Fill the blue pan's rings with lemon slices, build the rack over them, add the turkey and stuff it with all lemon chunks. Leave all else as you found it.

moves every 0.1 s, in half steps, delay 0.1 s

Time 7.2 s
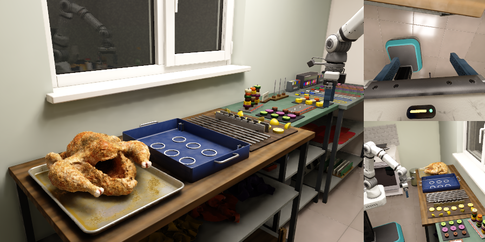C518 R645572531500600500556500583110e662462456

hold
B503500495
B511500481
B520499461
R499502504 B529499441
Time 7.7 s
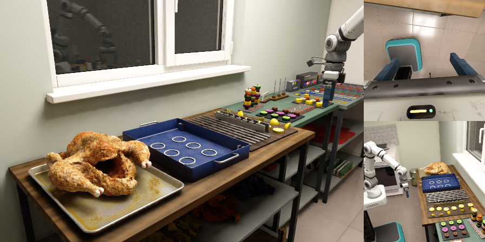C518 R645572535500600500558500581110e660462459

B535498425
R502500501 B538497415
R502502501 B536497413
B531496418
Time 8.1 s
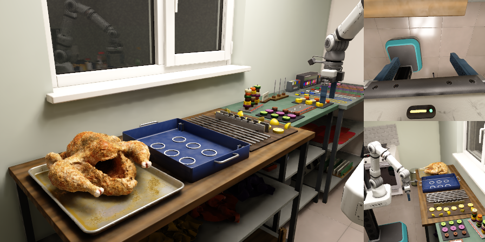C518 R655572549500600500573500569110e655462471

B524495434
B514493459
B507492484
R498498496 B510490501
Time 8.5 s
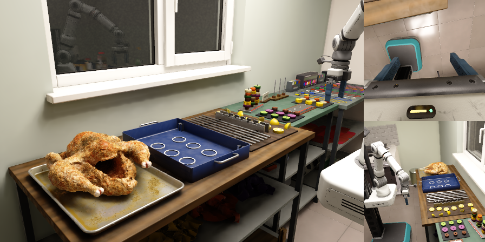C518 R662572553500600500579500561110e654462477

B520490509
R497502505 B531491523
B540493535
B545494543
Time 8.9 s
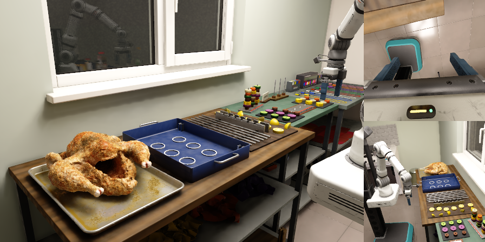C518 R655572565500600500580500560110e648462486

R499500502 B547496550
B546497553
R498500499 B543498552
B536499546
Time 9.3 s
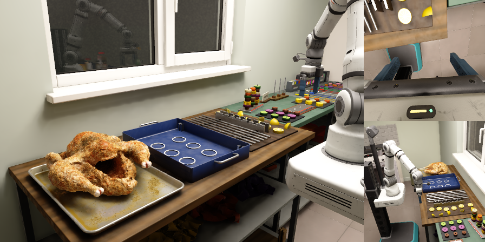C518 R638572578500600500577500564110e634462501

B526500540
B514500532
hold
hold
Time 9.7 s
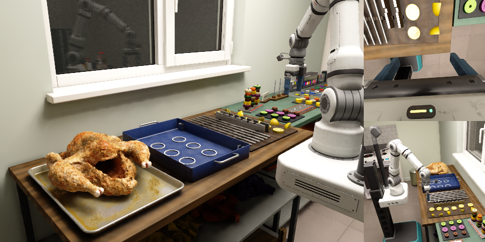C518 R627572583500600500573500569110e628462506

R503500500
R502500501
hold
hold
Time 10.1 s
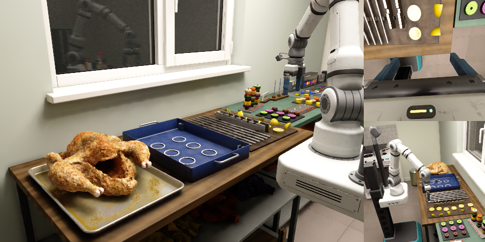C518 R627572584500600500572500569110e627462506

hold
hold
R493516500500500500460 B500500500
R487534498500500500460
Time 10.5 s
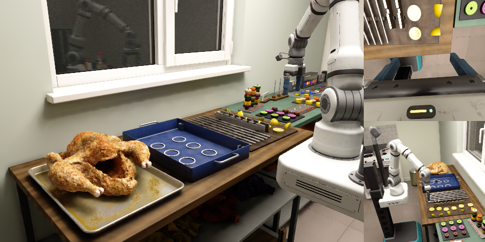C518 R626573583500600500572500569110e627462507

R476556496500500500460
R469572495500500500460
R465586495500500500467
R463592496
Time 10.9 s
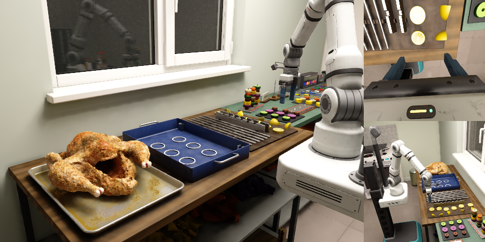C518 R620588582500600500572500569075e625465515

R471590497
R481580496
R490562498
R496542499
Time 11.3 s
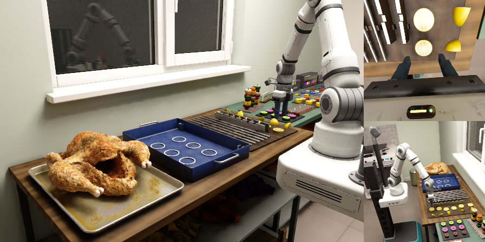C518 R616604582500600500572500569060e622471527

R498520499
hold
hold
hold
R502516501
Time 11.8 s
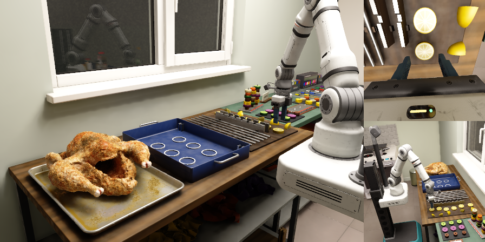C518 R616607582500600500572500569060e622473528

R503532500
R501544498
R500544500
R500538500
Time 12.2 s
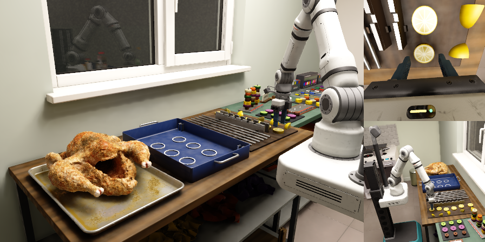C518 R616614582500600500572500569060e621477534

R500530500
R500516500
hold
hold
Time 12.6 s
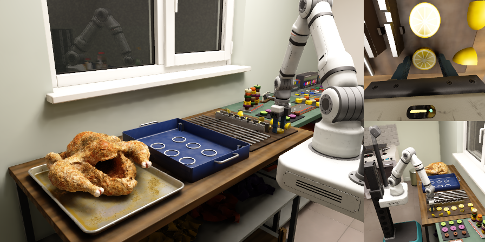C518 R616619582500600500572500569060e621479537

hold
R501500498500500500497
hold
hold
hold
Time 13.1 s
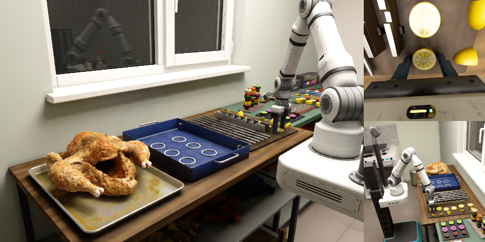C518 R616619582500600500572500569057e621479537

R500498500500500500497
hold
R500500500500500500497
hold
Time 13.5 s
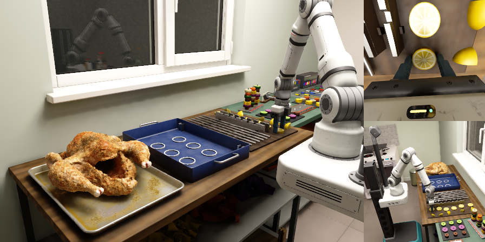C518 R616619582500600500572500569052e621479537

R500500500500500500497
hold
R500500500500500500497
R500500500500500500497
R500490500500500500497
R500472500500500500497
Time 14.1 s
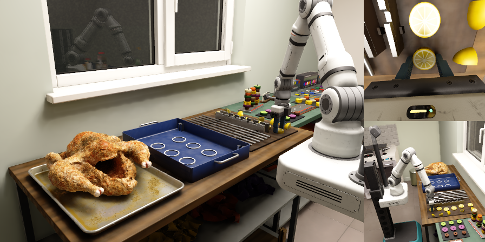C518 R616619582500600500572500569049e621479537

R498446499
R497420498
R480414486
R455424471
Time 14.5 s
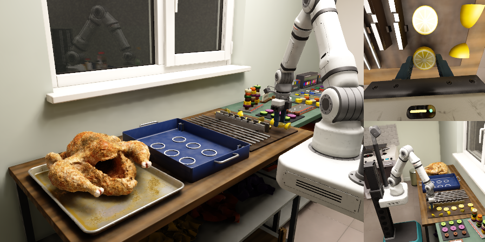C518 R614604581500600500572500569049e621471526

R430450453
R417478444
R412496438
R410500437500502500500
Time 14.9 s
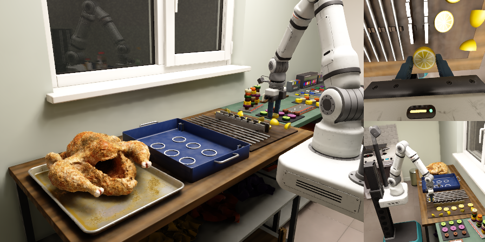C518 R601598571500600500572500569049e615466515

R407500437
R407500437
R407502437
R409500439
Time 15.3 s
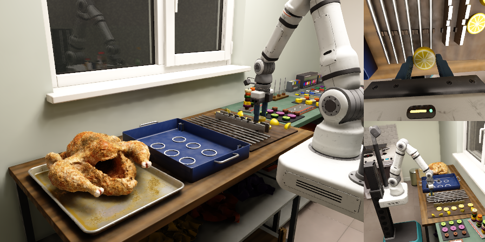C518 R582597557501600500573499568049e607464508

R409500439
R407502437
R407502437499502502500
R407500437
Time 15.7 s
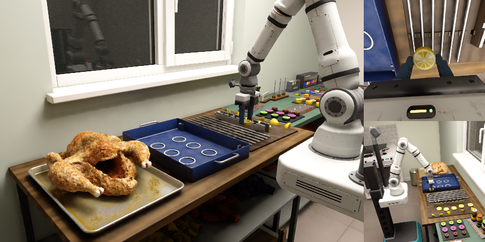C518 R563598544501600500573499568049e599465502

R407500437
R407502437
R407502437
R407500437
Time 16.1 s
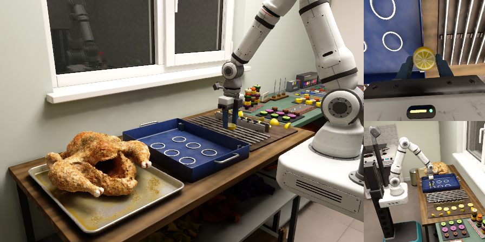C518 R544598530501600500574499568049e590466498

R407500437499502502500
R407502437
R406502439
R407500437
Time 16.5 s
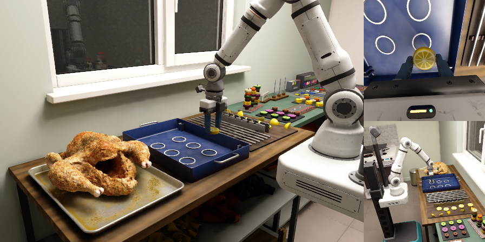C518 R525598517501600500574499567049e580470493

R409508439
R414522442
R430546453
R459570471
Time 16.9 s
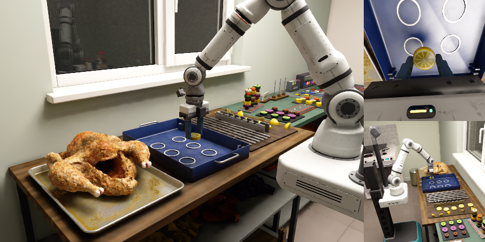C518 R506601504501600500574499567049e568477488

R484574489
R497558498
R500534500
R500516500
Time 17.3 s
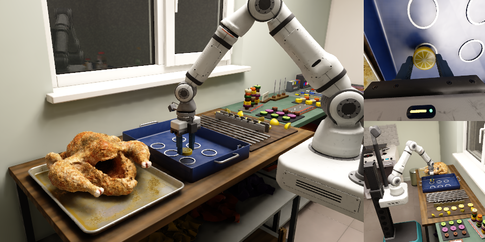C518 R503614502501600500574500567049e560484489

hold
hold
hold
R507506497
R511516495
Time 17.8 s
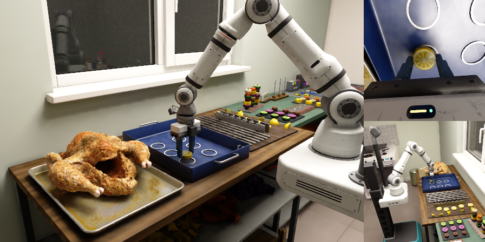C518 R503616501500600500574500567049e559484489

R511518495
R506516499
R503514500
R500514500
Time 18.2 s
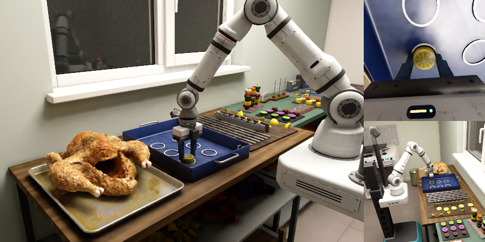C518 R504619501500600500574500567049e558486490

hold
R500502500
hold
hold
R500500500500502500511
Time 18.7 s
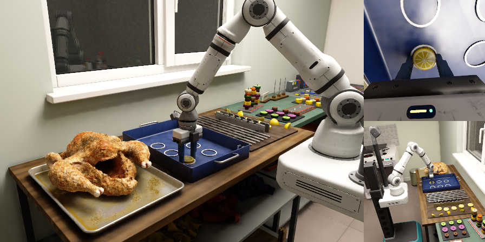C518 R504621501500600500574500567049e557486490

hold
hold
hold
hold
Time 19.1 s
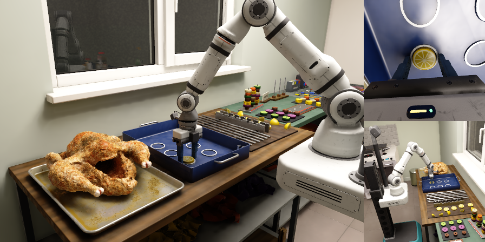C518 R504621501500600500575500566060e557487490

hold
R501488498
R501470498
R502442501
R504416505
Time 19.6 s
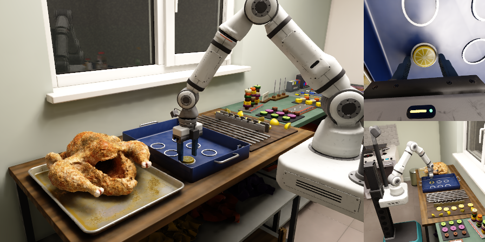C518 R504614501500600500575500566060e561483489

R517410517500504500500
R538426534500510500500
R558454553500516500500
R574478569500522500500
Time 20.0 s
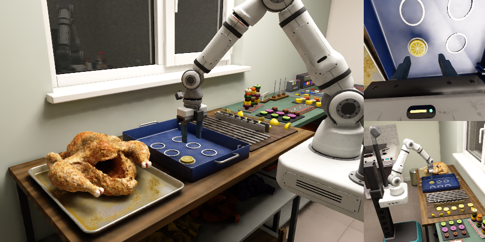C518 R513599509500600500580500560060e573473490

R583494577500526500500
R584500579501526498500
R585500577501526498500
R585500577500526500500
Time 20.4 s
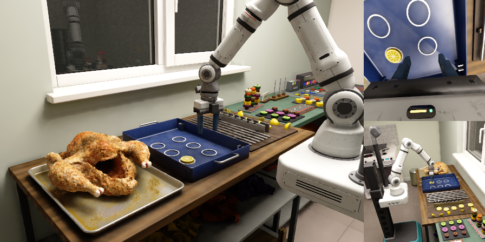C518 R529599524500600500589500545060e583469497

R584500579500524500500
R584500579501524498500
R587500578501524498500
R586500580501526498500
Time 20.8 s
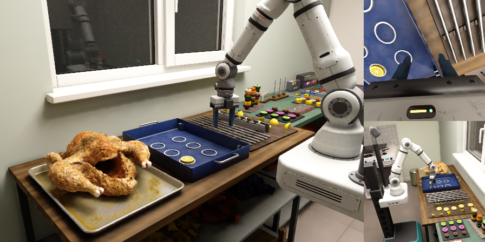C518 R549599543500600499596501526060e592468504

R586500580501526498500
R584500579501524498500
R584500579501524498500
R584500579501524498500
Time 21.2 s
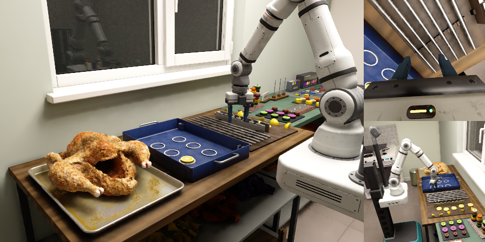C518 R567599560500600499600500508060e600468511

R584500579501526498500
R586500580500526500500
R585500581502524501500
R585500581503524500500
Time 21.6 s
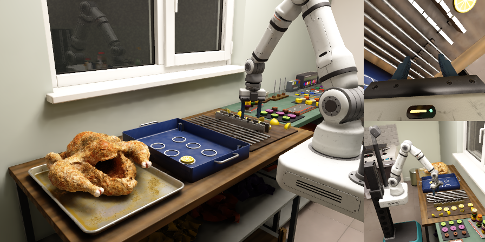C518 R584599577499600500599501490060e607469519

R583500577501526498500
R581500576501528498500
R576508570501524498500
R564522559501518498500
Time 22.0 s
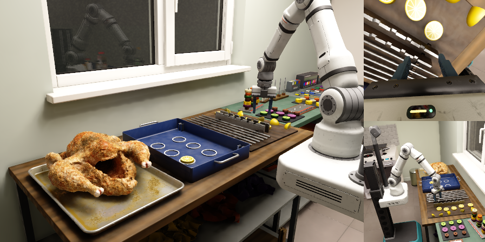C518 R599599590499600500596501473060e614473528

R545534541501510498500
R522538520500504500500
R505530506
hold
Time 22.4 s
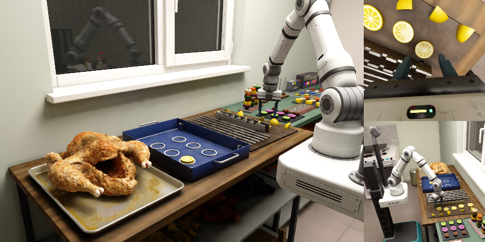C518 R605606596499600499595500469060e616478536

R500504500
hold
hold
R498516499
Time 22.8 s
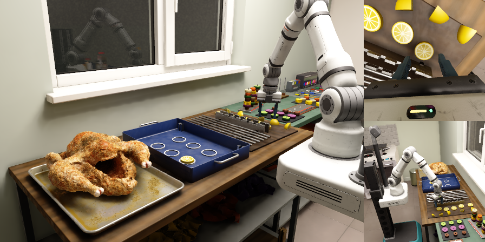C518 R605607596500600500595500469060e616478536

R498532499
R498544499
R500544500
R501540498
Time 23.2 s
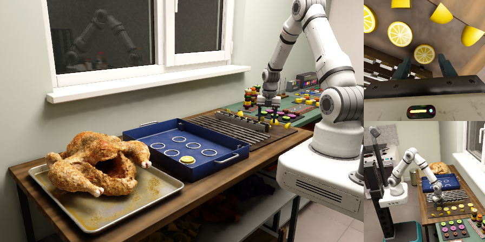C518 R605616596500600500595500469060e615483540

R500532500
R500516500
R500504500
hold
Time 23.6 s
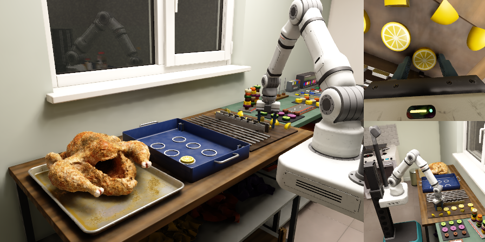C518 R605619596500600500595500469060e615485543

hold
R500500500500500500497
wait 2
R500500500500500500497
hold
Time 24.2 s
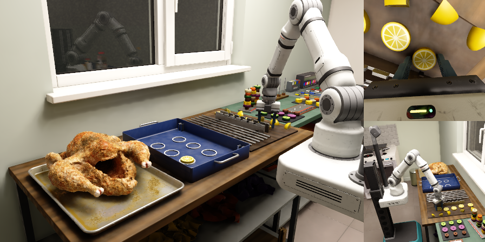C518 R605619596500600500595500469054e615485543

R500500500500500500497
hold
R500500500500500500497
hold
R500500500500500500497
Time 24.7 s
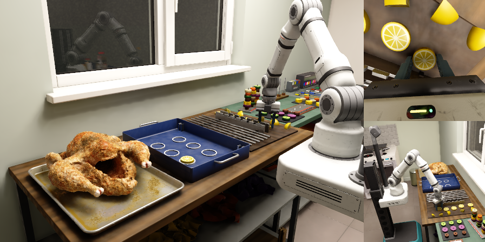C518 R605619596500600500595500469049e615485543

R500500500500500500497
R500500500500500500497
R500496500
R500480500500500500497
R501460498
R500434497
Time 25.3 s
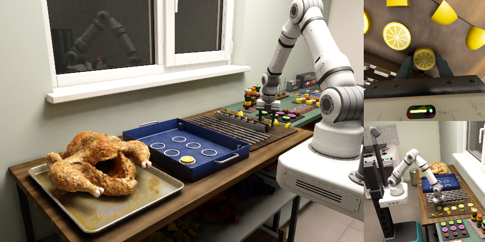C518 R605615596500600500595500469049e615483541

R495416494
R478418480500494500500
R460436462500488500500
R442464447500480500500
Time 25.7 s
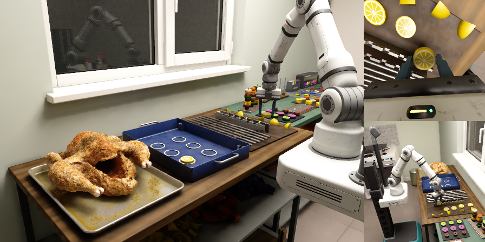C518 R600599592500600500596500473049e615474529

R431486435500472500500
R424496427500468500500
R421498425500470500500
R420500427500470500500
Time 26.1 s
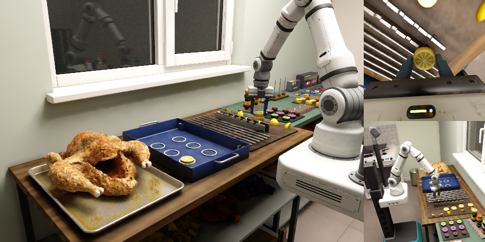C518 R585597577500600501600500494049e609469520

R421500425498470499500
R421500425499470502500
R421500425499472502500
R421500425499472502500
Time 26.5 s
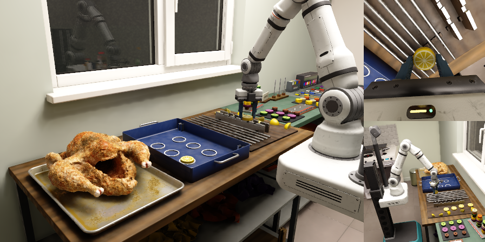C518 R569598561500600500599500515049e602467512

R420498427499470502500
R420498427499470502500
R420500427500470500500
R419500424500470500500
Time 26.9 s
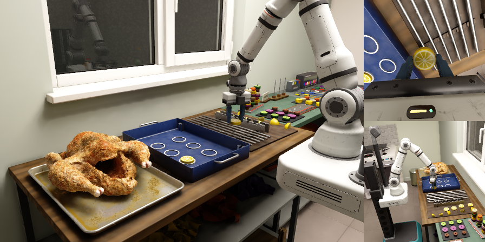C518 R552598545500600500593500536049e595467505

R419500424499470502500
R421500425499472502500
R423502429499472502500
R432516437498472499500
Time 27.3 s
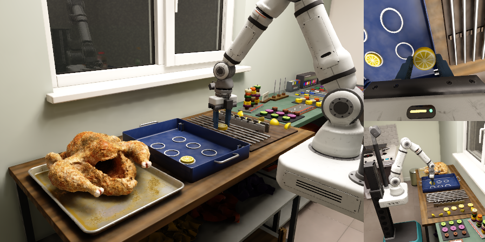C518 R534598527500600501582500557049e587468498

R445534449498478499500
R464558468499488502500
R480574483
R493566493499498502500
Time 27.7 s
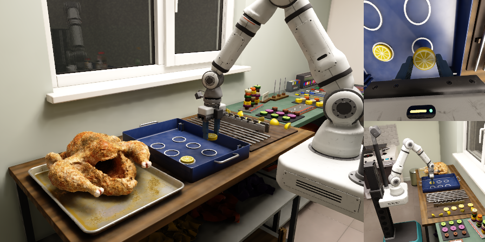C518 R527609521500600500577500564049e576474498

R497546498
R500522500
hold
hold
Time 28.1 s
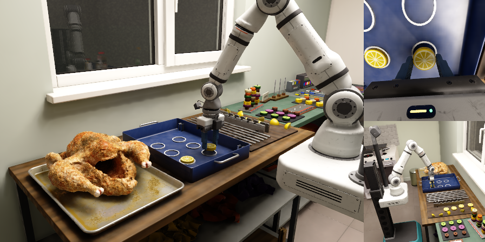C518 R527615521500600500577500564049e572477500

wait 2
R499508502
R499518502
R499520502
R500518500
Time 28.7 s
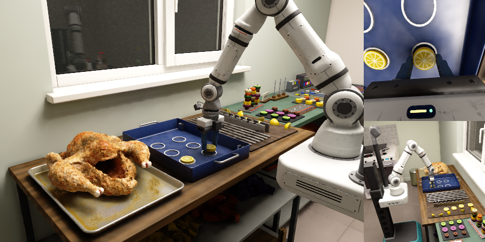C518 R527618521500600500577500564049e570479501

R500514500
R500512500
R500508500
hold
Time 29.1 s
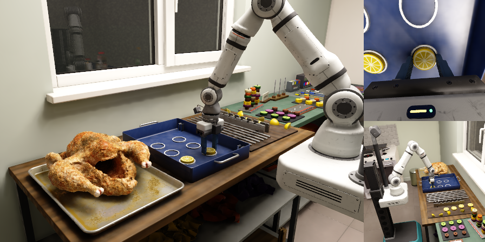C518 R527621521500600500577500564049e568481502

hold
hold
R501500498500500500511
hold
hold
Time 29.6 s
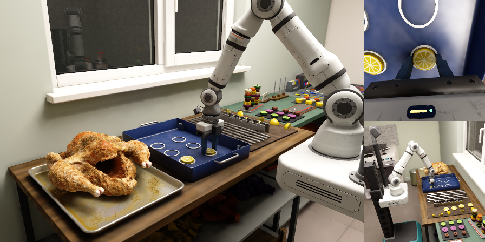C518 R527621521500600500577500564054e568481502

hold
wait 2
R500488500
R500470500
R502444501
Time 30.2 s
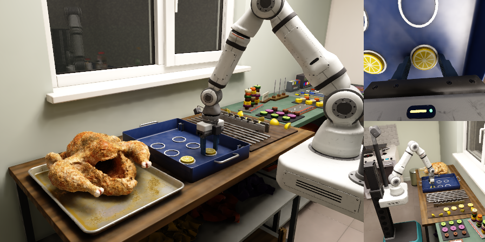C518 R527619521500600500577500564060e570479501

R502418504
R515412520500502500500
R535424544
R553450567500504500500
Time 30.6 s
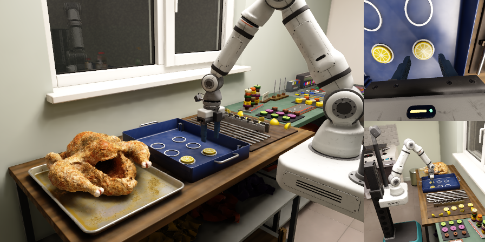C518 R529603523499600500577500564060e582470498

R565476582501506498500
R570494588
R572502589500504500500
R573502588500506500500
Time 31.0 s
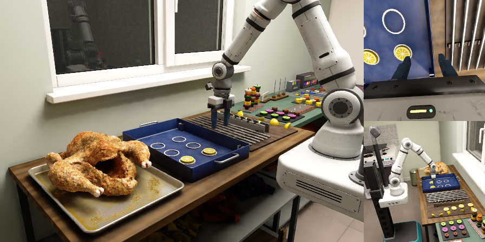C518 R542598541500600500579500561060e590469505

R573500588501506498500
R570500588501504498500
R569500590501504498500
R572502589501506498500
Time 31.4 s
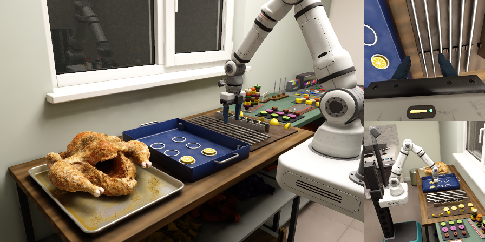C518 R557598560499600500581501558060e597470514

R572502589
R572500589500504500500
R570500588500506500500
R570500588501506498500
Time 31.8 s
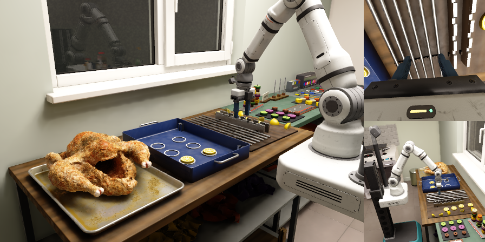C518 R572599579499600499583501555060e603473524

R570500588501506498500
R572500589
R573500588501504498500
R567508581501506498500
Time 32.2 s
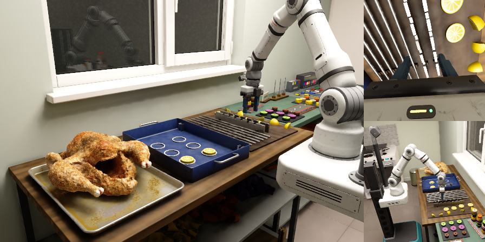C518 R588599600500600499586501552060e609478534

R560522574
R544534555
R522538528502502501500
R504530508
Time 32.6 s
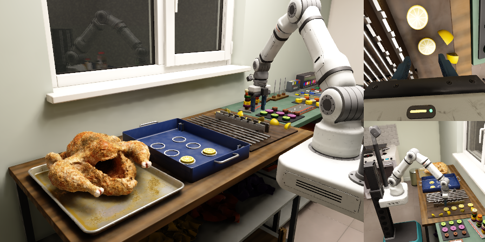C518 R598605612500600499587501550060e613485543

hold
hold
hold
hold
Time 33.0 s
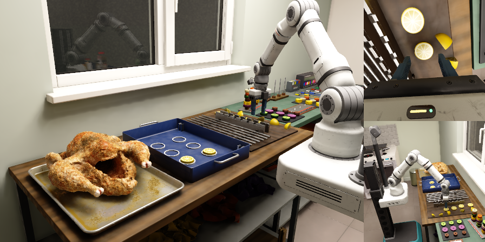C518 R598607612499600500587501550060e613486544

hold
R500518500
R498534499
R498544499
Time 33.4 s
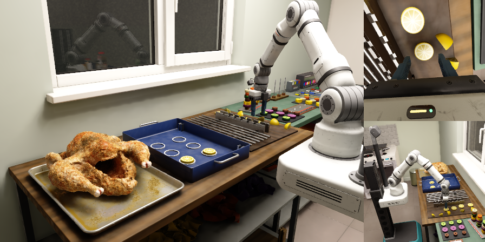C518 R597610612499600500587500550060e612488546

R500544497
R501540498
R500532500
R500516500
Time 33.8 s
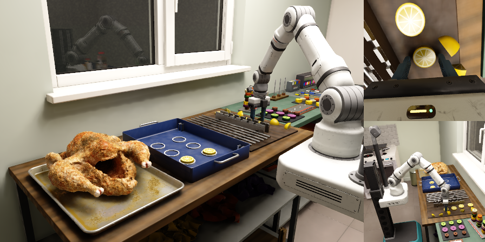C518 R597619612499600500587500549060e611492549

R500504500
hold
hold
R500500500500500500497
hold
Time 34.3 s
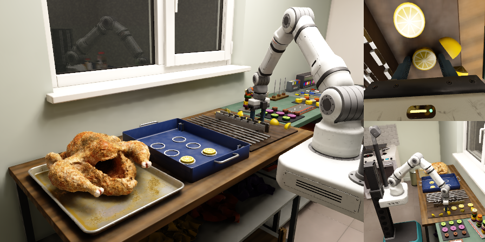C518 R597619612499600500587500549057e611493550

hold
R500500500500500500497
hold
R500500500500500500497
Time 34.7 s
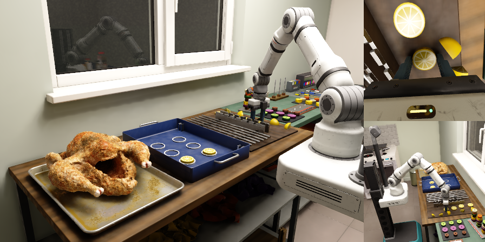C518 R597619612499600500587500549052e611493550

hold
R501500498500500500497
hold
R500500500500500500497
R500496500500500500497
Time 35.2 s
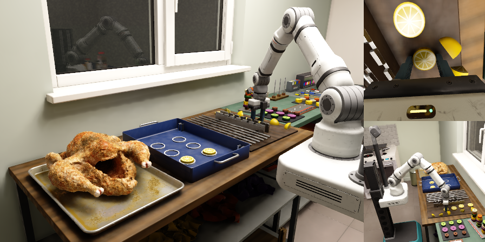C518 R597619612499600500587500549050e611493550

R500480500500500500497
R500458500
R498430499500500500497
R490412493
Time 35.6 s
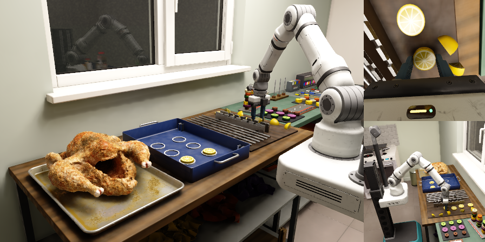C518 R597611612499600500587500549049e612488546

R468418473500498500500
R443438453
R424466437498496499500
R416488431498496499500
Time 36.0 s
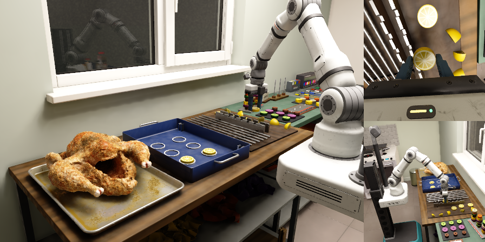C518 R587598603500600500586500551049e608479535

R413500429500496500500
R411500428500496500500
R412498426500496500500
R414500428499496502500
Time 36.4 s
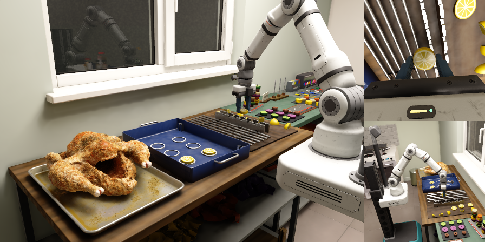C518 R568598587501600500585499553049e600476527

R413500429499496502500
R413500429499496502500
R413498429500496500500
R414500428500496500500
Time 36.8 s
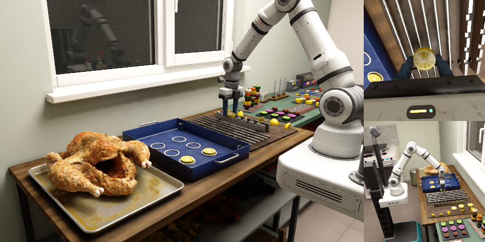C518 R548598570501600500583499556049e592475519

R414500428499496502500
R414500428499496502500
R413498429499496502500
R413500429499496502500
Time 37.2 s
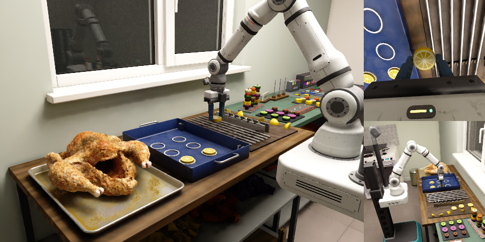C518 R532598556500600500581500558049e583475512

R413500429500496500500
R414500428500496500500
R412498426499496502500
R414498428499496502500
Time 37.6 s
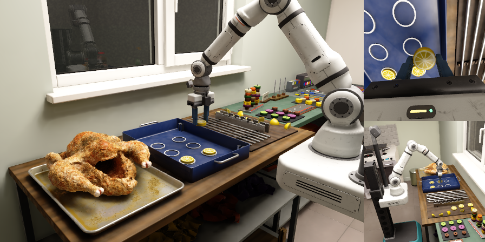C518 R514598541500600500580500560049e574478506

R413498429499496502500
R413502429500496500500
R416514431500494500500
R424530437
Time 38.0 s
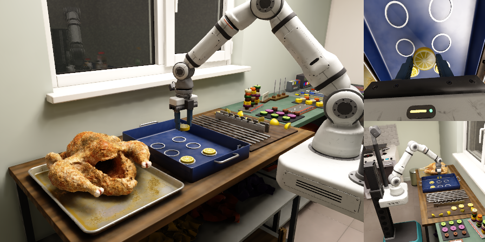C518 R496599526501600500578499563049e564483499

R448556456499498502500
R473576476
R491570491
R497550498
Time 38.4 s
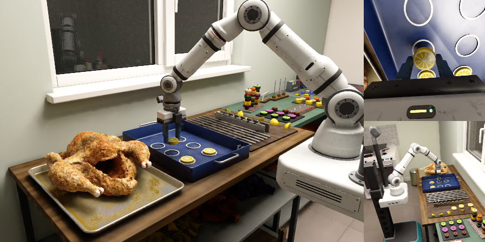C518 R488613519500600500577500564049e555492498

R500524500
hold
hold
hold
R501508498
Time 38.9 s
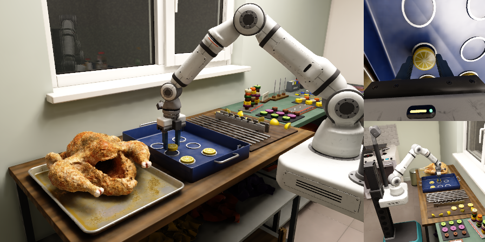C518 R488615519500600500577500564049e553493498

R501518498
R501520498
R501516498
R501514498
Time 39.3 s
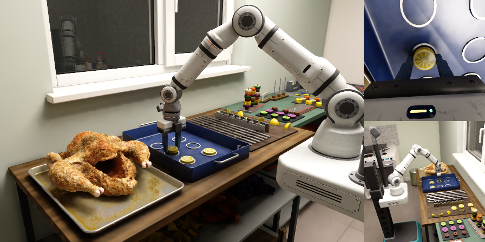C518 R489619519500600500577500564049e552495499

R500512500
R500508500
hold
hold
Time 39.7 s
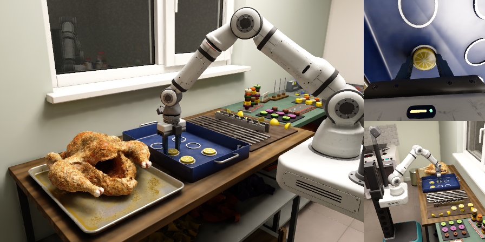C518 R489621519500600500577500564049e551496499

hold
R500500500500500500511
hold
hold
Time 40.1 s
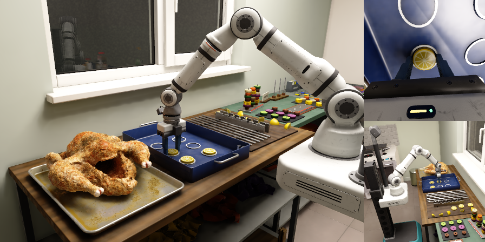C518 R489621519500600500577500564060e551496499

hold
R500488500
R500468500
R502440501
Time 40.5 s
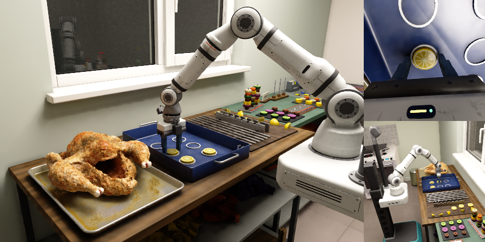C518 R489618519500600500577500564060e552495499

R505416503
R518410520
R541424546
R562452568
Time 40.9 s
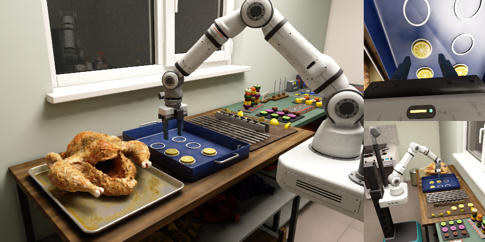C518 R494600525500600500577500564060e561485499

R574480579
R578496584
R580500585
R580500585
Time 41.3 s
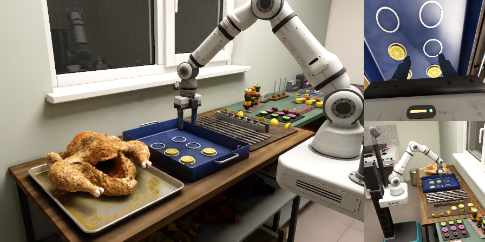C518 R508599541500600499577501564060e571480506

R578500584
R577500586
R578500587
R580500585
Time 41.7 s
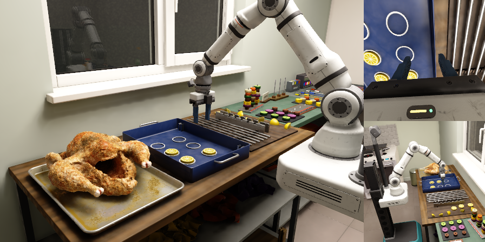C518 R525599559499600500577501564060e579479515

R580500585
R580500585
R580500585
R578500584
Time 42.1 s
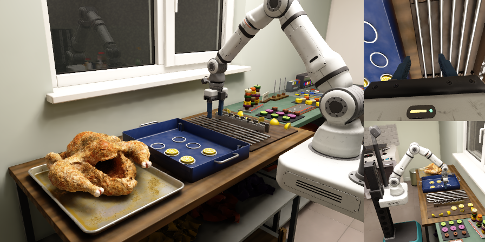C518 R541599578499600499577501564060e587480524

R578498584
R578500584
R580500585
R580500585
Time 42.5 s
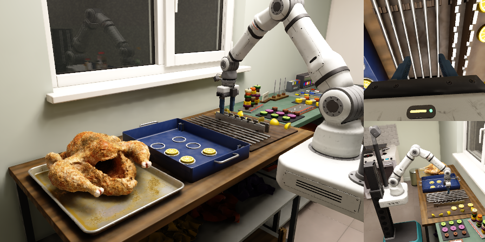C518 R557599596499600499577501564060e594482533

R580500585
R578500584
R577500586501500498500
R575508582
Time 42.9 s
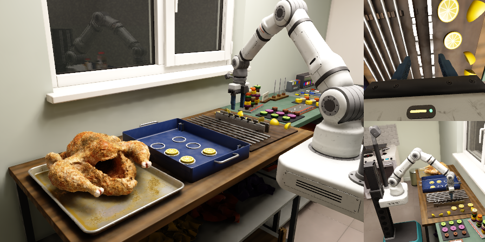C518 R576599616500600500577500564060e602488542

R569522573
R551532553
R525538527
R506530509
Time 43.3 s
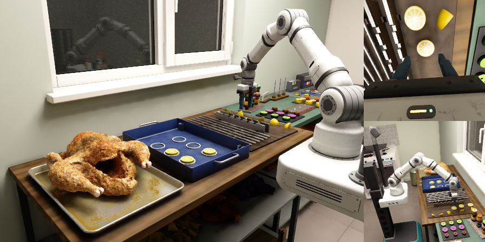C518 R584605626500600500577500564060e606496551

R500516500
hold
hold
R500498500
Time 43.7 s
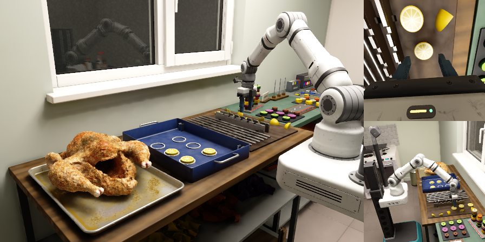C518 R584607626500600500577500564060e606497551

hold
hold
hold
R500498500
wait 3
R498516499
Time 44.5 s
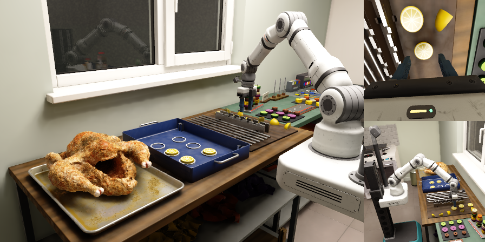C518 R584607626500600500577500564060e606497551

R498534499
R500546497
R500544500
R500538500
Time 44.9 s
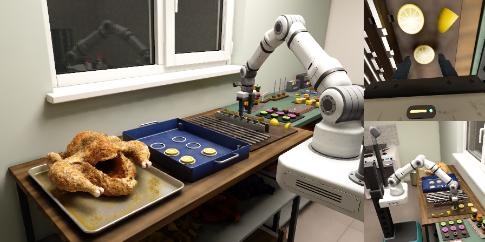C518 R584616626500600500577500564060e605501554

R500530500
R501518498
hold
hold
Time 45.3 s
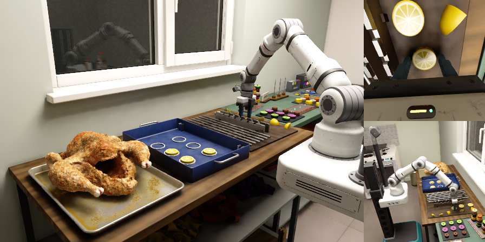C518 R584619626500600500577500564060e604503556

hold
R500498500500500500497
hold
R500500500500500500497
hold
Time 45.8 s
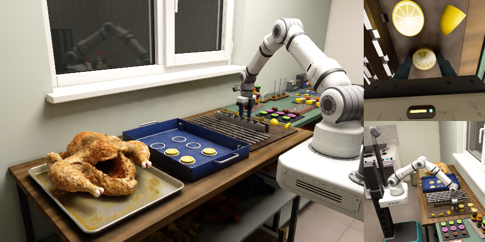C518 R584619626500600500577500564055e604503555

R500500500500500500497
hold
R500498500500500500497
hold
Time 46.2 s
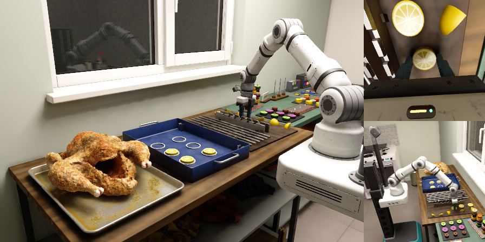C518 R584619626500600500577500564050e604503556

R500500500500500500497
hold
R500490500500500500497
R500472500
R498446499
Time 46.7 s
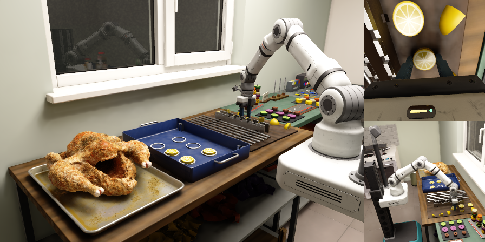C518 R584615626500600500577500564049e605502555

R498422496
R485414482
R467424460
R448448439
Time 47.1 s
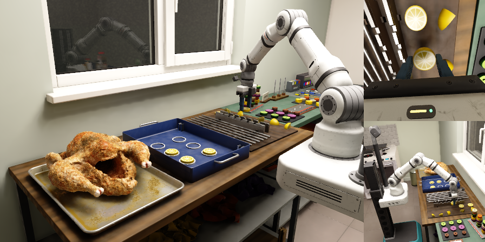C518 R579599620500600500577500564049e605492547

R435476425
R430494419
R429500416
R429498416
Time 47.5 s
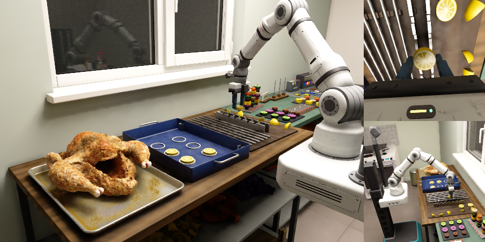C518 R567598605500600500577500564049e598484537

R429500416
R428500418
R428500418
R429498416
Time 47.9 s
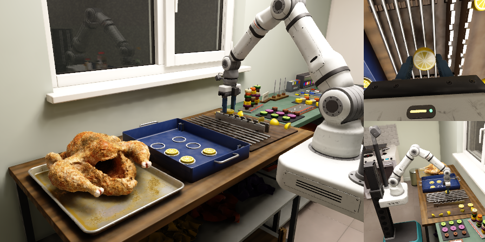C518 R552598587500600500577500564049e592480528

R429498416
R428498418
R428500418
R429500416
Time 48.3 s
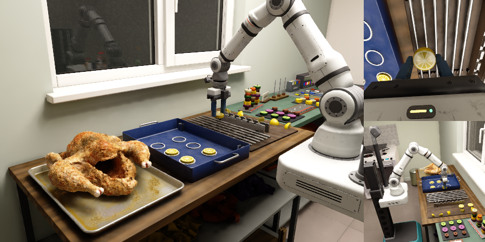C518 R535597567501600500577499564049e585477519

R431498417
R431498417
R428500418
R430508419
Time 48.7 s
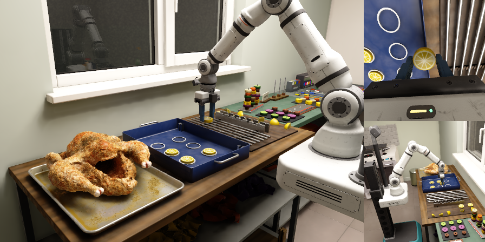C518 R522597552501600500577499564049e578477510

R435524422
R449546440
R469570464
R488574486
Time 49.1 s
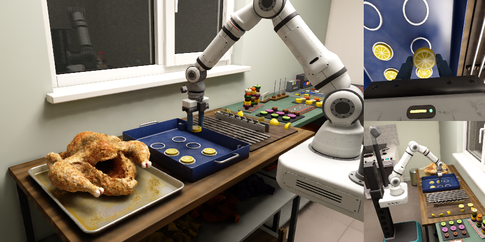C518 R512609538501600500577499564049e569482507

R498558496
R500532500
R500512500
hold
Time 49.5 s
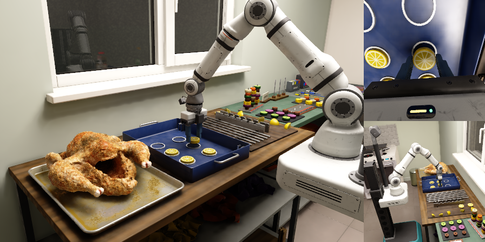C518 R511615538500600500577500564049e565486509

hold
R502508501
R500518503
R499520502
R497516500
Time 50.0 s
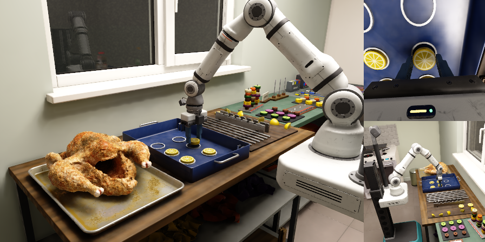C518 R511617539501600500577500564049e563488510

R499514502
R500514500
hold
hold
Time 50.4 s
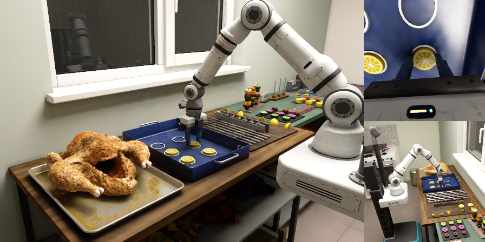C518 R511621539500600500577500564049e562490511

hold
R500500500500500500511
hold
hold
hold
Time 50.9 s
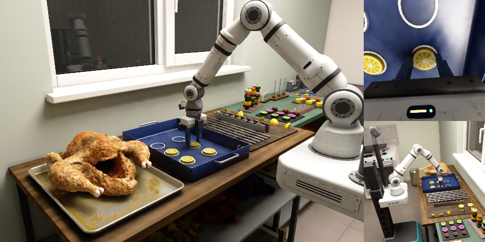C518 R511621539500600500577500564056e562490511

hold
hold
R500490500
R500472500
R502446501
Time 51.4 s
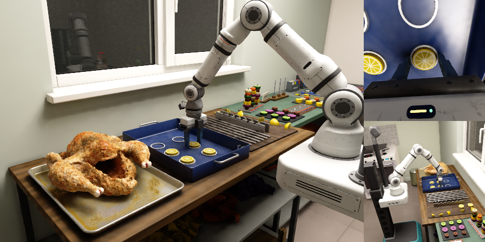C518 R511618539500600500577500564060e563488510

R503422502
R510416514500498500500
R520424534500494500500
R531446556500484500500
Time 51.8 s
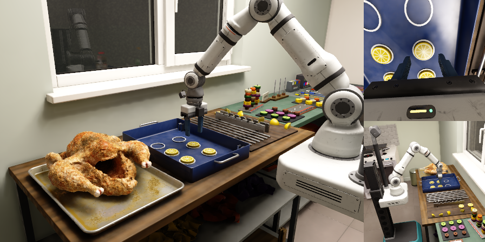C518 R512604541500600500576500565060e572480508

R542472573500476500500
R551492584500470500500
R555500589500470500500
R556500591500472500500
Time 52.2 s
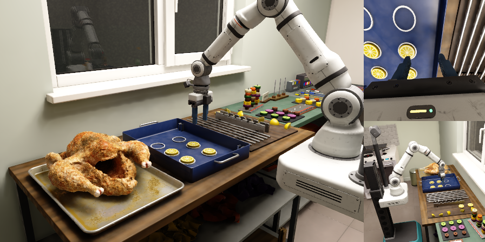C518 R523599559500600500561501579060e578479515

R555500592501472498500
R557500593501470498500
R557500593500470500500
R557500593500472500500
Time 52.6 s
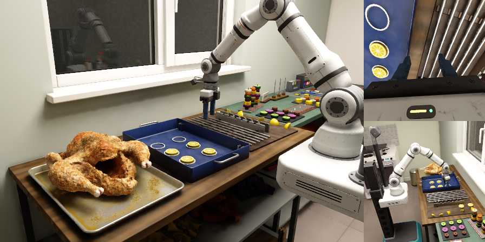C518 R533599576500600499546501589060e583482525

R557500593501472498500
R555500592501472498500
R555500592502472501500
R557500593502472501500
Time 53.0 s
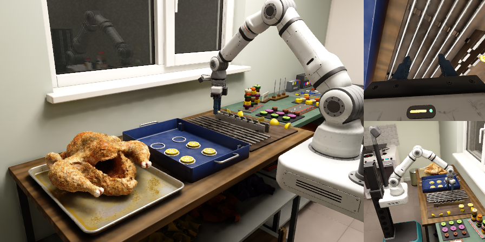C518 R544599596500600499526501596060e588487535

R558500592501472498500
R555500592501470498500
R555500592500470500500
R555500589500470500500
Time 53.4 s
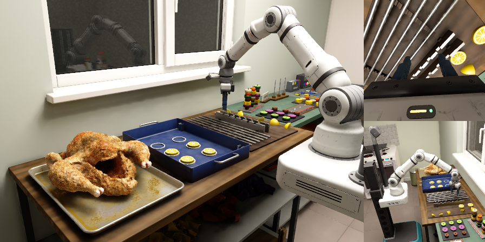C518 R557599619500600499502501600060e593495546

R550502582502470501500
R543510571503474500500
R538522561501484498500
R525534544500492500500
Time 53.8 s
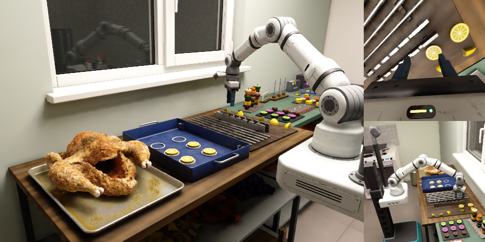C518 R566600633500600500485500599060e597506555

R514538522
R504528505
R500512500
hold
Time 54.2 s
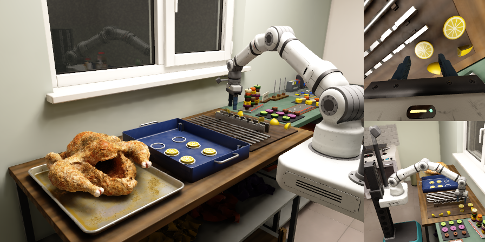C518 R568607637500600499483500599060e598510558

hold
hold
hold
R500516500
R500534497
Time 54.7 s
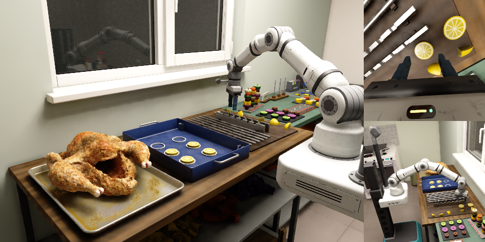C518 R568609637500600500483500599060e597511558

R500544497
R498544499
R500540500
R500532500
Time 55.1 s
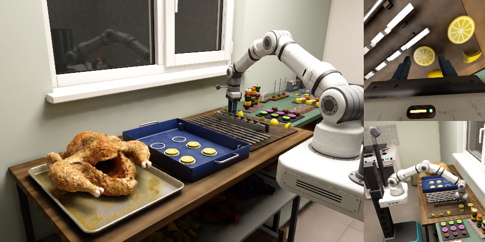C518 R568618637500600500483500599060e597515560

R500516500
hold
hold
hold
R501500498500500500497
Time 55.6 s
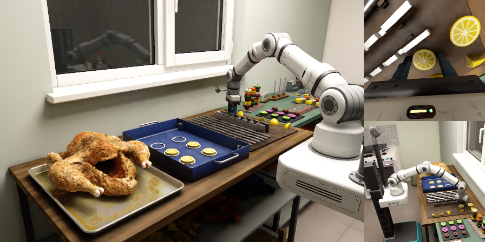C518 R568619637500600500483500599060e596516561

hold
hold
R500498500500500500497
hold
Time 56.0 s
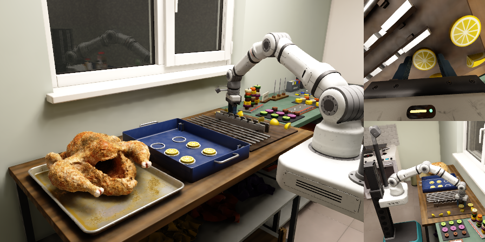C518 R568619637500600500483500599054e596516561

R500500500500500500497
hold
R500500500500500500497
hold
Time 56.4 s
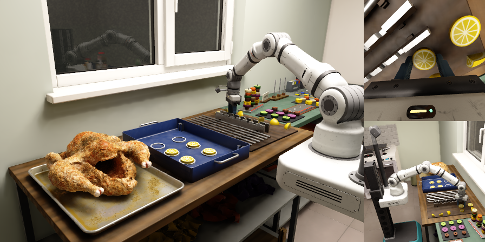C518 R568619637500600500483500599050e596516561

R500500500500500500497
R500490500500500500497
R500472500500500500497
R500444500
R498418496
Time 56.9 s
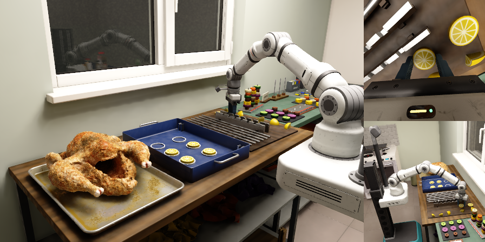C518 R568615637500600500483500599049e597513559

R484412484500502500500
R466426464500508500500
R446452445500516500500
R432478430500522500500
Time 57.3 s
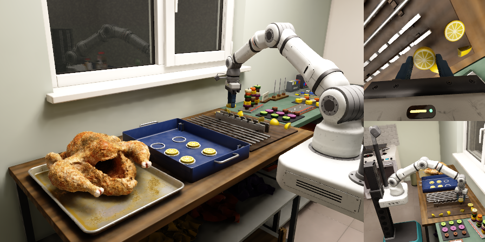C518 R563599632500600500487500599049e595503552

R423494422500524500500
R423500419500524500500
R423498419500524500500
R423498419500524500500
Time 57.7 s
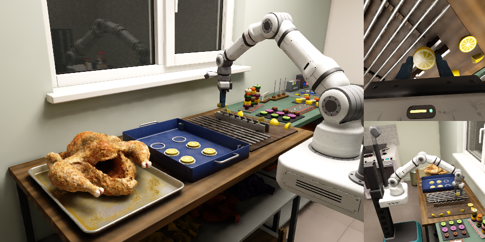C518 R548598616500600500505500600049e587495543

R420500419500524500500
R420500419499524502500
R421500421499524502500
R424498420499524502500
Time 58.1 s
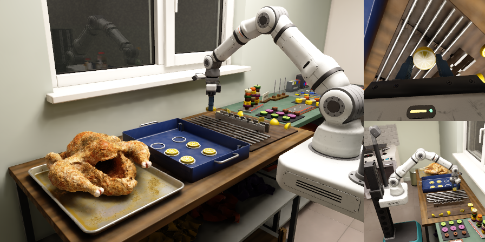C518 R531598598500600500522500597049e580492534

R423498419498522499500
R423498419500522500500
R421500421500524500500
R423500419499524502500
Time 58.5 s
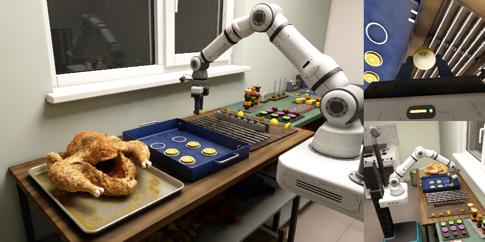C518 R513597579500600500541499591049e572491525

R421500421499524502500
R421500421499524502500
R421498421500524500500
R423498419500522500500
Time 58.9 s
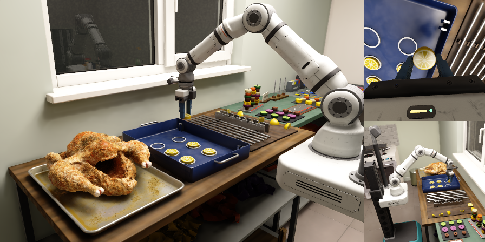C518 R498598564500600500554500584049e563492517

R423500419499522502500
R421500421499524502500
R426508424500524500500
R435520432500522500500
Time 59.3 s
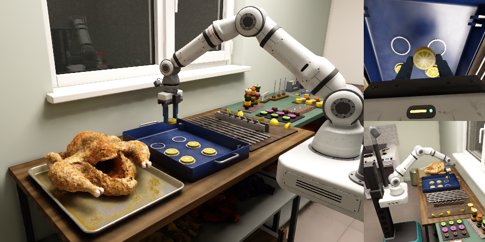C518 R482598547500600500568500573049e555497509

R452542450499516502500
R470568469
R486576485
R496562495500500500500
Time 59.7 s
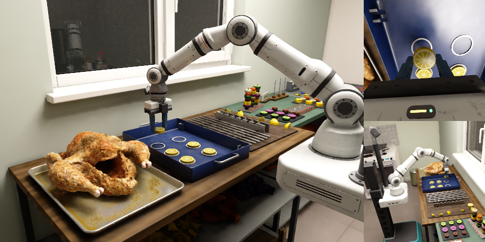C518 R473609537500600500575500567049e548505507

R500534500
R500512500
R500502500
hold
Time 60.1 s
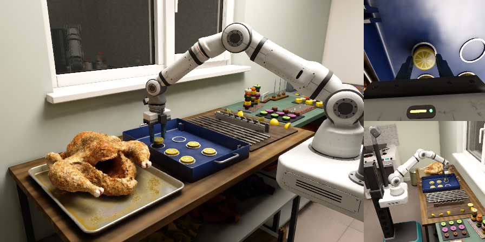C518 R473615537500600500575500567049e546508507

hold
R501508498
R501518498
R501520498
R501516498
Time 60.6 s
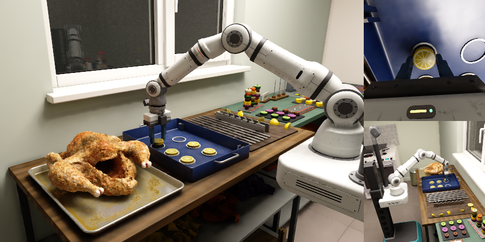C518 R473618537500600500575500567049e546509508

R501514498
R500514500
hold
R500502500
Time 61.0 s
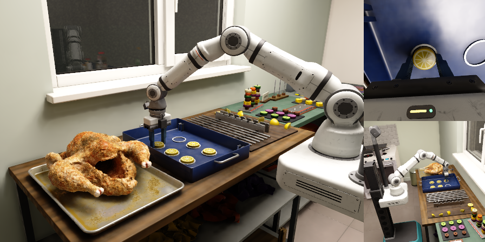C518 R473621537500600500575500567049e545510508

hold
hold
R500500500500500500511
hold
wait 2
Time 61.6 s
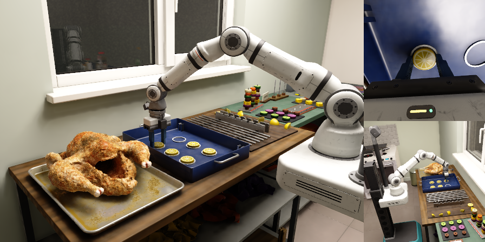C518 R473621537500600500575500567054e545510508

hold
hold
R500488500
R500470500
R502442501
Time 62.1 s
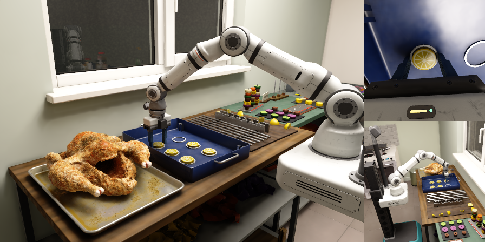C518 R473619537500600500575500567060e546509508

R503416502
R515410520
R534424549502500501500
R552452573
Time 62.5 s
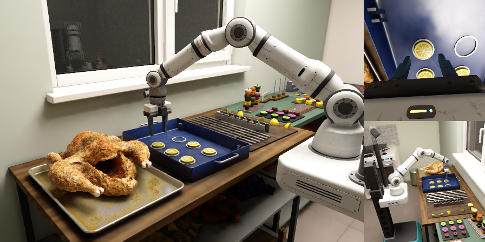C518 R475603540500600500575500567060e552500508

R561478587502500501500
R565496592503500502500
R566500595
R566500595503500502500
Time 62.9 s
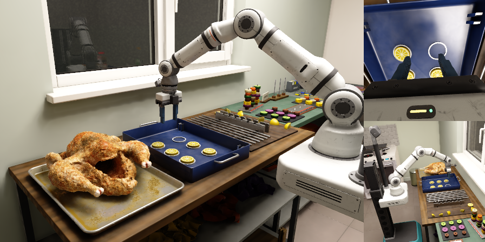C518 R489599561498600502575500567060e560496516

R566500595503500502500
R566498595503500502500
R566498595503500502500
R566500595503500502500
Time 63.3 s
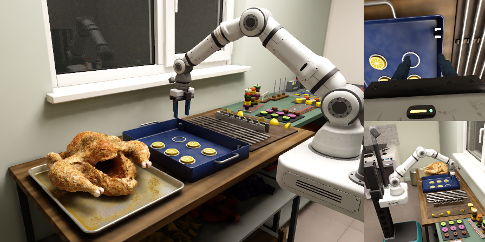C518 R503598581496600504575501567060e567495526

R567500593503500502500
R565500592504500501500
R564500594504500501500
R564500594503500502500
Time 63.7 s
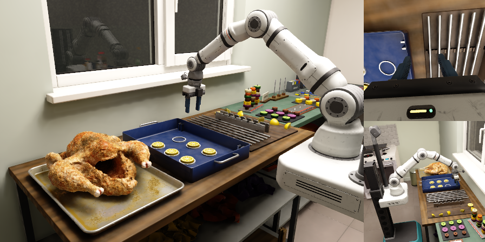C518 R515599598494600506574500567060e574498535

R566500595
R567500593503500502500
R567500593503500502500
R567498593503502502500
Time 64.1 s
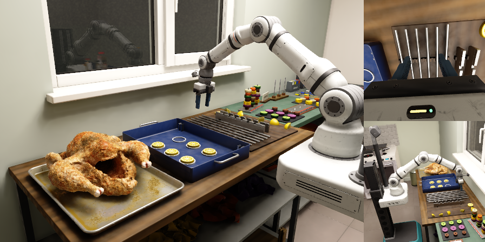C518 R528599619492599507574501567060e581503545

R566500595503502502500
R566502595503500502500
R566500595506500502500
R563506588
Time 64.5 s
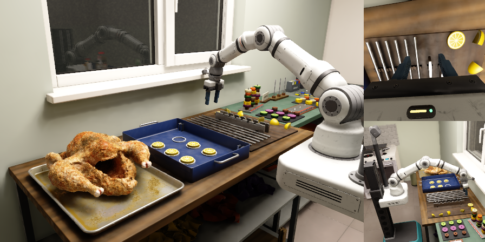C518 R542599639491599509575501567060e588513556

R557518579503500502500
R542532561
R523538533
R506530509
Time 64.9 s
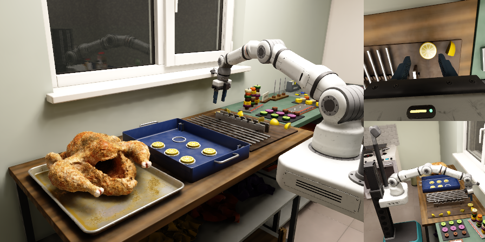C518 R552603654489599511575501567060e592527563

hold
R500502500
hold
hold
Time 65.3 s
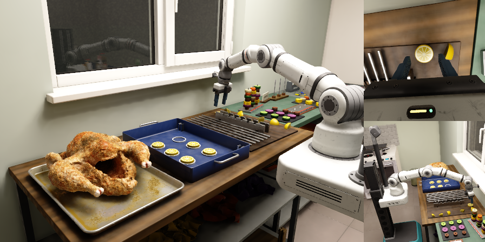C518 R552606654489599511575500567060e592528564

hold
R498516499
R498532499
R500544497
R500544500
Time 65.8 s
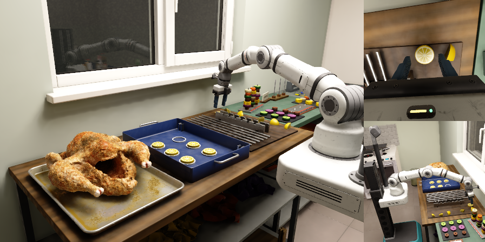C518 R552612654490599511575500567060e592530564

R501540498
R500532500
R500516500
hold
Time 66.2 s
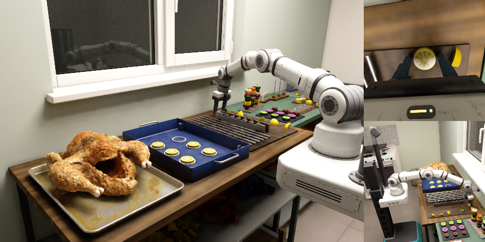C518 R552619654490599511575500567060e592534565

hold
hold
R500498500500500500497
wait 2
R501500498
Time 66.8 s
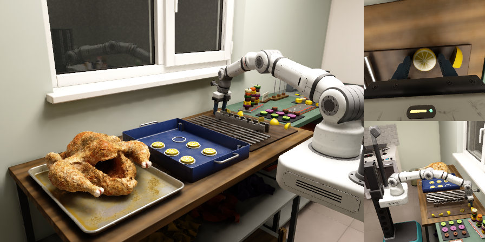C518 R552619654490599511575500567057e591534565

R501500498500500500497
hold
R500500500500500500497
hold
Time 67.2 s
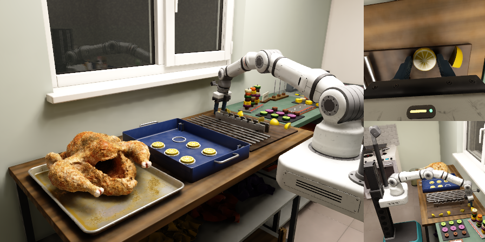C518 R552619654490599511575500567052e592534565

R500500500500500500497
hold
R500500500500500500497
R500500500500500500497
R500490500500500500497
R500472500
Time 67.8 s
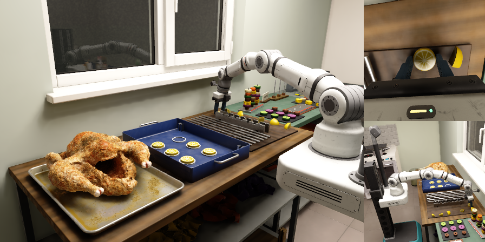C518 R552617654490599511575500567049e592534565

R500446497500500500497
R498422496
R489416480
R473426454
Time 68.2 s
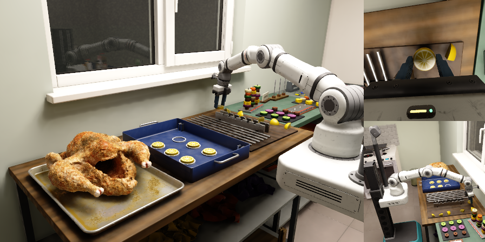C518 R551604653490599511575500567049e592525562

R457448429
R448474414
R447494409
R445500408
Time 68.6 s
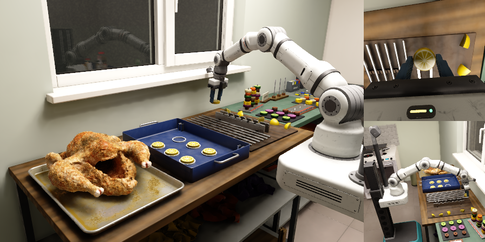C518 R540598633490599512575500566049e588507552

R445498408
R443498407
R443500407
R445500408
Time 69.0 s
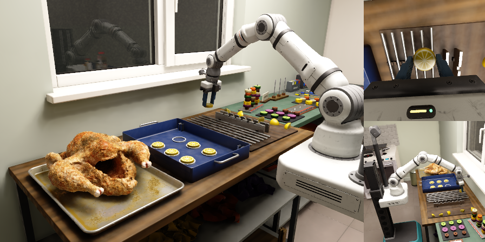C518 R528598613490599512575500566049e582497541

R445498408
R445498408
R443498407
R445500408
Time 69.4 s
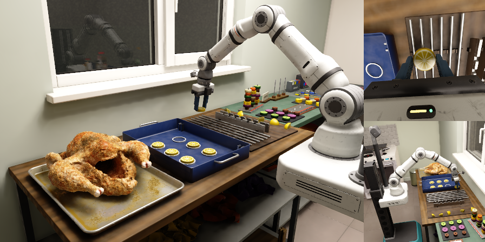C518 R518597596490599512575500566049e577491531

R445500408
R445498408
R443498407
R443498407
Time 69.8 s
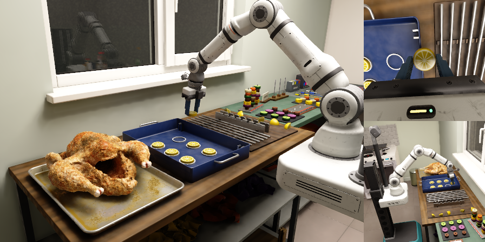C518 R507597576490599512575500566049e572487521

R447508409
R449524413
R459546432
R474568460
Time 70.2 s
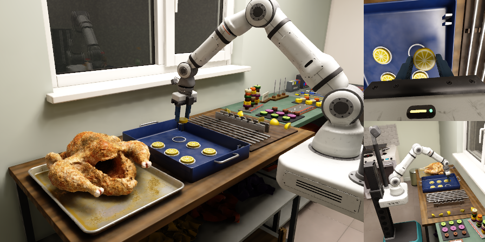C518 R496602559490599512575500566049e565488513

R490572483
R499558494
R501532498
R502512501
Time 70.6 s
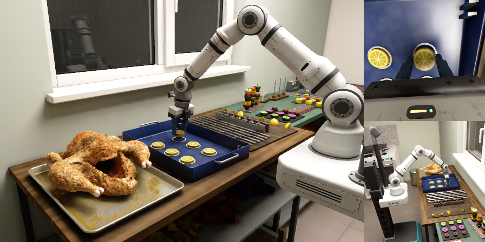C518 R495615556490599511575500566049e560494515

hold
hold
hold
R500508500
R500516500
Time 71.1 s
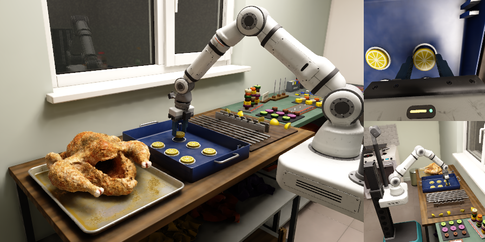C518 R495616557490599511575500566049e560494515

R499518502
R499514502
R500514500
R501514498
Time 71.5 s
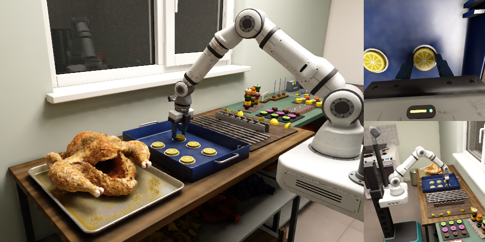C518 R495619557490599511575500566049e559497516

hold
hold
hold
R500500500502500501511
hold
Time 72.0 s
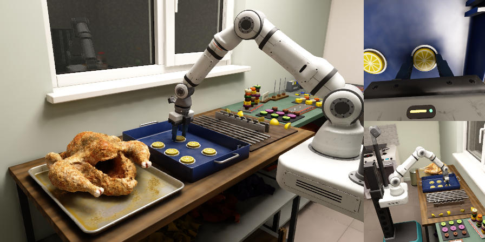C518 R495620557490599512575500566049e558497516

hold
hold
R500490500
R500472500
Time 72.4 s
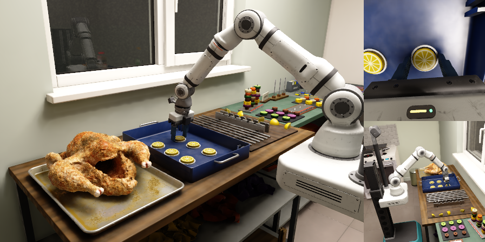C518 R495620557490599512575500566060e559497516

R502448501
R503424502
R518414510498500499500
R540420523
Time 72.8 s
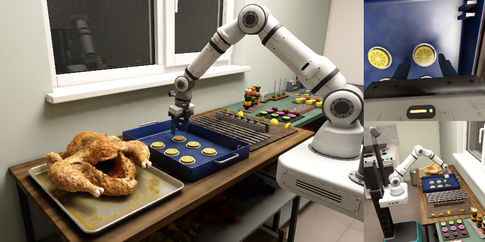C518 R496608557489599512575500566060e564489513

R564444538497500498500
R582472547495500497500
R591492554495500497500
R593500555496502495500
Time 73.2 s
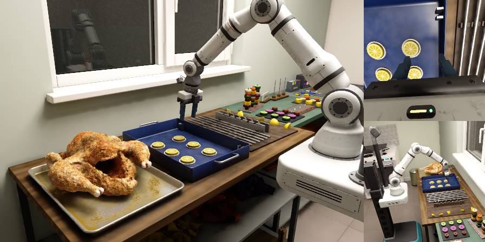C518 R510598565491599509575501567060e575482516

R594500554496502495500
R594500554496500495500
R594500554496500495500
R594500554496500495500
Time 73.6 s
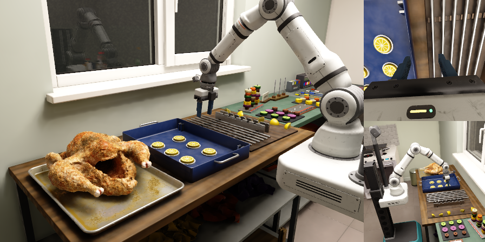C518 R529598577494600506575500566060e584480522

R593500553495502497500
R593500553495502497500
R594500554496500495500
R593500555496500495500
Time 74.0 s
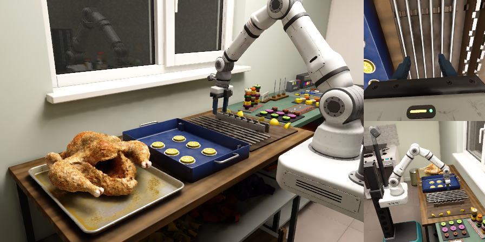C518 R549598589496600503576501566060e592480529

R590502553496500495500
R583508549496502495500
R562516536
R537524521
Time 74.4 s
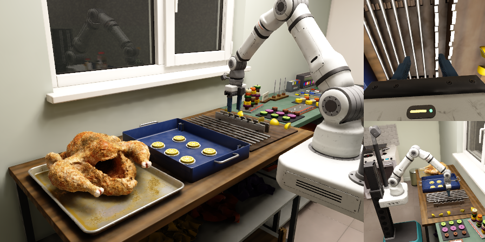C518 R568600601500600500576500565060e599483535

R516522509
hold
R500502500
hold
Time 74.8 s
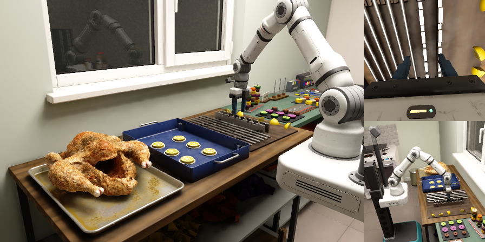C518 R570603602500600500576500565060e599484537

hold
hold
R500498500500500500462
hold
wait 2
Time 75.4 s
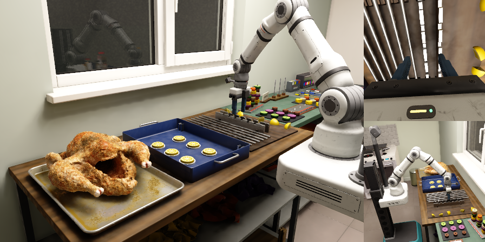C518 R570603602500600500576500565050e599484537

hold
hold
hold
hold
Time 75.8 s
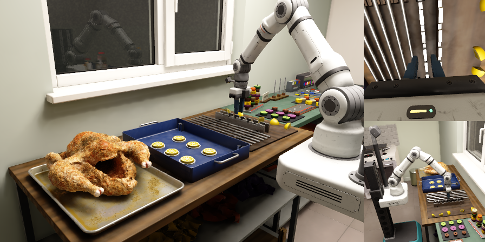C518 R570603602500600500576500565022e599484537

R500502500
R500514500
R503530500
R503540500500498500500
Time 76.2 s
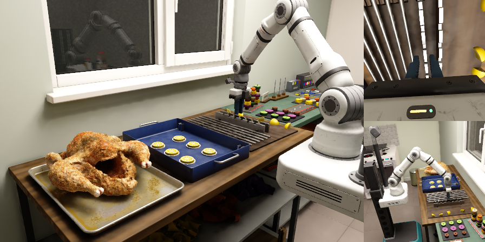C518 R570606602500600500576500565022e599485538

R503544500
R500538500
R500530500
R500516500
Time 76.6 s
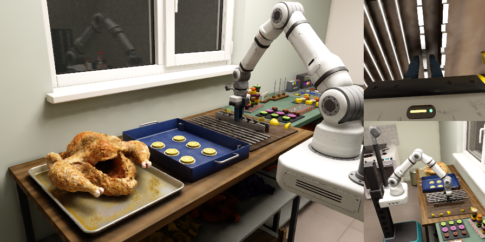C518 R570614602500600500575500566022e597489542

hold
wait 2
R500498500500500500478
hold
R500500500
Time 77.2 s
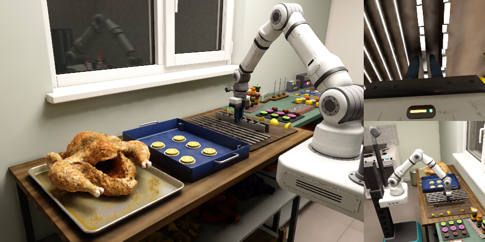C518 R571614602500600500575500566018e597490542

hold
hold
hold
R500490500
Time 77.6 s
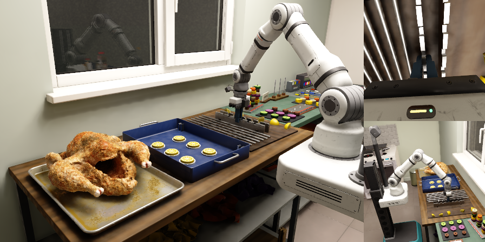C518 R571614602500600500575500566008e597490542

R500472500
R500444500
R498416499
R486410495500496500500
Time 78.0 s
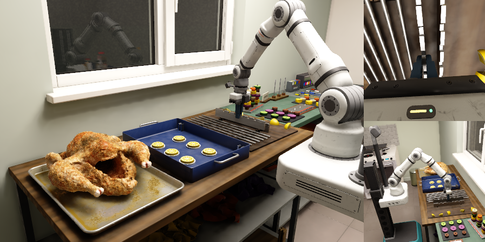C518 R570604602500600500575500566008e599484538

R469424488500490500500
R449452482498480499500
R437476478498470499500
R426492473501464498500
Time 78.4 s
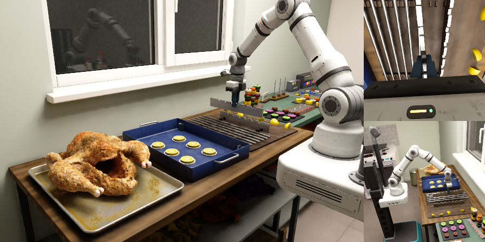C518 R559593598501600500563500578008e597481532

R419498470501462498500
R414498469500462500500
R414498469498462499500
R415498468498462499500
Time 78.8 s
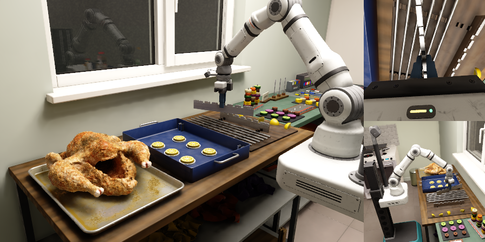C518 R541593591502600500539499592008e588483529

R414498469500462500500
R414498469500462500500
R414498469500464500500
R414500469500464500500
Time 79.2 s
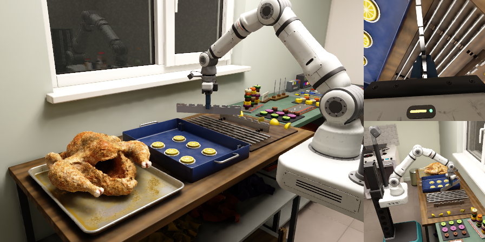C518 R525593585503600500515499599008e579486527

R414498469501462498500
R414498469501462498500
R415498468500462500500
R415498468500462500500
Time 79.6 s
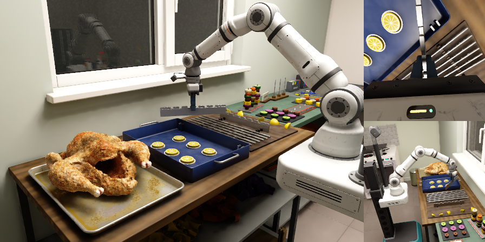C518 R507593578503600502487499599008e569492524

R414498469500462500500
R414498469498462499500
R414498469498462499500
R414498469500462500500
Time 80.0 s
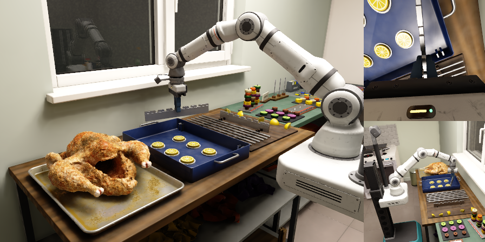C518 R487593570504600502457500590008e559501521

R414498469501464498500
R425500472501466498500
R443502480500470500500
R463508486499480502500
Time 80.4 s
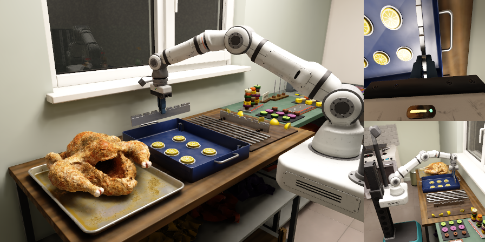C518 R473593565505600503438500579008e549512519

R475516490
R485520494500498500500
R494510498
hold
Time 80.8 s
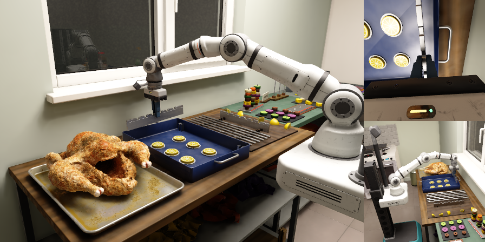C518 R470597564504600503435501576008e547517519

hold
hold
R501508498
R500520497
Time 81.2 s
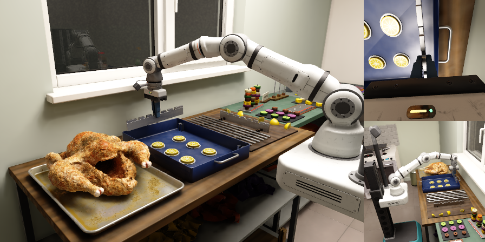C518 R470598564504600503435500576008e547517519

R498524496
R497522498500498503500
R500518497499498504500
R503518500497500505500
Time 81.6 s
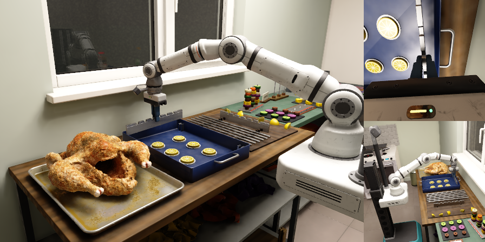C518 R469603563502600503434499576008e546518519

R502518501
R502520501496500502500
R500520500498500503500
R502522501
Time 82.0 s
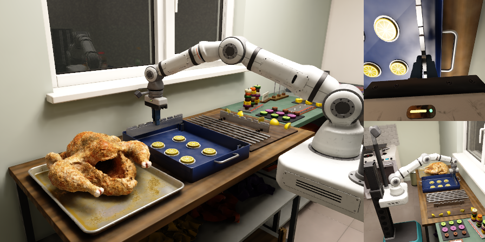C518 R469608564500600500435500576008e546519520

R501528498
R501532498
R500530500
R500524500
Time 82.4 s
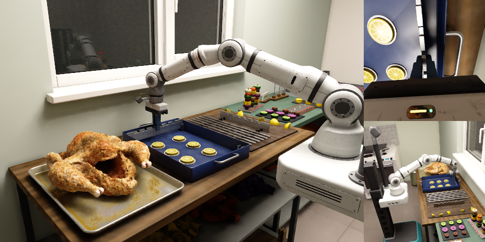C518 R469615564500600500435500576008e546522521

hold
R501502498
hold
hold
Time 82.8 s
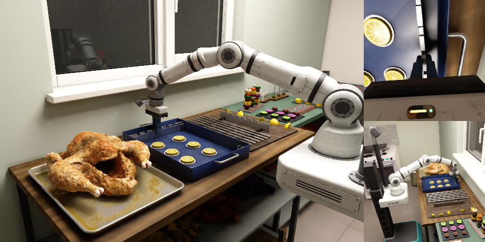C518 R470616564500600500435499576008e545523521

R500498500500500500514
hold
hold
hold
hold
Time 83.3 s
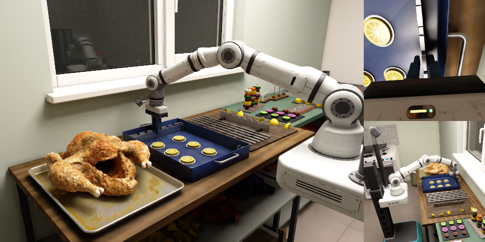C518 R469616564500600500435499576022e545523521

hold
R500496500
R500480500
R502460501
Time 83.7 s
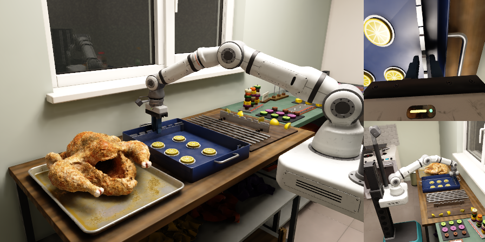C518 R469614564500600500435500576022e545522521

R512434504
R523420509500502500500
R537432514500512500500
R548460519500522500500
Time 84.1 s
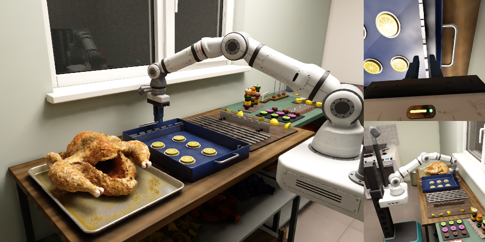C518 R475599566499600501439499579022e550512520

R563484525498530499500
R577494530498536499500
R586498534500538500500
R590498536500538500500
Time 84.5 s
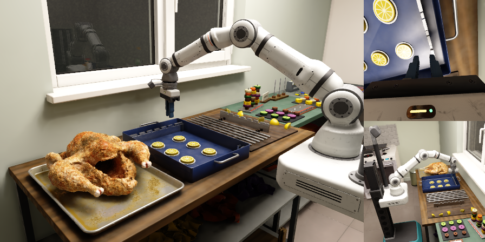C518 R491598573500600500462500592022e559502523

R594498537500538500500
R594500537500538500500
R592500535500538500500
R592500535500538497500
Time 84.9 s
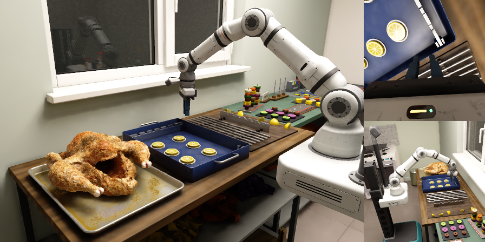C518 R508598580499600500485500599022e569493526

R594500537500538497500
R593498538500538500500
R592498535500538500500
R592500535500538500500
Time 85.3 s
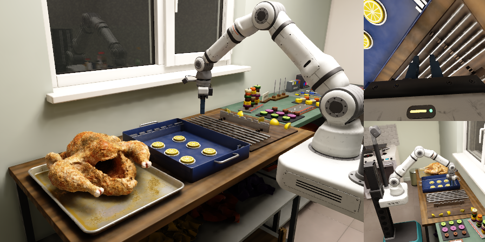C518 R528598588500600500513500599022e579488529

R592500535500538500500
R592500535500538500500
R592500535501538498500
R593500538501538498500
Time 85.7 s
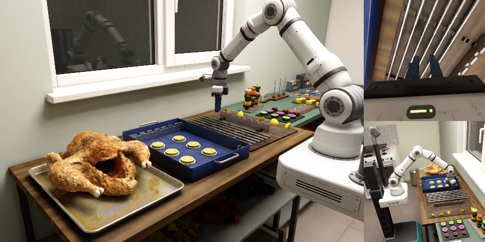C518 R550598597500600500544500590022e589485533

R593498538500538500500
R592500535498538499500
R581500530498538499500
R569502527500536500500
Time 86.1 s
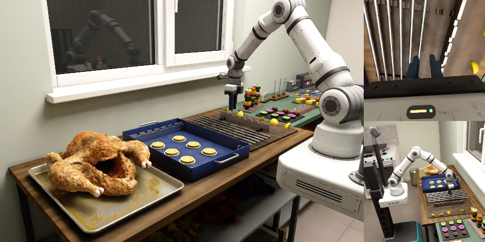C518 R568598604500600499567501574022e598484536

R559504524501530498500
R549510520501520498500
R534520514500510500500
R521526508
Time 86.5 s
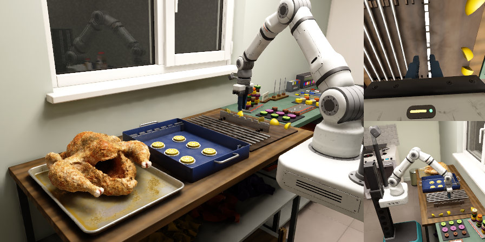C518 R577601608500600500576501565022e603485539

R510520502
hold
hold
R500498500
R500502500
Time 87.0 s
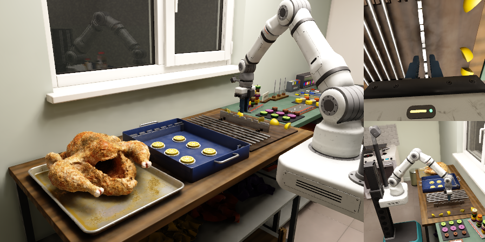C518 R578603608500600500576500565022e603486541

R500514500
R500528500
R500538500
R500542500
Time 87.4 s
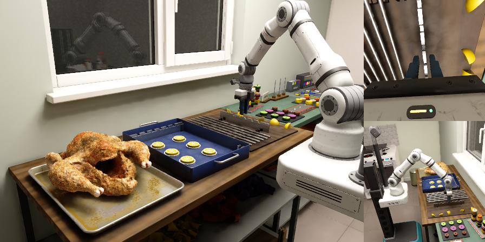C518 R578608608500600500576500565022e602488543

R500536500
R500528500
R500516500
hold
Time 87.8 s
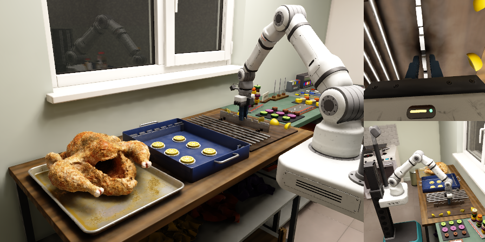C518 R578614608500600500576500565022e601491546

hold
hold
R500498500500500500478
hold
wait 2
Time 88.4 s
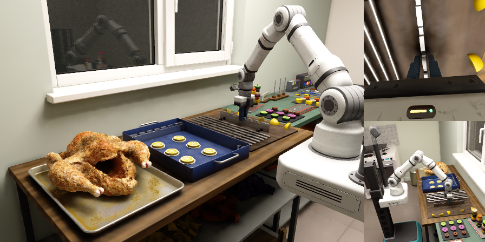C518 R578614608500600500576500565009e601491546

hold
hold
R500490500
R500472500
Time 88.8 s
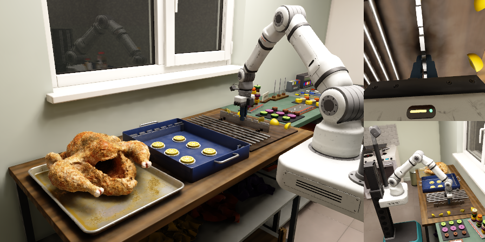C518 R578614608500600500576500565008e601491545

R498444499
R500416497
R495410487500496500500
R486426468500490500500
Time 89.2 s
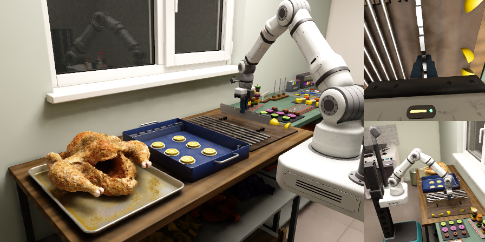C518 R577599607500600500575500566008e603484539

R476452447501480498500
R469476429501470498500
R465492417498464499500
R462498408498462499500
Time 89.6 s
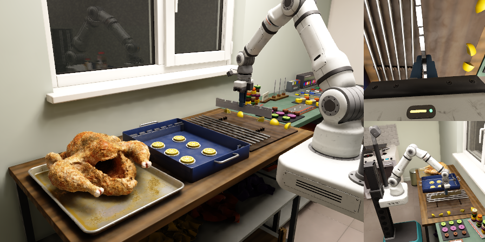C518 R570593591501600500558499582008e602476528

R460498404498462499500
R458498403500462497500
R458498403498462499500
R457498404500462500500
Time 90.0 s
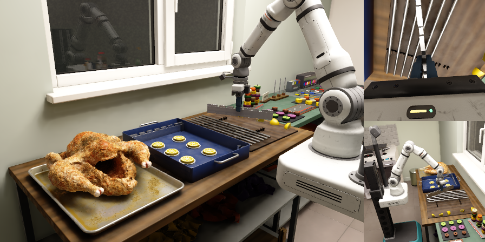C518 R563593573502600501536499593008e599470517

R458498403498462499500
R458498403498462499500
R458498403498464499500
R458498403500464500500
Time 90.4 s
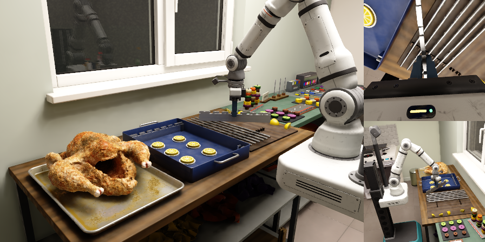C518 R553593549503600501506499600008e597466506

R457498404500462500500
R456498403498462499500
R456498403498462499500
R458498403498462499500
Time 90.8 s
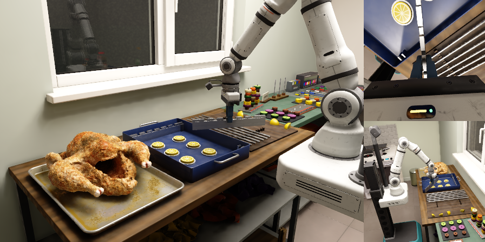C518 R546593531503600502481499598008e595464496

R458498403498462499500
R457498404498462499500
R456498403498462499500
R456498403498462499500
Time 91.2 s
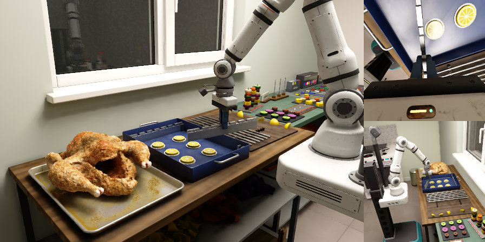C518 R537593511504600503454499589008e592464488

R462500412500466500500
R469502432500470500500
R477508452498478499500
R485518470498490499500
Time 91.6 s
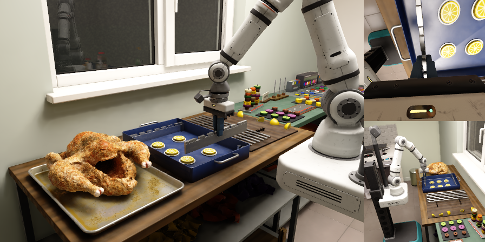C518 R531594496504600503436500577008e588465482

R490518483
R497510493
hold
hold
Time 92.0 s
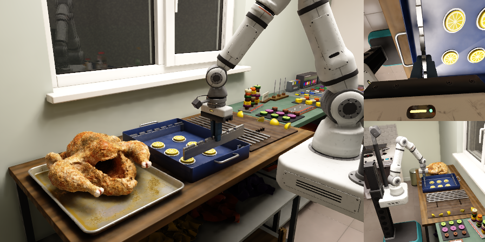C518 R530597493504600503435500576008e585466482

hold
R502508504
R504520505
R502524501499498502500
R498522499
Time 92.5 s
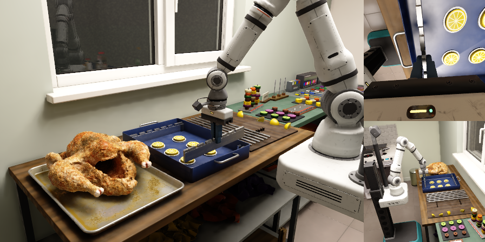C518 R530601494503600503435500576008e583467482

R498520499498500503500
R500520500498502503500
R503520500497500505500
R502518501
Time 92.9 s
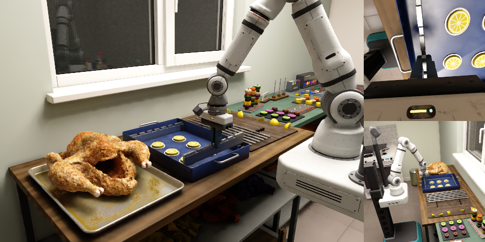C518 R530605494501600501435500576008e580469483

R502520501498500503500
R500522500
R501530498
R500534500
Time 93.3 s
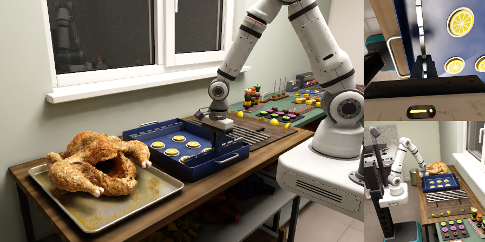C518 R530610494500600500435500576008e576471485

R500532500
R500524500
R501512498
hold
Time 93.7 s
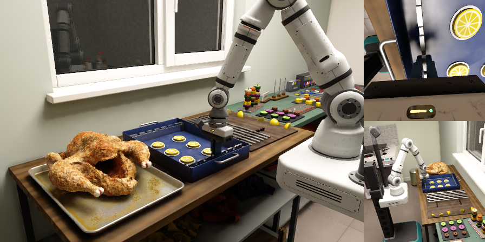C518 R530616494500600500435500576008e572474486

hold
R500500500500500500510
hold
hold
hold
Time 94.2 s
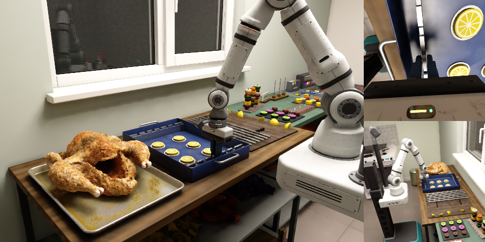C518 R530616494500600500435500576018e571474486

R500488500
R500470500
R501446506
R503426517
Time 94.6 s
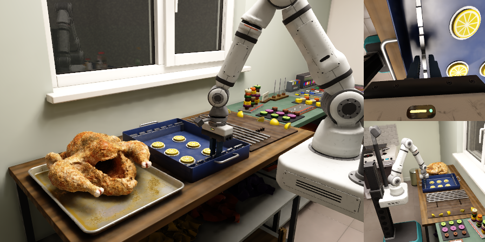C518 R530612494500600500435500576018e576471485

R503430527500508500500
R503458534500522500500
R503484544500534497500
R503496556500538497500
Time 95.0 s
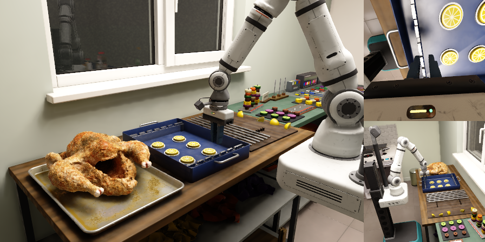C518 R531600500499600500443500582018e584467486

R507500563500538500500
R506500565502538501500
R506500565502538501500
R506500565500538500500
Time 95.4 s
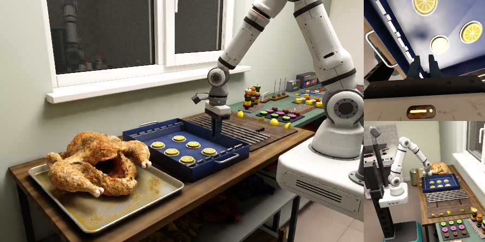C518 R532600515500600500471500596018e584468493

R507500566500538500500
R506500568500538500500
R505500567500538500500
R506500565501538498500
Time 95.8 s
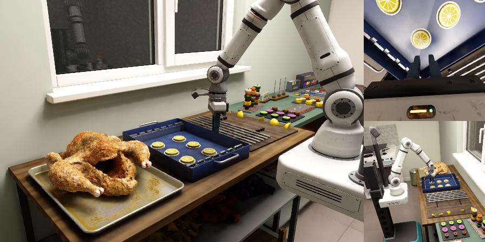C518 R533600527500600499496501600018e584470500

R506500565501538498500
R506500565502538501500
R507500566502538501500
R507500566500538500500
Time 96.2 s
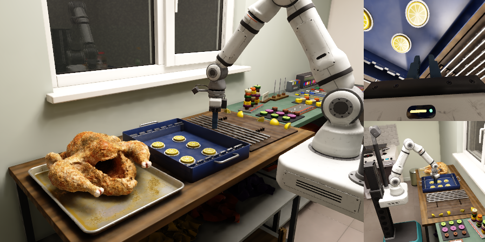C518 R534600541500600500524500597018e584472506

R506498565500538500500
R505500567500538500500
R506500565500538500500
R506500565500538500500
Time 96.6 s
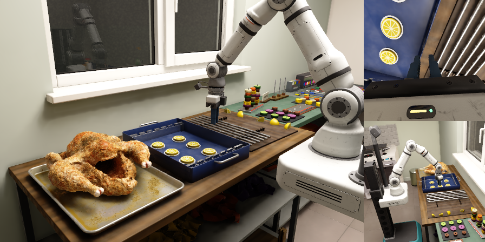C518 R535600557500600499553501585018e584475514

R505500559503538500500
R504502549503538500500
R505512542500530500500
R504528539500520500500
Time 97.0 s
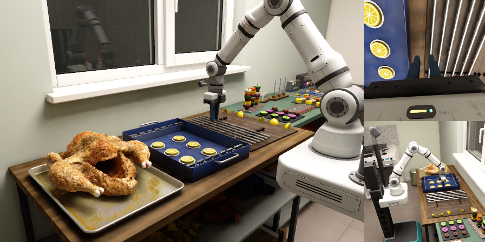C518 R536601568500600500573500568018e583479520

R503540531500510500500
R501542516
R501530506
R500514500
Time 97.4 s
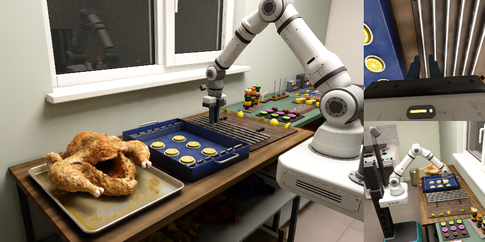C518 R536608572500600500576500565018e580484525

hold
hold
hold
R500514500
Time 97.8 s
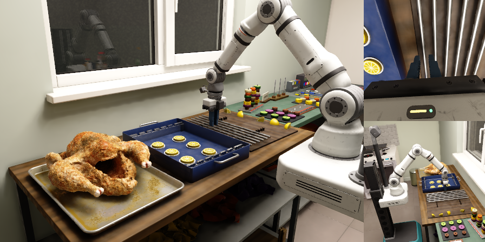C518 R536609572500600500576500565018e580484525

R500526500
R498532499
R500530497
R501528498
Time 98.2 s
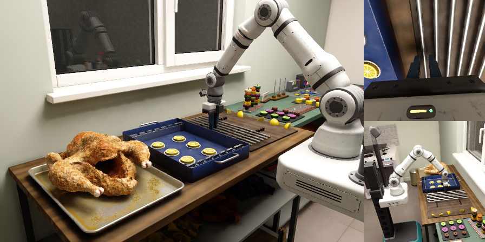C518 R536615572500600500576500565018e578487527

R500524500
R500512500
R500504500
hold
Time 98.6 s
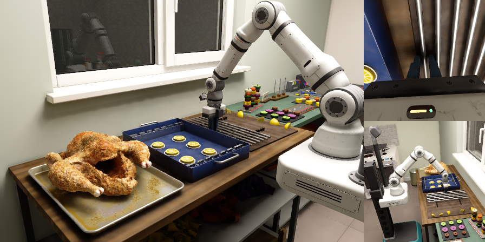C518 R536619572500600500576500565018e577489528

hold
hold
R500498500500500500482
hold
hold
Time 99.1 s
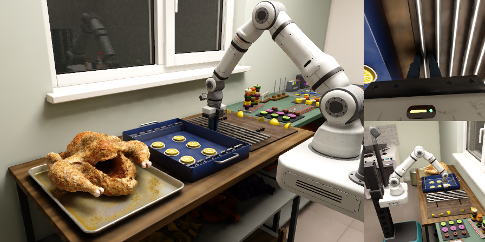C518 R536619572500600500576500565010e577489528

hold
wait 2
R501496498
R501482498
R500458500
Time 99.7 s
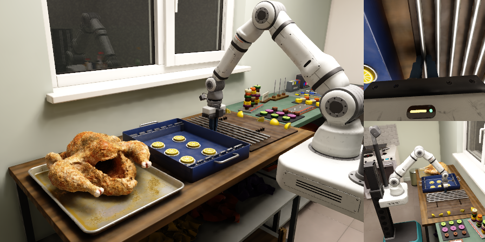C518 R536618572500600500576500565009e577488528

R497430498
R489414488
R466426464
R444452441
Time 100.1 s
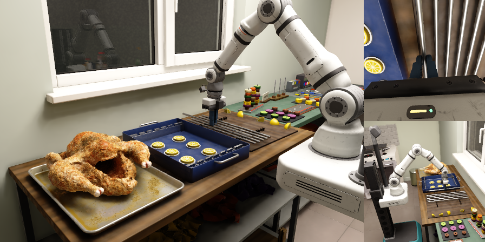C518 R533602569500600500576500565009e581481521

R428478425
R424492420
R425498418
R424500420
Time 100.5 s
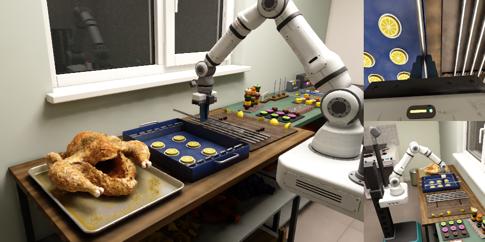C518 R519600554500600500576500565009e575480512

R424498420
R424498420
R424498420
R424498420
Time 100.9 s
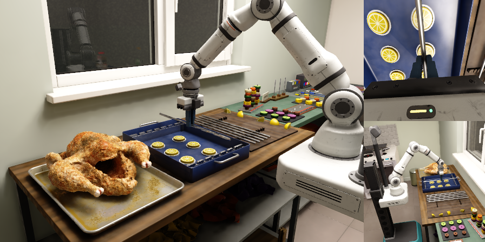C518 R504600537500600500576500565009e566483504

R425498418
R424498420
R430508426
R440518439
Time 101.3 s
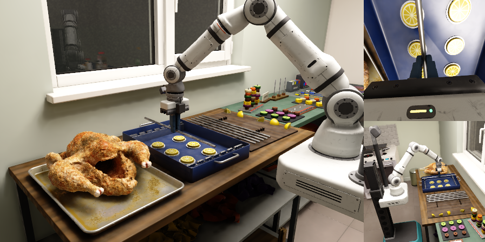C518 R488600520500600500576500565009e558488496

R464528460
R485528482
R498520496
hold
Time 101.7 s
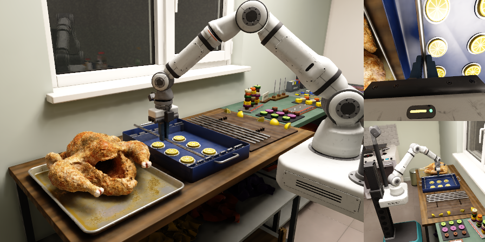C518 R481606513500600500576500565009e553492494

hold
R502496501
R502498501
R500504500
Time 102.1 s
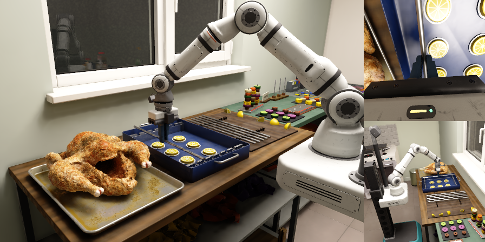C518 R481607513500600500576500565009e553492494

R497512500
R496516499
R498514499
R500514500
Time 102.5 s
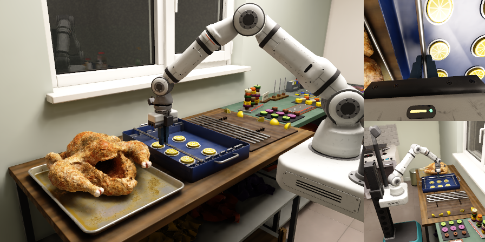C518 R481610513500600500576500565009e552494494

R500516500
R500516500
R500512500
R501506498
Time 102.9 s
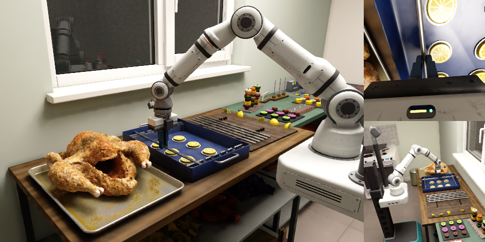C518 R481614513500600500576500565009e550496495

hold
hold
R502502501500500500510
R502502501500500500508
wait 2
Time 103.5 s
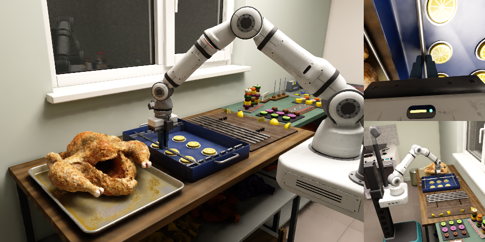C518 R481614513500600500576500565014e550496495

hold
hold
R500490500
R500472500
R505450503
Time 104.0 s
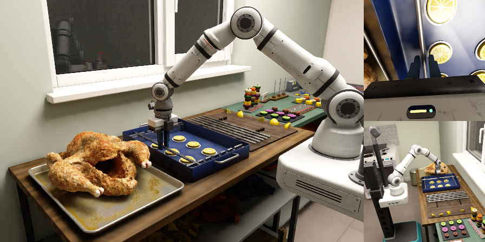C518 R481613513500600500576500565017e551495495

R512432514
R533438533
R554464555
R570488571
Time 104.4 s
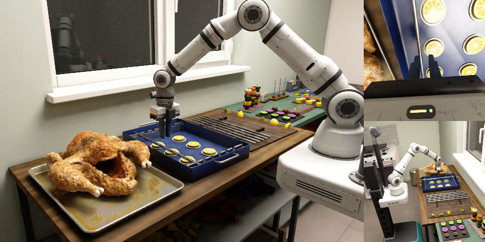C518 R487600520500600500576500565017e559487497

R574498576
R574498576
R574500576
R574500576
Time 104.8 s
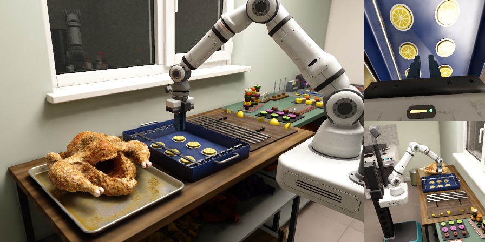C518 R501600534500600500576501565017e567482504

R575500574
R575498574
R574498576
R575500577
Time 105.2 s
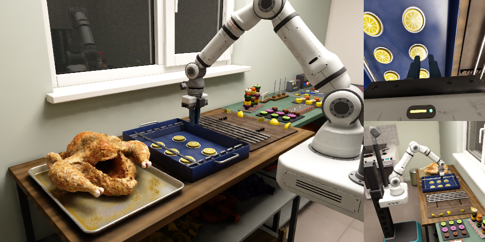C518 R516600550499600500576501565017e575480512

R574500576
R574500576
R574500576
R567512569
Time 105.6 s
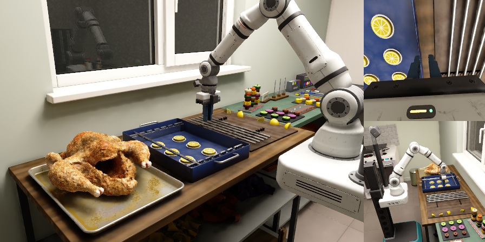C518 R533600569500600499576501565017e582479520

R554532555
R535544537
R517542517
R505528503
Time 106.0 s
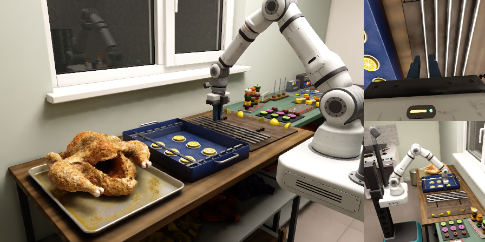C518 R541608577500600500576501565017e584483527

R501514498
hold
hold
hold
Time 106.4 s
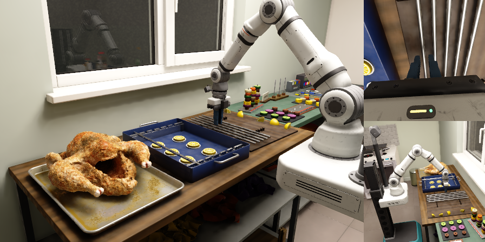C518 R541610577500600500576500565017e583484528

hold
R498512499
R498524499
R498532499
R498530499
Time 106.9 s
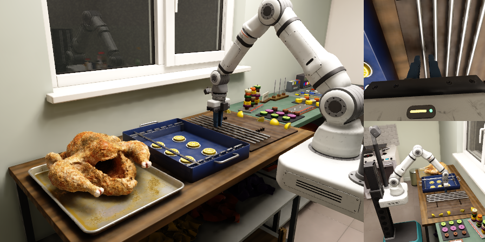C518 R541615577500600500576500565017e582486529

R501528498
R501524498
R500514500
hold
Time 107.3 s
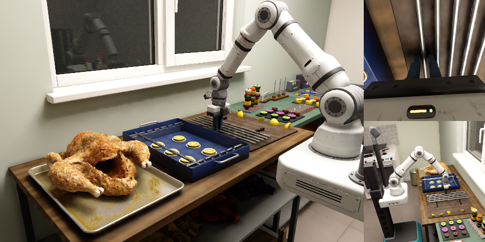C518 R541619577500600500576500565017e580489531

hold
hold
R500498500500500500483
hold
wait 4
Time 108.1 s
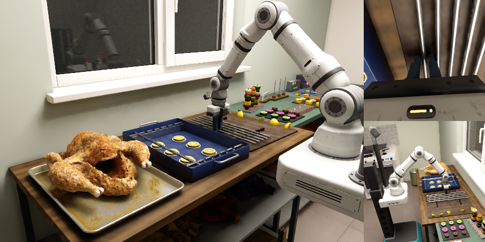C518 R541619577500600500576500565012e580489531

hold
hold
R500490500
R500472500
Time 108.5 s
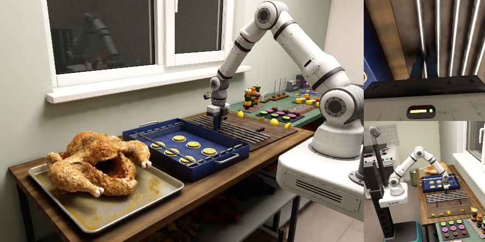C518 R541618577500600500576500565009e580489531

R500446497
R496420495
R482418480
R458438456
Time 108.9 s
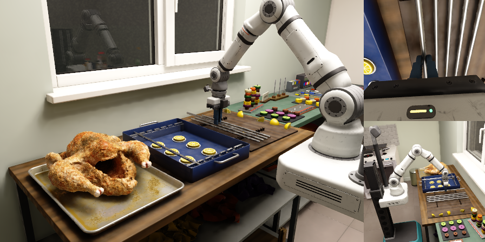C518 R538603574500600500576500565009e584482524

R438466432
R427486422
R426494421
R426498421
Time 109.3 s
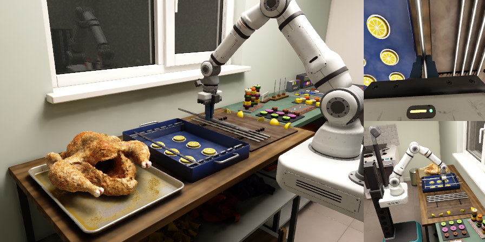C518 R526600560500600500576500565009e579479515

R426498421
R426498421
R427498420
R427498420
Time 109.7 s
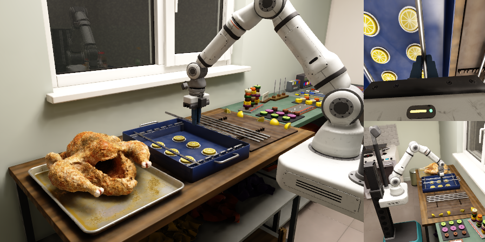C518 R508600540500600500576500565009e571481507

R427498420
R426498421
R431502425
R436512431
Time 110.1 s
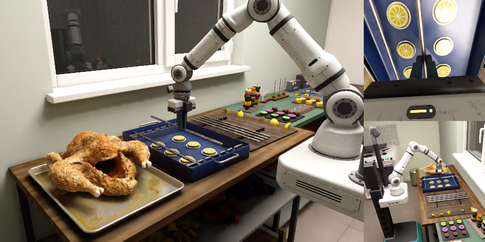C518 R493601524500600500576500565009e563484499

R452522450
R477532474
R495526494
R500512500
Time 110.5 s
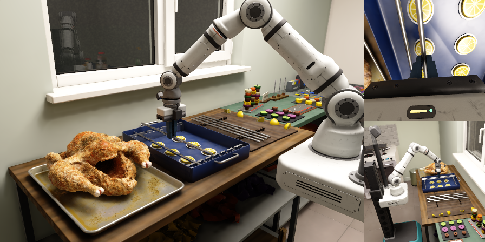C518 R489606519500600500576500565009e557489497

hold
hold
hold
R499504502
R498512503
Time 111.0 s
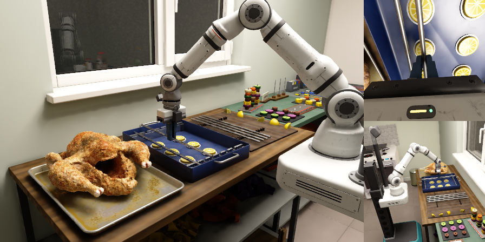C518 R489607519500600500576500565009e557489497

R499516502
R500516500
R500514500
R500514500
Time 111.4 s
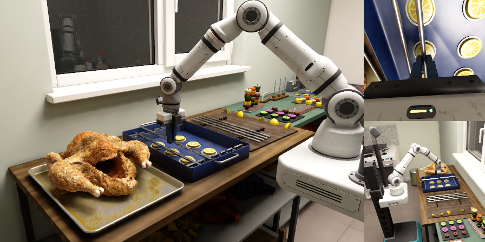C518 R488611519500600500576500565009e555491498

R502516501
R502514501
R500508500
hold
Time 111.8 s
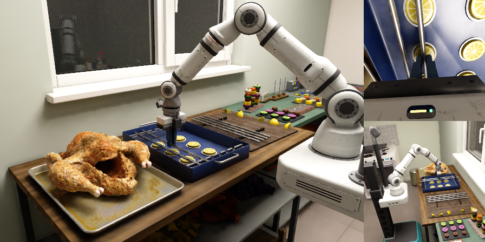C518 R488614519500600500576500565009e554493498

hold
R500502500500500500510
R500502500500500500508
hold
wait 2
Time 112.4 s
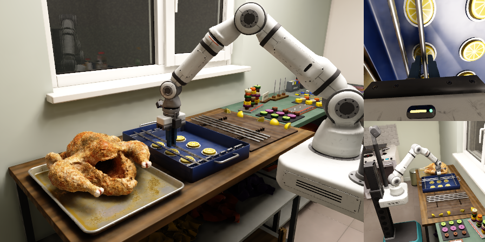C518 R488614519500600500576500565017e554493498

hold
R500488500
R500470500
R508448506
R521430519
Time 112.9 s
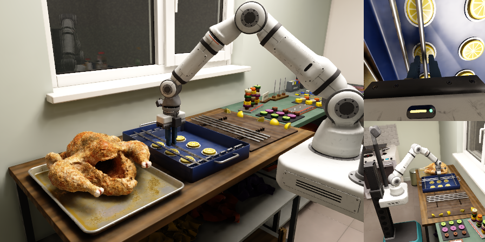C518 R488610519500600500576500565017e556490498

R541438543
R563466564
R575492577
R579500582
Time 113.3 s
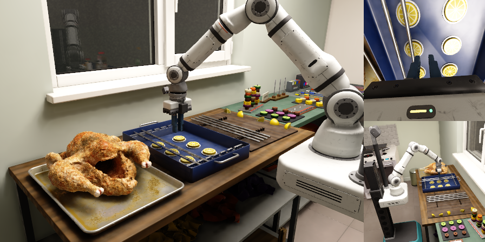C518 R500600532500600500576500565017e566483502

R581500583
R580500581
R579500582
R579500582
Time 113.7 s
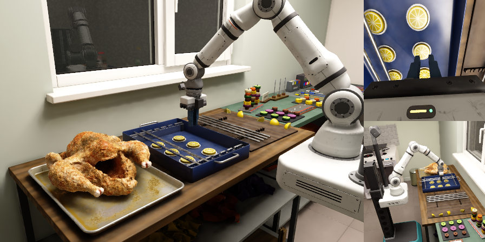C518 R515600547500600499576501565017e574480511

R579500582
R580500581
R580498581
R579498582
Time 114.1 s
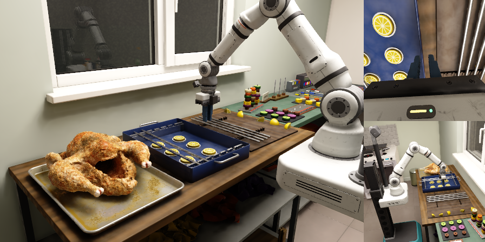C518 R531600565500600499576501565017e583479519

R572510575
R562530565
R544542545
R521544522
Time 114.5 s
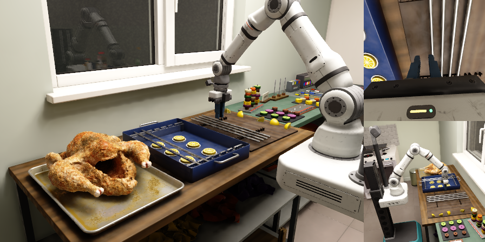C518 R545604580500600500576501565017e587482528

R505532503
R500516497
hold
hold
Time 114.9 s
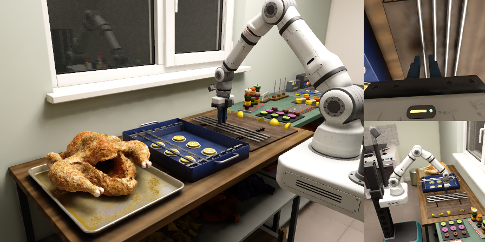C518 R547610582500600500576500565017e586484530

hold
hold
R500512500
R500526500
R498532499
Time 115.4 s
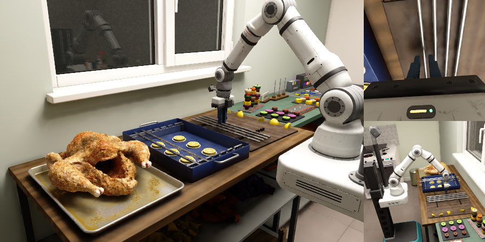C518 R547611581500600500576500565017e585486531

R498530499
R500526500
R500524500
R500514500
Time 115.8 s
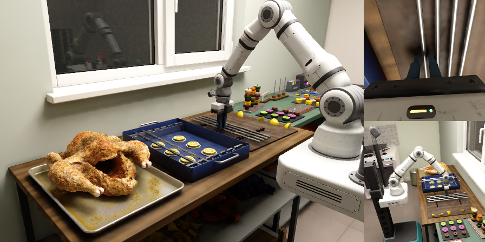C518 R547617581500600500576500565017e583489533

hold
hold
R500498500500500500483
hold
hold
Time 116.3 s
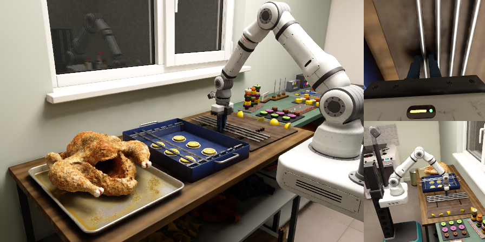C518 R546619581500600500576500565017e583489534

hold
hold
hold
R501498498
R501482498
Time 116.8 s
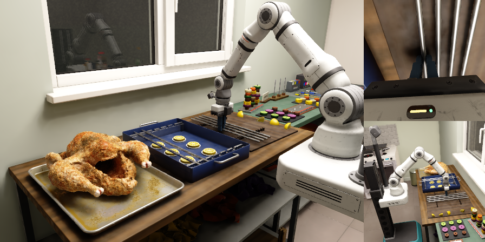C518 R546619581500600500576500565009e583489533

R500462500
R498434499
R493416493
R473424469
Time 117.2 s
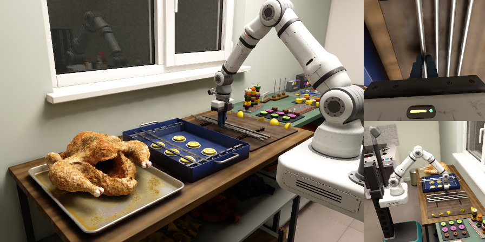C518 R546609581500600500576500565009e586483528

R450448446
R434476430
R429490423
R427496422
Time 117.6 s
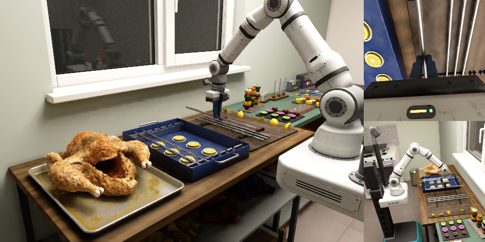C518 R536600569500600500576500565009e583479519

R427498422
R429500421
R429498421
R427496422
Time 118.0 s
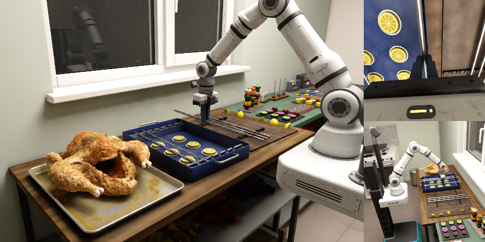C518 R521600552500600500576500565009e575479511

R427498422
R430498422
R432500423
R436508431
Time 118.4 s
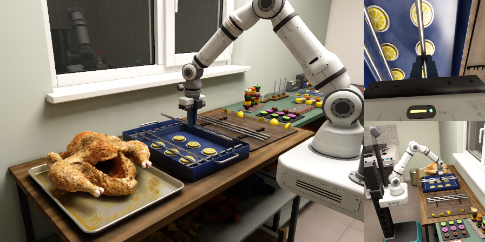C518 R506600536500600500576500565009e568481503

R445518442
R466528464
R486528485
R500518497
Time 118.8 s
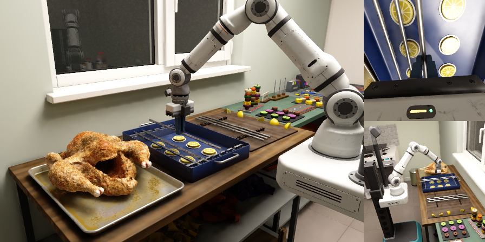C518 R496605525500600500576500565009e561486500

hold
hold
R500498500
R500500500
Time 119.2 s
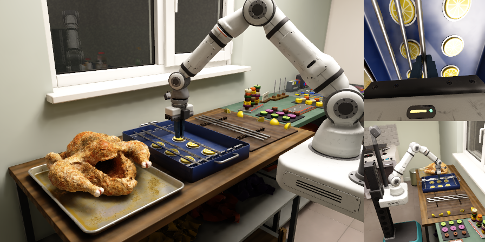C518 R496606525500600500576500565009e561486500

R499506502
R499510504
R499514504
R499516502
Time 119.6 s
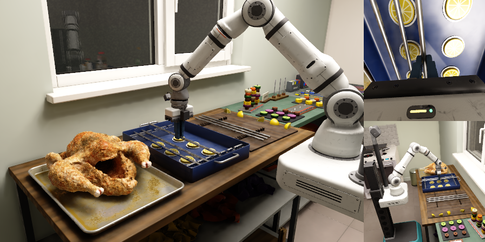C518 R496608526500600500576500565009e560487501

R500516500
R500516500
R500516500
R500514500
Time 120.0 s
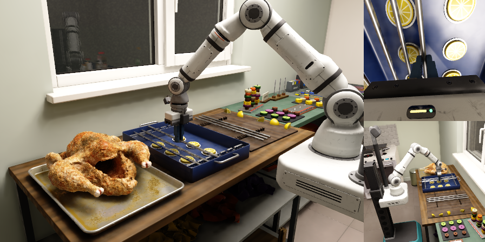C518 R496612526500600500576500565009e558489502

R500508500
hold
hold
R501502498500500500510
R501502498500500500508
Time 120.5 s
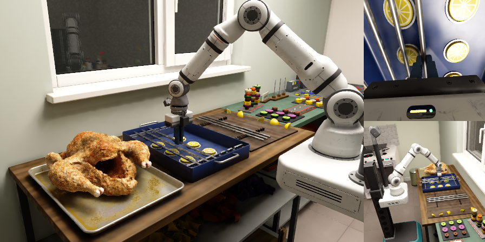C518 R496614526500600500576500565009e558490502

hold
R500500500
R500488500
R500470500
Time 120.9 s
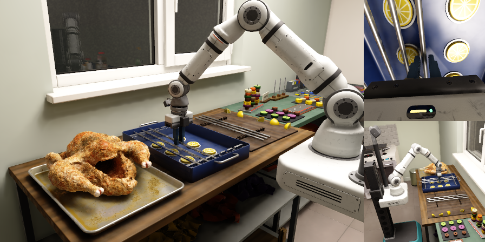C518 R496614526500600500576500565017e558490502

R507450507
R519432518
R538438539
R560464561
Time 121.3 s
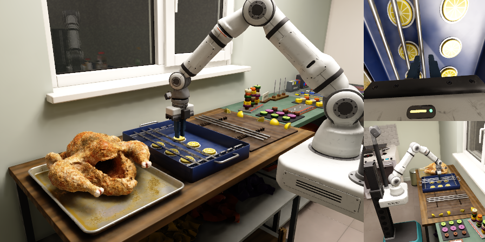C518 R500601530500600500576500565017e565483502

R573490578
R577500581
R579500579
R577500578
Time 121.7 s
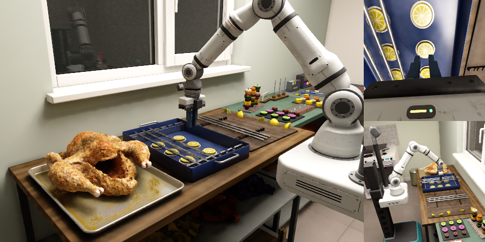C518 R513600544500600499576501565017e574480509

R577500581
R577498581
R579498579
R577500578
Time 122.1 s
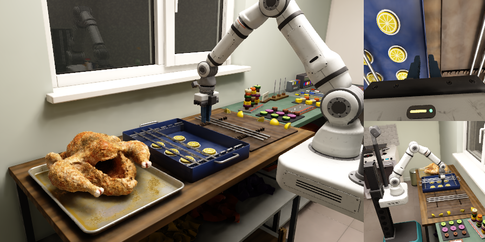C518 R529600562500600499576501565017e582478517

R576502580
R577500581
R570510574
R560528561
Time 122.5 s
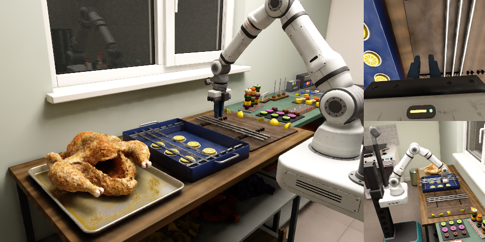C518 R545600579500600499576501565017e589480526

R539544542
R519544521
R505532503
hold
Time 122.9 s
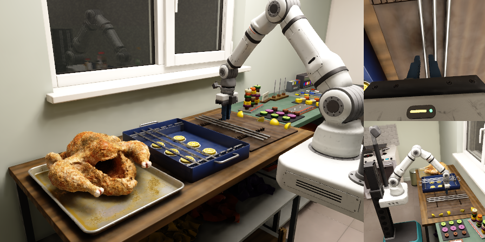C518 R552609586500600499576501565017e589484532

hold
hold
R500500500
hold
hold
R500500500
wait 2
R500514500
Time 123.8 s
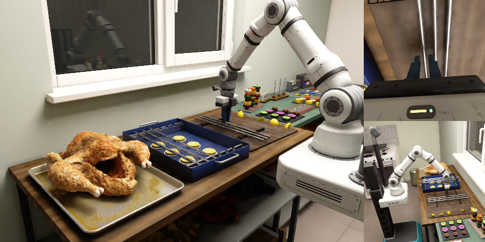C518 R552610586500600500576500565017e589485532

R500526500
R500532500
R500530500
R501528498
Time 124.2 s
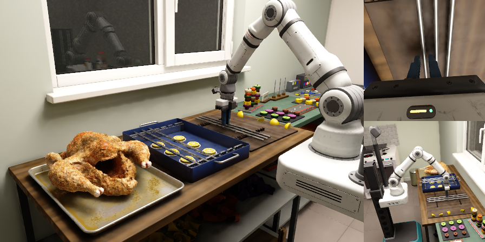C518 R552615586500600500576500565017e587488535

R500522500
R500512500
R500504500
hold
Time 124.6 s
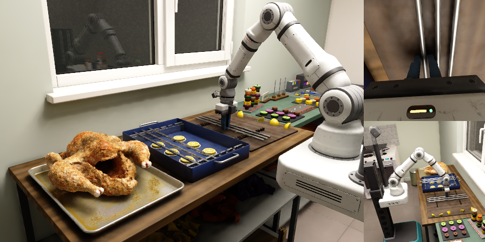C518 R552619586500600500576500565017e586490536

hold
R500500500500500500483
hold
hold
hold
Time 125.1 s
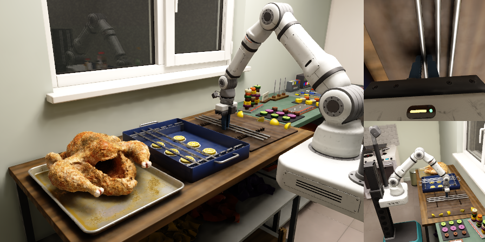C518 R552619586500600500576500565010e586490536

hold
hold
R500488500
R500468500
R498440496
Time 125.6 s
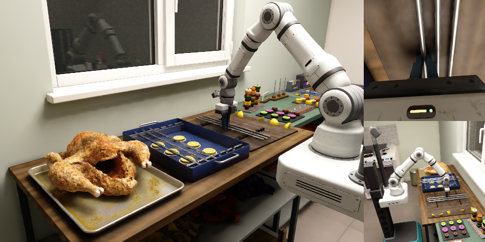C518 R552616586500600500576500565009e587488535

R494414491
R477416474
R452442447
R431472425
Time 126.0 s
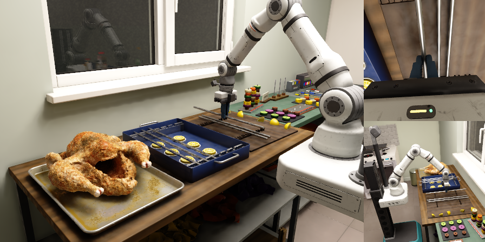C518 R547601580500600500576500565009e589480526

R422488416
R422496416
R423500414
R422500413
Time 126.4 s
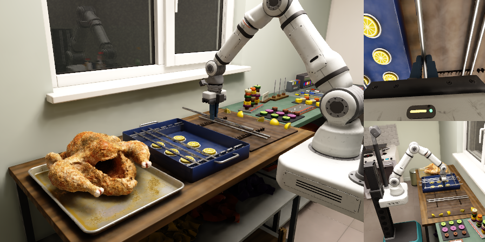C518 R531600562500600500576500565009e581478517

R420498415
R422498416
R422498416
R425502418
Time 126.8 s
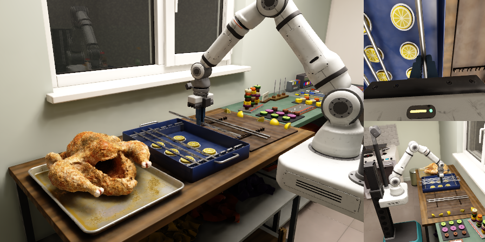C518 R513600542500600500576500565009e573479508

R431510425
R450522443
R473530469
R491526491
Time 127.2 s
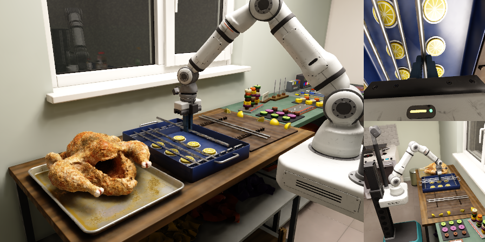C518 R504605532500600500576500565009e566483503

R500514500
hold
hold
hold
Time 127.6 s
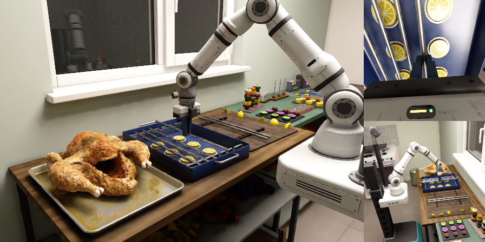C518 R504607532500600500576500565009e565484504

hold
R499504502
R498512503
R498516503
R500516500
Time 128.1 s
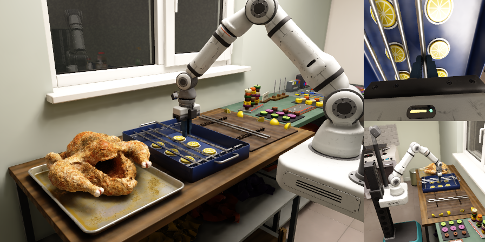C518 R503609532500600500576500565009e564485504

R500516500
R500516500
R500516500
R501514498
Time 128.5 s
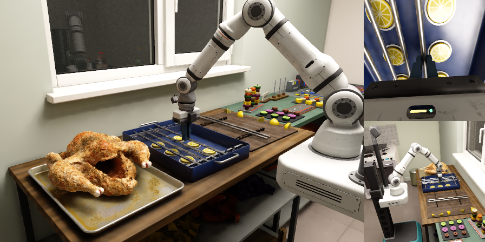C518 R503613533500600500576500565009e562487505

hold
R500500500
hold
hold
R500500500502500501510
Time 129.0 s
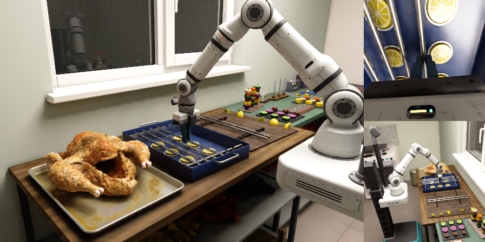C518 R503614532500600500576500565009e561488506

R500500500502500501508
hold
hold
hold
hold
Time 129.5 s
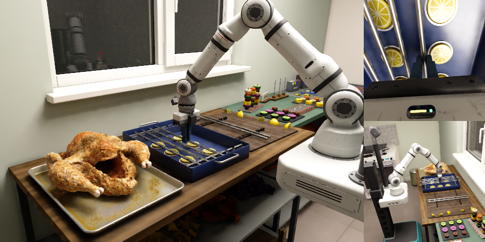C518 R503614532500600500576500565017e561488505

hold
hold
R501490498
R501472498
R505450506
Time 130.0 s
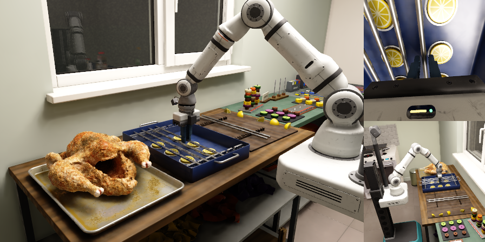C518 R503613532500600500576500565017e563486505

R515432518
R535438537
R557464557
R570488574
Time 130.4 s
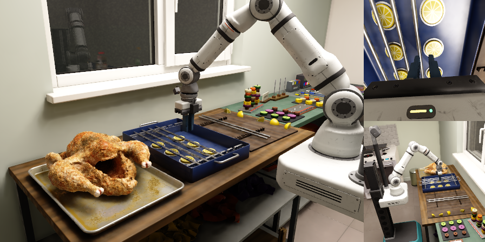C518 R508601538499600500576500565017e571480506

R576498580
R576500580
R575500577
R575500577
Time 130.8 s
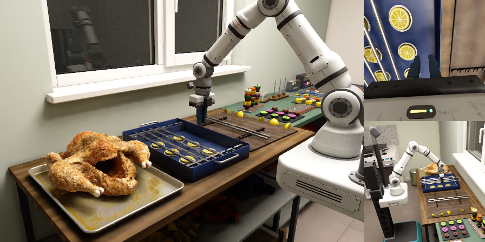C518 R524600555499600500576501565017e579478514

R575500577
R576500580
R576500580
R574500579
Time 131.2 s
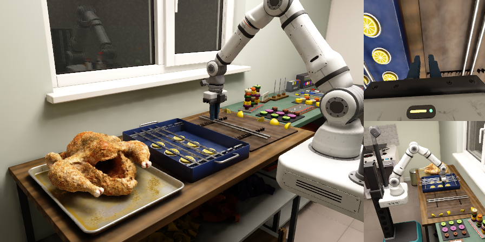C518 R539600571499600500576501565017e587478522

R575500577
R570510571
R556530559
R538544539
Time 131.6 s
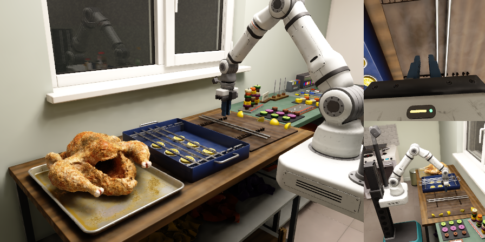C518 R555603589499600500576501565017e592482531

R516544519
R504530505
hold
hold
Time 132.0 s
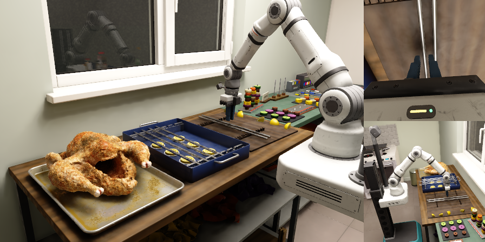C518 R558610591499600500576500565017e592485535

hold
hold
R498512499498500499500
R498526499
R500534500
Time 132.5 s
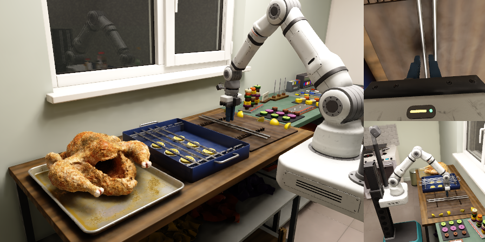C518 R558611591500600500576500565017e591487536

R500530500
R501526498
R500522500
R500514500
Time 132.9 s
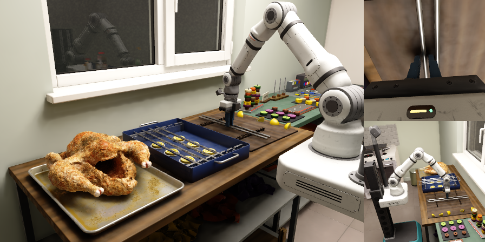C518 R557617591500600500576500565017e589490538

hold
R501500498
hold
R500500500500500500483
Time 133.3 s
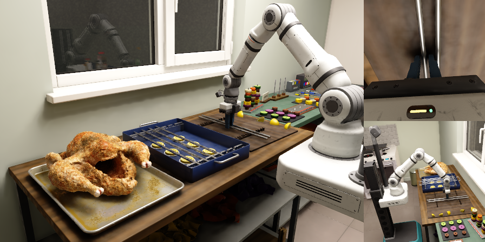C518 R558619591500600500576500565017e589490539

hold
hold
hold
hold
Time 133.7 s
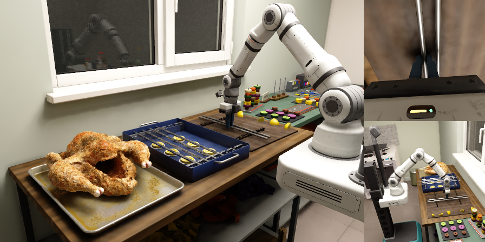C518 R557619591500600500576500565010e589490539

hold
R500496500
R500480500
R500456500
R496428495
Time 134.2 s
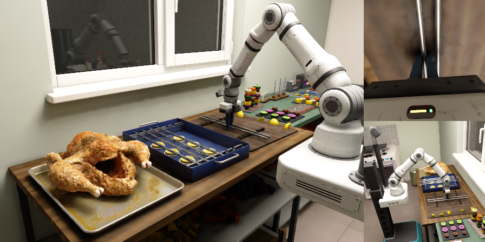C518 R557616591500600500576500565009e590488537

R489412488
R468428463
R444454437
R427480422
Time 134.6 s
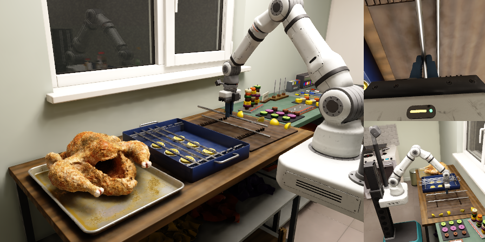C518 R553602585500600500576500565009e591480527

R424492417
R424498417
R425500416
R424498417
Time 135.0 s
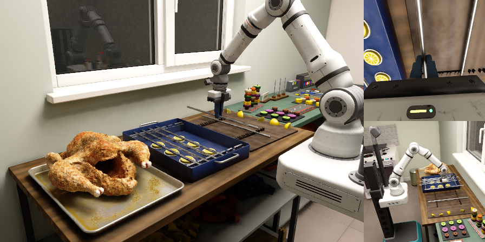C518 R537600568500600500576500565009e583478518

R425498418
R426498417
R426500417
R431508425
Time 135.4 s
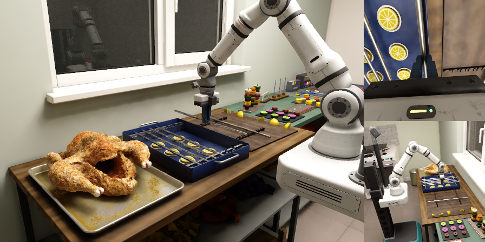C518 R522600550500600500576500565009e576478510

R440518436
R463528459
R484530481
R498520496
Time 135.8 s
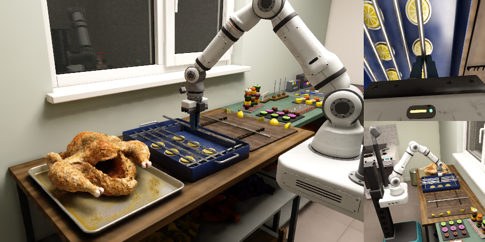C518 R511606538500600500576500565009e569482507

hold
hold
hold
hold
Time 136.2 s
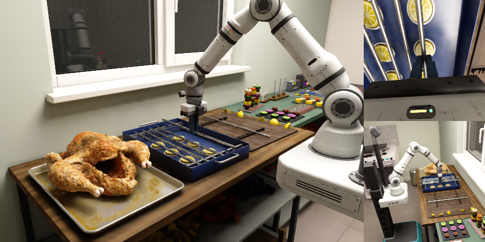C518 R511607539500600500576500565009e569482507

hold
R499504502
R498512503
R499516502
R500516500
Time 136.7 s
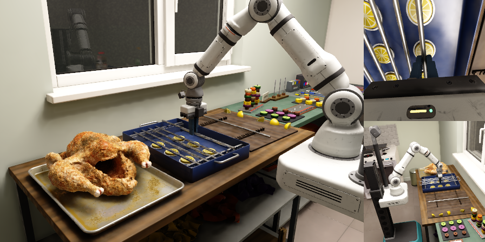C518 R511609539500600500576500565009e567484508

R500514500
R500516500
R500516500
R501514498
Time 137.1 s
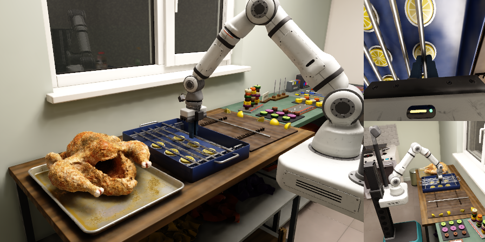C518 R511613539500600500576500565009e566486509

R500506500
hold
hold
R500500500502500501510
R500500500502500501508
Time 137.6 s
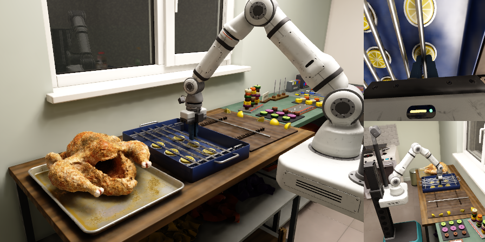C518 R511614539500600500576500565009e565486509

hold
hold
R501490498
R501474498
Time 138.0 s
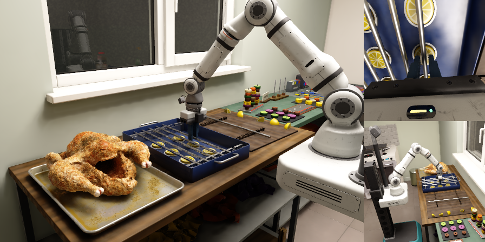C518 R511614539500600500576500565017e565486509

R507452505
R514432515
R532438535
R553464557
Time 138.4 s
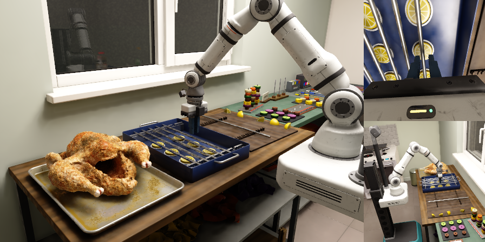C518 R513603541499600500576500565017e572479507

R568488574
R573498578
R573500578
R573500578
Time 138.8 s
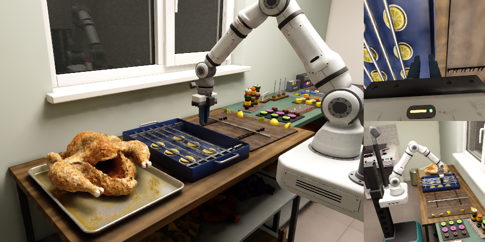C518 R527600556499600500576500565017e580478515

R573500578
R573500578
R573500578
R571500579
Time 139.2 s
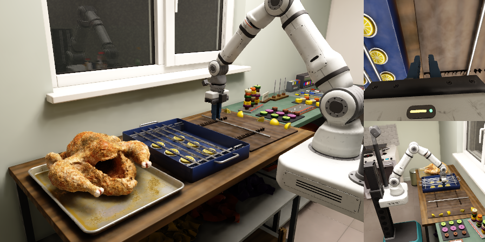C518 R542600573499600500576501565017e588478523

R571500577
R573500578
R566510570
R553532557
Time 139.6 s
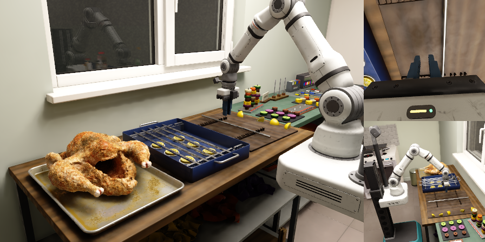C518 R556600590499600500576501565017e594481531

R534544539
R515542518
R504528505
R500512497
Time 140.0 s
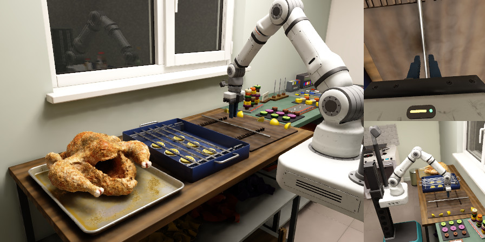C518 R562609597499600500576500565017e594486537

hold
hold
R500500500
R500508500
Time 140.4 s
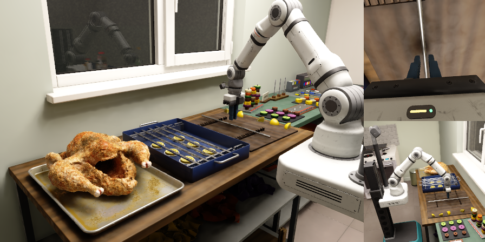C518 R562609596500600500576500565017e594486537

R500520500
R500528500
R500532500
R500528500
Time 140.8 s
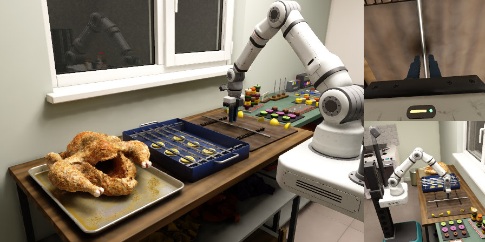C518 R562615597500600500576500565017e593489540

R500526500
R500518500
R500508500
hold
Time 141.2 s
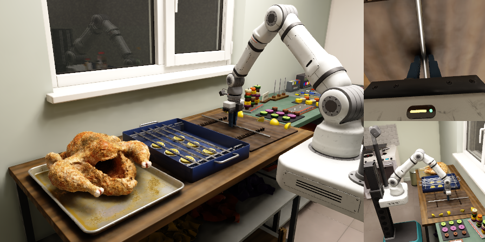C518 R562619597500600500576500565017e592491541

hold
hold
R500500500498500499483
hold
R500500500500500500500
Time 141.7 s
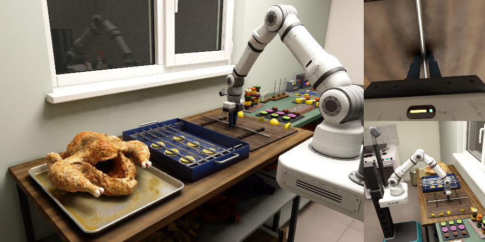C518 R562619597500600500576500565017e592491542

hold
hold
hold
R500488500
R500470500
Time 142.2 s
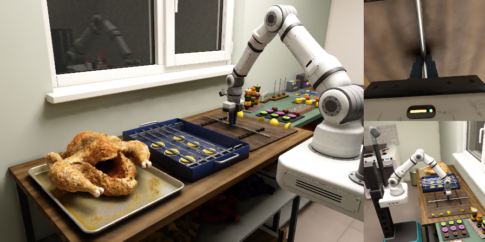C518 R562619596500600500576500565009e592491541

R500444497
R496418495
R482418477
R457438453
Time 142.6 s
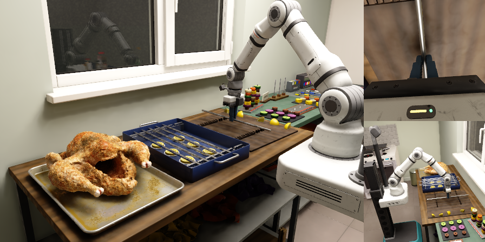C518 R561604595500600500576500565009e594483534

R439466430
R430486419
R428496418
R428498418
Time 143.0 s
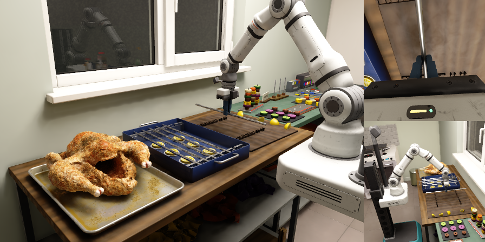C518 R549600581500600500576500565009e589479524

R428498418
R429498416
R428498418
R428498418
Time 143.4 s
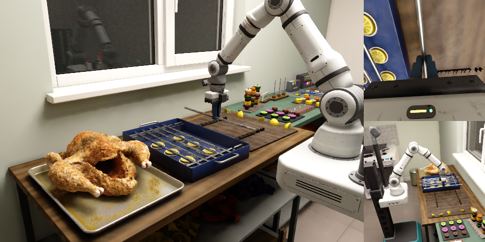C518 R534600563500600500576500565009e582477516

R430504422
R438512428
R453522448
R477530474
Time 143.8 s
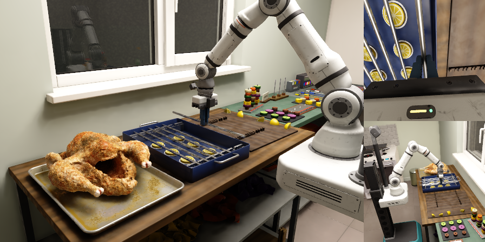C518 R520602547500600500576500565009e575479509

R493528493
hold
hold
hold
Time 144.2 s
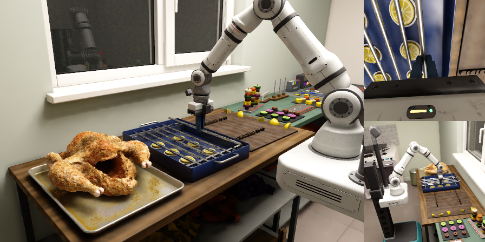C518 R518607545500600500576500565009e572481510

hold
hold
R500506500
R499512502
R499516502
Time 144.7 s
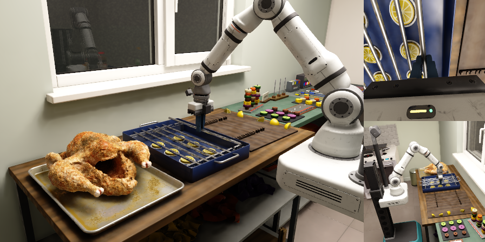C518 R518608545500600500576500565009e572482511

R500516500
R501516498
R500516500
R500514500
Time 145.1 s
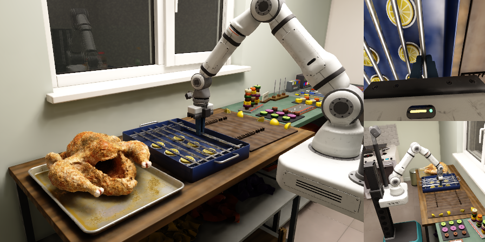C518 R518612545500600500576500565009e570484512

R500514500
hold
hold
hold
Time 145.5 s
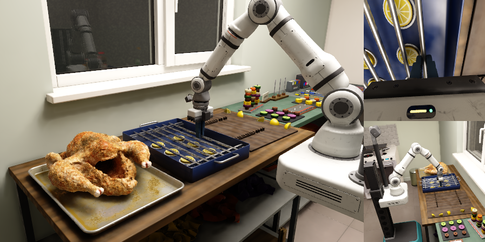C518 R518614545500600500576500565009e569485513

R500500500500500500533
hold
hold
hold
hold
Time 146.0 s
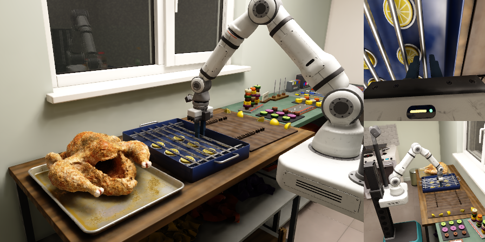C518 R518614545500600500576500565030e569485513

hold
hold
hold
R503490500
R503472500
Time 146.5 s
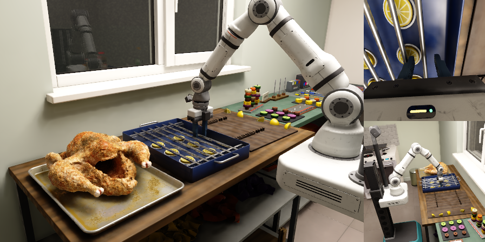C518 R518613545500600500576500565042e569484512

R501456498501506506500
R497450498502514514500
R494448491504520522500
R488446482503522527500
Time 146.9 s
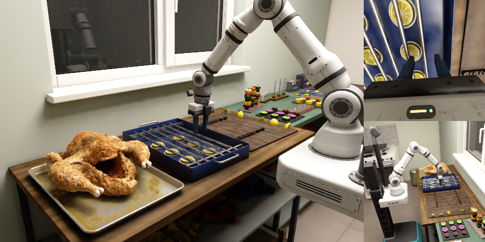C518 R518604545491600502581506558042e576477508

R478448465504522529500
R465458446504522529500
R455468432503522531500
R447476422503522531500
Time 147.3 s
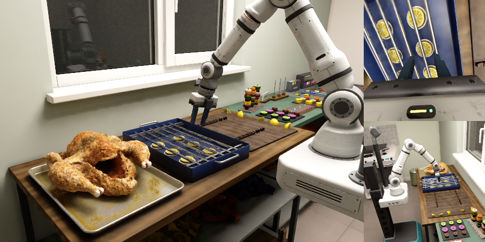C518 R513595536473596507586521547042e583470499

R446480416503520531500
R443482411500520532500
R441480410500520532500
R439480409501520530500
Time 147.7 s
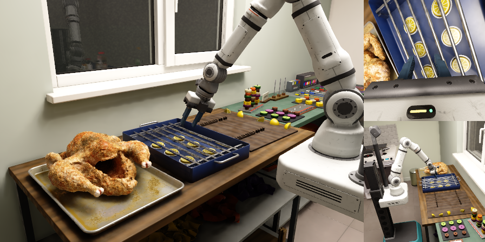C518 R501591518453588513585540533042e583468489

R439480406501520530500
R438478408501520530500
R438478408501520530500
R439480409501520530500
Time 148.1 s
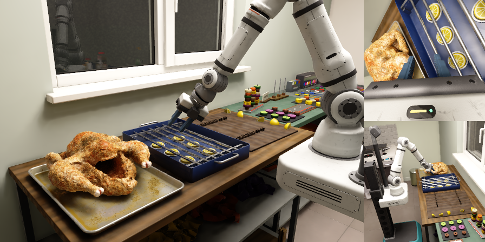C518 R489587499439576522579558521042e579469478

R441482407501520530500
R441482410501522530500
R442480413501522530500
R445482415501522530500
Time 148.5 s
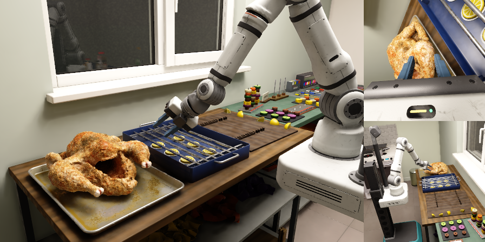C518 R475583478427559535565575509042e572473466

R447484419500522532500
R448486424498524530500
R447490433497524529500
R445496439498526528500
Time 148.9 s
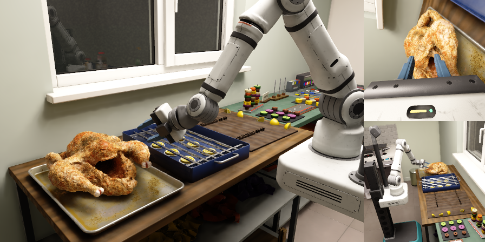C518 R466580463424545546550586499042e564482452

R444506451496526527500
R443514463496526527500
R446518477496526524500
R450520487495526521500
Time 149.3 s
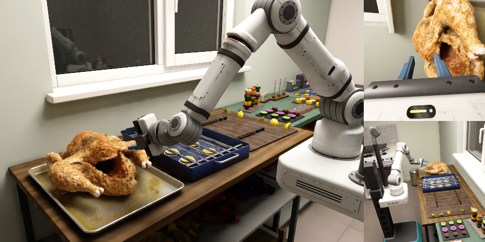C518 R454582453427532560532594488042e553497442

R460518494496520517500
R473514496498514513500
R485508497499508509500
hold
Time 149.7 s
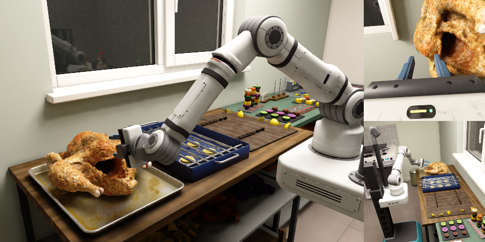C518 R446586452433526569518597482042e547507439

R499500502
R502500501500500500500
R500500500
R500500500500500500540
R500498500500500500540
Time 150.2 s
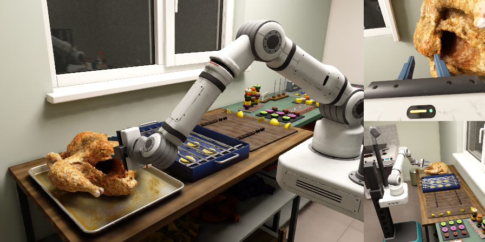C518 R446586452433526569518597481042e547507439

R500500500500500500540
R500500500500500500540
R500500500500500500535
hold
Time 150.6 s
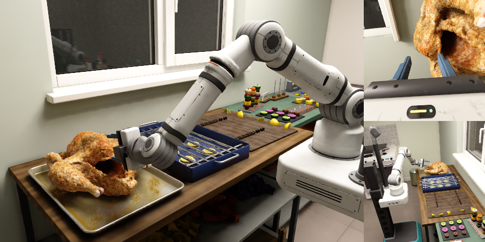C518 R446586452433526570518597481066e547507439

hold
hold
hold
hold
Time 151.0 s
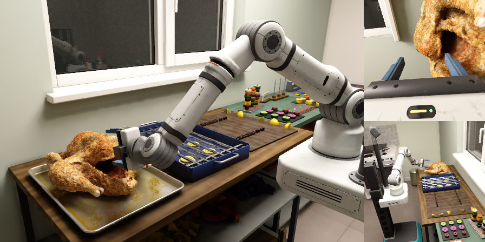C518 R446586452433526570518597481088e547507439

R494502508502500501500
R483508520503500502500
R471516531504500505500
R462520540505500506500
R462518544507500507500
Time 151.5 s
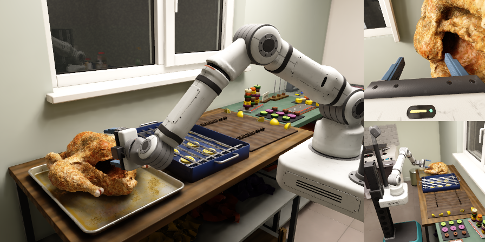C518 R442588456432523570516597484088e543512441

R462514544509500509500
R465510539509500509500
R468508536510500507500
R471504531509498509500
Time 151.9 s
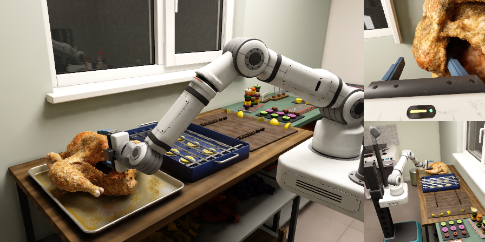C518 R434591465432514572510599489088e538521445

R475502529509498509500
R479504527507500507500
R478502524507500507500
R485502519507500505500
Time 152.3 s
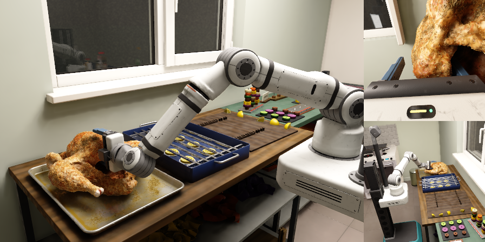C518 R428592471431507572504600495088e535527449

R494500508503500502500
hold
hold
R498502503502500501460
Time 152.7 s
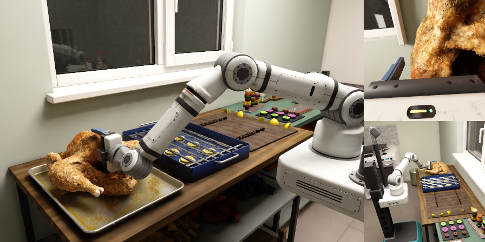C518 R427592472431504572503600497088e534528449

R498502503502500501460
R497502505502500501460
R497502505502500501460
R497502505502500501460
R498498503500500503460
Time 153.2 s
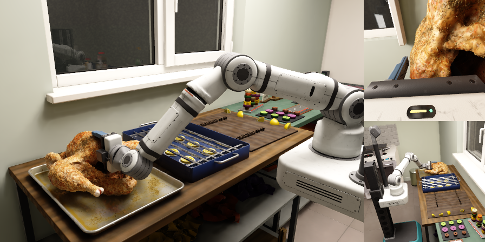C518 R427593473431504572503600498063e534528449

R496494502500500503490
R496492502499500502490
R496488502499500502490
R496482502500500503490
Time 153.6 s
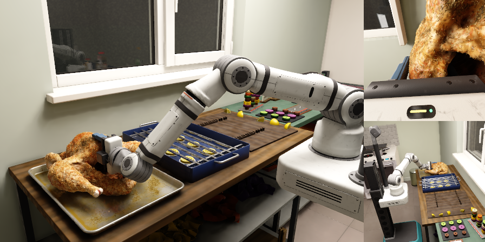C518 R427593473431501572501600500060e534530449

R496476502502498504490
R498472503500494503500
R500470503498494499490
R502468501497492498490
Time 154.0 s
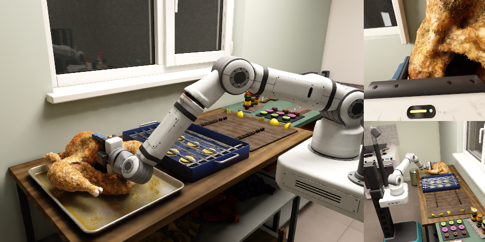C518 R427593473429497570499600502058e534529450

R501466498497490498490
R502466497496486499500
R505468496496482499500
R507468500496478499500
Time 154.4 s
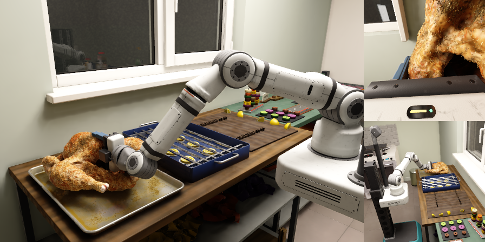C518 R427591473422499562501600502056e535524452

R508468503494476498500
R508468503494472498490
R509458501494472498500
R506482499502506501500
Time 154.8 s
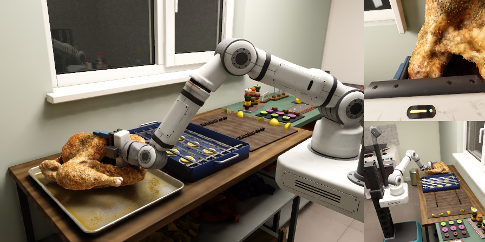C518 R428590474412501547502600500055e537516457

hold
hold
hold
hold
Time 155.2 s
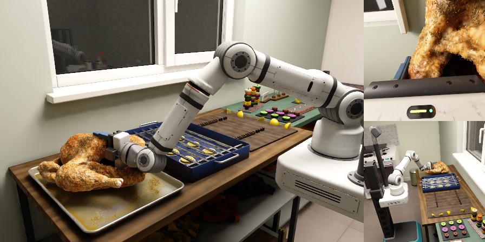C518 R427591474416498554499600503054e536520455

R504484501
hold
R504488501
hold
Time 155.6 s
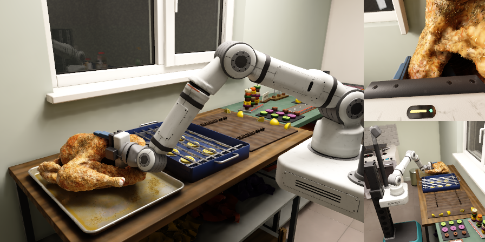C518 R428591474416498554499600503055e536520455

R504490501
R502492501
R502494501
R502494501
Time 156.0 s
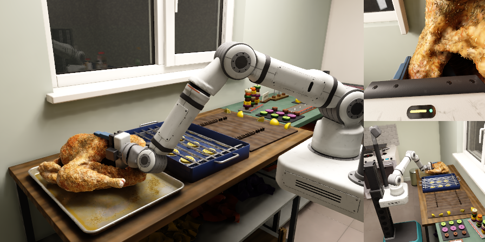C518 R428591474416497554499600503055e535521455

R503496502
R503496502
R502494504495498494500
R501490506493492493500
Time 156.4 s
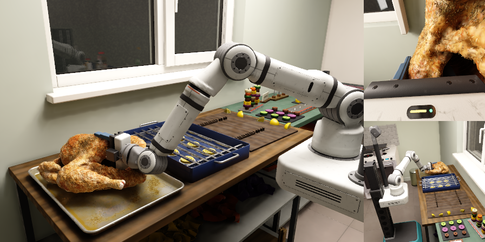C518 R428592473416497554498600503055e535521455

R501484508491486491500
R505478511491478491500
R508474510491474491500
R513472509492474490500
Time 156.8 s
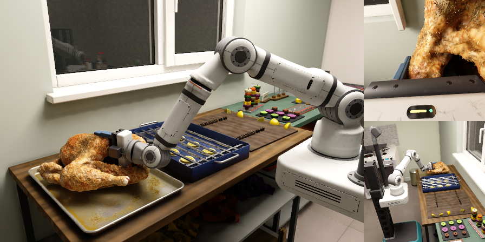C518 R428591475409501541501600500056e537515460

R514470505492474490500
R515470503494476491500
R514470505495478494500
R514470505495478494500
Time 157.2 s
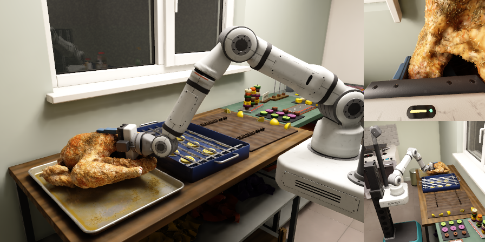C518 R430590476403505524505600499055e539509467

R515470506496478495500
R517468507496476495500
R519468508496476495500
R518468510497474493500
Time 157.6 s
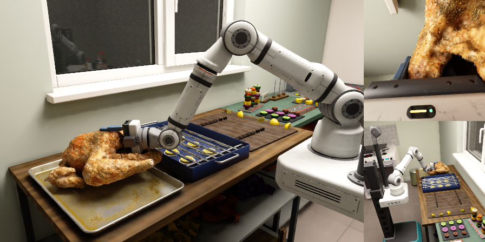C518 R432589478401508507508600500055e541505474

R517470507497474493500
R516470509497478493500
R516470509499478492500
R519468511499476492500
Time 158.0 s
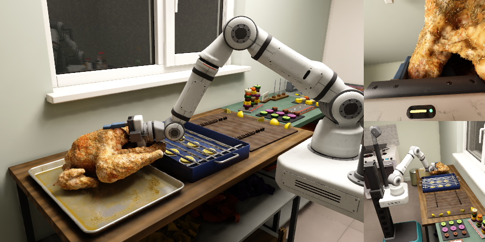C518 R434588479402513486513599502054e543502482

R524468514500474490500
R529466518501472491500
R531466519503472492500
R528466522506476492500
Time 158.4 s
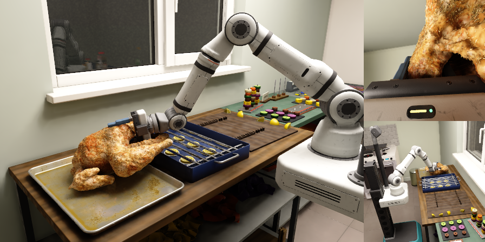C518 R439587483409519464519598504055e546500491

R523466519506480495500
R519466515507488497500
R510480507506494499500
hold
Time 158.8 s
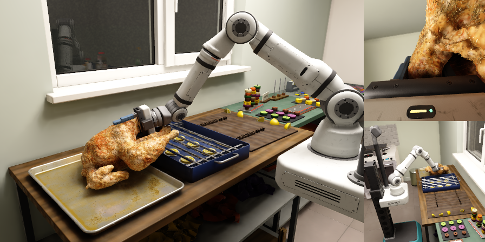C518 R442586485413521456520598507055e548499496

R506480499506500499500
hold
hold
R518476510
R531472519506500495500
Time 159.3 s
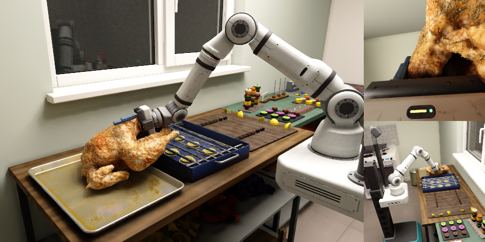C518 R442587485413520456519598507054e548500497

R543468530
R548466533
R542464534504502505500
R539464535499502509500
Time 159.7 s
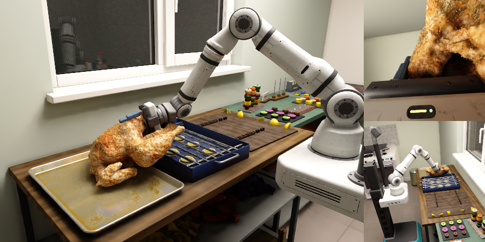C518 R449584491414525456523597511054e553494499

R539464532492502514500
R538464529487502518500
R538466529485504521500
R540466530484502523500
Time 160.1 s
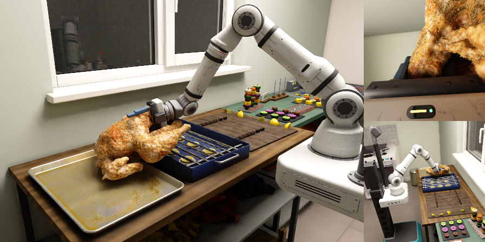C518 R454581495412514455512599506055e554495503

R539470532488502521500
R539472535490502518500
R544474538492504514500
R545474537489506519500
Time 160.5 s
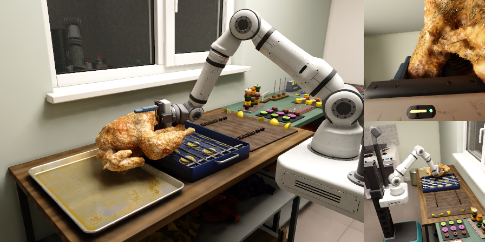C518 R460579501411502455501600500054e554496508

R546468535489508519500
R548472536492510514500
R546474535496516509500
R541476529494522508500
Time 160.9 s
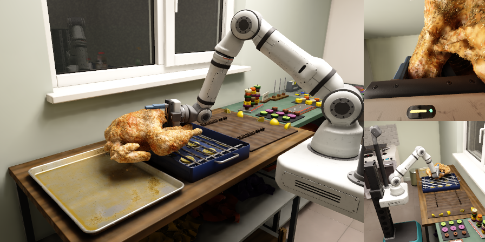C518 R467578507408495461495600498054e557496512

R536478525495528507500
R538480526497530505500
R538482526498530503500
R533482523499528502500
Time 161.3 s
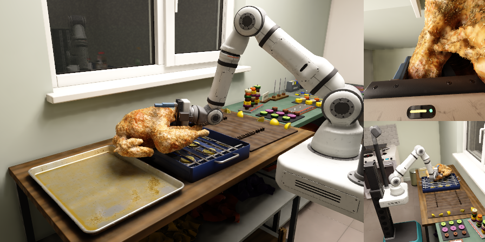C518 R475577514402492483492600499054e559493511

R526484516498526499500
R522484513498524499500
R524486514497526498500
R525488517500526497500
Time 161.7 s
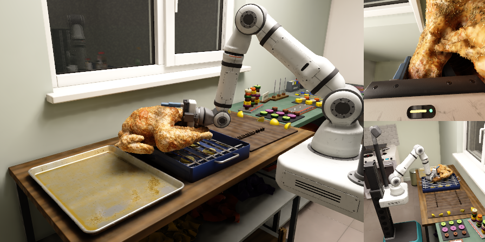C518 R480578517400490501490600499055e558493508

R523488516501526496500
R523488516502524497500
R521488515503526495500
R521498512502526497500
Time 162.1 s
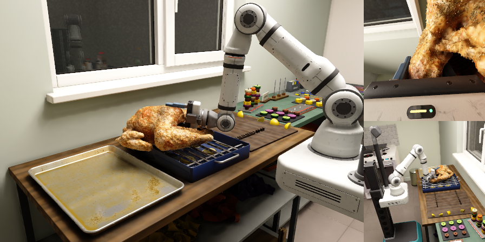C518 R483579521402491517491600500054e557492504

R518482510500524500500
R518480513498524499500
R521476519501530496500
R525488520504534498500
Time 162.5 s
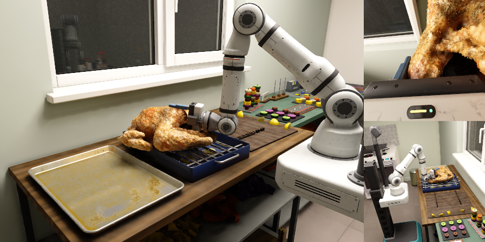C518 R487580524406492534492600501055e555492499

R498496489499488502500
hold
hold
hold
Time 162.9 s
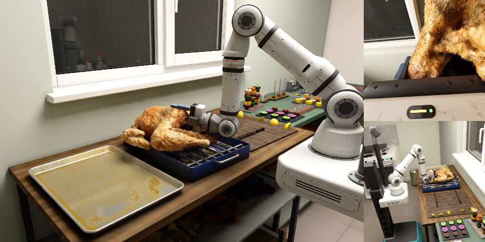C518 R487581524406490533490599502054e553494501

hold
R503478500497502498500
R508478503498508496500
R513478509498518496500
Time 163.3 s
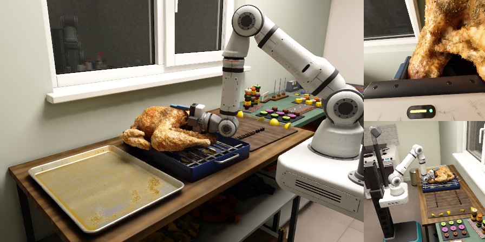C518 R487580524407491535491600502054e554493499

R521478512498524499500
R523478516498530499500
R525488517498534499500
R523478519501532498500
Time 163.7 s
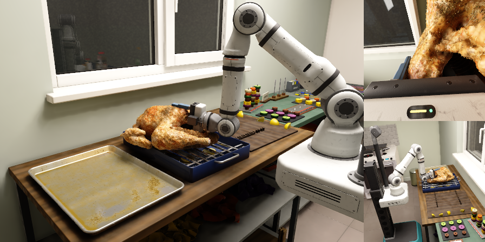C518 R490580527416491553491600502055e552493493

R525486520502530497500
R526476523502532497500
R527476521504532498500
R522474518501530498500
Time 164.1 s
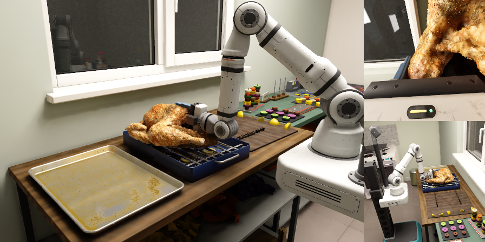C518 R495580532429493570496600506054e552492488

R519476511498528506500
R513478506501524506500
R511478505504518505500
R514482508503510502500
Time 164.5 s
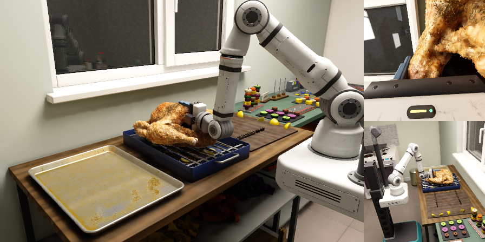C518 R497579533443494582495600504055e551492483

R516496509
R513502509500504500500
R508506506494504498500
R504494505
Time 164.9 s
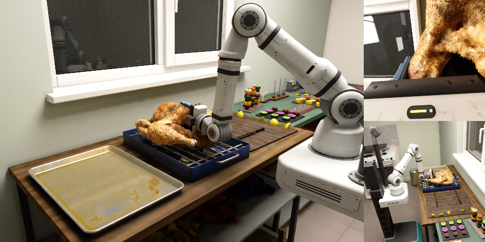C518 R499581534445490583493599508054e549495484

hold
hold
hold
R506502502493502495534
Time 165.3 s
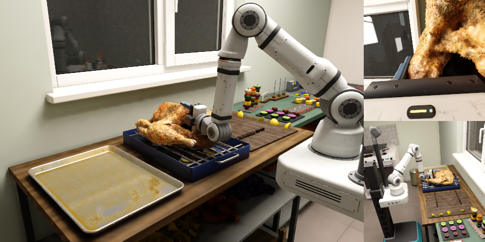C518 R498580535444491582495600507054e550494484

hold
hold
hold
hold
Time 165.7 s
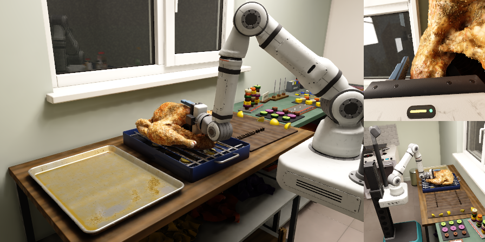C518 R499580535444493583495600505075e550493484

hold
hold
hold
hold
hold
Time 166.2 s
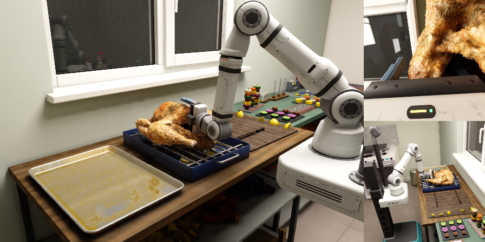C518 R499581535444495583497600504088e551493484

R498498499495498497500
R497496493489496492500
R501494484485494487500
R509494470481492485500
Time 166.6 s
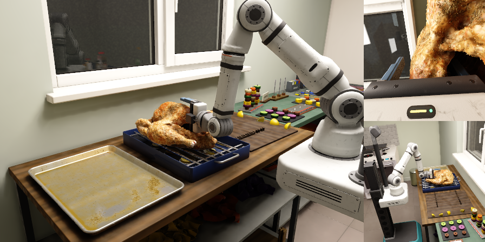C518 R499580533442503582502600497088e555488483

R520494453480492486500
R534490441482496487500
R548484431482504487500
R554478430483506486500
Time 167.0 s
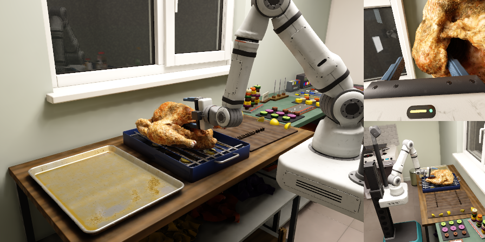C518 R507578520442522579513598482088e566477475

R541472445488494482500
R524464473493480475500
R518450510497474473500
R524438536500474473500
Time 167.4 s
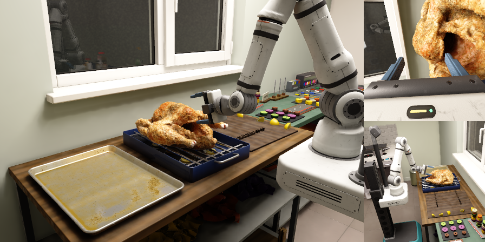C518 R512571516438534571529594480088e586465474

R538448564503480468500
R550468582505484465500
R559488590505488465500
R567498593505490465500
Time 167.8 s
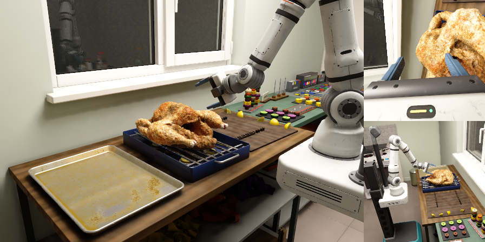C518 R524564534440549563556582489088e607459480

R573506590504492466500
R576510587502494465500
R581516583501494464500
R583518580500494466500
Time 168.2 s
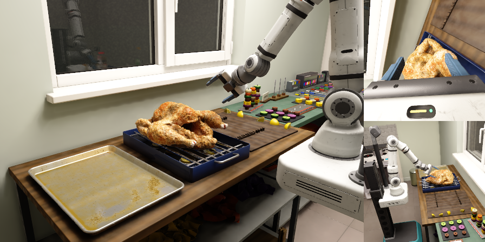C518 R538566550449560561573568494088e616457482

R586524575497494466500
R590528570494492467500
R597530560492492465500
R603532548491490467500
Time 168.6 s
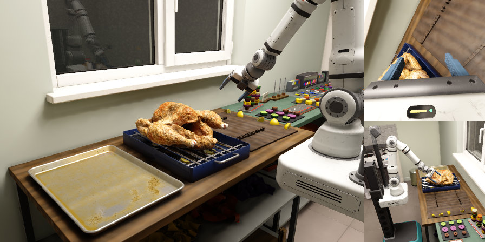C518 R559571566463575555589545498088e618457485

R605532535487488469500
R606534533486488468500
R600536546485486470500
R593538563483484471500
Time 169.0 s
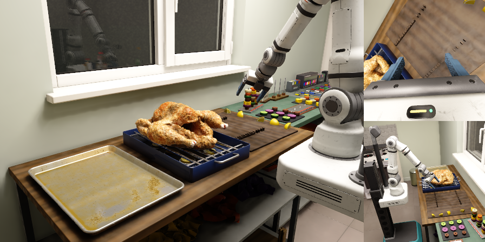C518 R580578574476587544597524505088e620458490

R586538572483480476500
R585538574483478476500
R582536575482478477500
R580534573482476477500
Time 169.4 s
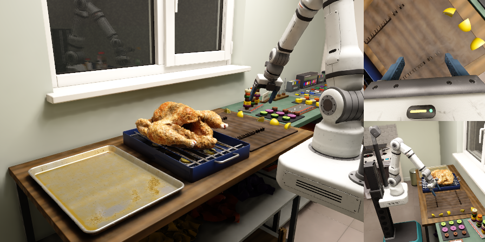C518 R597585590485595529598509519088e619462507

R580534573482474480500
R580534573482474480500
R577540568481474482500
R568548563481472485500
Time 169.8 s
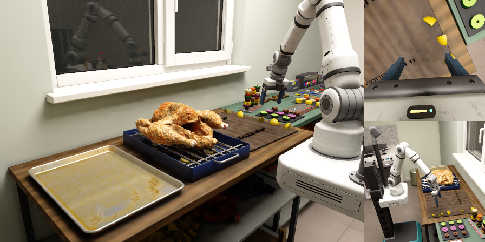C518 R614593605494599513593501538088e623471526

R549554544482472487500
R529556528481474489500
R514548512486482492500
R504538505493492495500
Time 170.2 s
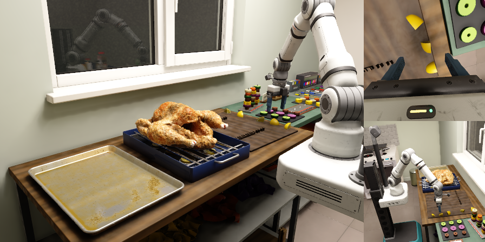C518 R619603610499600501586500552088e624482541

R502520501498496499500
hold
R500500500500500500500
hold
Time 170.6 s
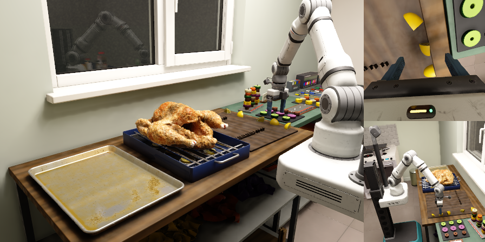C518 R620606610500600500585500553088e624484543

R498500499500502500460
R499514502500500500460
R499532502500500500460
R500546503500500500460
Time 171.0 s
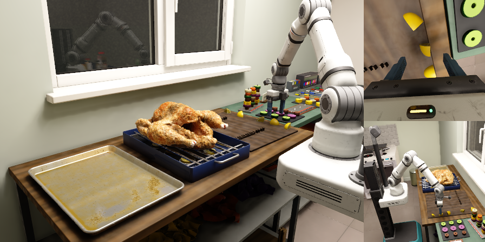C518 R619611611500600500585500553067e624485545

R499548502
R499544502
R500536500
R500522500
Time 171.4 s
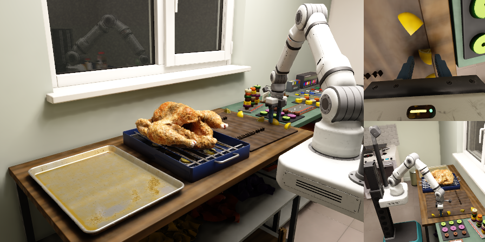C518 R619619611500600500585500553041e623490549

hold
R500500500
hold
R501500498500500500497
hold
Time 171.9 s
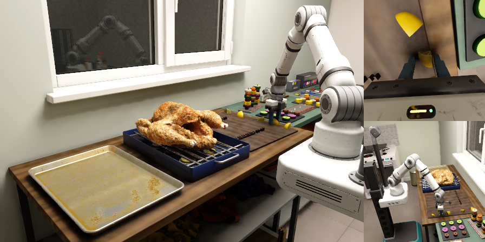C518 R619620611500600500585500553038e623491550

R500500500
R500500500500500500497
R500500500
R500498500500500500497
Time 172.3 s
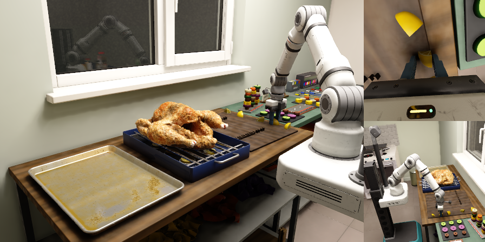C518 R619620611500600500585500553035e623491550

hold
R500500500500500500497
hold
R500500500500500500497
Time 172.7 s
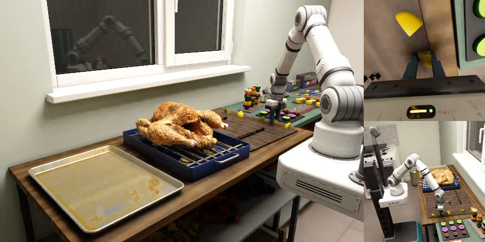C518 R619620611500600500585500553029e623491550

hold
R500500500500500500497
hold
R500500500500500500497
R500498500
R500482500500500500497
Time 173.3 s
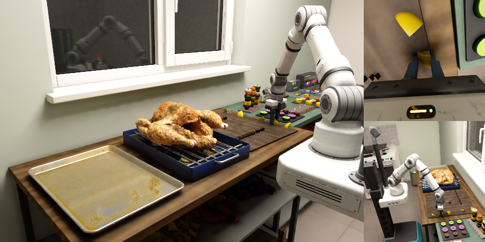C518 R619620611500600500585500553025e623491550

R500462500
R498434496506504495497
R493414493511510488500
R474408477513512485500
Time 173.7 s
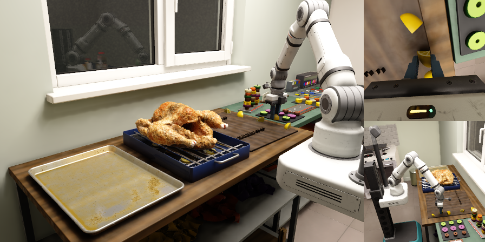C518 R619607610504600504587495550024e622483542

R457418460513510482500
R441440444511506481500
R429458433510504482500
R426472428511500484500
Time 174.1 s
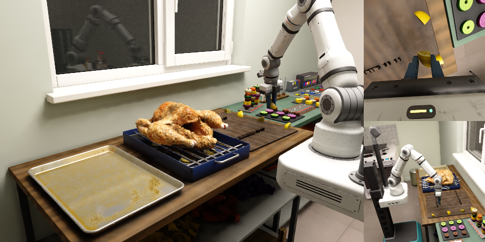C518 R607594599517598512587479544024e614472527

R424476427513498485500
R424478427514496488500
R423478429516494491500
R424478427519492494500
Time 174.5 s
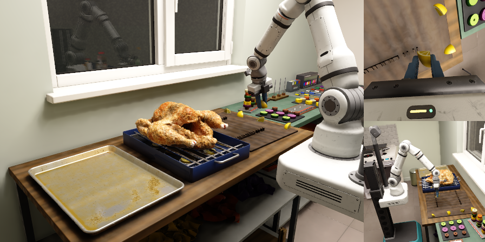C518 R590588582526593526583465544024e607467513

R424478427522490496500
R422478426523488499500
R422478426522486503500
R422476426523486509500
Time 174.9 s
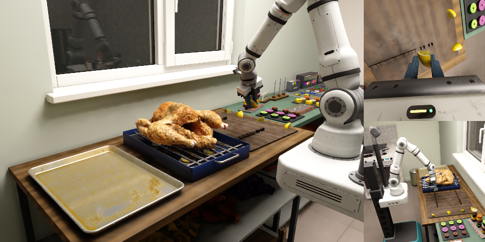C518 R576584568524588541579457544024e603463499

R422476426524484512500
R421478425523484516500
R419478424522482520500
R420476422520482524500
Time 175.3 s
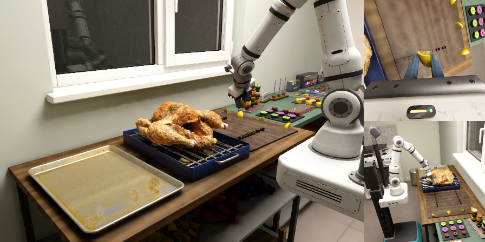C518 R557578550506580560578459547024e605460488

R420476422517482529500
R416478424513482531500
R416480424510482531500
R413486422507482532500
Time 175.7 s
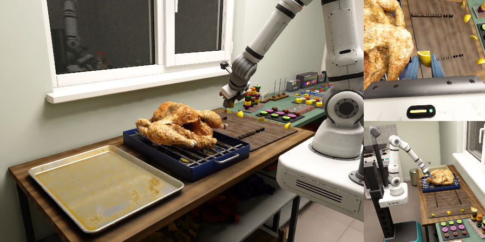C518 R542574535484573566579469553024e607459480

R413494422503482534500
R414504420497484532500
R417514420494486530500
R422536426492488526500
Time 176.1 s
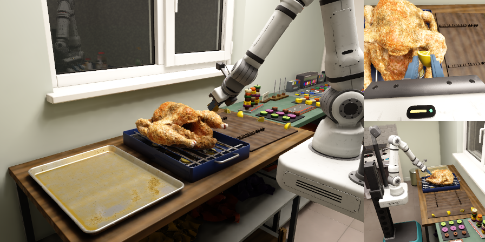C518 R525575518461567563578487562024e601460476

R431558442488492521500
R451576473489498512500
R470584501491502506500
R477574526
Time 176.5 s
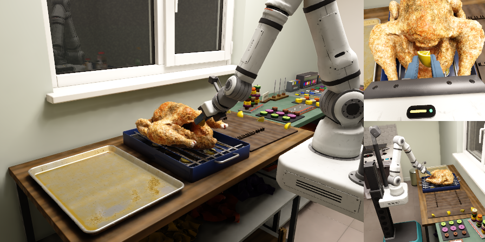C518 R514589510452566558577499564024e583467476

R474556538
R471536541
R472524539
R472516537
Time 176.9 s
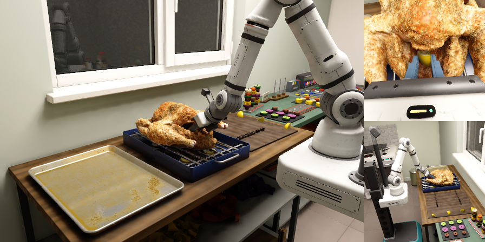C518 R507598519452567557577500564024e572473481

R474514533
R477512530
R480510525
R489506516
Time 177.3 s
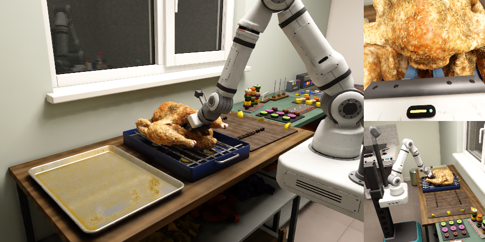C518 R503601525452567557577500564024e568476485

hold
R500500500
hold
R500500500500500500511
hold
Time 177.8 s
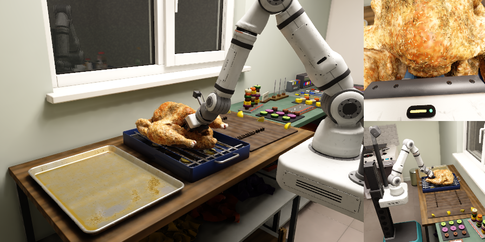C518 R502601526452567557577500564026e567477485

hold
hold
R499498494
R509494484
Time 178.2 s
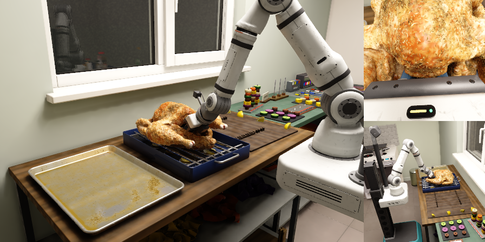C518 R503601526453567557577500564035e567477485

R519486469
R530480457
R538476453
R540466450
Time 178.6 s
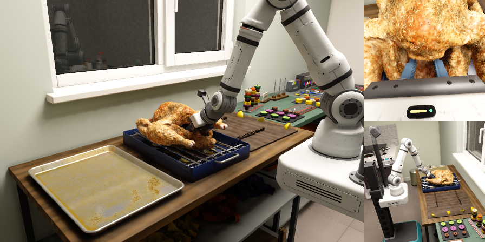C518 R508598518452567557577500564035e572473480

R540452450
R534428462504496498500
R529408483509494494500
R542416517515496486500
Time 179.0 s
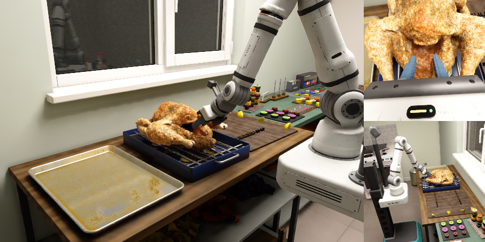C518 R516583510452566558575497566035e590464475

R560438547516500477500
R569462568515504469500
R574478576512508465500
R573492578509510462500
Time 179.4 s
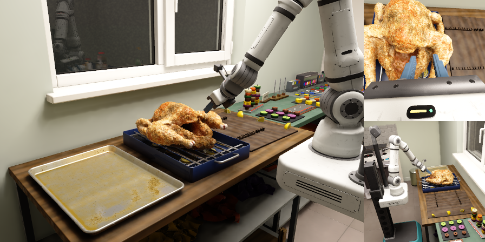C518 R529574523467568566573475563035e604459477

R571500577506512463500
R568508577501512464500
R564512576496512463500
R560516578491512464500
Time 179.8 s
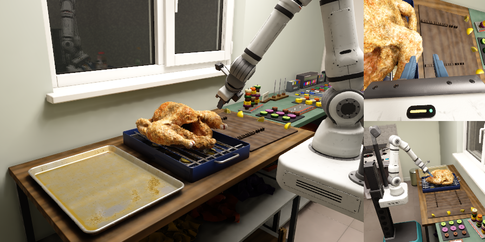C518 R543575539490573568569456557035e604459481

R559520580488512465500
R560520581484512467500
R562520582482512470500
R564520584478512472500
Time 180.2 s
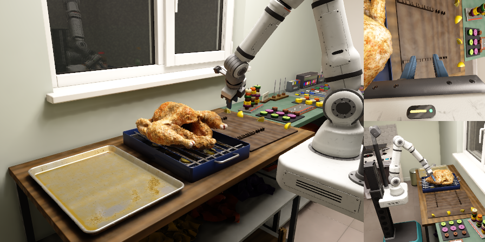C518 R557579558516580557562446558035e600462490

R565520585476510476500
R565520585472508480500
R565520585470506487500
R564520584471504492500
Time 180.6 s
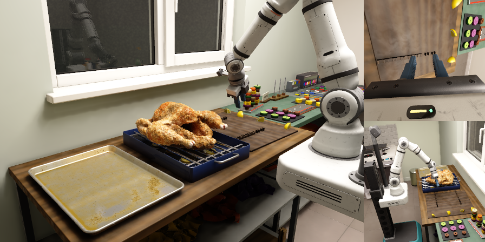C518 R569583574529587541559450564035e598466504

R565520582472502495500
R565520582474500499500
R563520581475498504500
R563520581477496508500
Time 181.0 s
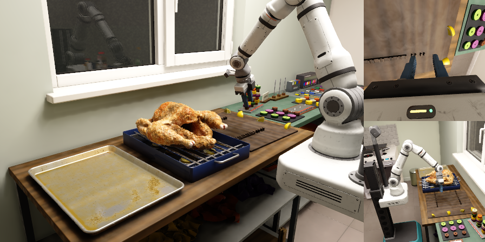C518 R582588591530593522559464572035e601471519

R563520581478494511500
R565520582481490513500
R562520582483488517500
R563522581486486520500
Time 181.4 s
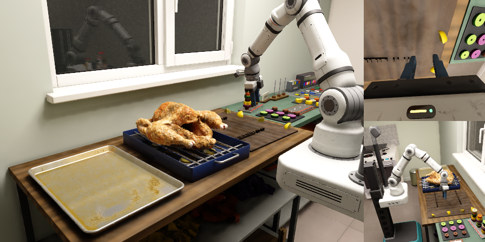C518 R595592609519598509557482580035e608478534

R561528580490484522500
R550542564491482520500
R536554547492480519500
R519552525494484513500
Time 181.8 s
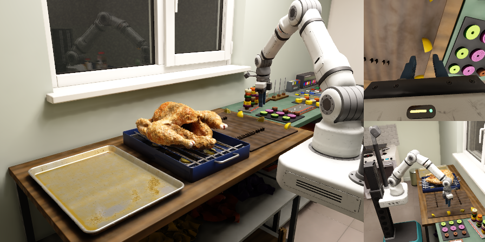C518 R606601623503600502548497588035e616489547

R509538511497492508500
R502520501498496503500
R500506500500498500500
R500500500
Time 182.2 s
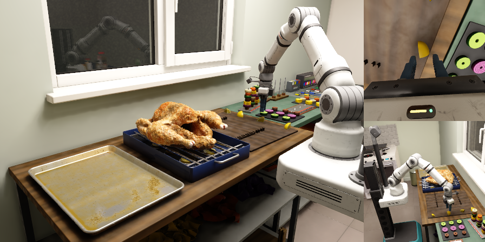C518 R607606624500600500544500590035e617492550

hold
hold
hold
R498516499500500500505
R498534499500502500500
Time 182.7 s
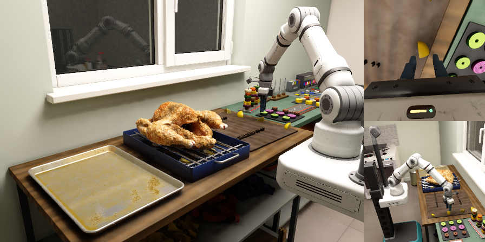C518 R607606624500600500544500590035e617493551

R500548500
R500550500
R500544500
R500536500
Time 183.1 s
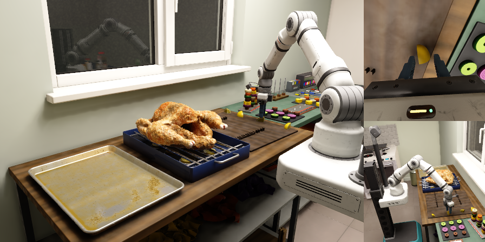C518 R607616624500600500545500589040e616498555

R500520500
hold
hold
hold
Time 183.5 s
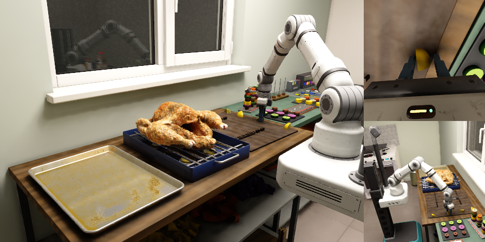C518 R607620624500600500545500589040e616499556

R500500500
R500500500500500500497
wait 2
R500500500500500500497
hold
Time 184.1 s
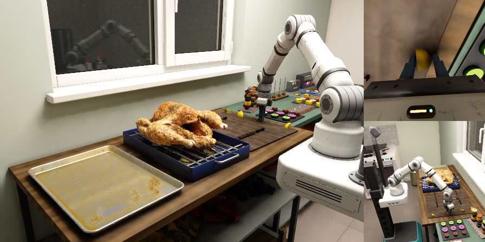C518 R607620624500600500545500589034e616499556

R500500500500500500497
hold
R500498500500500500497
hold
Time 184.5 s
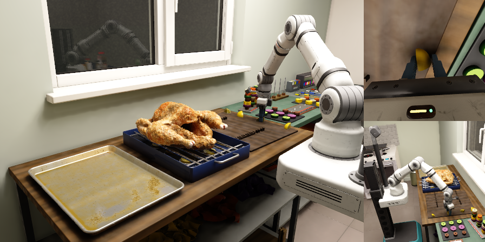C518 R606620624500600500545500589029e616499556

R500500500500500500497
hold
R500500500500500500497
hold
R500500500500500500497
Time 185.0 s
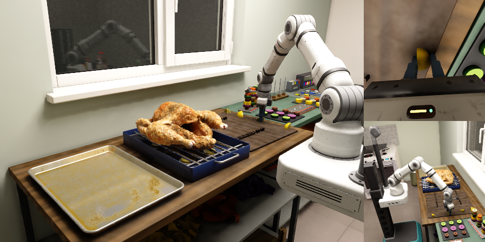C518 R606620624500600500545500589026e616499556

R501490498
R501470498500500500497
R498446499505504503500
R497426498511510508500
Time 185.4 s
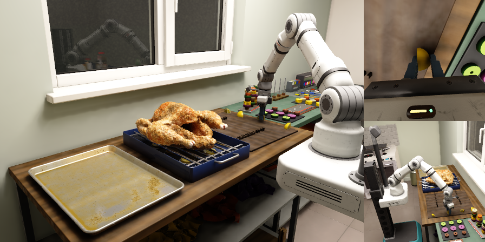C518 R606612624499600503547498588025e617496553

R490416483515518513500
R475414463517522517500
R457426443516522519500
R442446425515520518500
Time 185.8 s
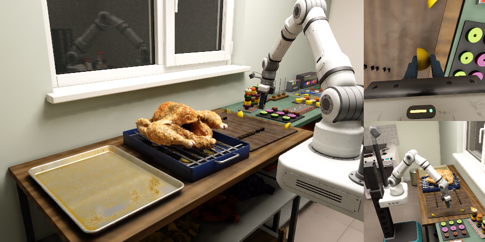C518 R600596615488598516560495580025e618480538

R435464415512518518500
R433474411510516517500
R434476410510516514500
R433476411508514513500
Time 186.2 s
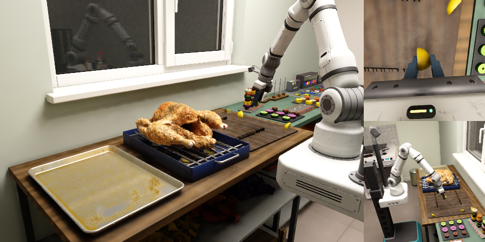C518 R588591599481595524569496572025e616469521

R433476411510512514500
R433476411510510514500
R433476411511508512500
R433476411511508512500
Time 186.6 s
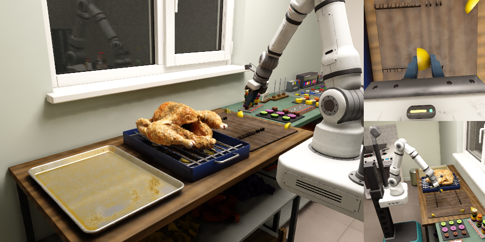C518 R574586580474591533575497566025e614462505

R433476411512506514500
R430476412512504514500
R423474419512500514500
R409474431511498515500
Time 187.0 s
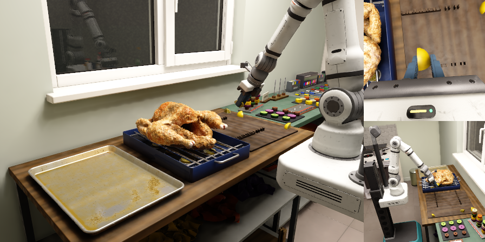C518 R560581561467584543578498563025e614459491

R406474432511498515500
R415474423511496515500
R425472411510494514500
R436474404508494513500
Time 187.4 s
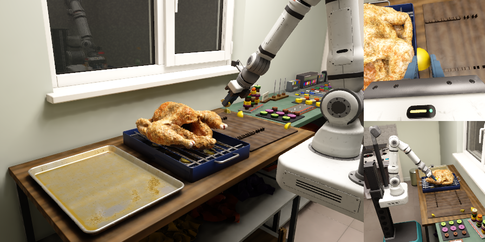C518 R543576545458577549576501565025e614458484

R437480402508494513500
R436488404508494513500
R429496406506496512500
R425506411504498508500
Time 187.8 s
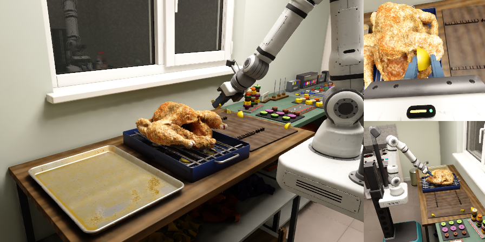C518 R530574525450570552574504567025e611458479

R425522418504500505500
R427540430506504502500
R438560452506506499500
R461578482505508496500
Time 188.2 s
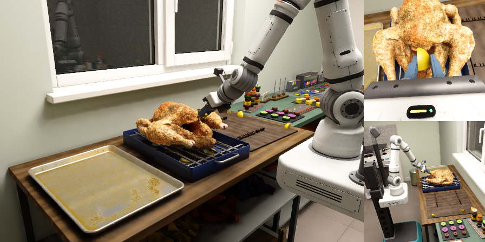C518 R514584509452567557577501564025e592463475

R475580512502508497500
R477568530501504498497
R472548539500500500500
R471532541
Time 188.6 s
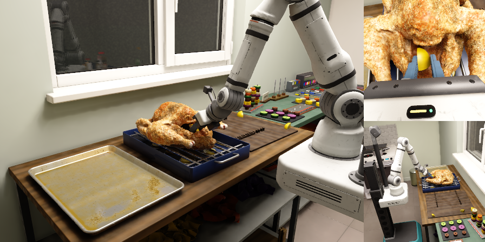C518 R510596515454567559579500562025e574472478

R472520539
R473516535
R477512533
R477510530
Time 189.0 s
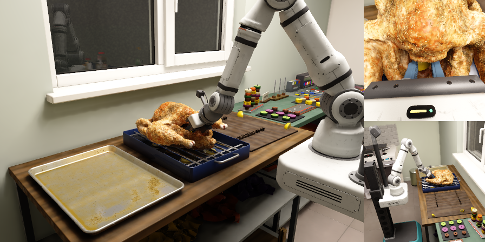C518 R503600523454567559579500562025e568476483

R482506522
R493504510
hold
hold
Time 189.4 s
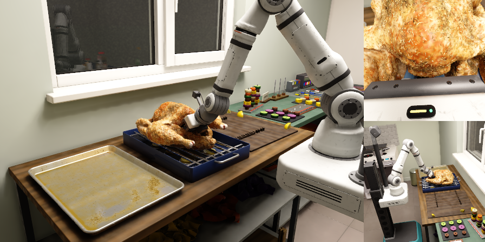C518 R502601525454567559579500562025e567477485

R500498500500500500510
hold
hold
hold
hold
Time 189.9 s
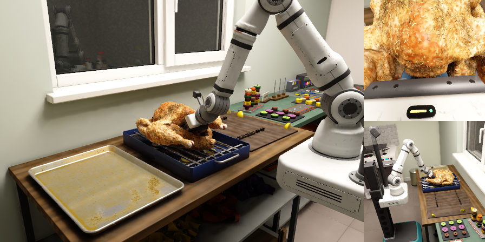C518 R502601525454567559579500562034e567477485

hold
R502496490
R513490478
R525484461
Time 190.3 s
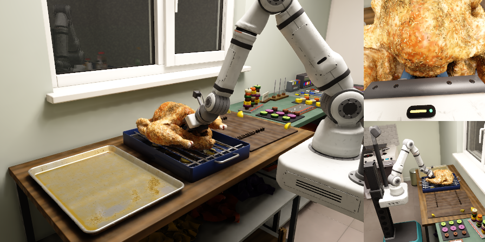C518 R503600524454567559579500562035e568476483

R537478450
R539470447
R539458447
R534438455496498502500
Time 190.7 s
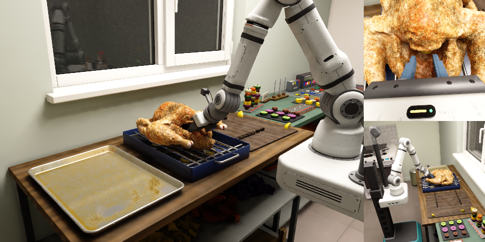C518 R511594513454567559578500562035e577470477

R527416472493498507500
R527412507486500512500
R532428545479504517500
R539450576475510514500
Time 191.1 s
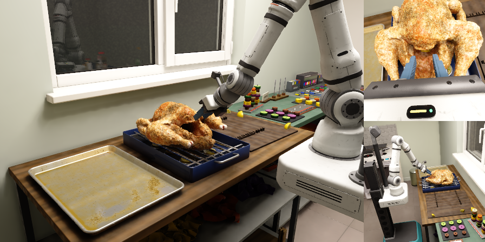C518 R518576516448569551578515560035e599460477

R549472590478516511500
R555488592479518505500
R561498591481518503500
R567504589480520501500
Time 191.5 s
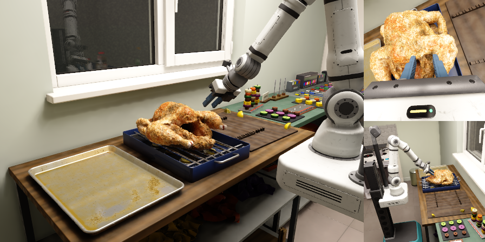C518 R528573533450573546583526549035e610458482

R575512582480520498500
R573516580478520497500
R570520585478520497500
R559524590478518497500
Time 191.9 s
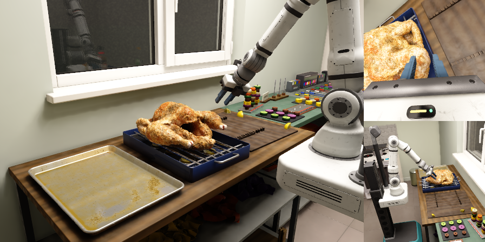C518 R543576550458581540590531532035e613458487

R548524595478516497500
R543524599478514497500
R542522600479514495500
R543522599481512496500
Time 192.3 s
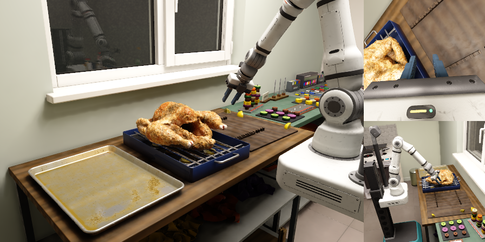C518 R553581574464589529593533515035e609462500

R540520599482508495500
R540520599482506495500
R540520599483506493500
R540520599486506492500
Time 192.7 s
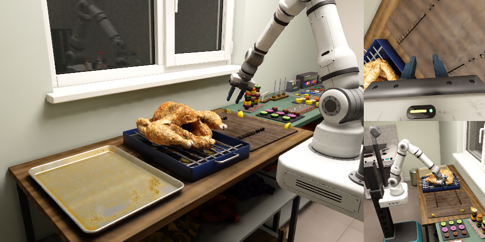C518 R561586595469593518595530507035e608469518

R539520598487504491500
R539520598487504491500
R539520601488502489500
R539520601490502486500
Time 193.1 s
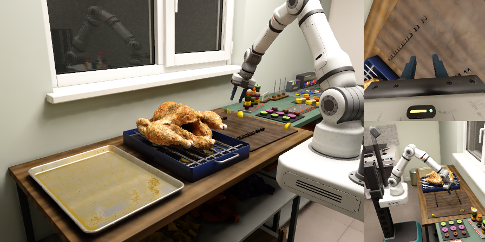C518 R568589613475596511597525502035e607479535

R539520601491502484500
R540520599493504483500
R542522600495504482500
R536534591495504482500
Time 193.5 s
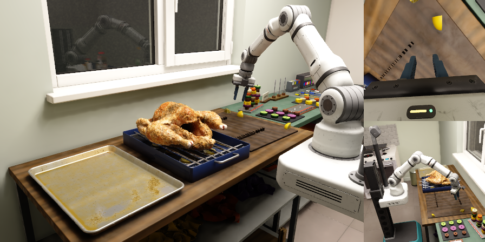C518 R577594635487599505599513499035e607496551

R528550576492502480500
R518554551493502483500
R509546526495502489500
R503528507499500494500
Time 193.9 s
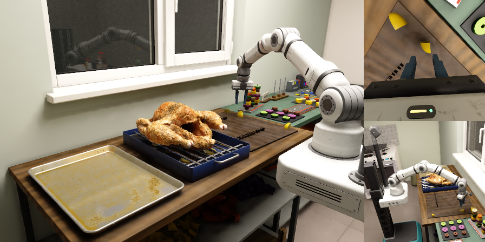C518 R581604646499600500600501497035e604514562

R500512500
hold
hold
hold
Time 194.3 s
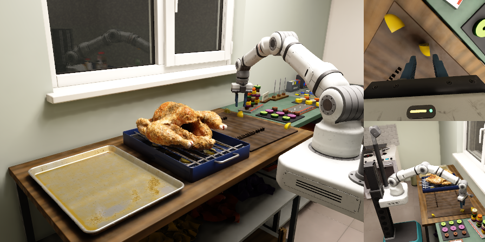C518 R581606646500600500600500498035e604515562

R500500500
R500510500500498500505
R500526500500492500500
R499540502500490500500
R499548502
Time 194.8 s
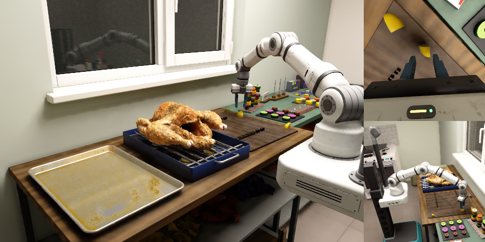C518 R581611646500600500600500502040e604517563

R500548500500498500500
R501542498
R500528500
hold
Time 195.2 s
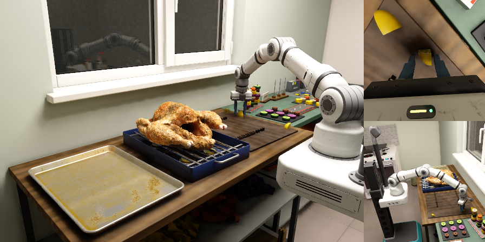C518 R581619646500600500600500503040e603522565

R500502500
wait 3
R500500500500500500497
hold
hold
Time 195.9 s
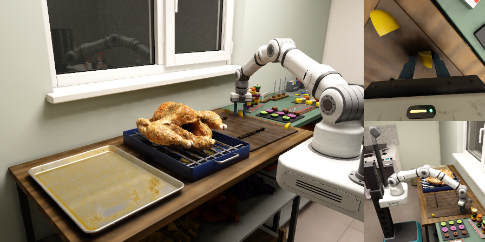C518 R581620647500600500600500503040e603522565

R500498500500500500497
R501498498500500500497
R500500500500500500497
R500500500500500500497
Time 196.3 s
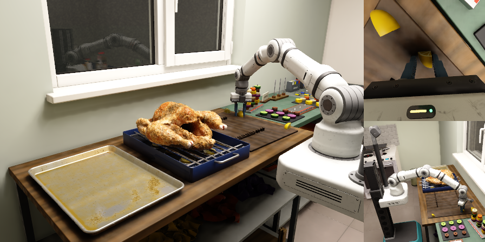C518 R581620646500600500600500503033e603522565

R500500500500500500497
R500498500500500500497
R500498500500500500497
R500500500500500500497
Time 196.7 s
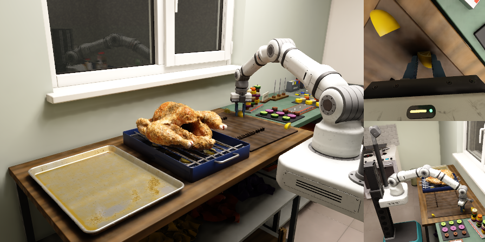C518 R581620647500600500600500503027e603522565

R501500498500500500497
hold
R500500500500500500497
hold
R500502500500500500497
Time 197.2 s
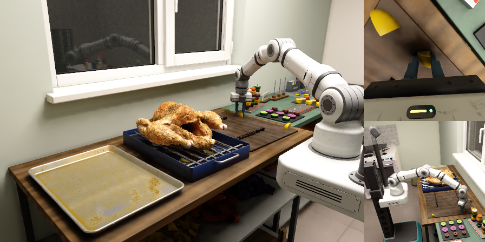C518 R581620647500600500600500503025e603522565

R500498500
R500482500
R500458500501500498497
R499428494506504495500
R496410488512508486500
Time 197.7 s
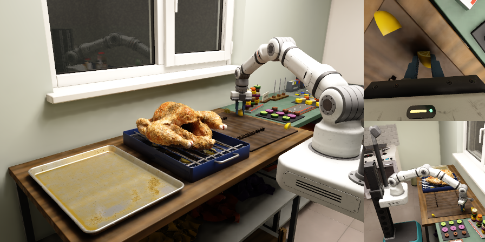C518 R581614646501600501600499503025e603517563

R485408465514510480500
R475422441513510478500
R467444418510506475500
R463462406509502477500
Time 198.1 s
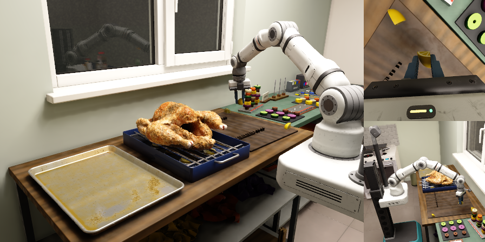C518 R577597637515598510599485495025e598499550

R461474402509498477500
R461476402510496478500
R460478401514494480500
R460478401514492483500
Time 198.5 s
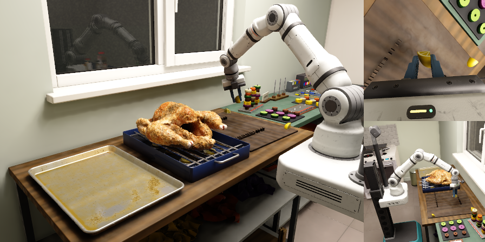C518 R570591617531593518595470495025e591486535

R461478402516490487500
R461480402518488488500
R460480401519484491500
R460478401519482494500
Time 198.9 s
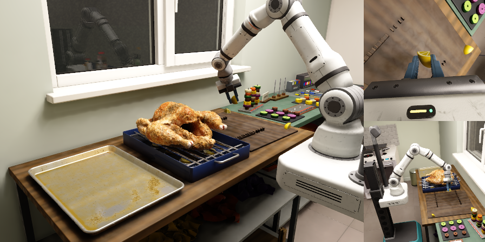C518 R562587596537587533592461498025e587477519

R461478402519480497500
R461480402520478499500
R461480399519476504500
R461478399519476508500
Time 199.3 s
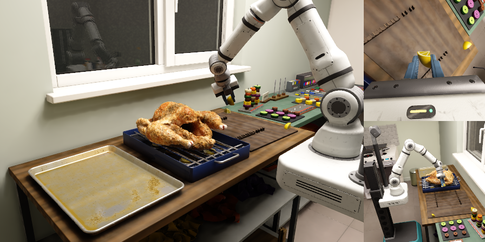C518 R554582575532579551591459506025e588469503

R461478399516474511500
R461480399515472513500
R460480401516470516500
R460480401513468519500
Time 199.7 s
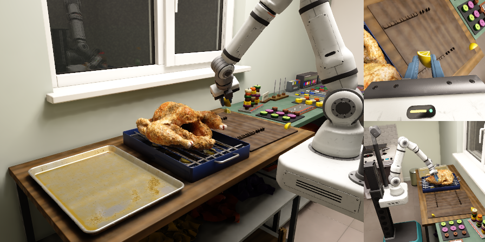C518 R545578553514574566592466519025e594463488

R460480404509468521500
R459482405507470522500
R449488406504470522500
R438496408500470524500
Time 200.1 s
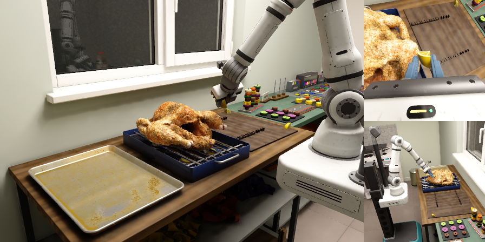C518 R537574533487569572590478538025e601460479

R426504414497472525500
R418516418496474524500
R416536429492478519500
R424556444491484513500
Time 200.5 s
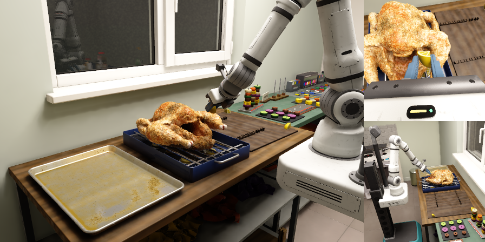C518 R522576514461565565583493556025e595461474

R447574475493492507500
R469584503493496503500
R476574527
R475556539
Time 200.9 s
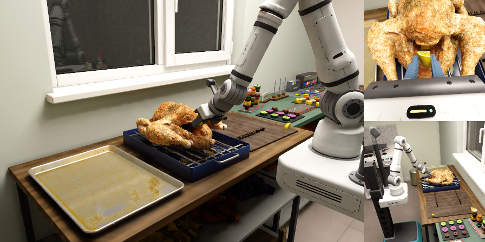C518 R512591510455567559580500560025e578469475

R471536541
R471524541
R474516540
R476514534
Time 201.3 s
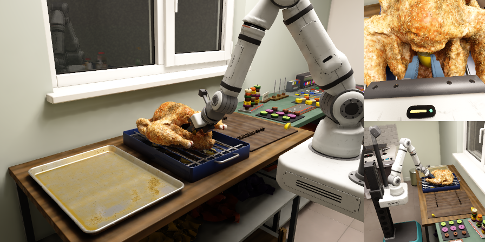C518 R505599520455567559580500560025e570475481

R479512529
R482508526
R489506516
hold
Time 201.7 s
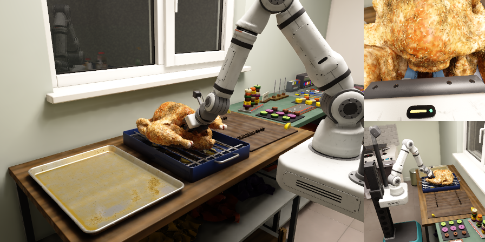C518 R502601525455567559580500560025e566477484

hold
hold
R502498501500500500510
hold
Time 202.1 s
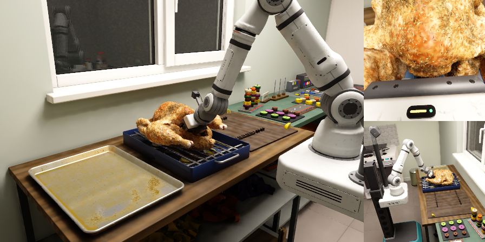C518 R501601525455567559580500560025e566477484

hold
hold
hold
hold
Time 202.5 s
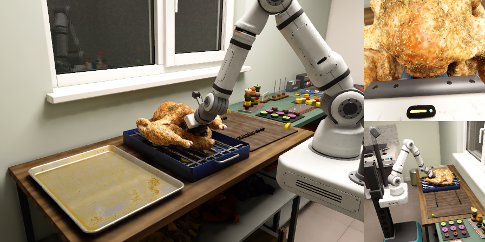C518 R502601525455567559580500560034e567477484

R502496490
R513490475
R524482458
R534478448
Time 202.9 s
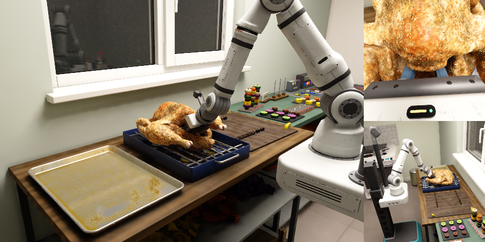C518 R504599521455567559580500560035e569475481

R537470448
R538456446
R535434456498504499500
R530412475496510499500
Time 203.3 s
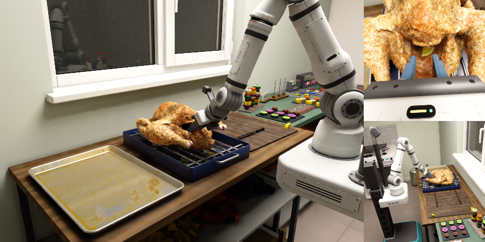C518 R512590510456567559580500560035e581468475

R537412504490516500500
R555430536484522501500
R574454562482526502500
R584474571480528501500
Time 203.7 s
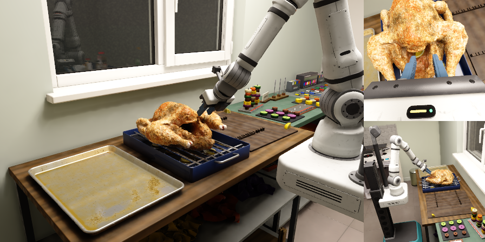C518 R526574518465574558589507545035e602460476

R585490574480530501500
R583500577482530502500
R580508581482530502500
R579516582482528502500
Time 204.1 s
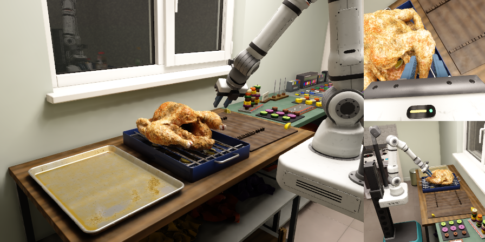C518 R541574532475581554596513526035e613457479

R579520579483528500500
R582520575483528500500
R586520570483528500500
R592520564483526500500
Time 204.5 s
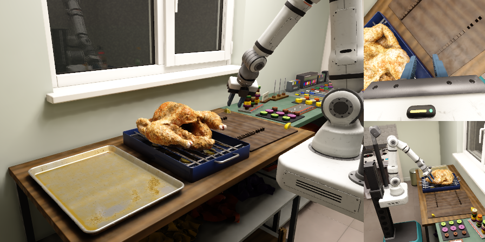C518 R558579548484587546599516504035e615458483

R596520558483526500500
R599520550484526501500
R600520548484526501500
R599522550483526500500
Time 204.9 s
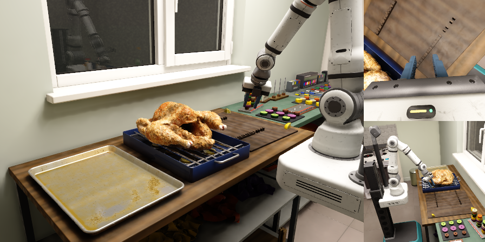C518 R581584561491593536597517481035e617458489

R597522556481526499500
R594522558481528499500
R591522561481528499500
R590522563483526500500
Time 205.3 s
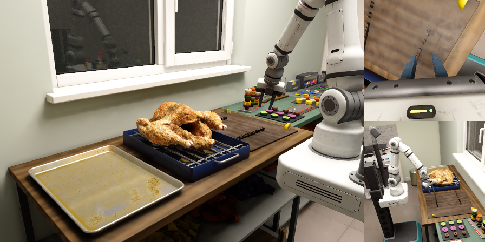C518 R598588572496597526592514463035e619460500

R590522563483526500500
R590522563481526499500
R588524562481526499500
R587526564483528500500
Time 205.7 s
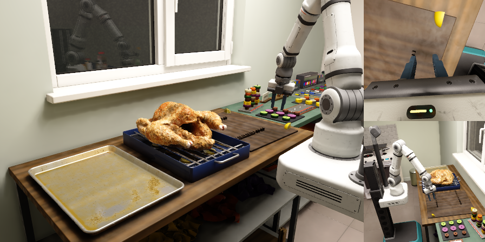C518 R619593588499599512582507443035e623466516

R580534556483526500500
R566550546483524500500
R544556531487520501500
R521550515493512500500
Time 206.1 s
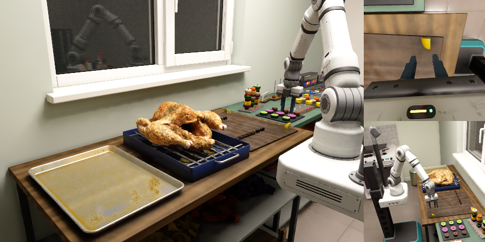C518 R631603597499600501571501430035e629475532

R507532505498506499500
hold
hold
hold
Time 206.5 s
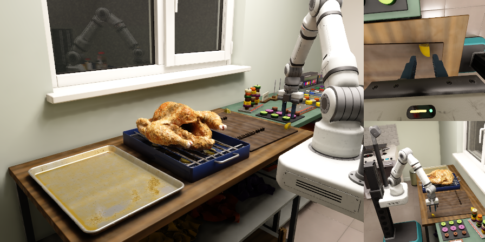C518 R631606597500600500570500429035e629477535

hold
R500518500500498500506
R500536500
R500548500500498500500
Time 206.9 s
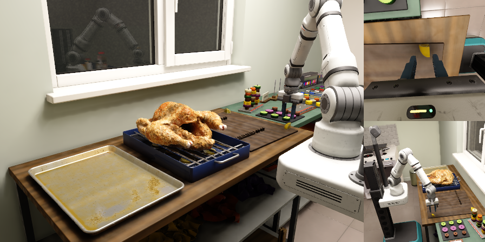C518 R631610597500600500571500429039e630479538

R498548499
R498544499
R500536500
R500520500
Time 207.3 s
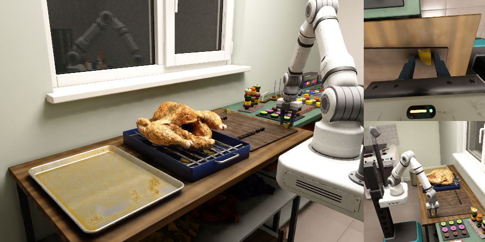C518 R631619597500600500571500430041e630484543

R500506500
hold
hold
R500500500500500500497
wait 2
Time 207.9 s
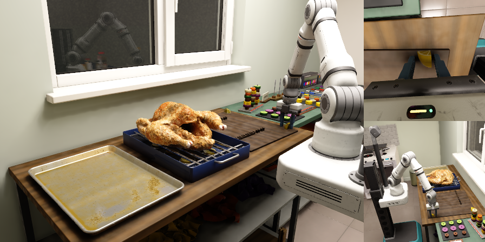C518 R631620597500600500571500430041e630485544

hold
R500498500500500500497
hold
R500500500500500500497
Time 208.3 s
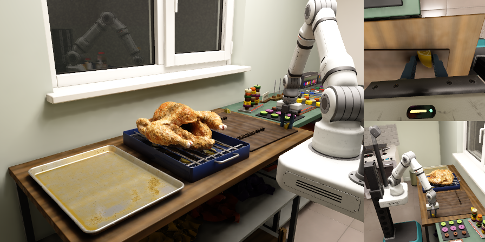C518 R631620597500600500571500430035e630485544

hold
R500500500500500500497
hold
R500500500500500500497
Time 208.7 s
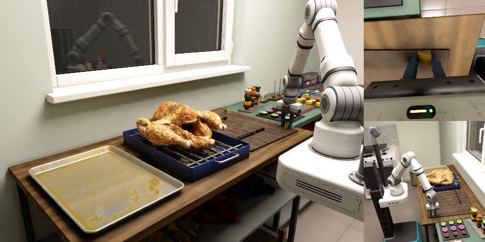C518 R631620597500600500571500430029e630485544

hold
R500500500500500500497
hold
R500500500500500500497
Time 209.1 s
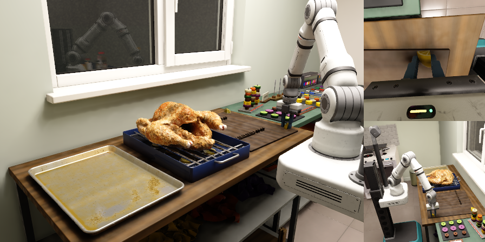C518 R631620597500600501571500430025e630485544

R500500500500500500497
R500490500
R501470498498500499497
R500442497502498497500
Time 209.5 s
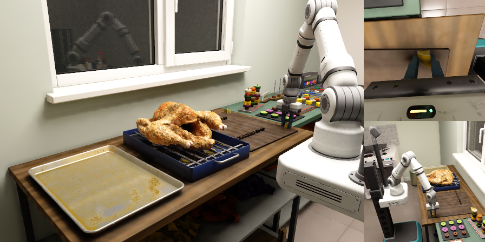C518 R631617597500600500571500430024e629483542

R495416497509498491500
R479408485511494488500
R456414469509488484500
R434432454508482481500
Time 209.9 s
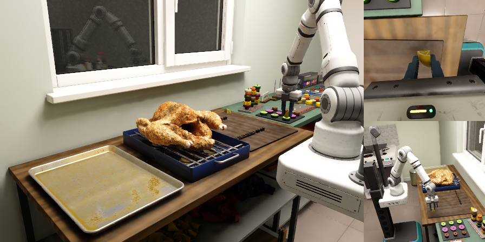C518 R625598592510599508575498434024e625472528

R420454444505476482500
R413468439504474483500
R412476438504472483500
R411478435508470486500
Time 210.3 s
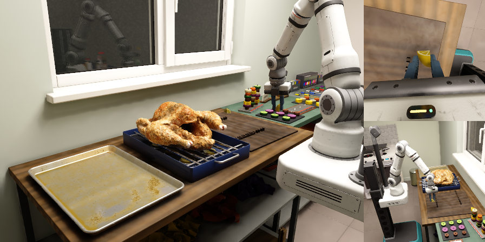C518 R609591581519597514585491448024e616465513

R411478435509468487500
R413476436511466488500
R413478439512466489500
R414478438516466491500
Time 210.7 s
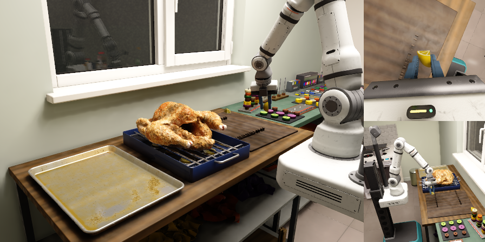C518 R591587567523593528594486469024e610461500

R416478439516466494500
R416478439517464497500
R416480441517464500500
R416480441518464503500
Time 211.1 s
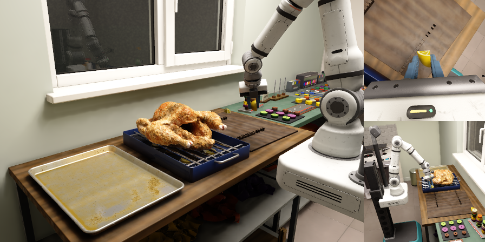C518 R571581552515587547599486495024e609459489

R418480440517466504500
R416478439517466507497
R413478439516466509500
R412478438516466511500
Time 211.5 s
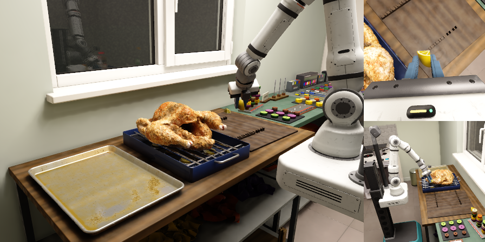C518 R556577541500581558598489515024e610458482

R410480437515466513500
R408482433514466515500
R406488429513468516500
R405498426511468515500
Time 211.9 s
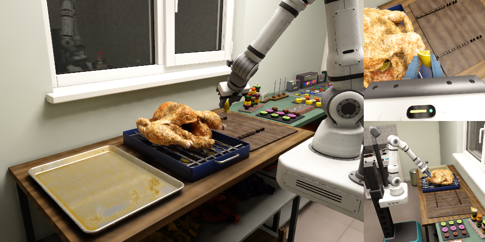C518 R537573526477573564593496537024e607458478

R405508423508468513500
R408522429506472512500
R414540435504476508500
R431562456502480504500
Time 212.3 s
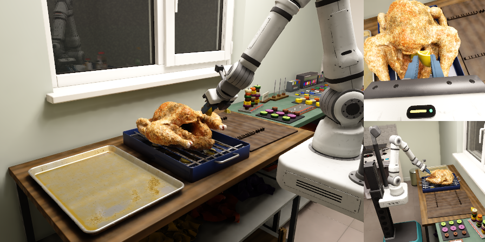C518 R518578511459567562583500555024e595462474

R457580485500488500500
R475584514
R477570533
R473550542
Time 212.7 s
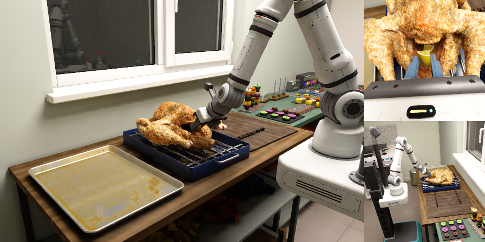C518 R509595512456567560580500559024e576470475

R475534543
R474522540
R475516539501500498500
R476512534
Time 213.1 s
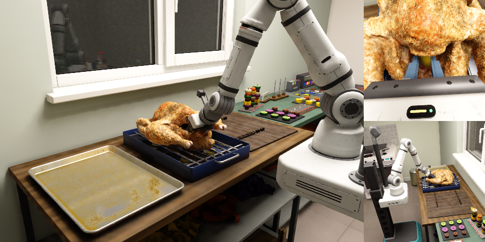C518 R504600521456567560580500559024e569475481

R478510531
R485508521
R493504510
hold
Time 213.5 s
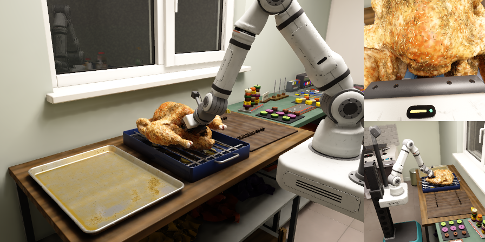C518 R501601524456567560580500559024e566478484

hold
hold
R500498500500500500511
hold
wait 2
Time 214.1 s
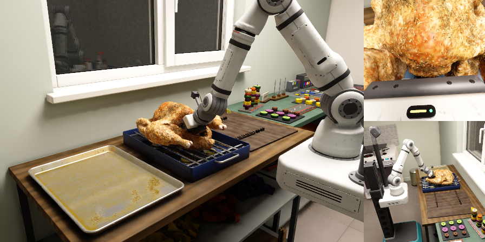C518 R501601525456567560581500559033e566478484

R499498494
R510494482
R520486468
R529480455
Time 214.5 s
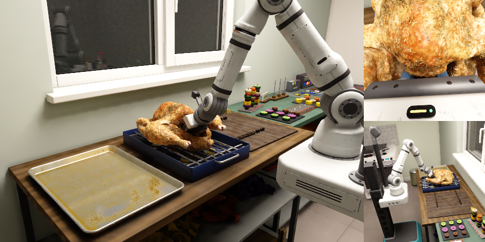C518 R503600523456567560580500559035e568476482

R536476449
R538464446
R537448448
R532424464502500501500
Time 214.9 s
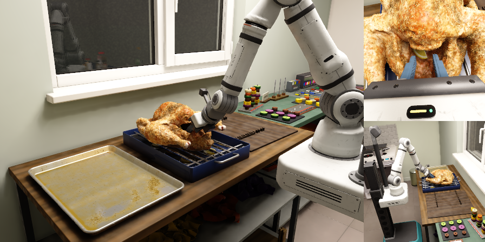C518 R511592511456567560580500559035e578469475

R529408486503500500500
R547418520505504493500
R569440551505510486500
R579464572504518481500
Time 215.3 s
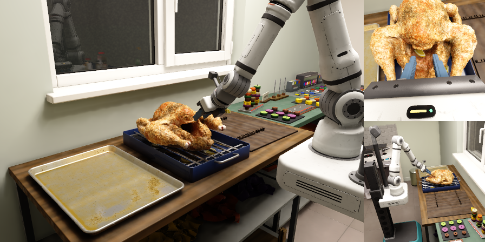C518 R519577512459566562581496558035e598461475

R579482582502522480500
R569496593500524478500
R558502602497526476500
R544510609494528477500
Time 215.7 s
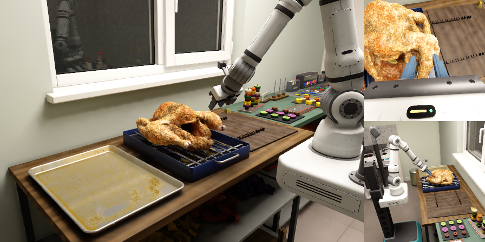C518 R536574532482572568588481543035e603459480

R532516611492528480500
R528518610491526481500
R528518610490524483500
R528518610488522486500
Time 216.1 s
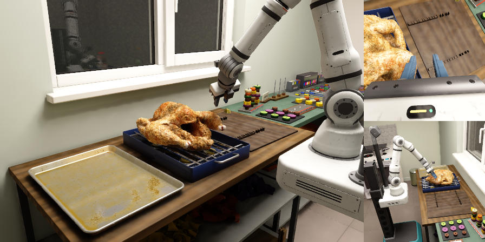C518 R541576552502577564591472530035e595463490

R525518610485522490500
R525518608486520492500
R526518606486516495500
R526516606486514495500
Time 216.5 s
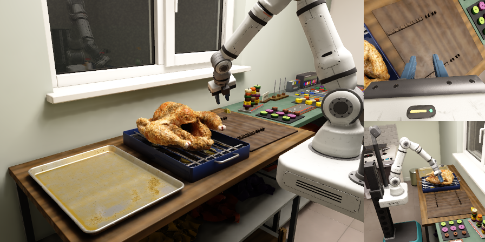C518 R546580575517582554593469519035e590469504

R526516606487512498500
R524518605486510502500
R527516604487506505500
R527516604488504506500
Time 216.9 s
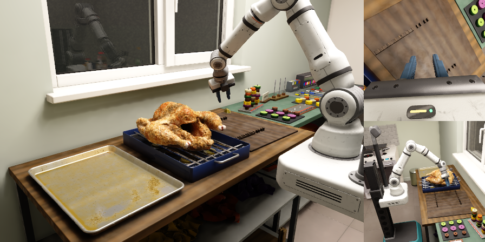C518 R551584597521588543594470515035e588476520

R525516603490504508500
R524518605490502508500
R526516606491498509500
R526516606494496513500
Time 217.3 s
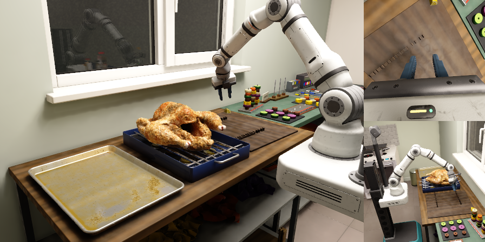C518 R556588619517592535596477515035e590486535

R527516604495496514500
R527518604498494513500
R526518606501492516500
R526518606503490517500
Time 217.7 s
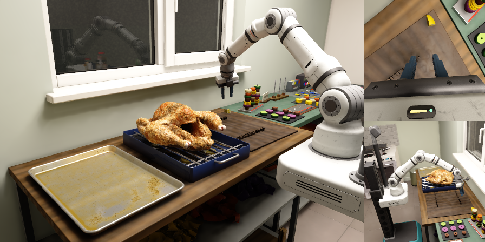C518 R561591642507595532597487520035e594498549

R525522603504488515500
R521540588502486514500
R516552568501486513500
R510552539501490508500
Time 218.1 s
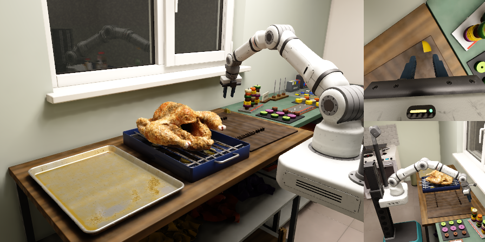C518 R566600663492594532596498529035e599515561

R503540517502494504500
R499522504
hold
R501500498500500500500
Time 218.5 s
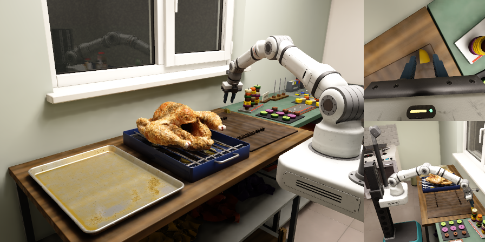C518 R566605666489594533595500532035e600520563

hold
R500502500500500500505
R499516502
R499532502500502500500
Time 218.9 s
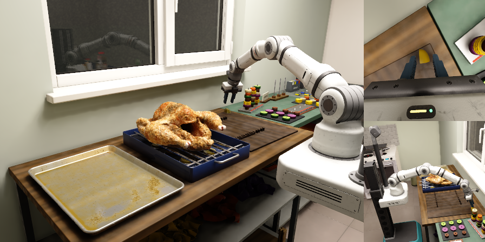C518 R566606666489594533595500532035e599520563

R500544500
R500550500
R500544500
R500536500
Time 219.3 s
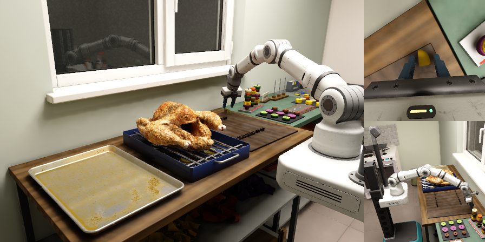C518 R566615666490594533595500531040e599525565

R500520500
hold
hold
hold
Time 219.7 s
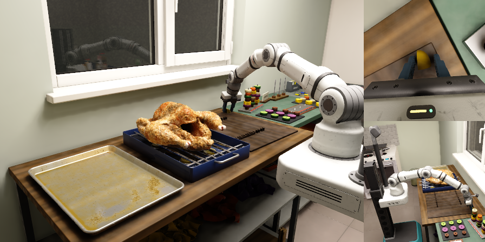C518 R566619666490594533595500531040e599527565

R500498500500500500497
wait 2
R501500498500500500497
hold
R500500500500500500497
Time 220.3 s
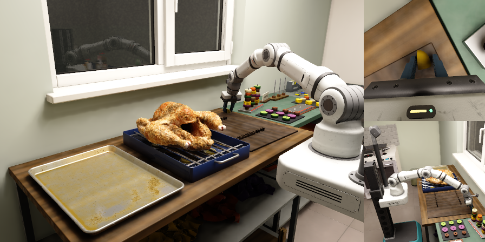C518 R566619666490594533595500531034e599527565

hold
R500500500500500500497
hold
R501498498500500500497
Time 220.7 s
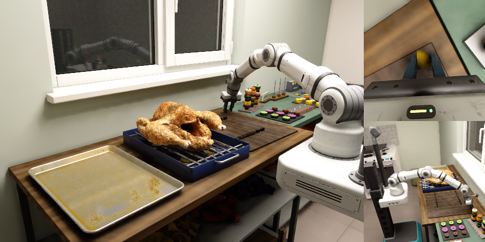C518 R566619666490594533595500531028e599527565

hold
R500500500500500500497
hold
R500500500500500500497
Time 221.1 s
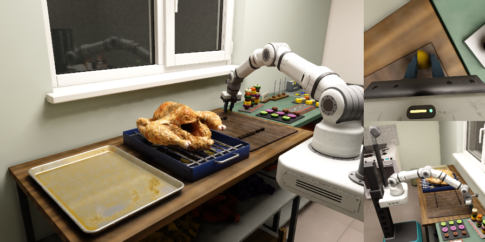C518 R566619666490594533595500531025e599527565

R500488500
R500470500500500500497
R500444497501504498500
R499418492504510498500
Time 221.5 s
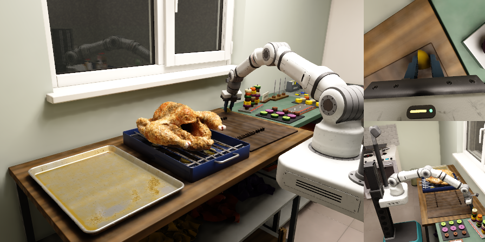C518 R566615666490594533595499531024e599523564

R494408474506514495497
R488412448504514491500
R479432422501514488500
R476456405496512488500
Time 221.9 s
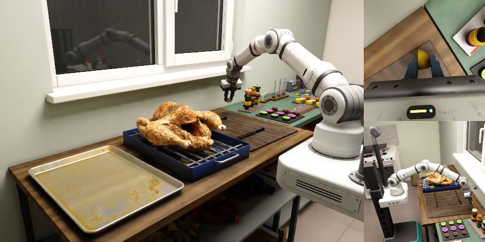C518 R564596656499593537598493520024e596505555

R474474394498510486500
R474480391498508486500
R474480391499506487500
R475482392502506487500
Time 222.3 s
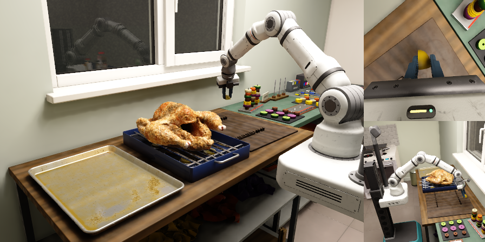C518 R559591636509593536598485515024e592491541

R475482392504504488500
R474482391505502489500
R474482394507500490500
R474482394509498491500
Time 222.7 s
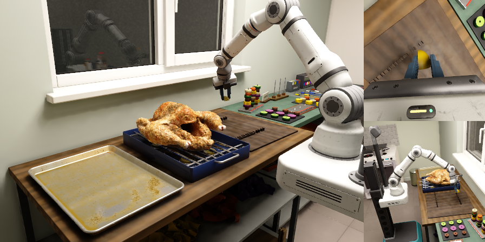C518 R555587613517590539596476512024e589480526

R474482394509496494500
R474482394511494495500
R474482394511492498500
R474482394513490499500
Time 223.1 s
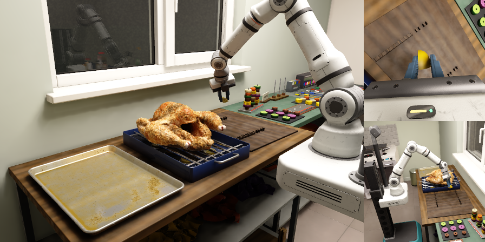C518 R549584591520586547595471513024e588472511

R477482393513488502500
R476482395513486502500
R474482394514484505500
R474482394513482509500
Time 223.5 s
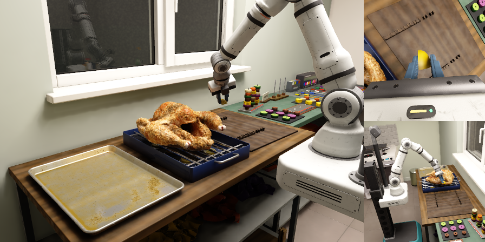C518 R544580569514581557594471519024e592466497

R475482392512480511500
R475482392511478512500
R472482393510476514500
R471482392509474519500
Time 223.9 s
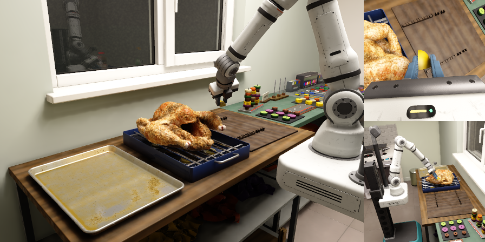C518 R539576546498575566592476531024e599461484

R463486393508474520500
R450492397505474521500
R434502405502476521500
R420510415500478522500
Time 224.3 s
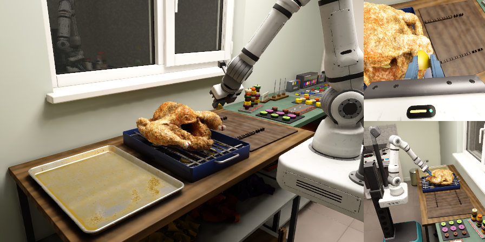C518 R531573523474570567588487547024e602460476

R415526426497482518500
R416546439497486515500
R434566461496492509500
R459582489
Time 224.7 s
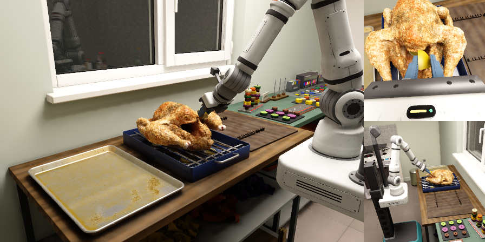C518 R513582508458566562582499557024e587465473

R474580516
R476564534497500500500
R476544542
R475530543
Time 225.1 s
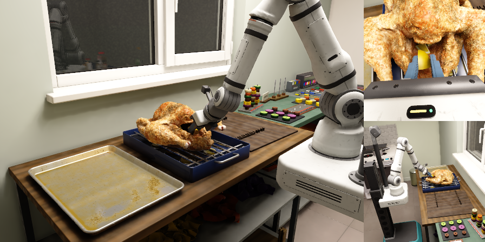C518 R508596513458567561582500557024e572473476

R474520540
R476516537
R479512534
R479510529
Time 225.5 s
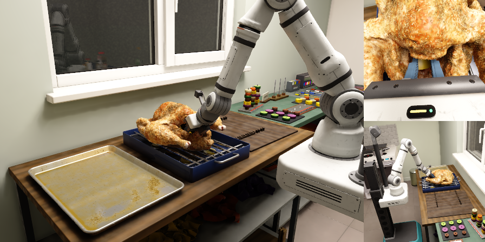C518 R503600520458567561582500557024e567477481

R485508521
R495504511
hold
hold
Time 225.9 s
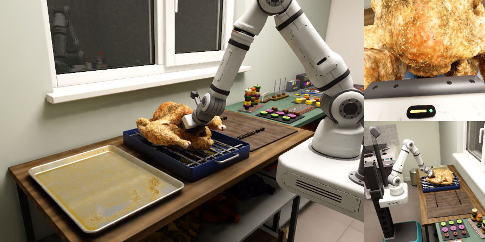C518 R501601524458567561582500557024e566478483

hold
R498500499500500500511
hold
hold
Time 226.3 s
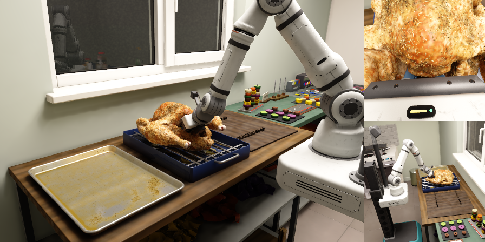C518 R501601524458567561582500557035e566478483

hold
R502498494
R509496484
R515492471
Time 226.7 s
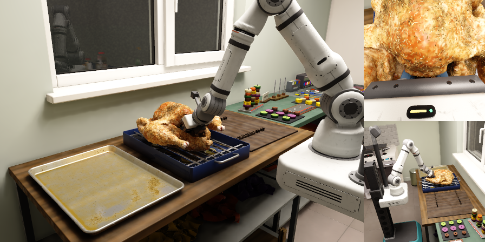C518 R502601522458567561582500557035e566478482

R522490464
R525490464
R521494471
R514496480
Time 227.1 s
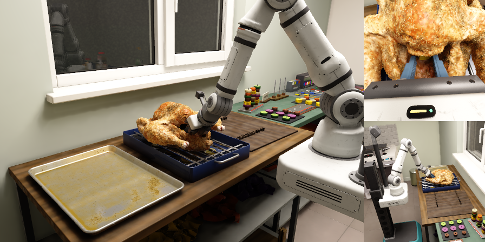C518 R506599516458567561582500557035e569475478

hold
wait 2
R500500500500500500497
hold
hold
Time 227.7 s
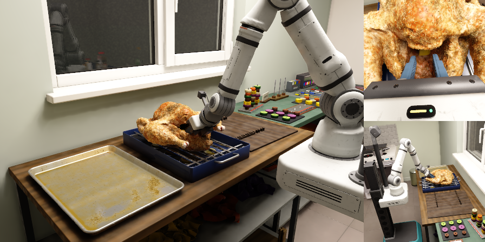C518 R507599515458567561582500557035e570475477

hold
R500500500500500500497
hold
R500498500500500500497
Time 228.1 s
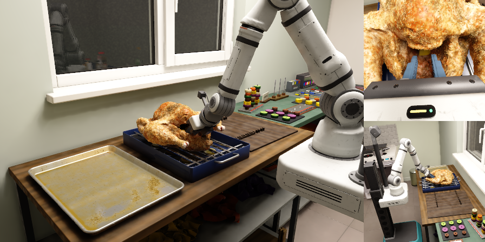C518 R507599515458567561582500557029e570475477

hold
R500500500500500500497
hold
R500500500500500500497
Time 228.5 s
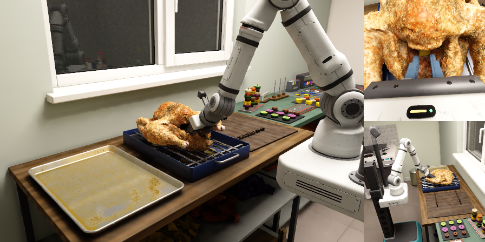C518 R507599515458567561582500557023e570475477

hold
R500500500500500500497
R500500500
R500500500500500500497
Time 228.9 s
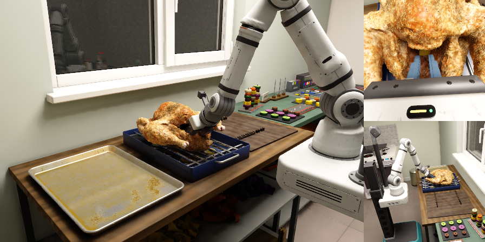C518 R507599515458567561582500557017e570475477

hold
R497500505
R489504516
R483506527
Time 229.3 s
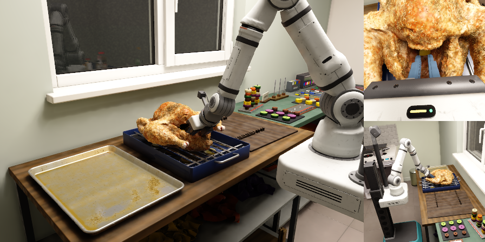C518 R506599516458567561582500557014e569475478

R479508534
R477506533
R479506529
R485506521
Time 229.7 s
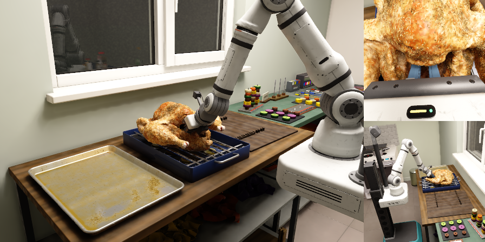C518 R502601522458567561582500557014e566478482

R495502511
hold
R498498503
hold
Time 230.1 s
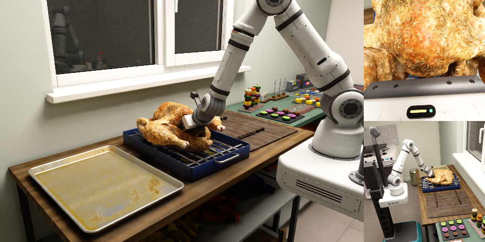C518 R500601524458567561582500557014e565478483

R498498503500498500526
R505496493
R514490480
R526484462
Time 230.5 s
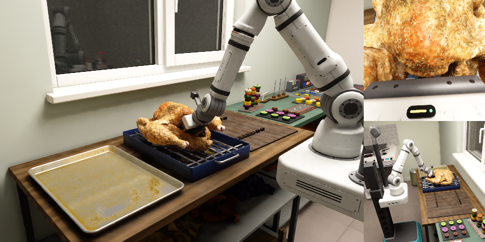C518 R502600522457567561582500557025e566477482

R533478452
R535472446
R535462444
R530440450
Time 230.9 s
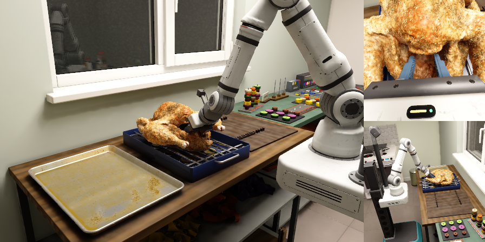C518 R508596513457567561582500558040e574471475

R520414468502502501500
R510398482505502503500
R504392491508500506500
R502392494510500507500
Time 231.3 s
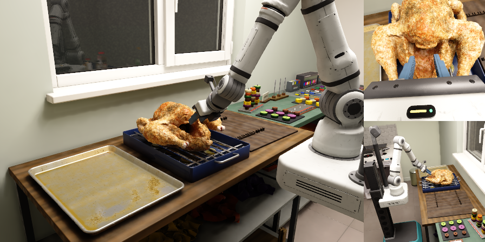C518 R512574507456564563582500557040e593462472

R501398496510500507500
R500418497508500506500
R500442497508500503500
R500468497
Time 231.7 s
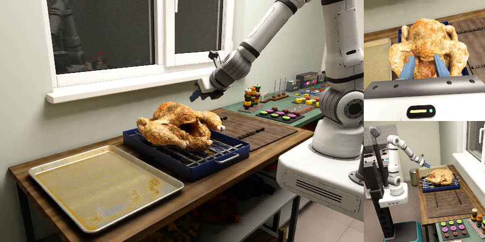C518 R512557506453558567582500557040e606459472

R498486499
hold
hold
hold
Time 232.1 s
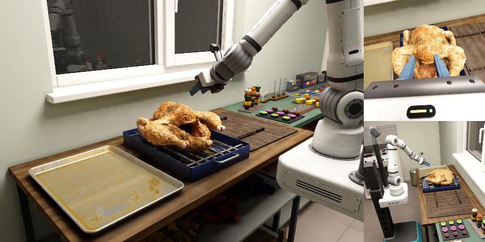C518 R512555506453558567582500557040e607458472

hold
hold
hold
hold
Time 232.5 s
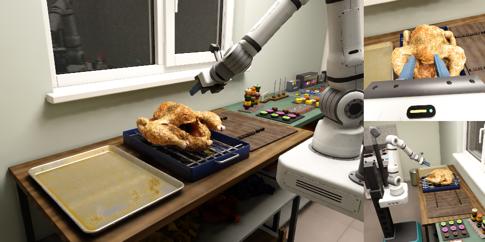C518 R512555506453558567582500557040e607458472

hold
hold
hold
hold
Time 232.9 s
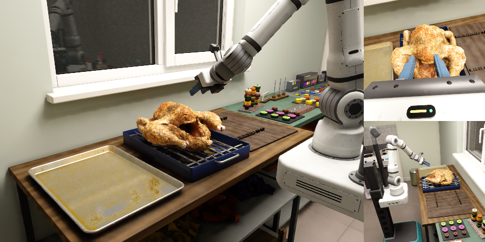C518 R512555506453558567582500557040e607458472

done
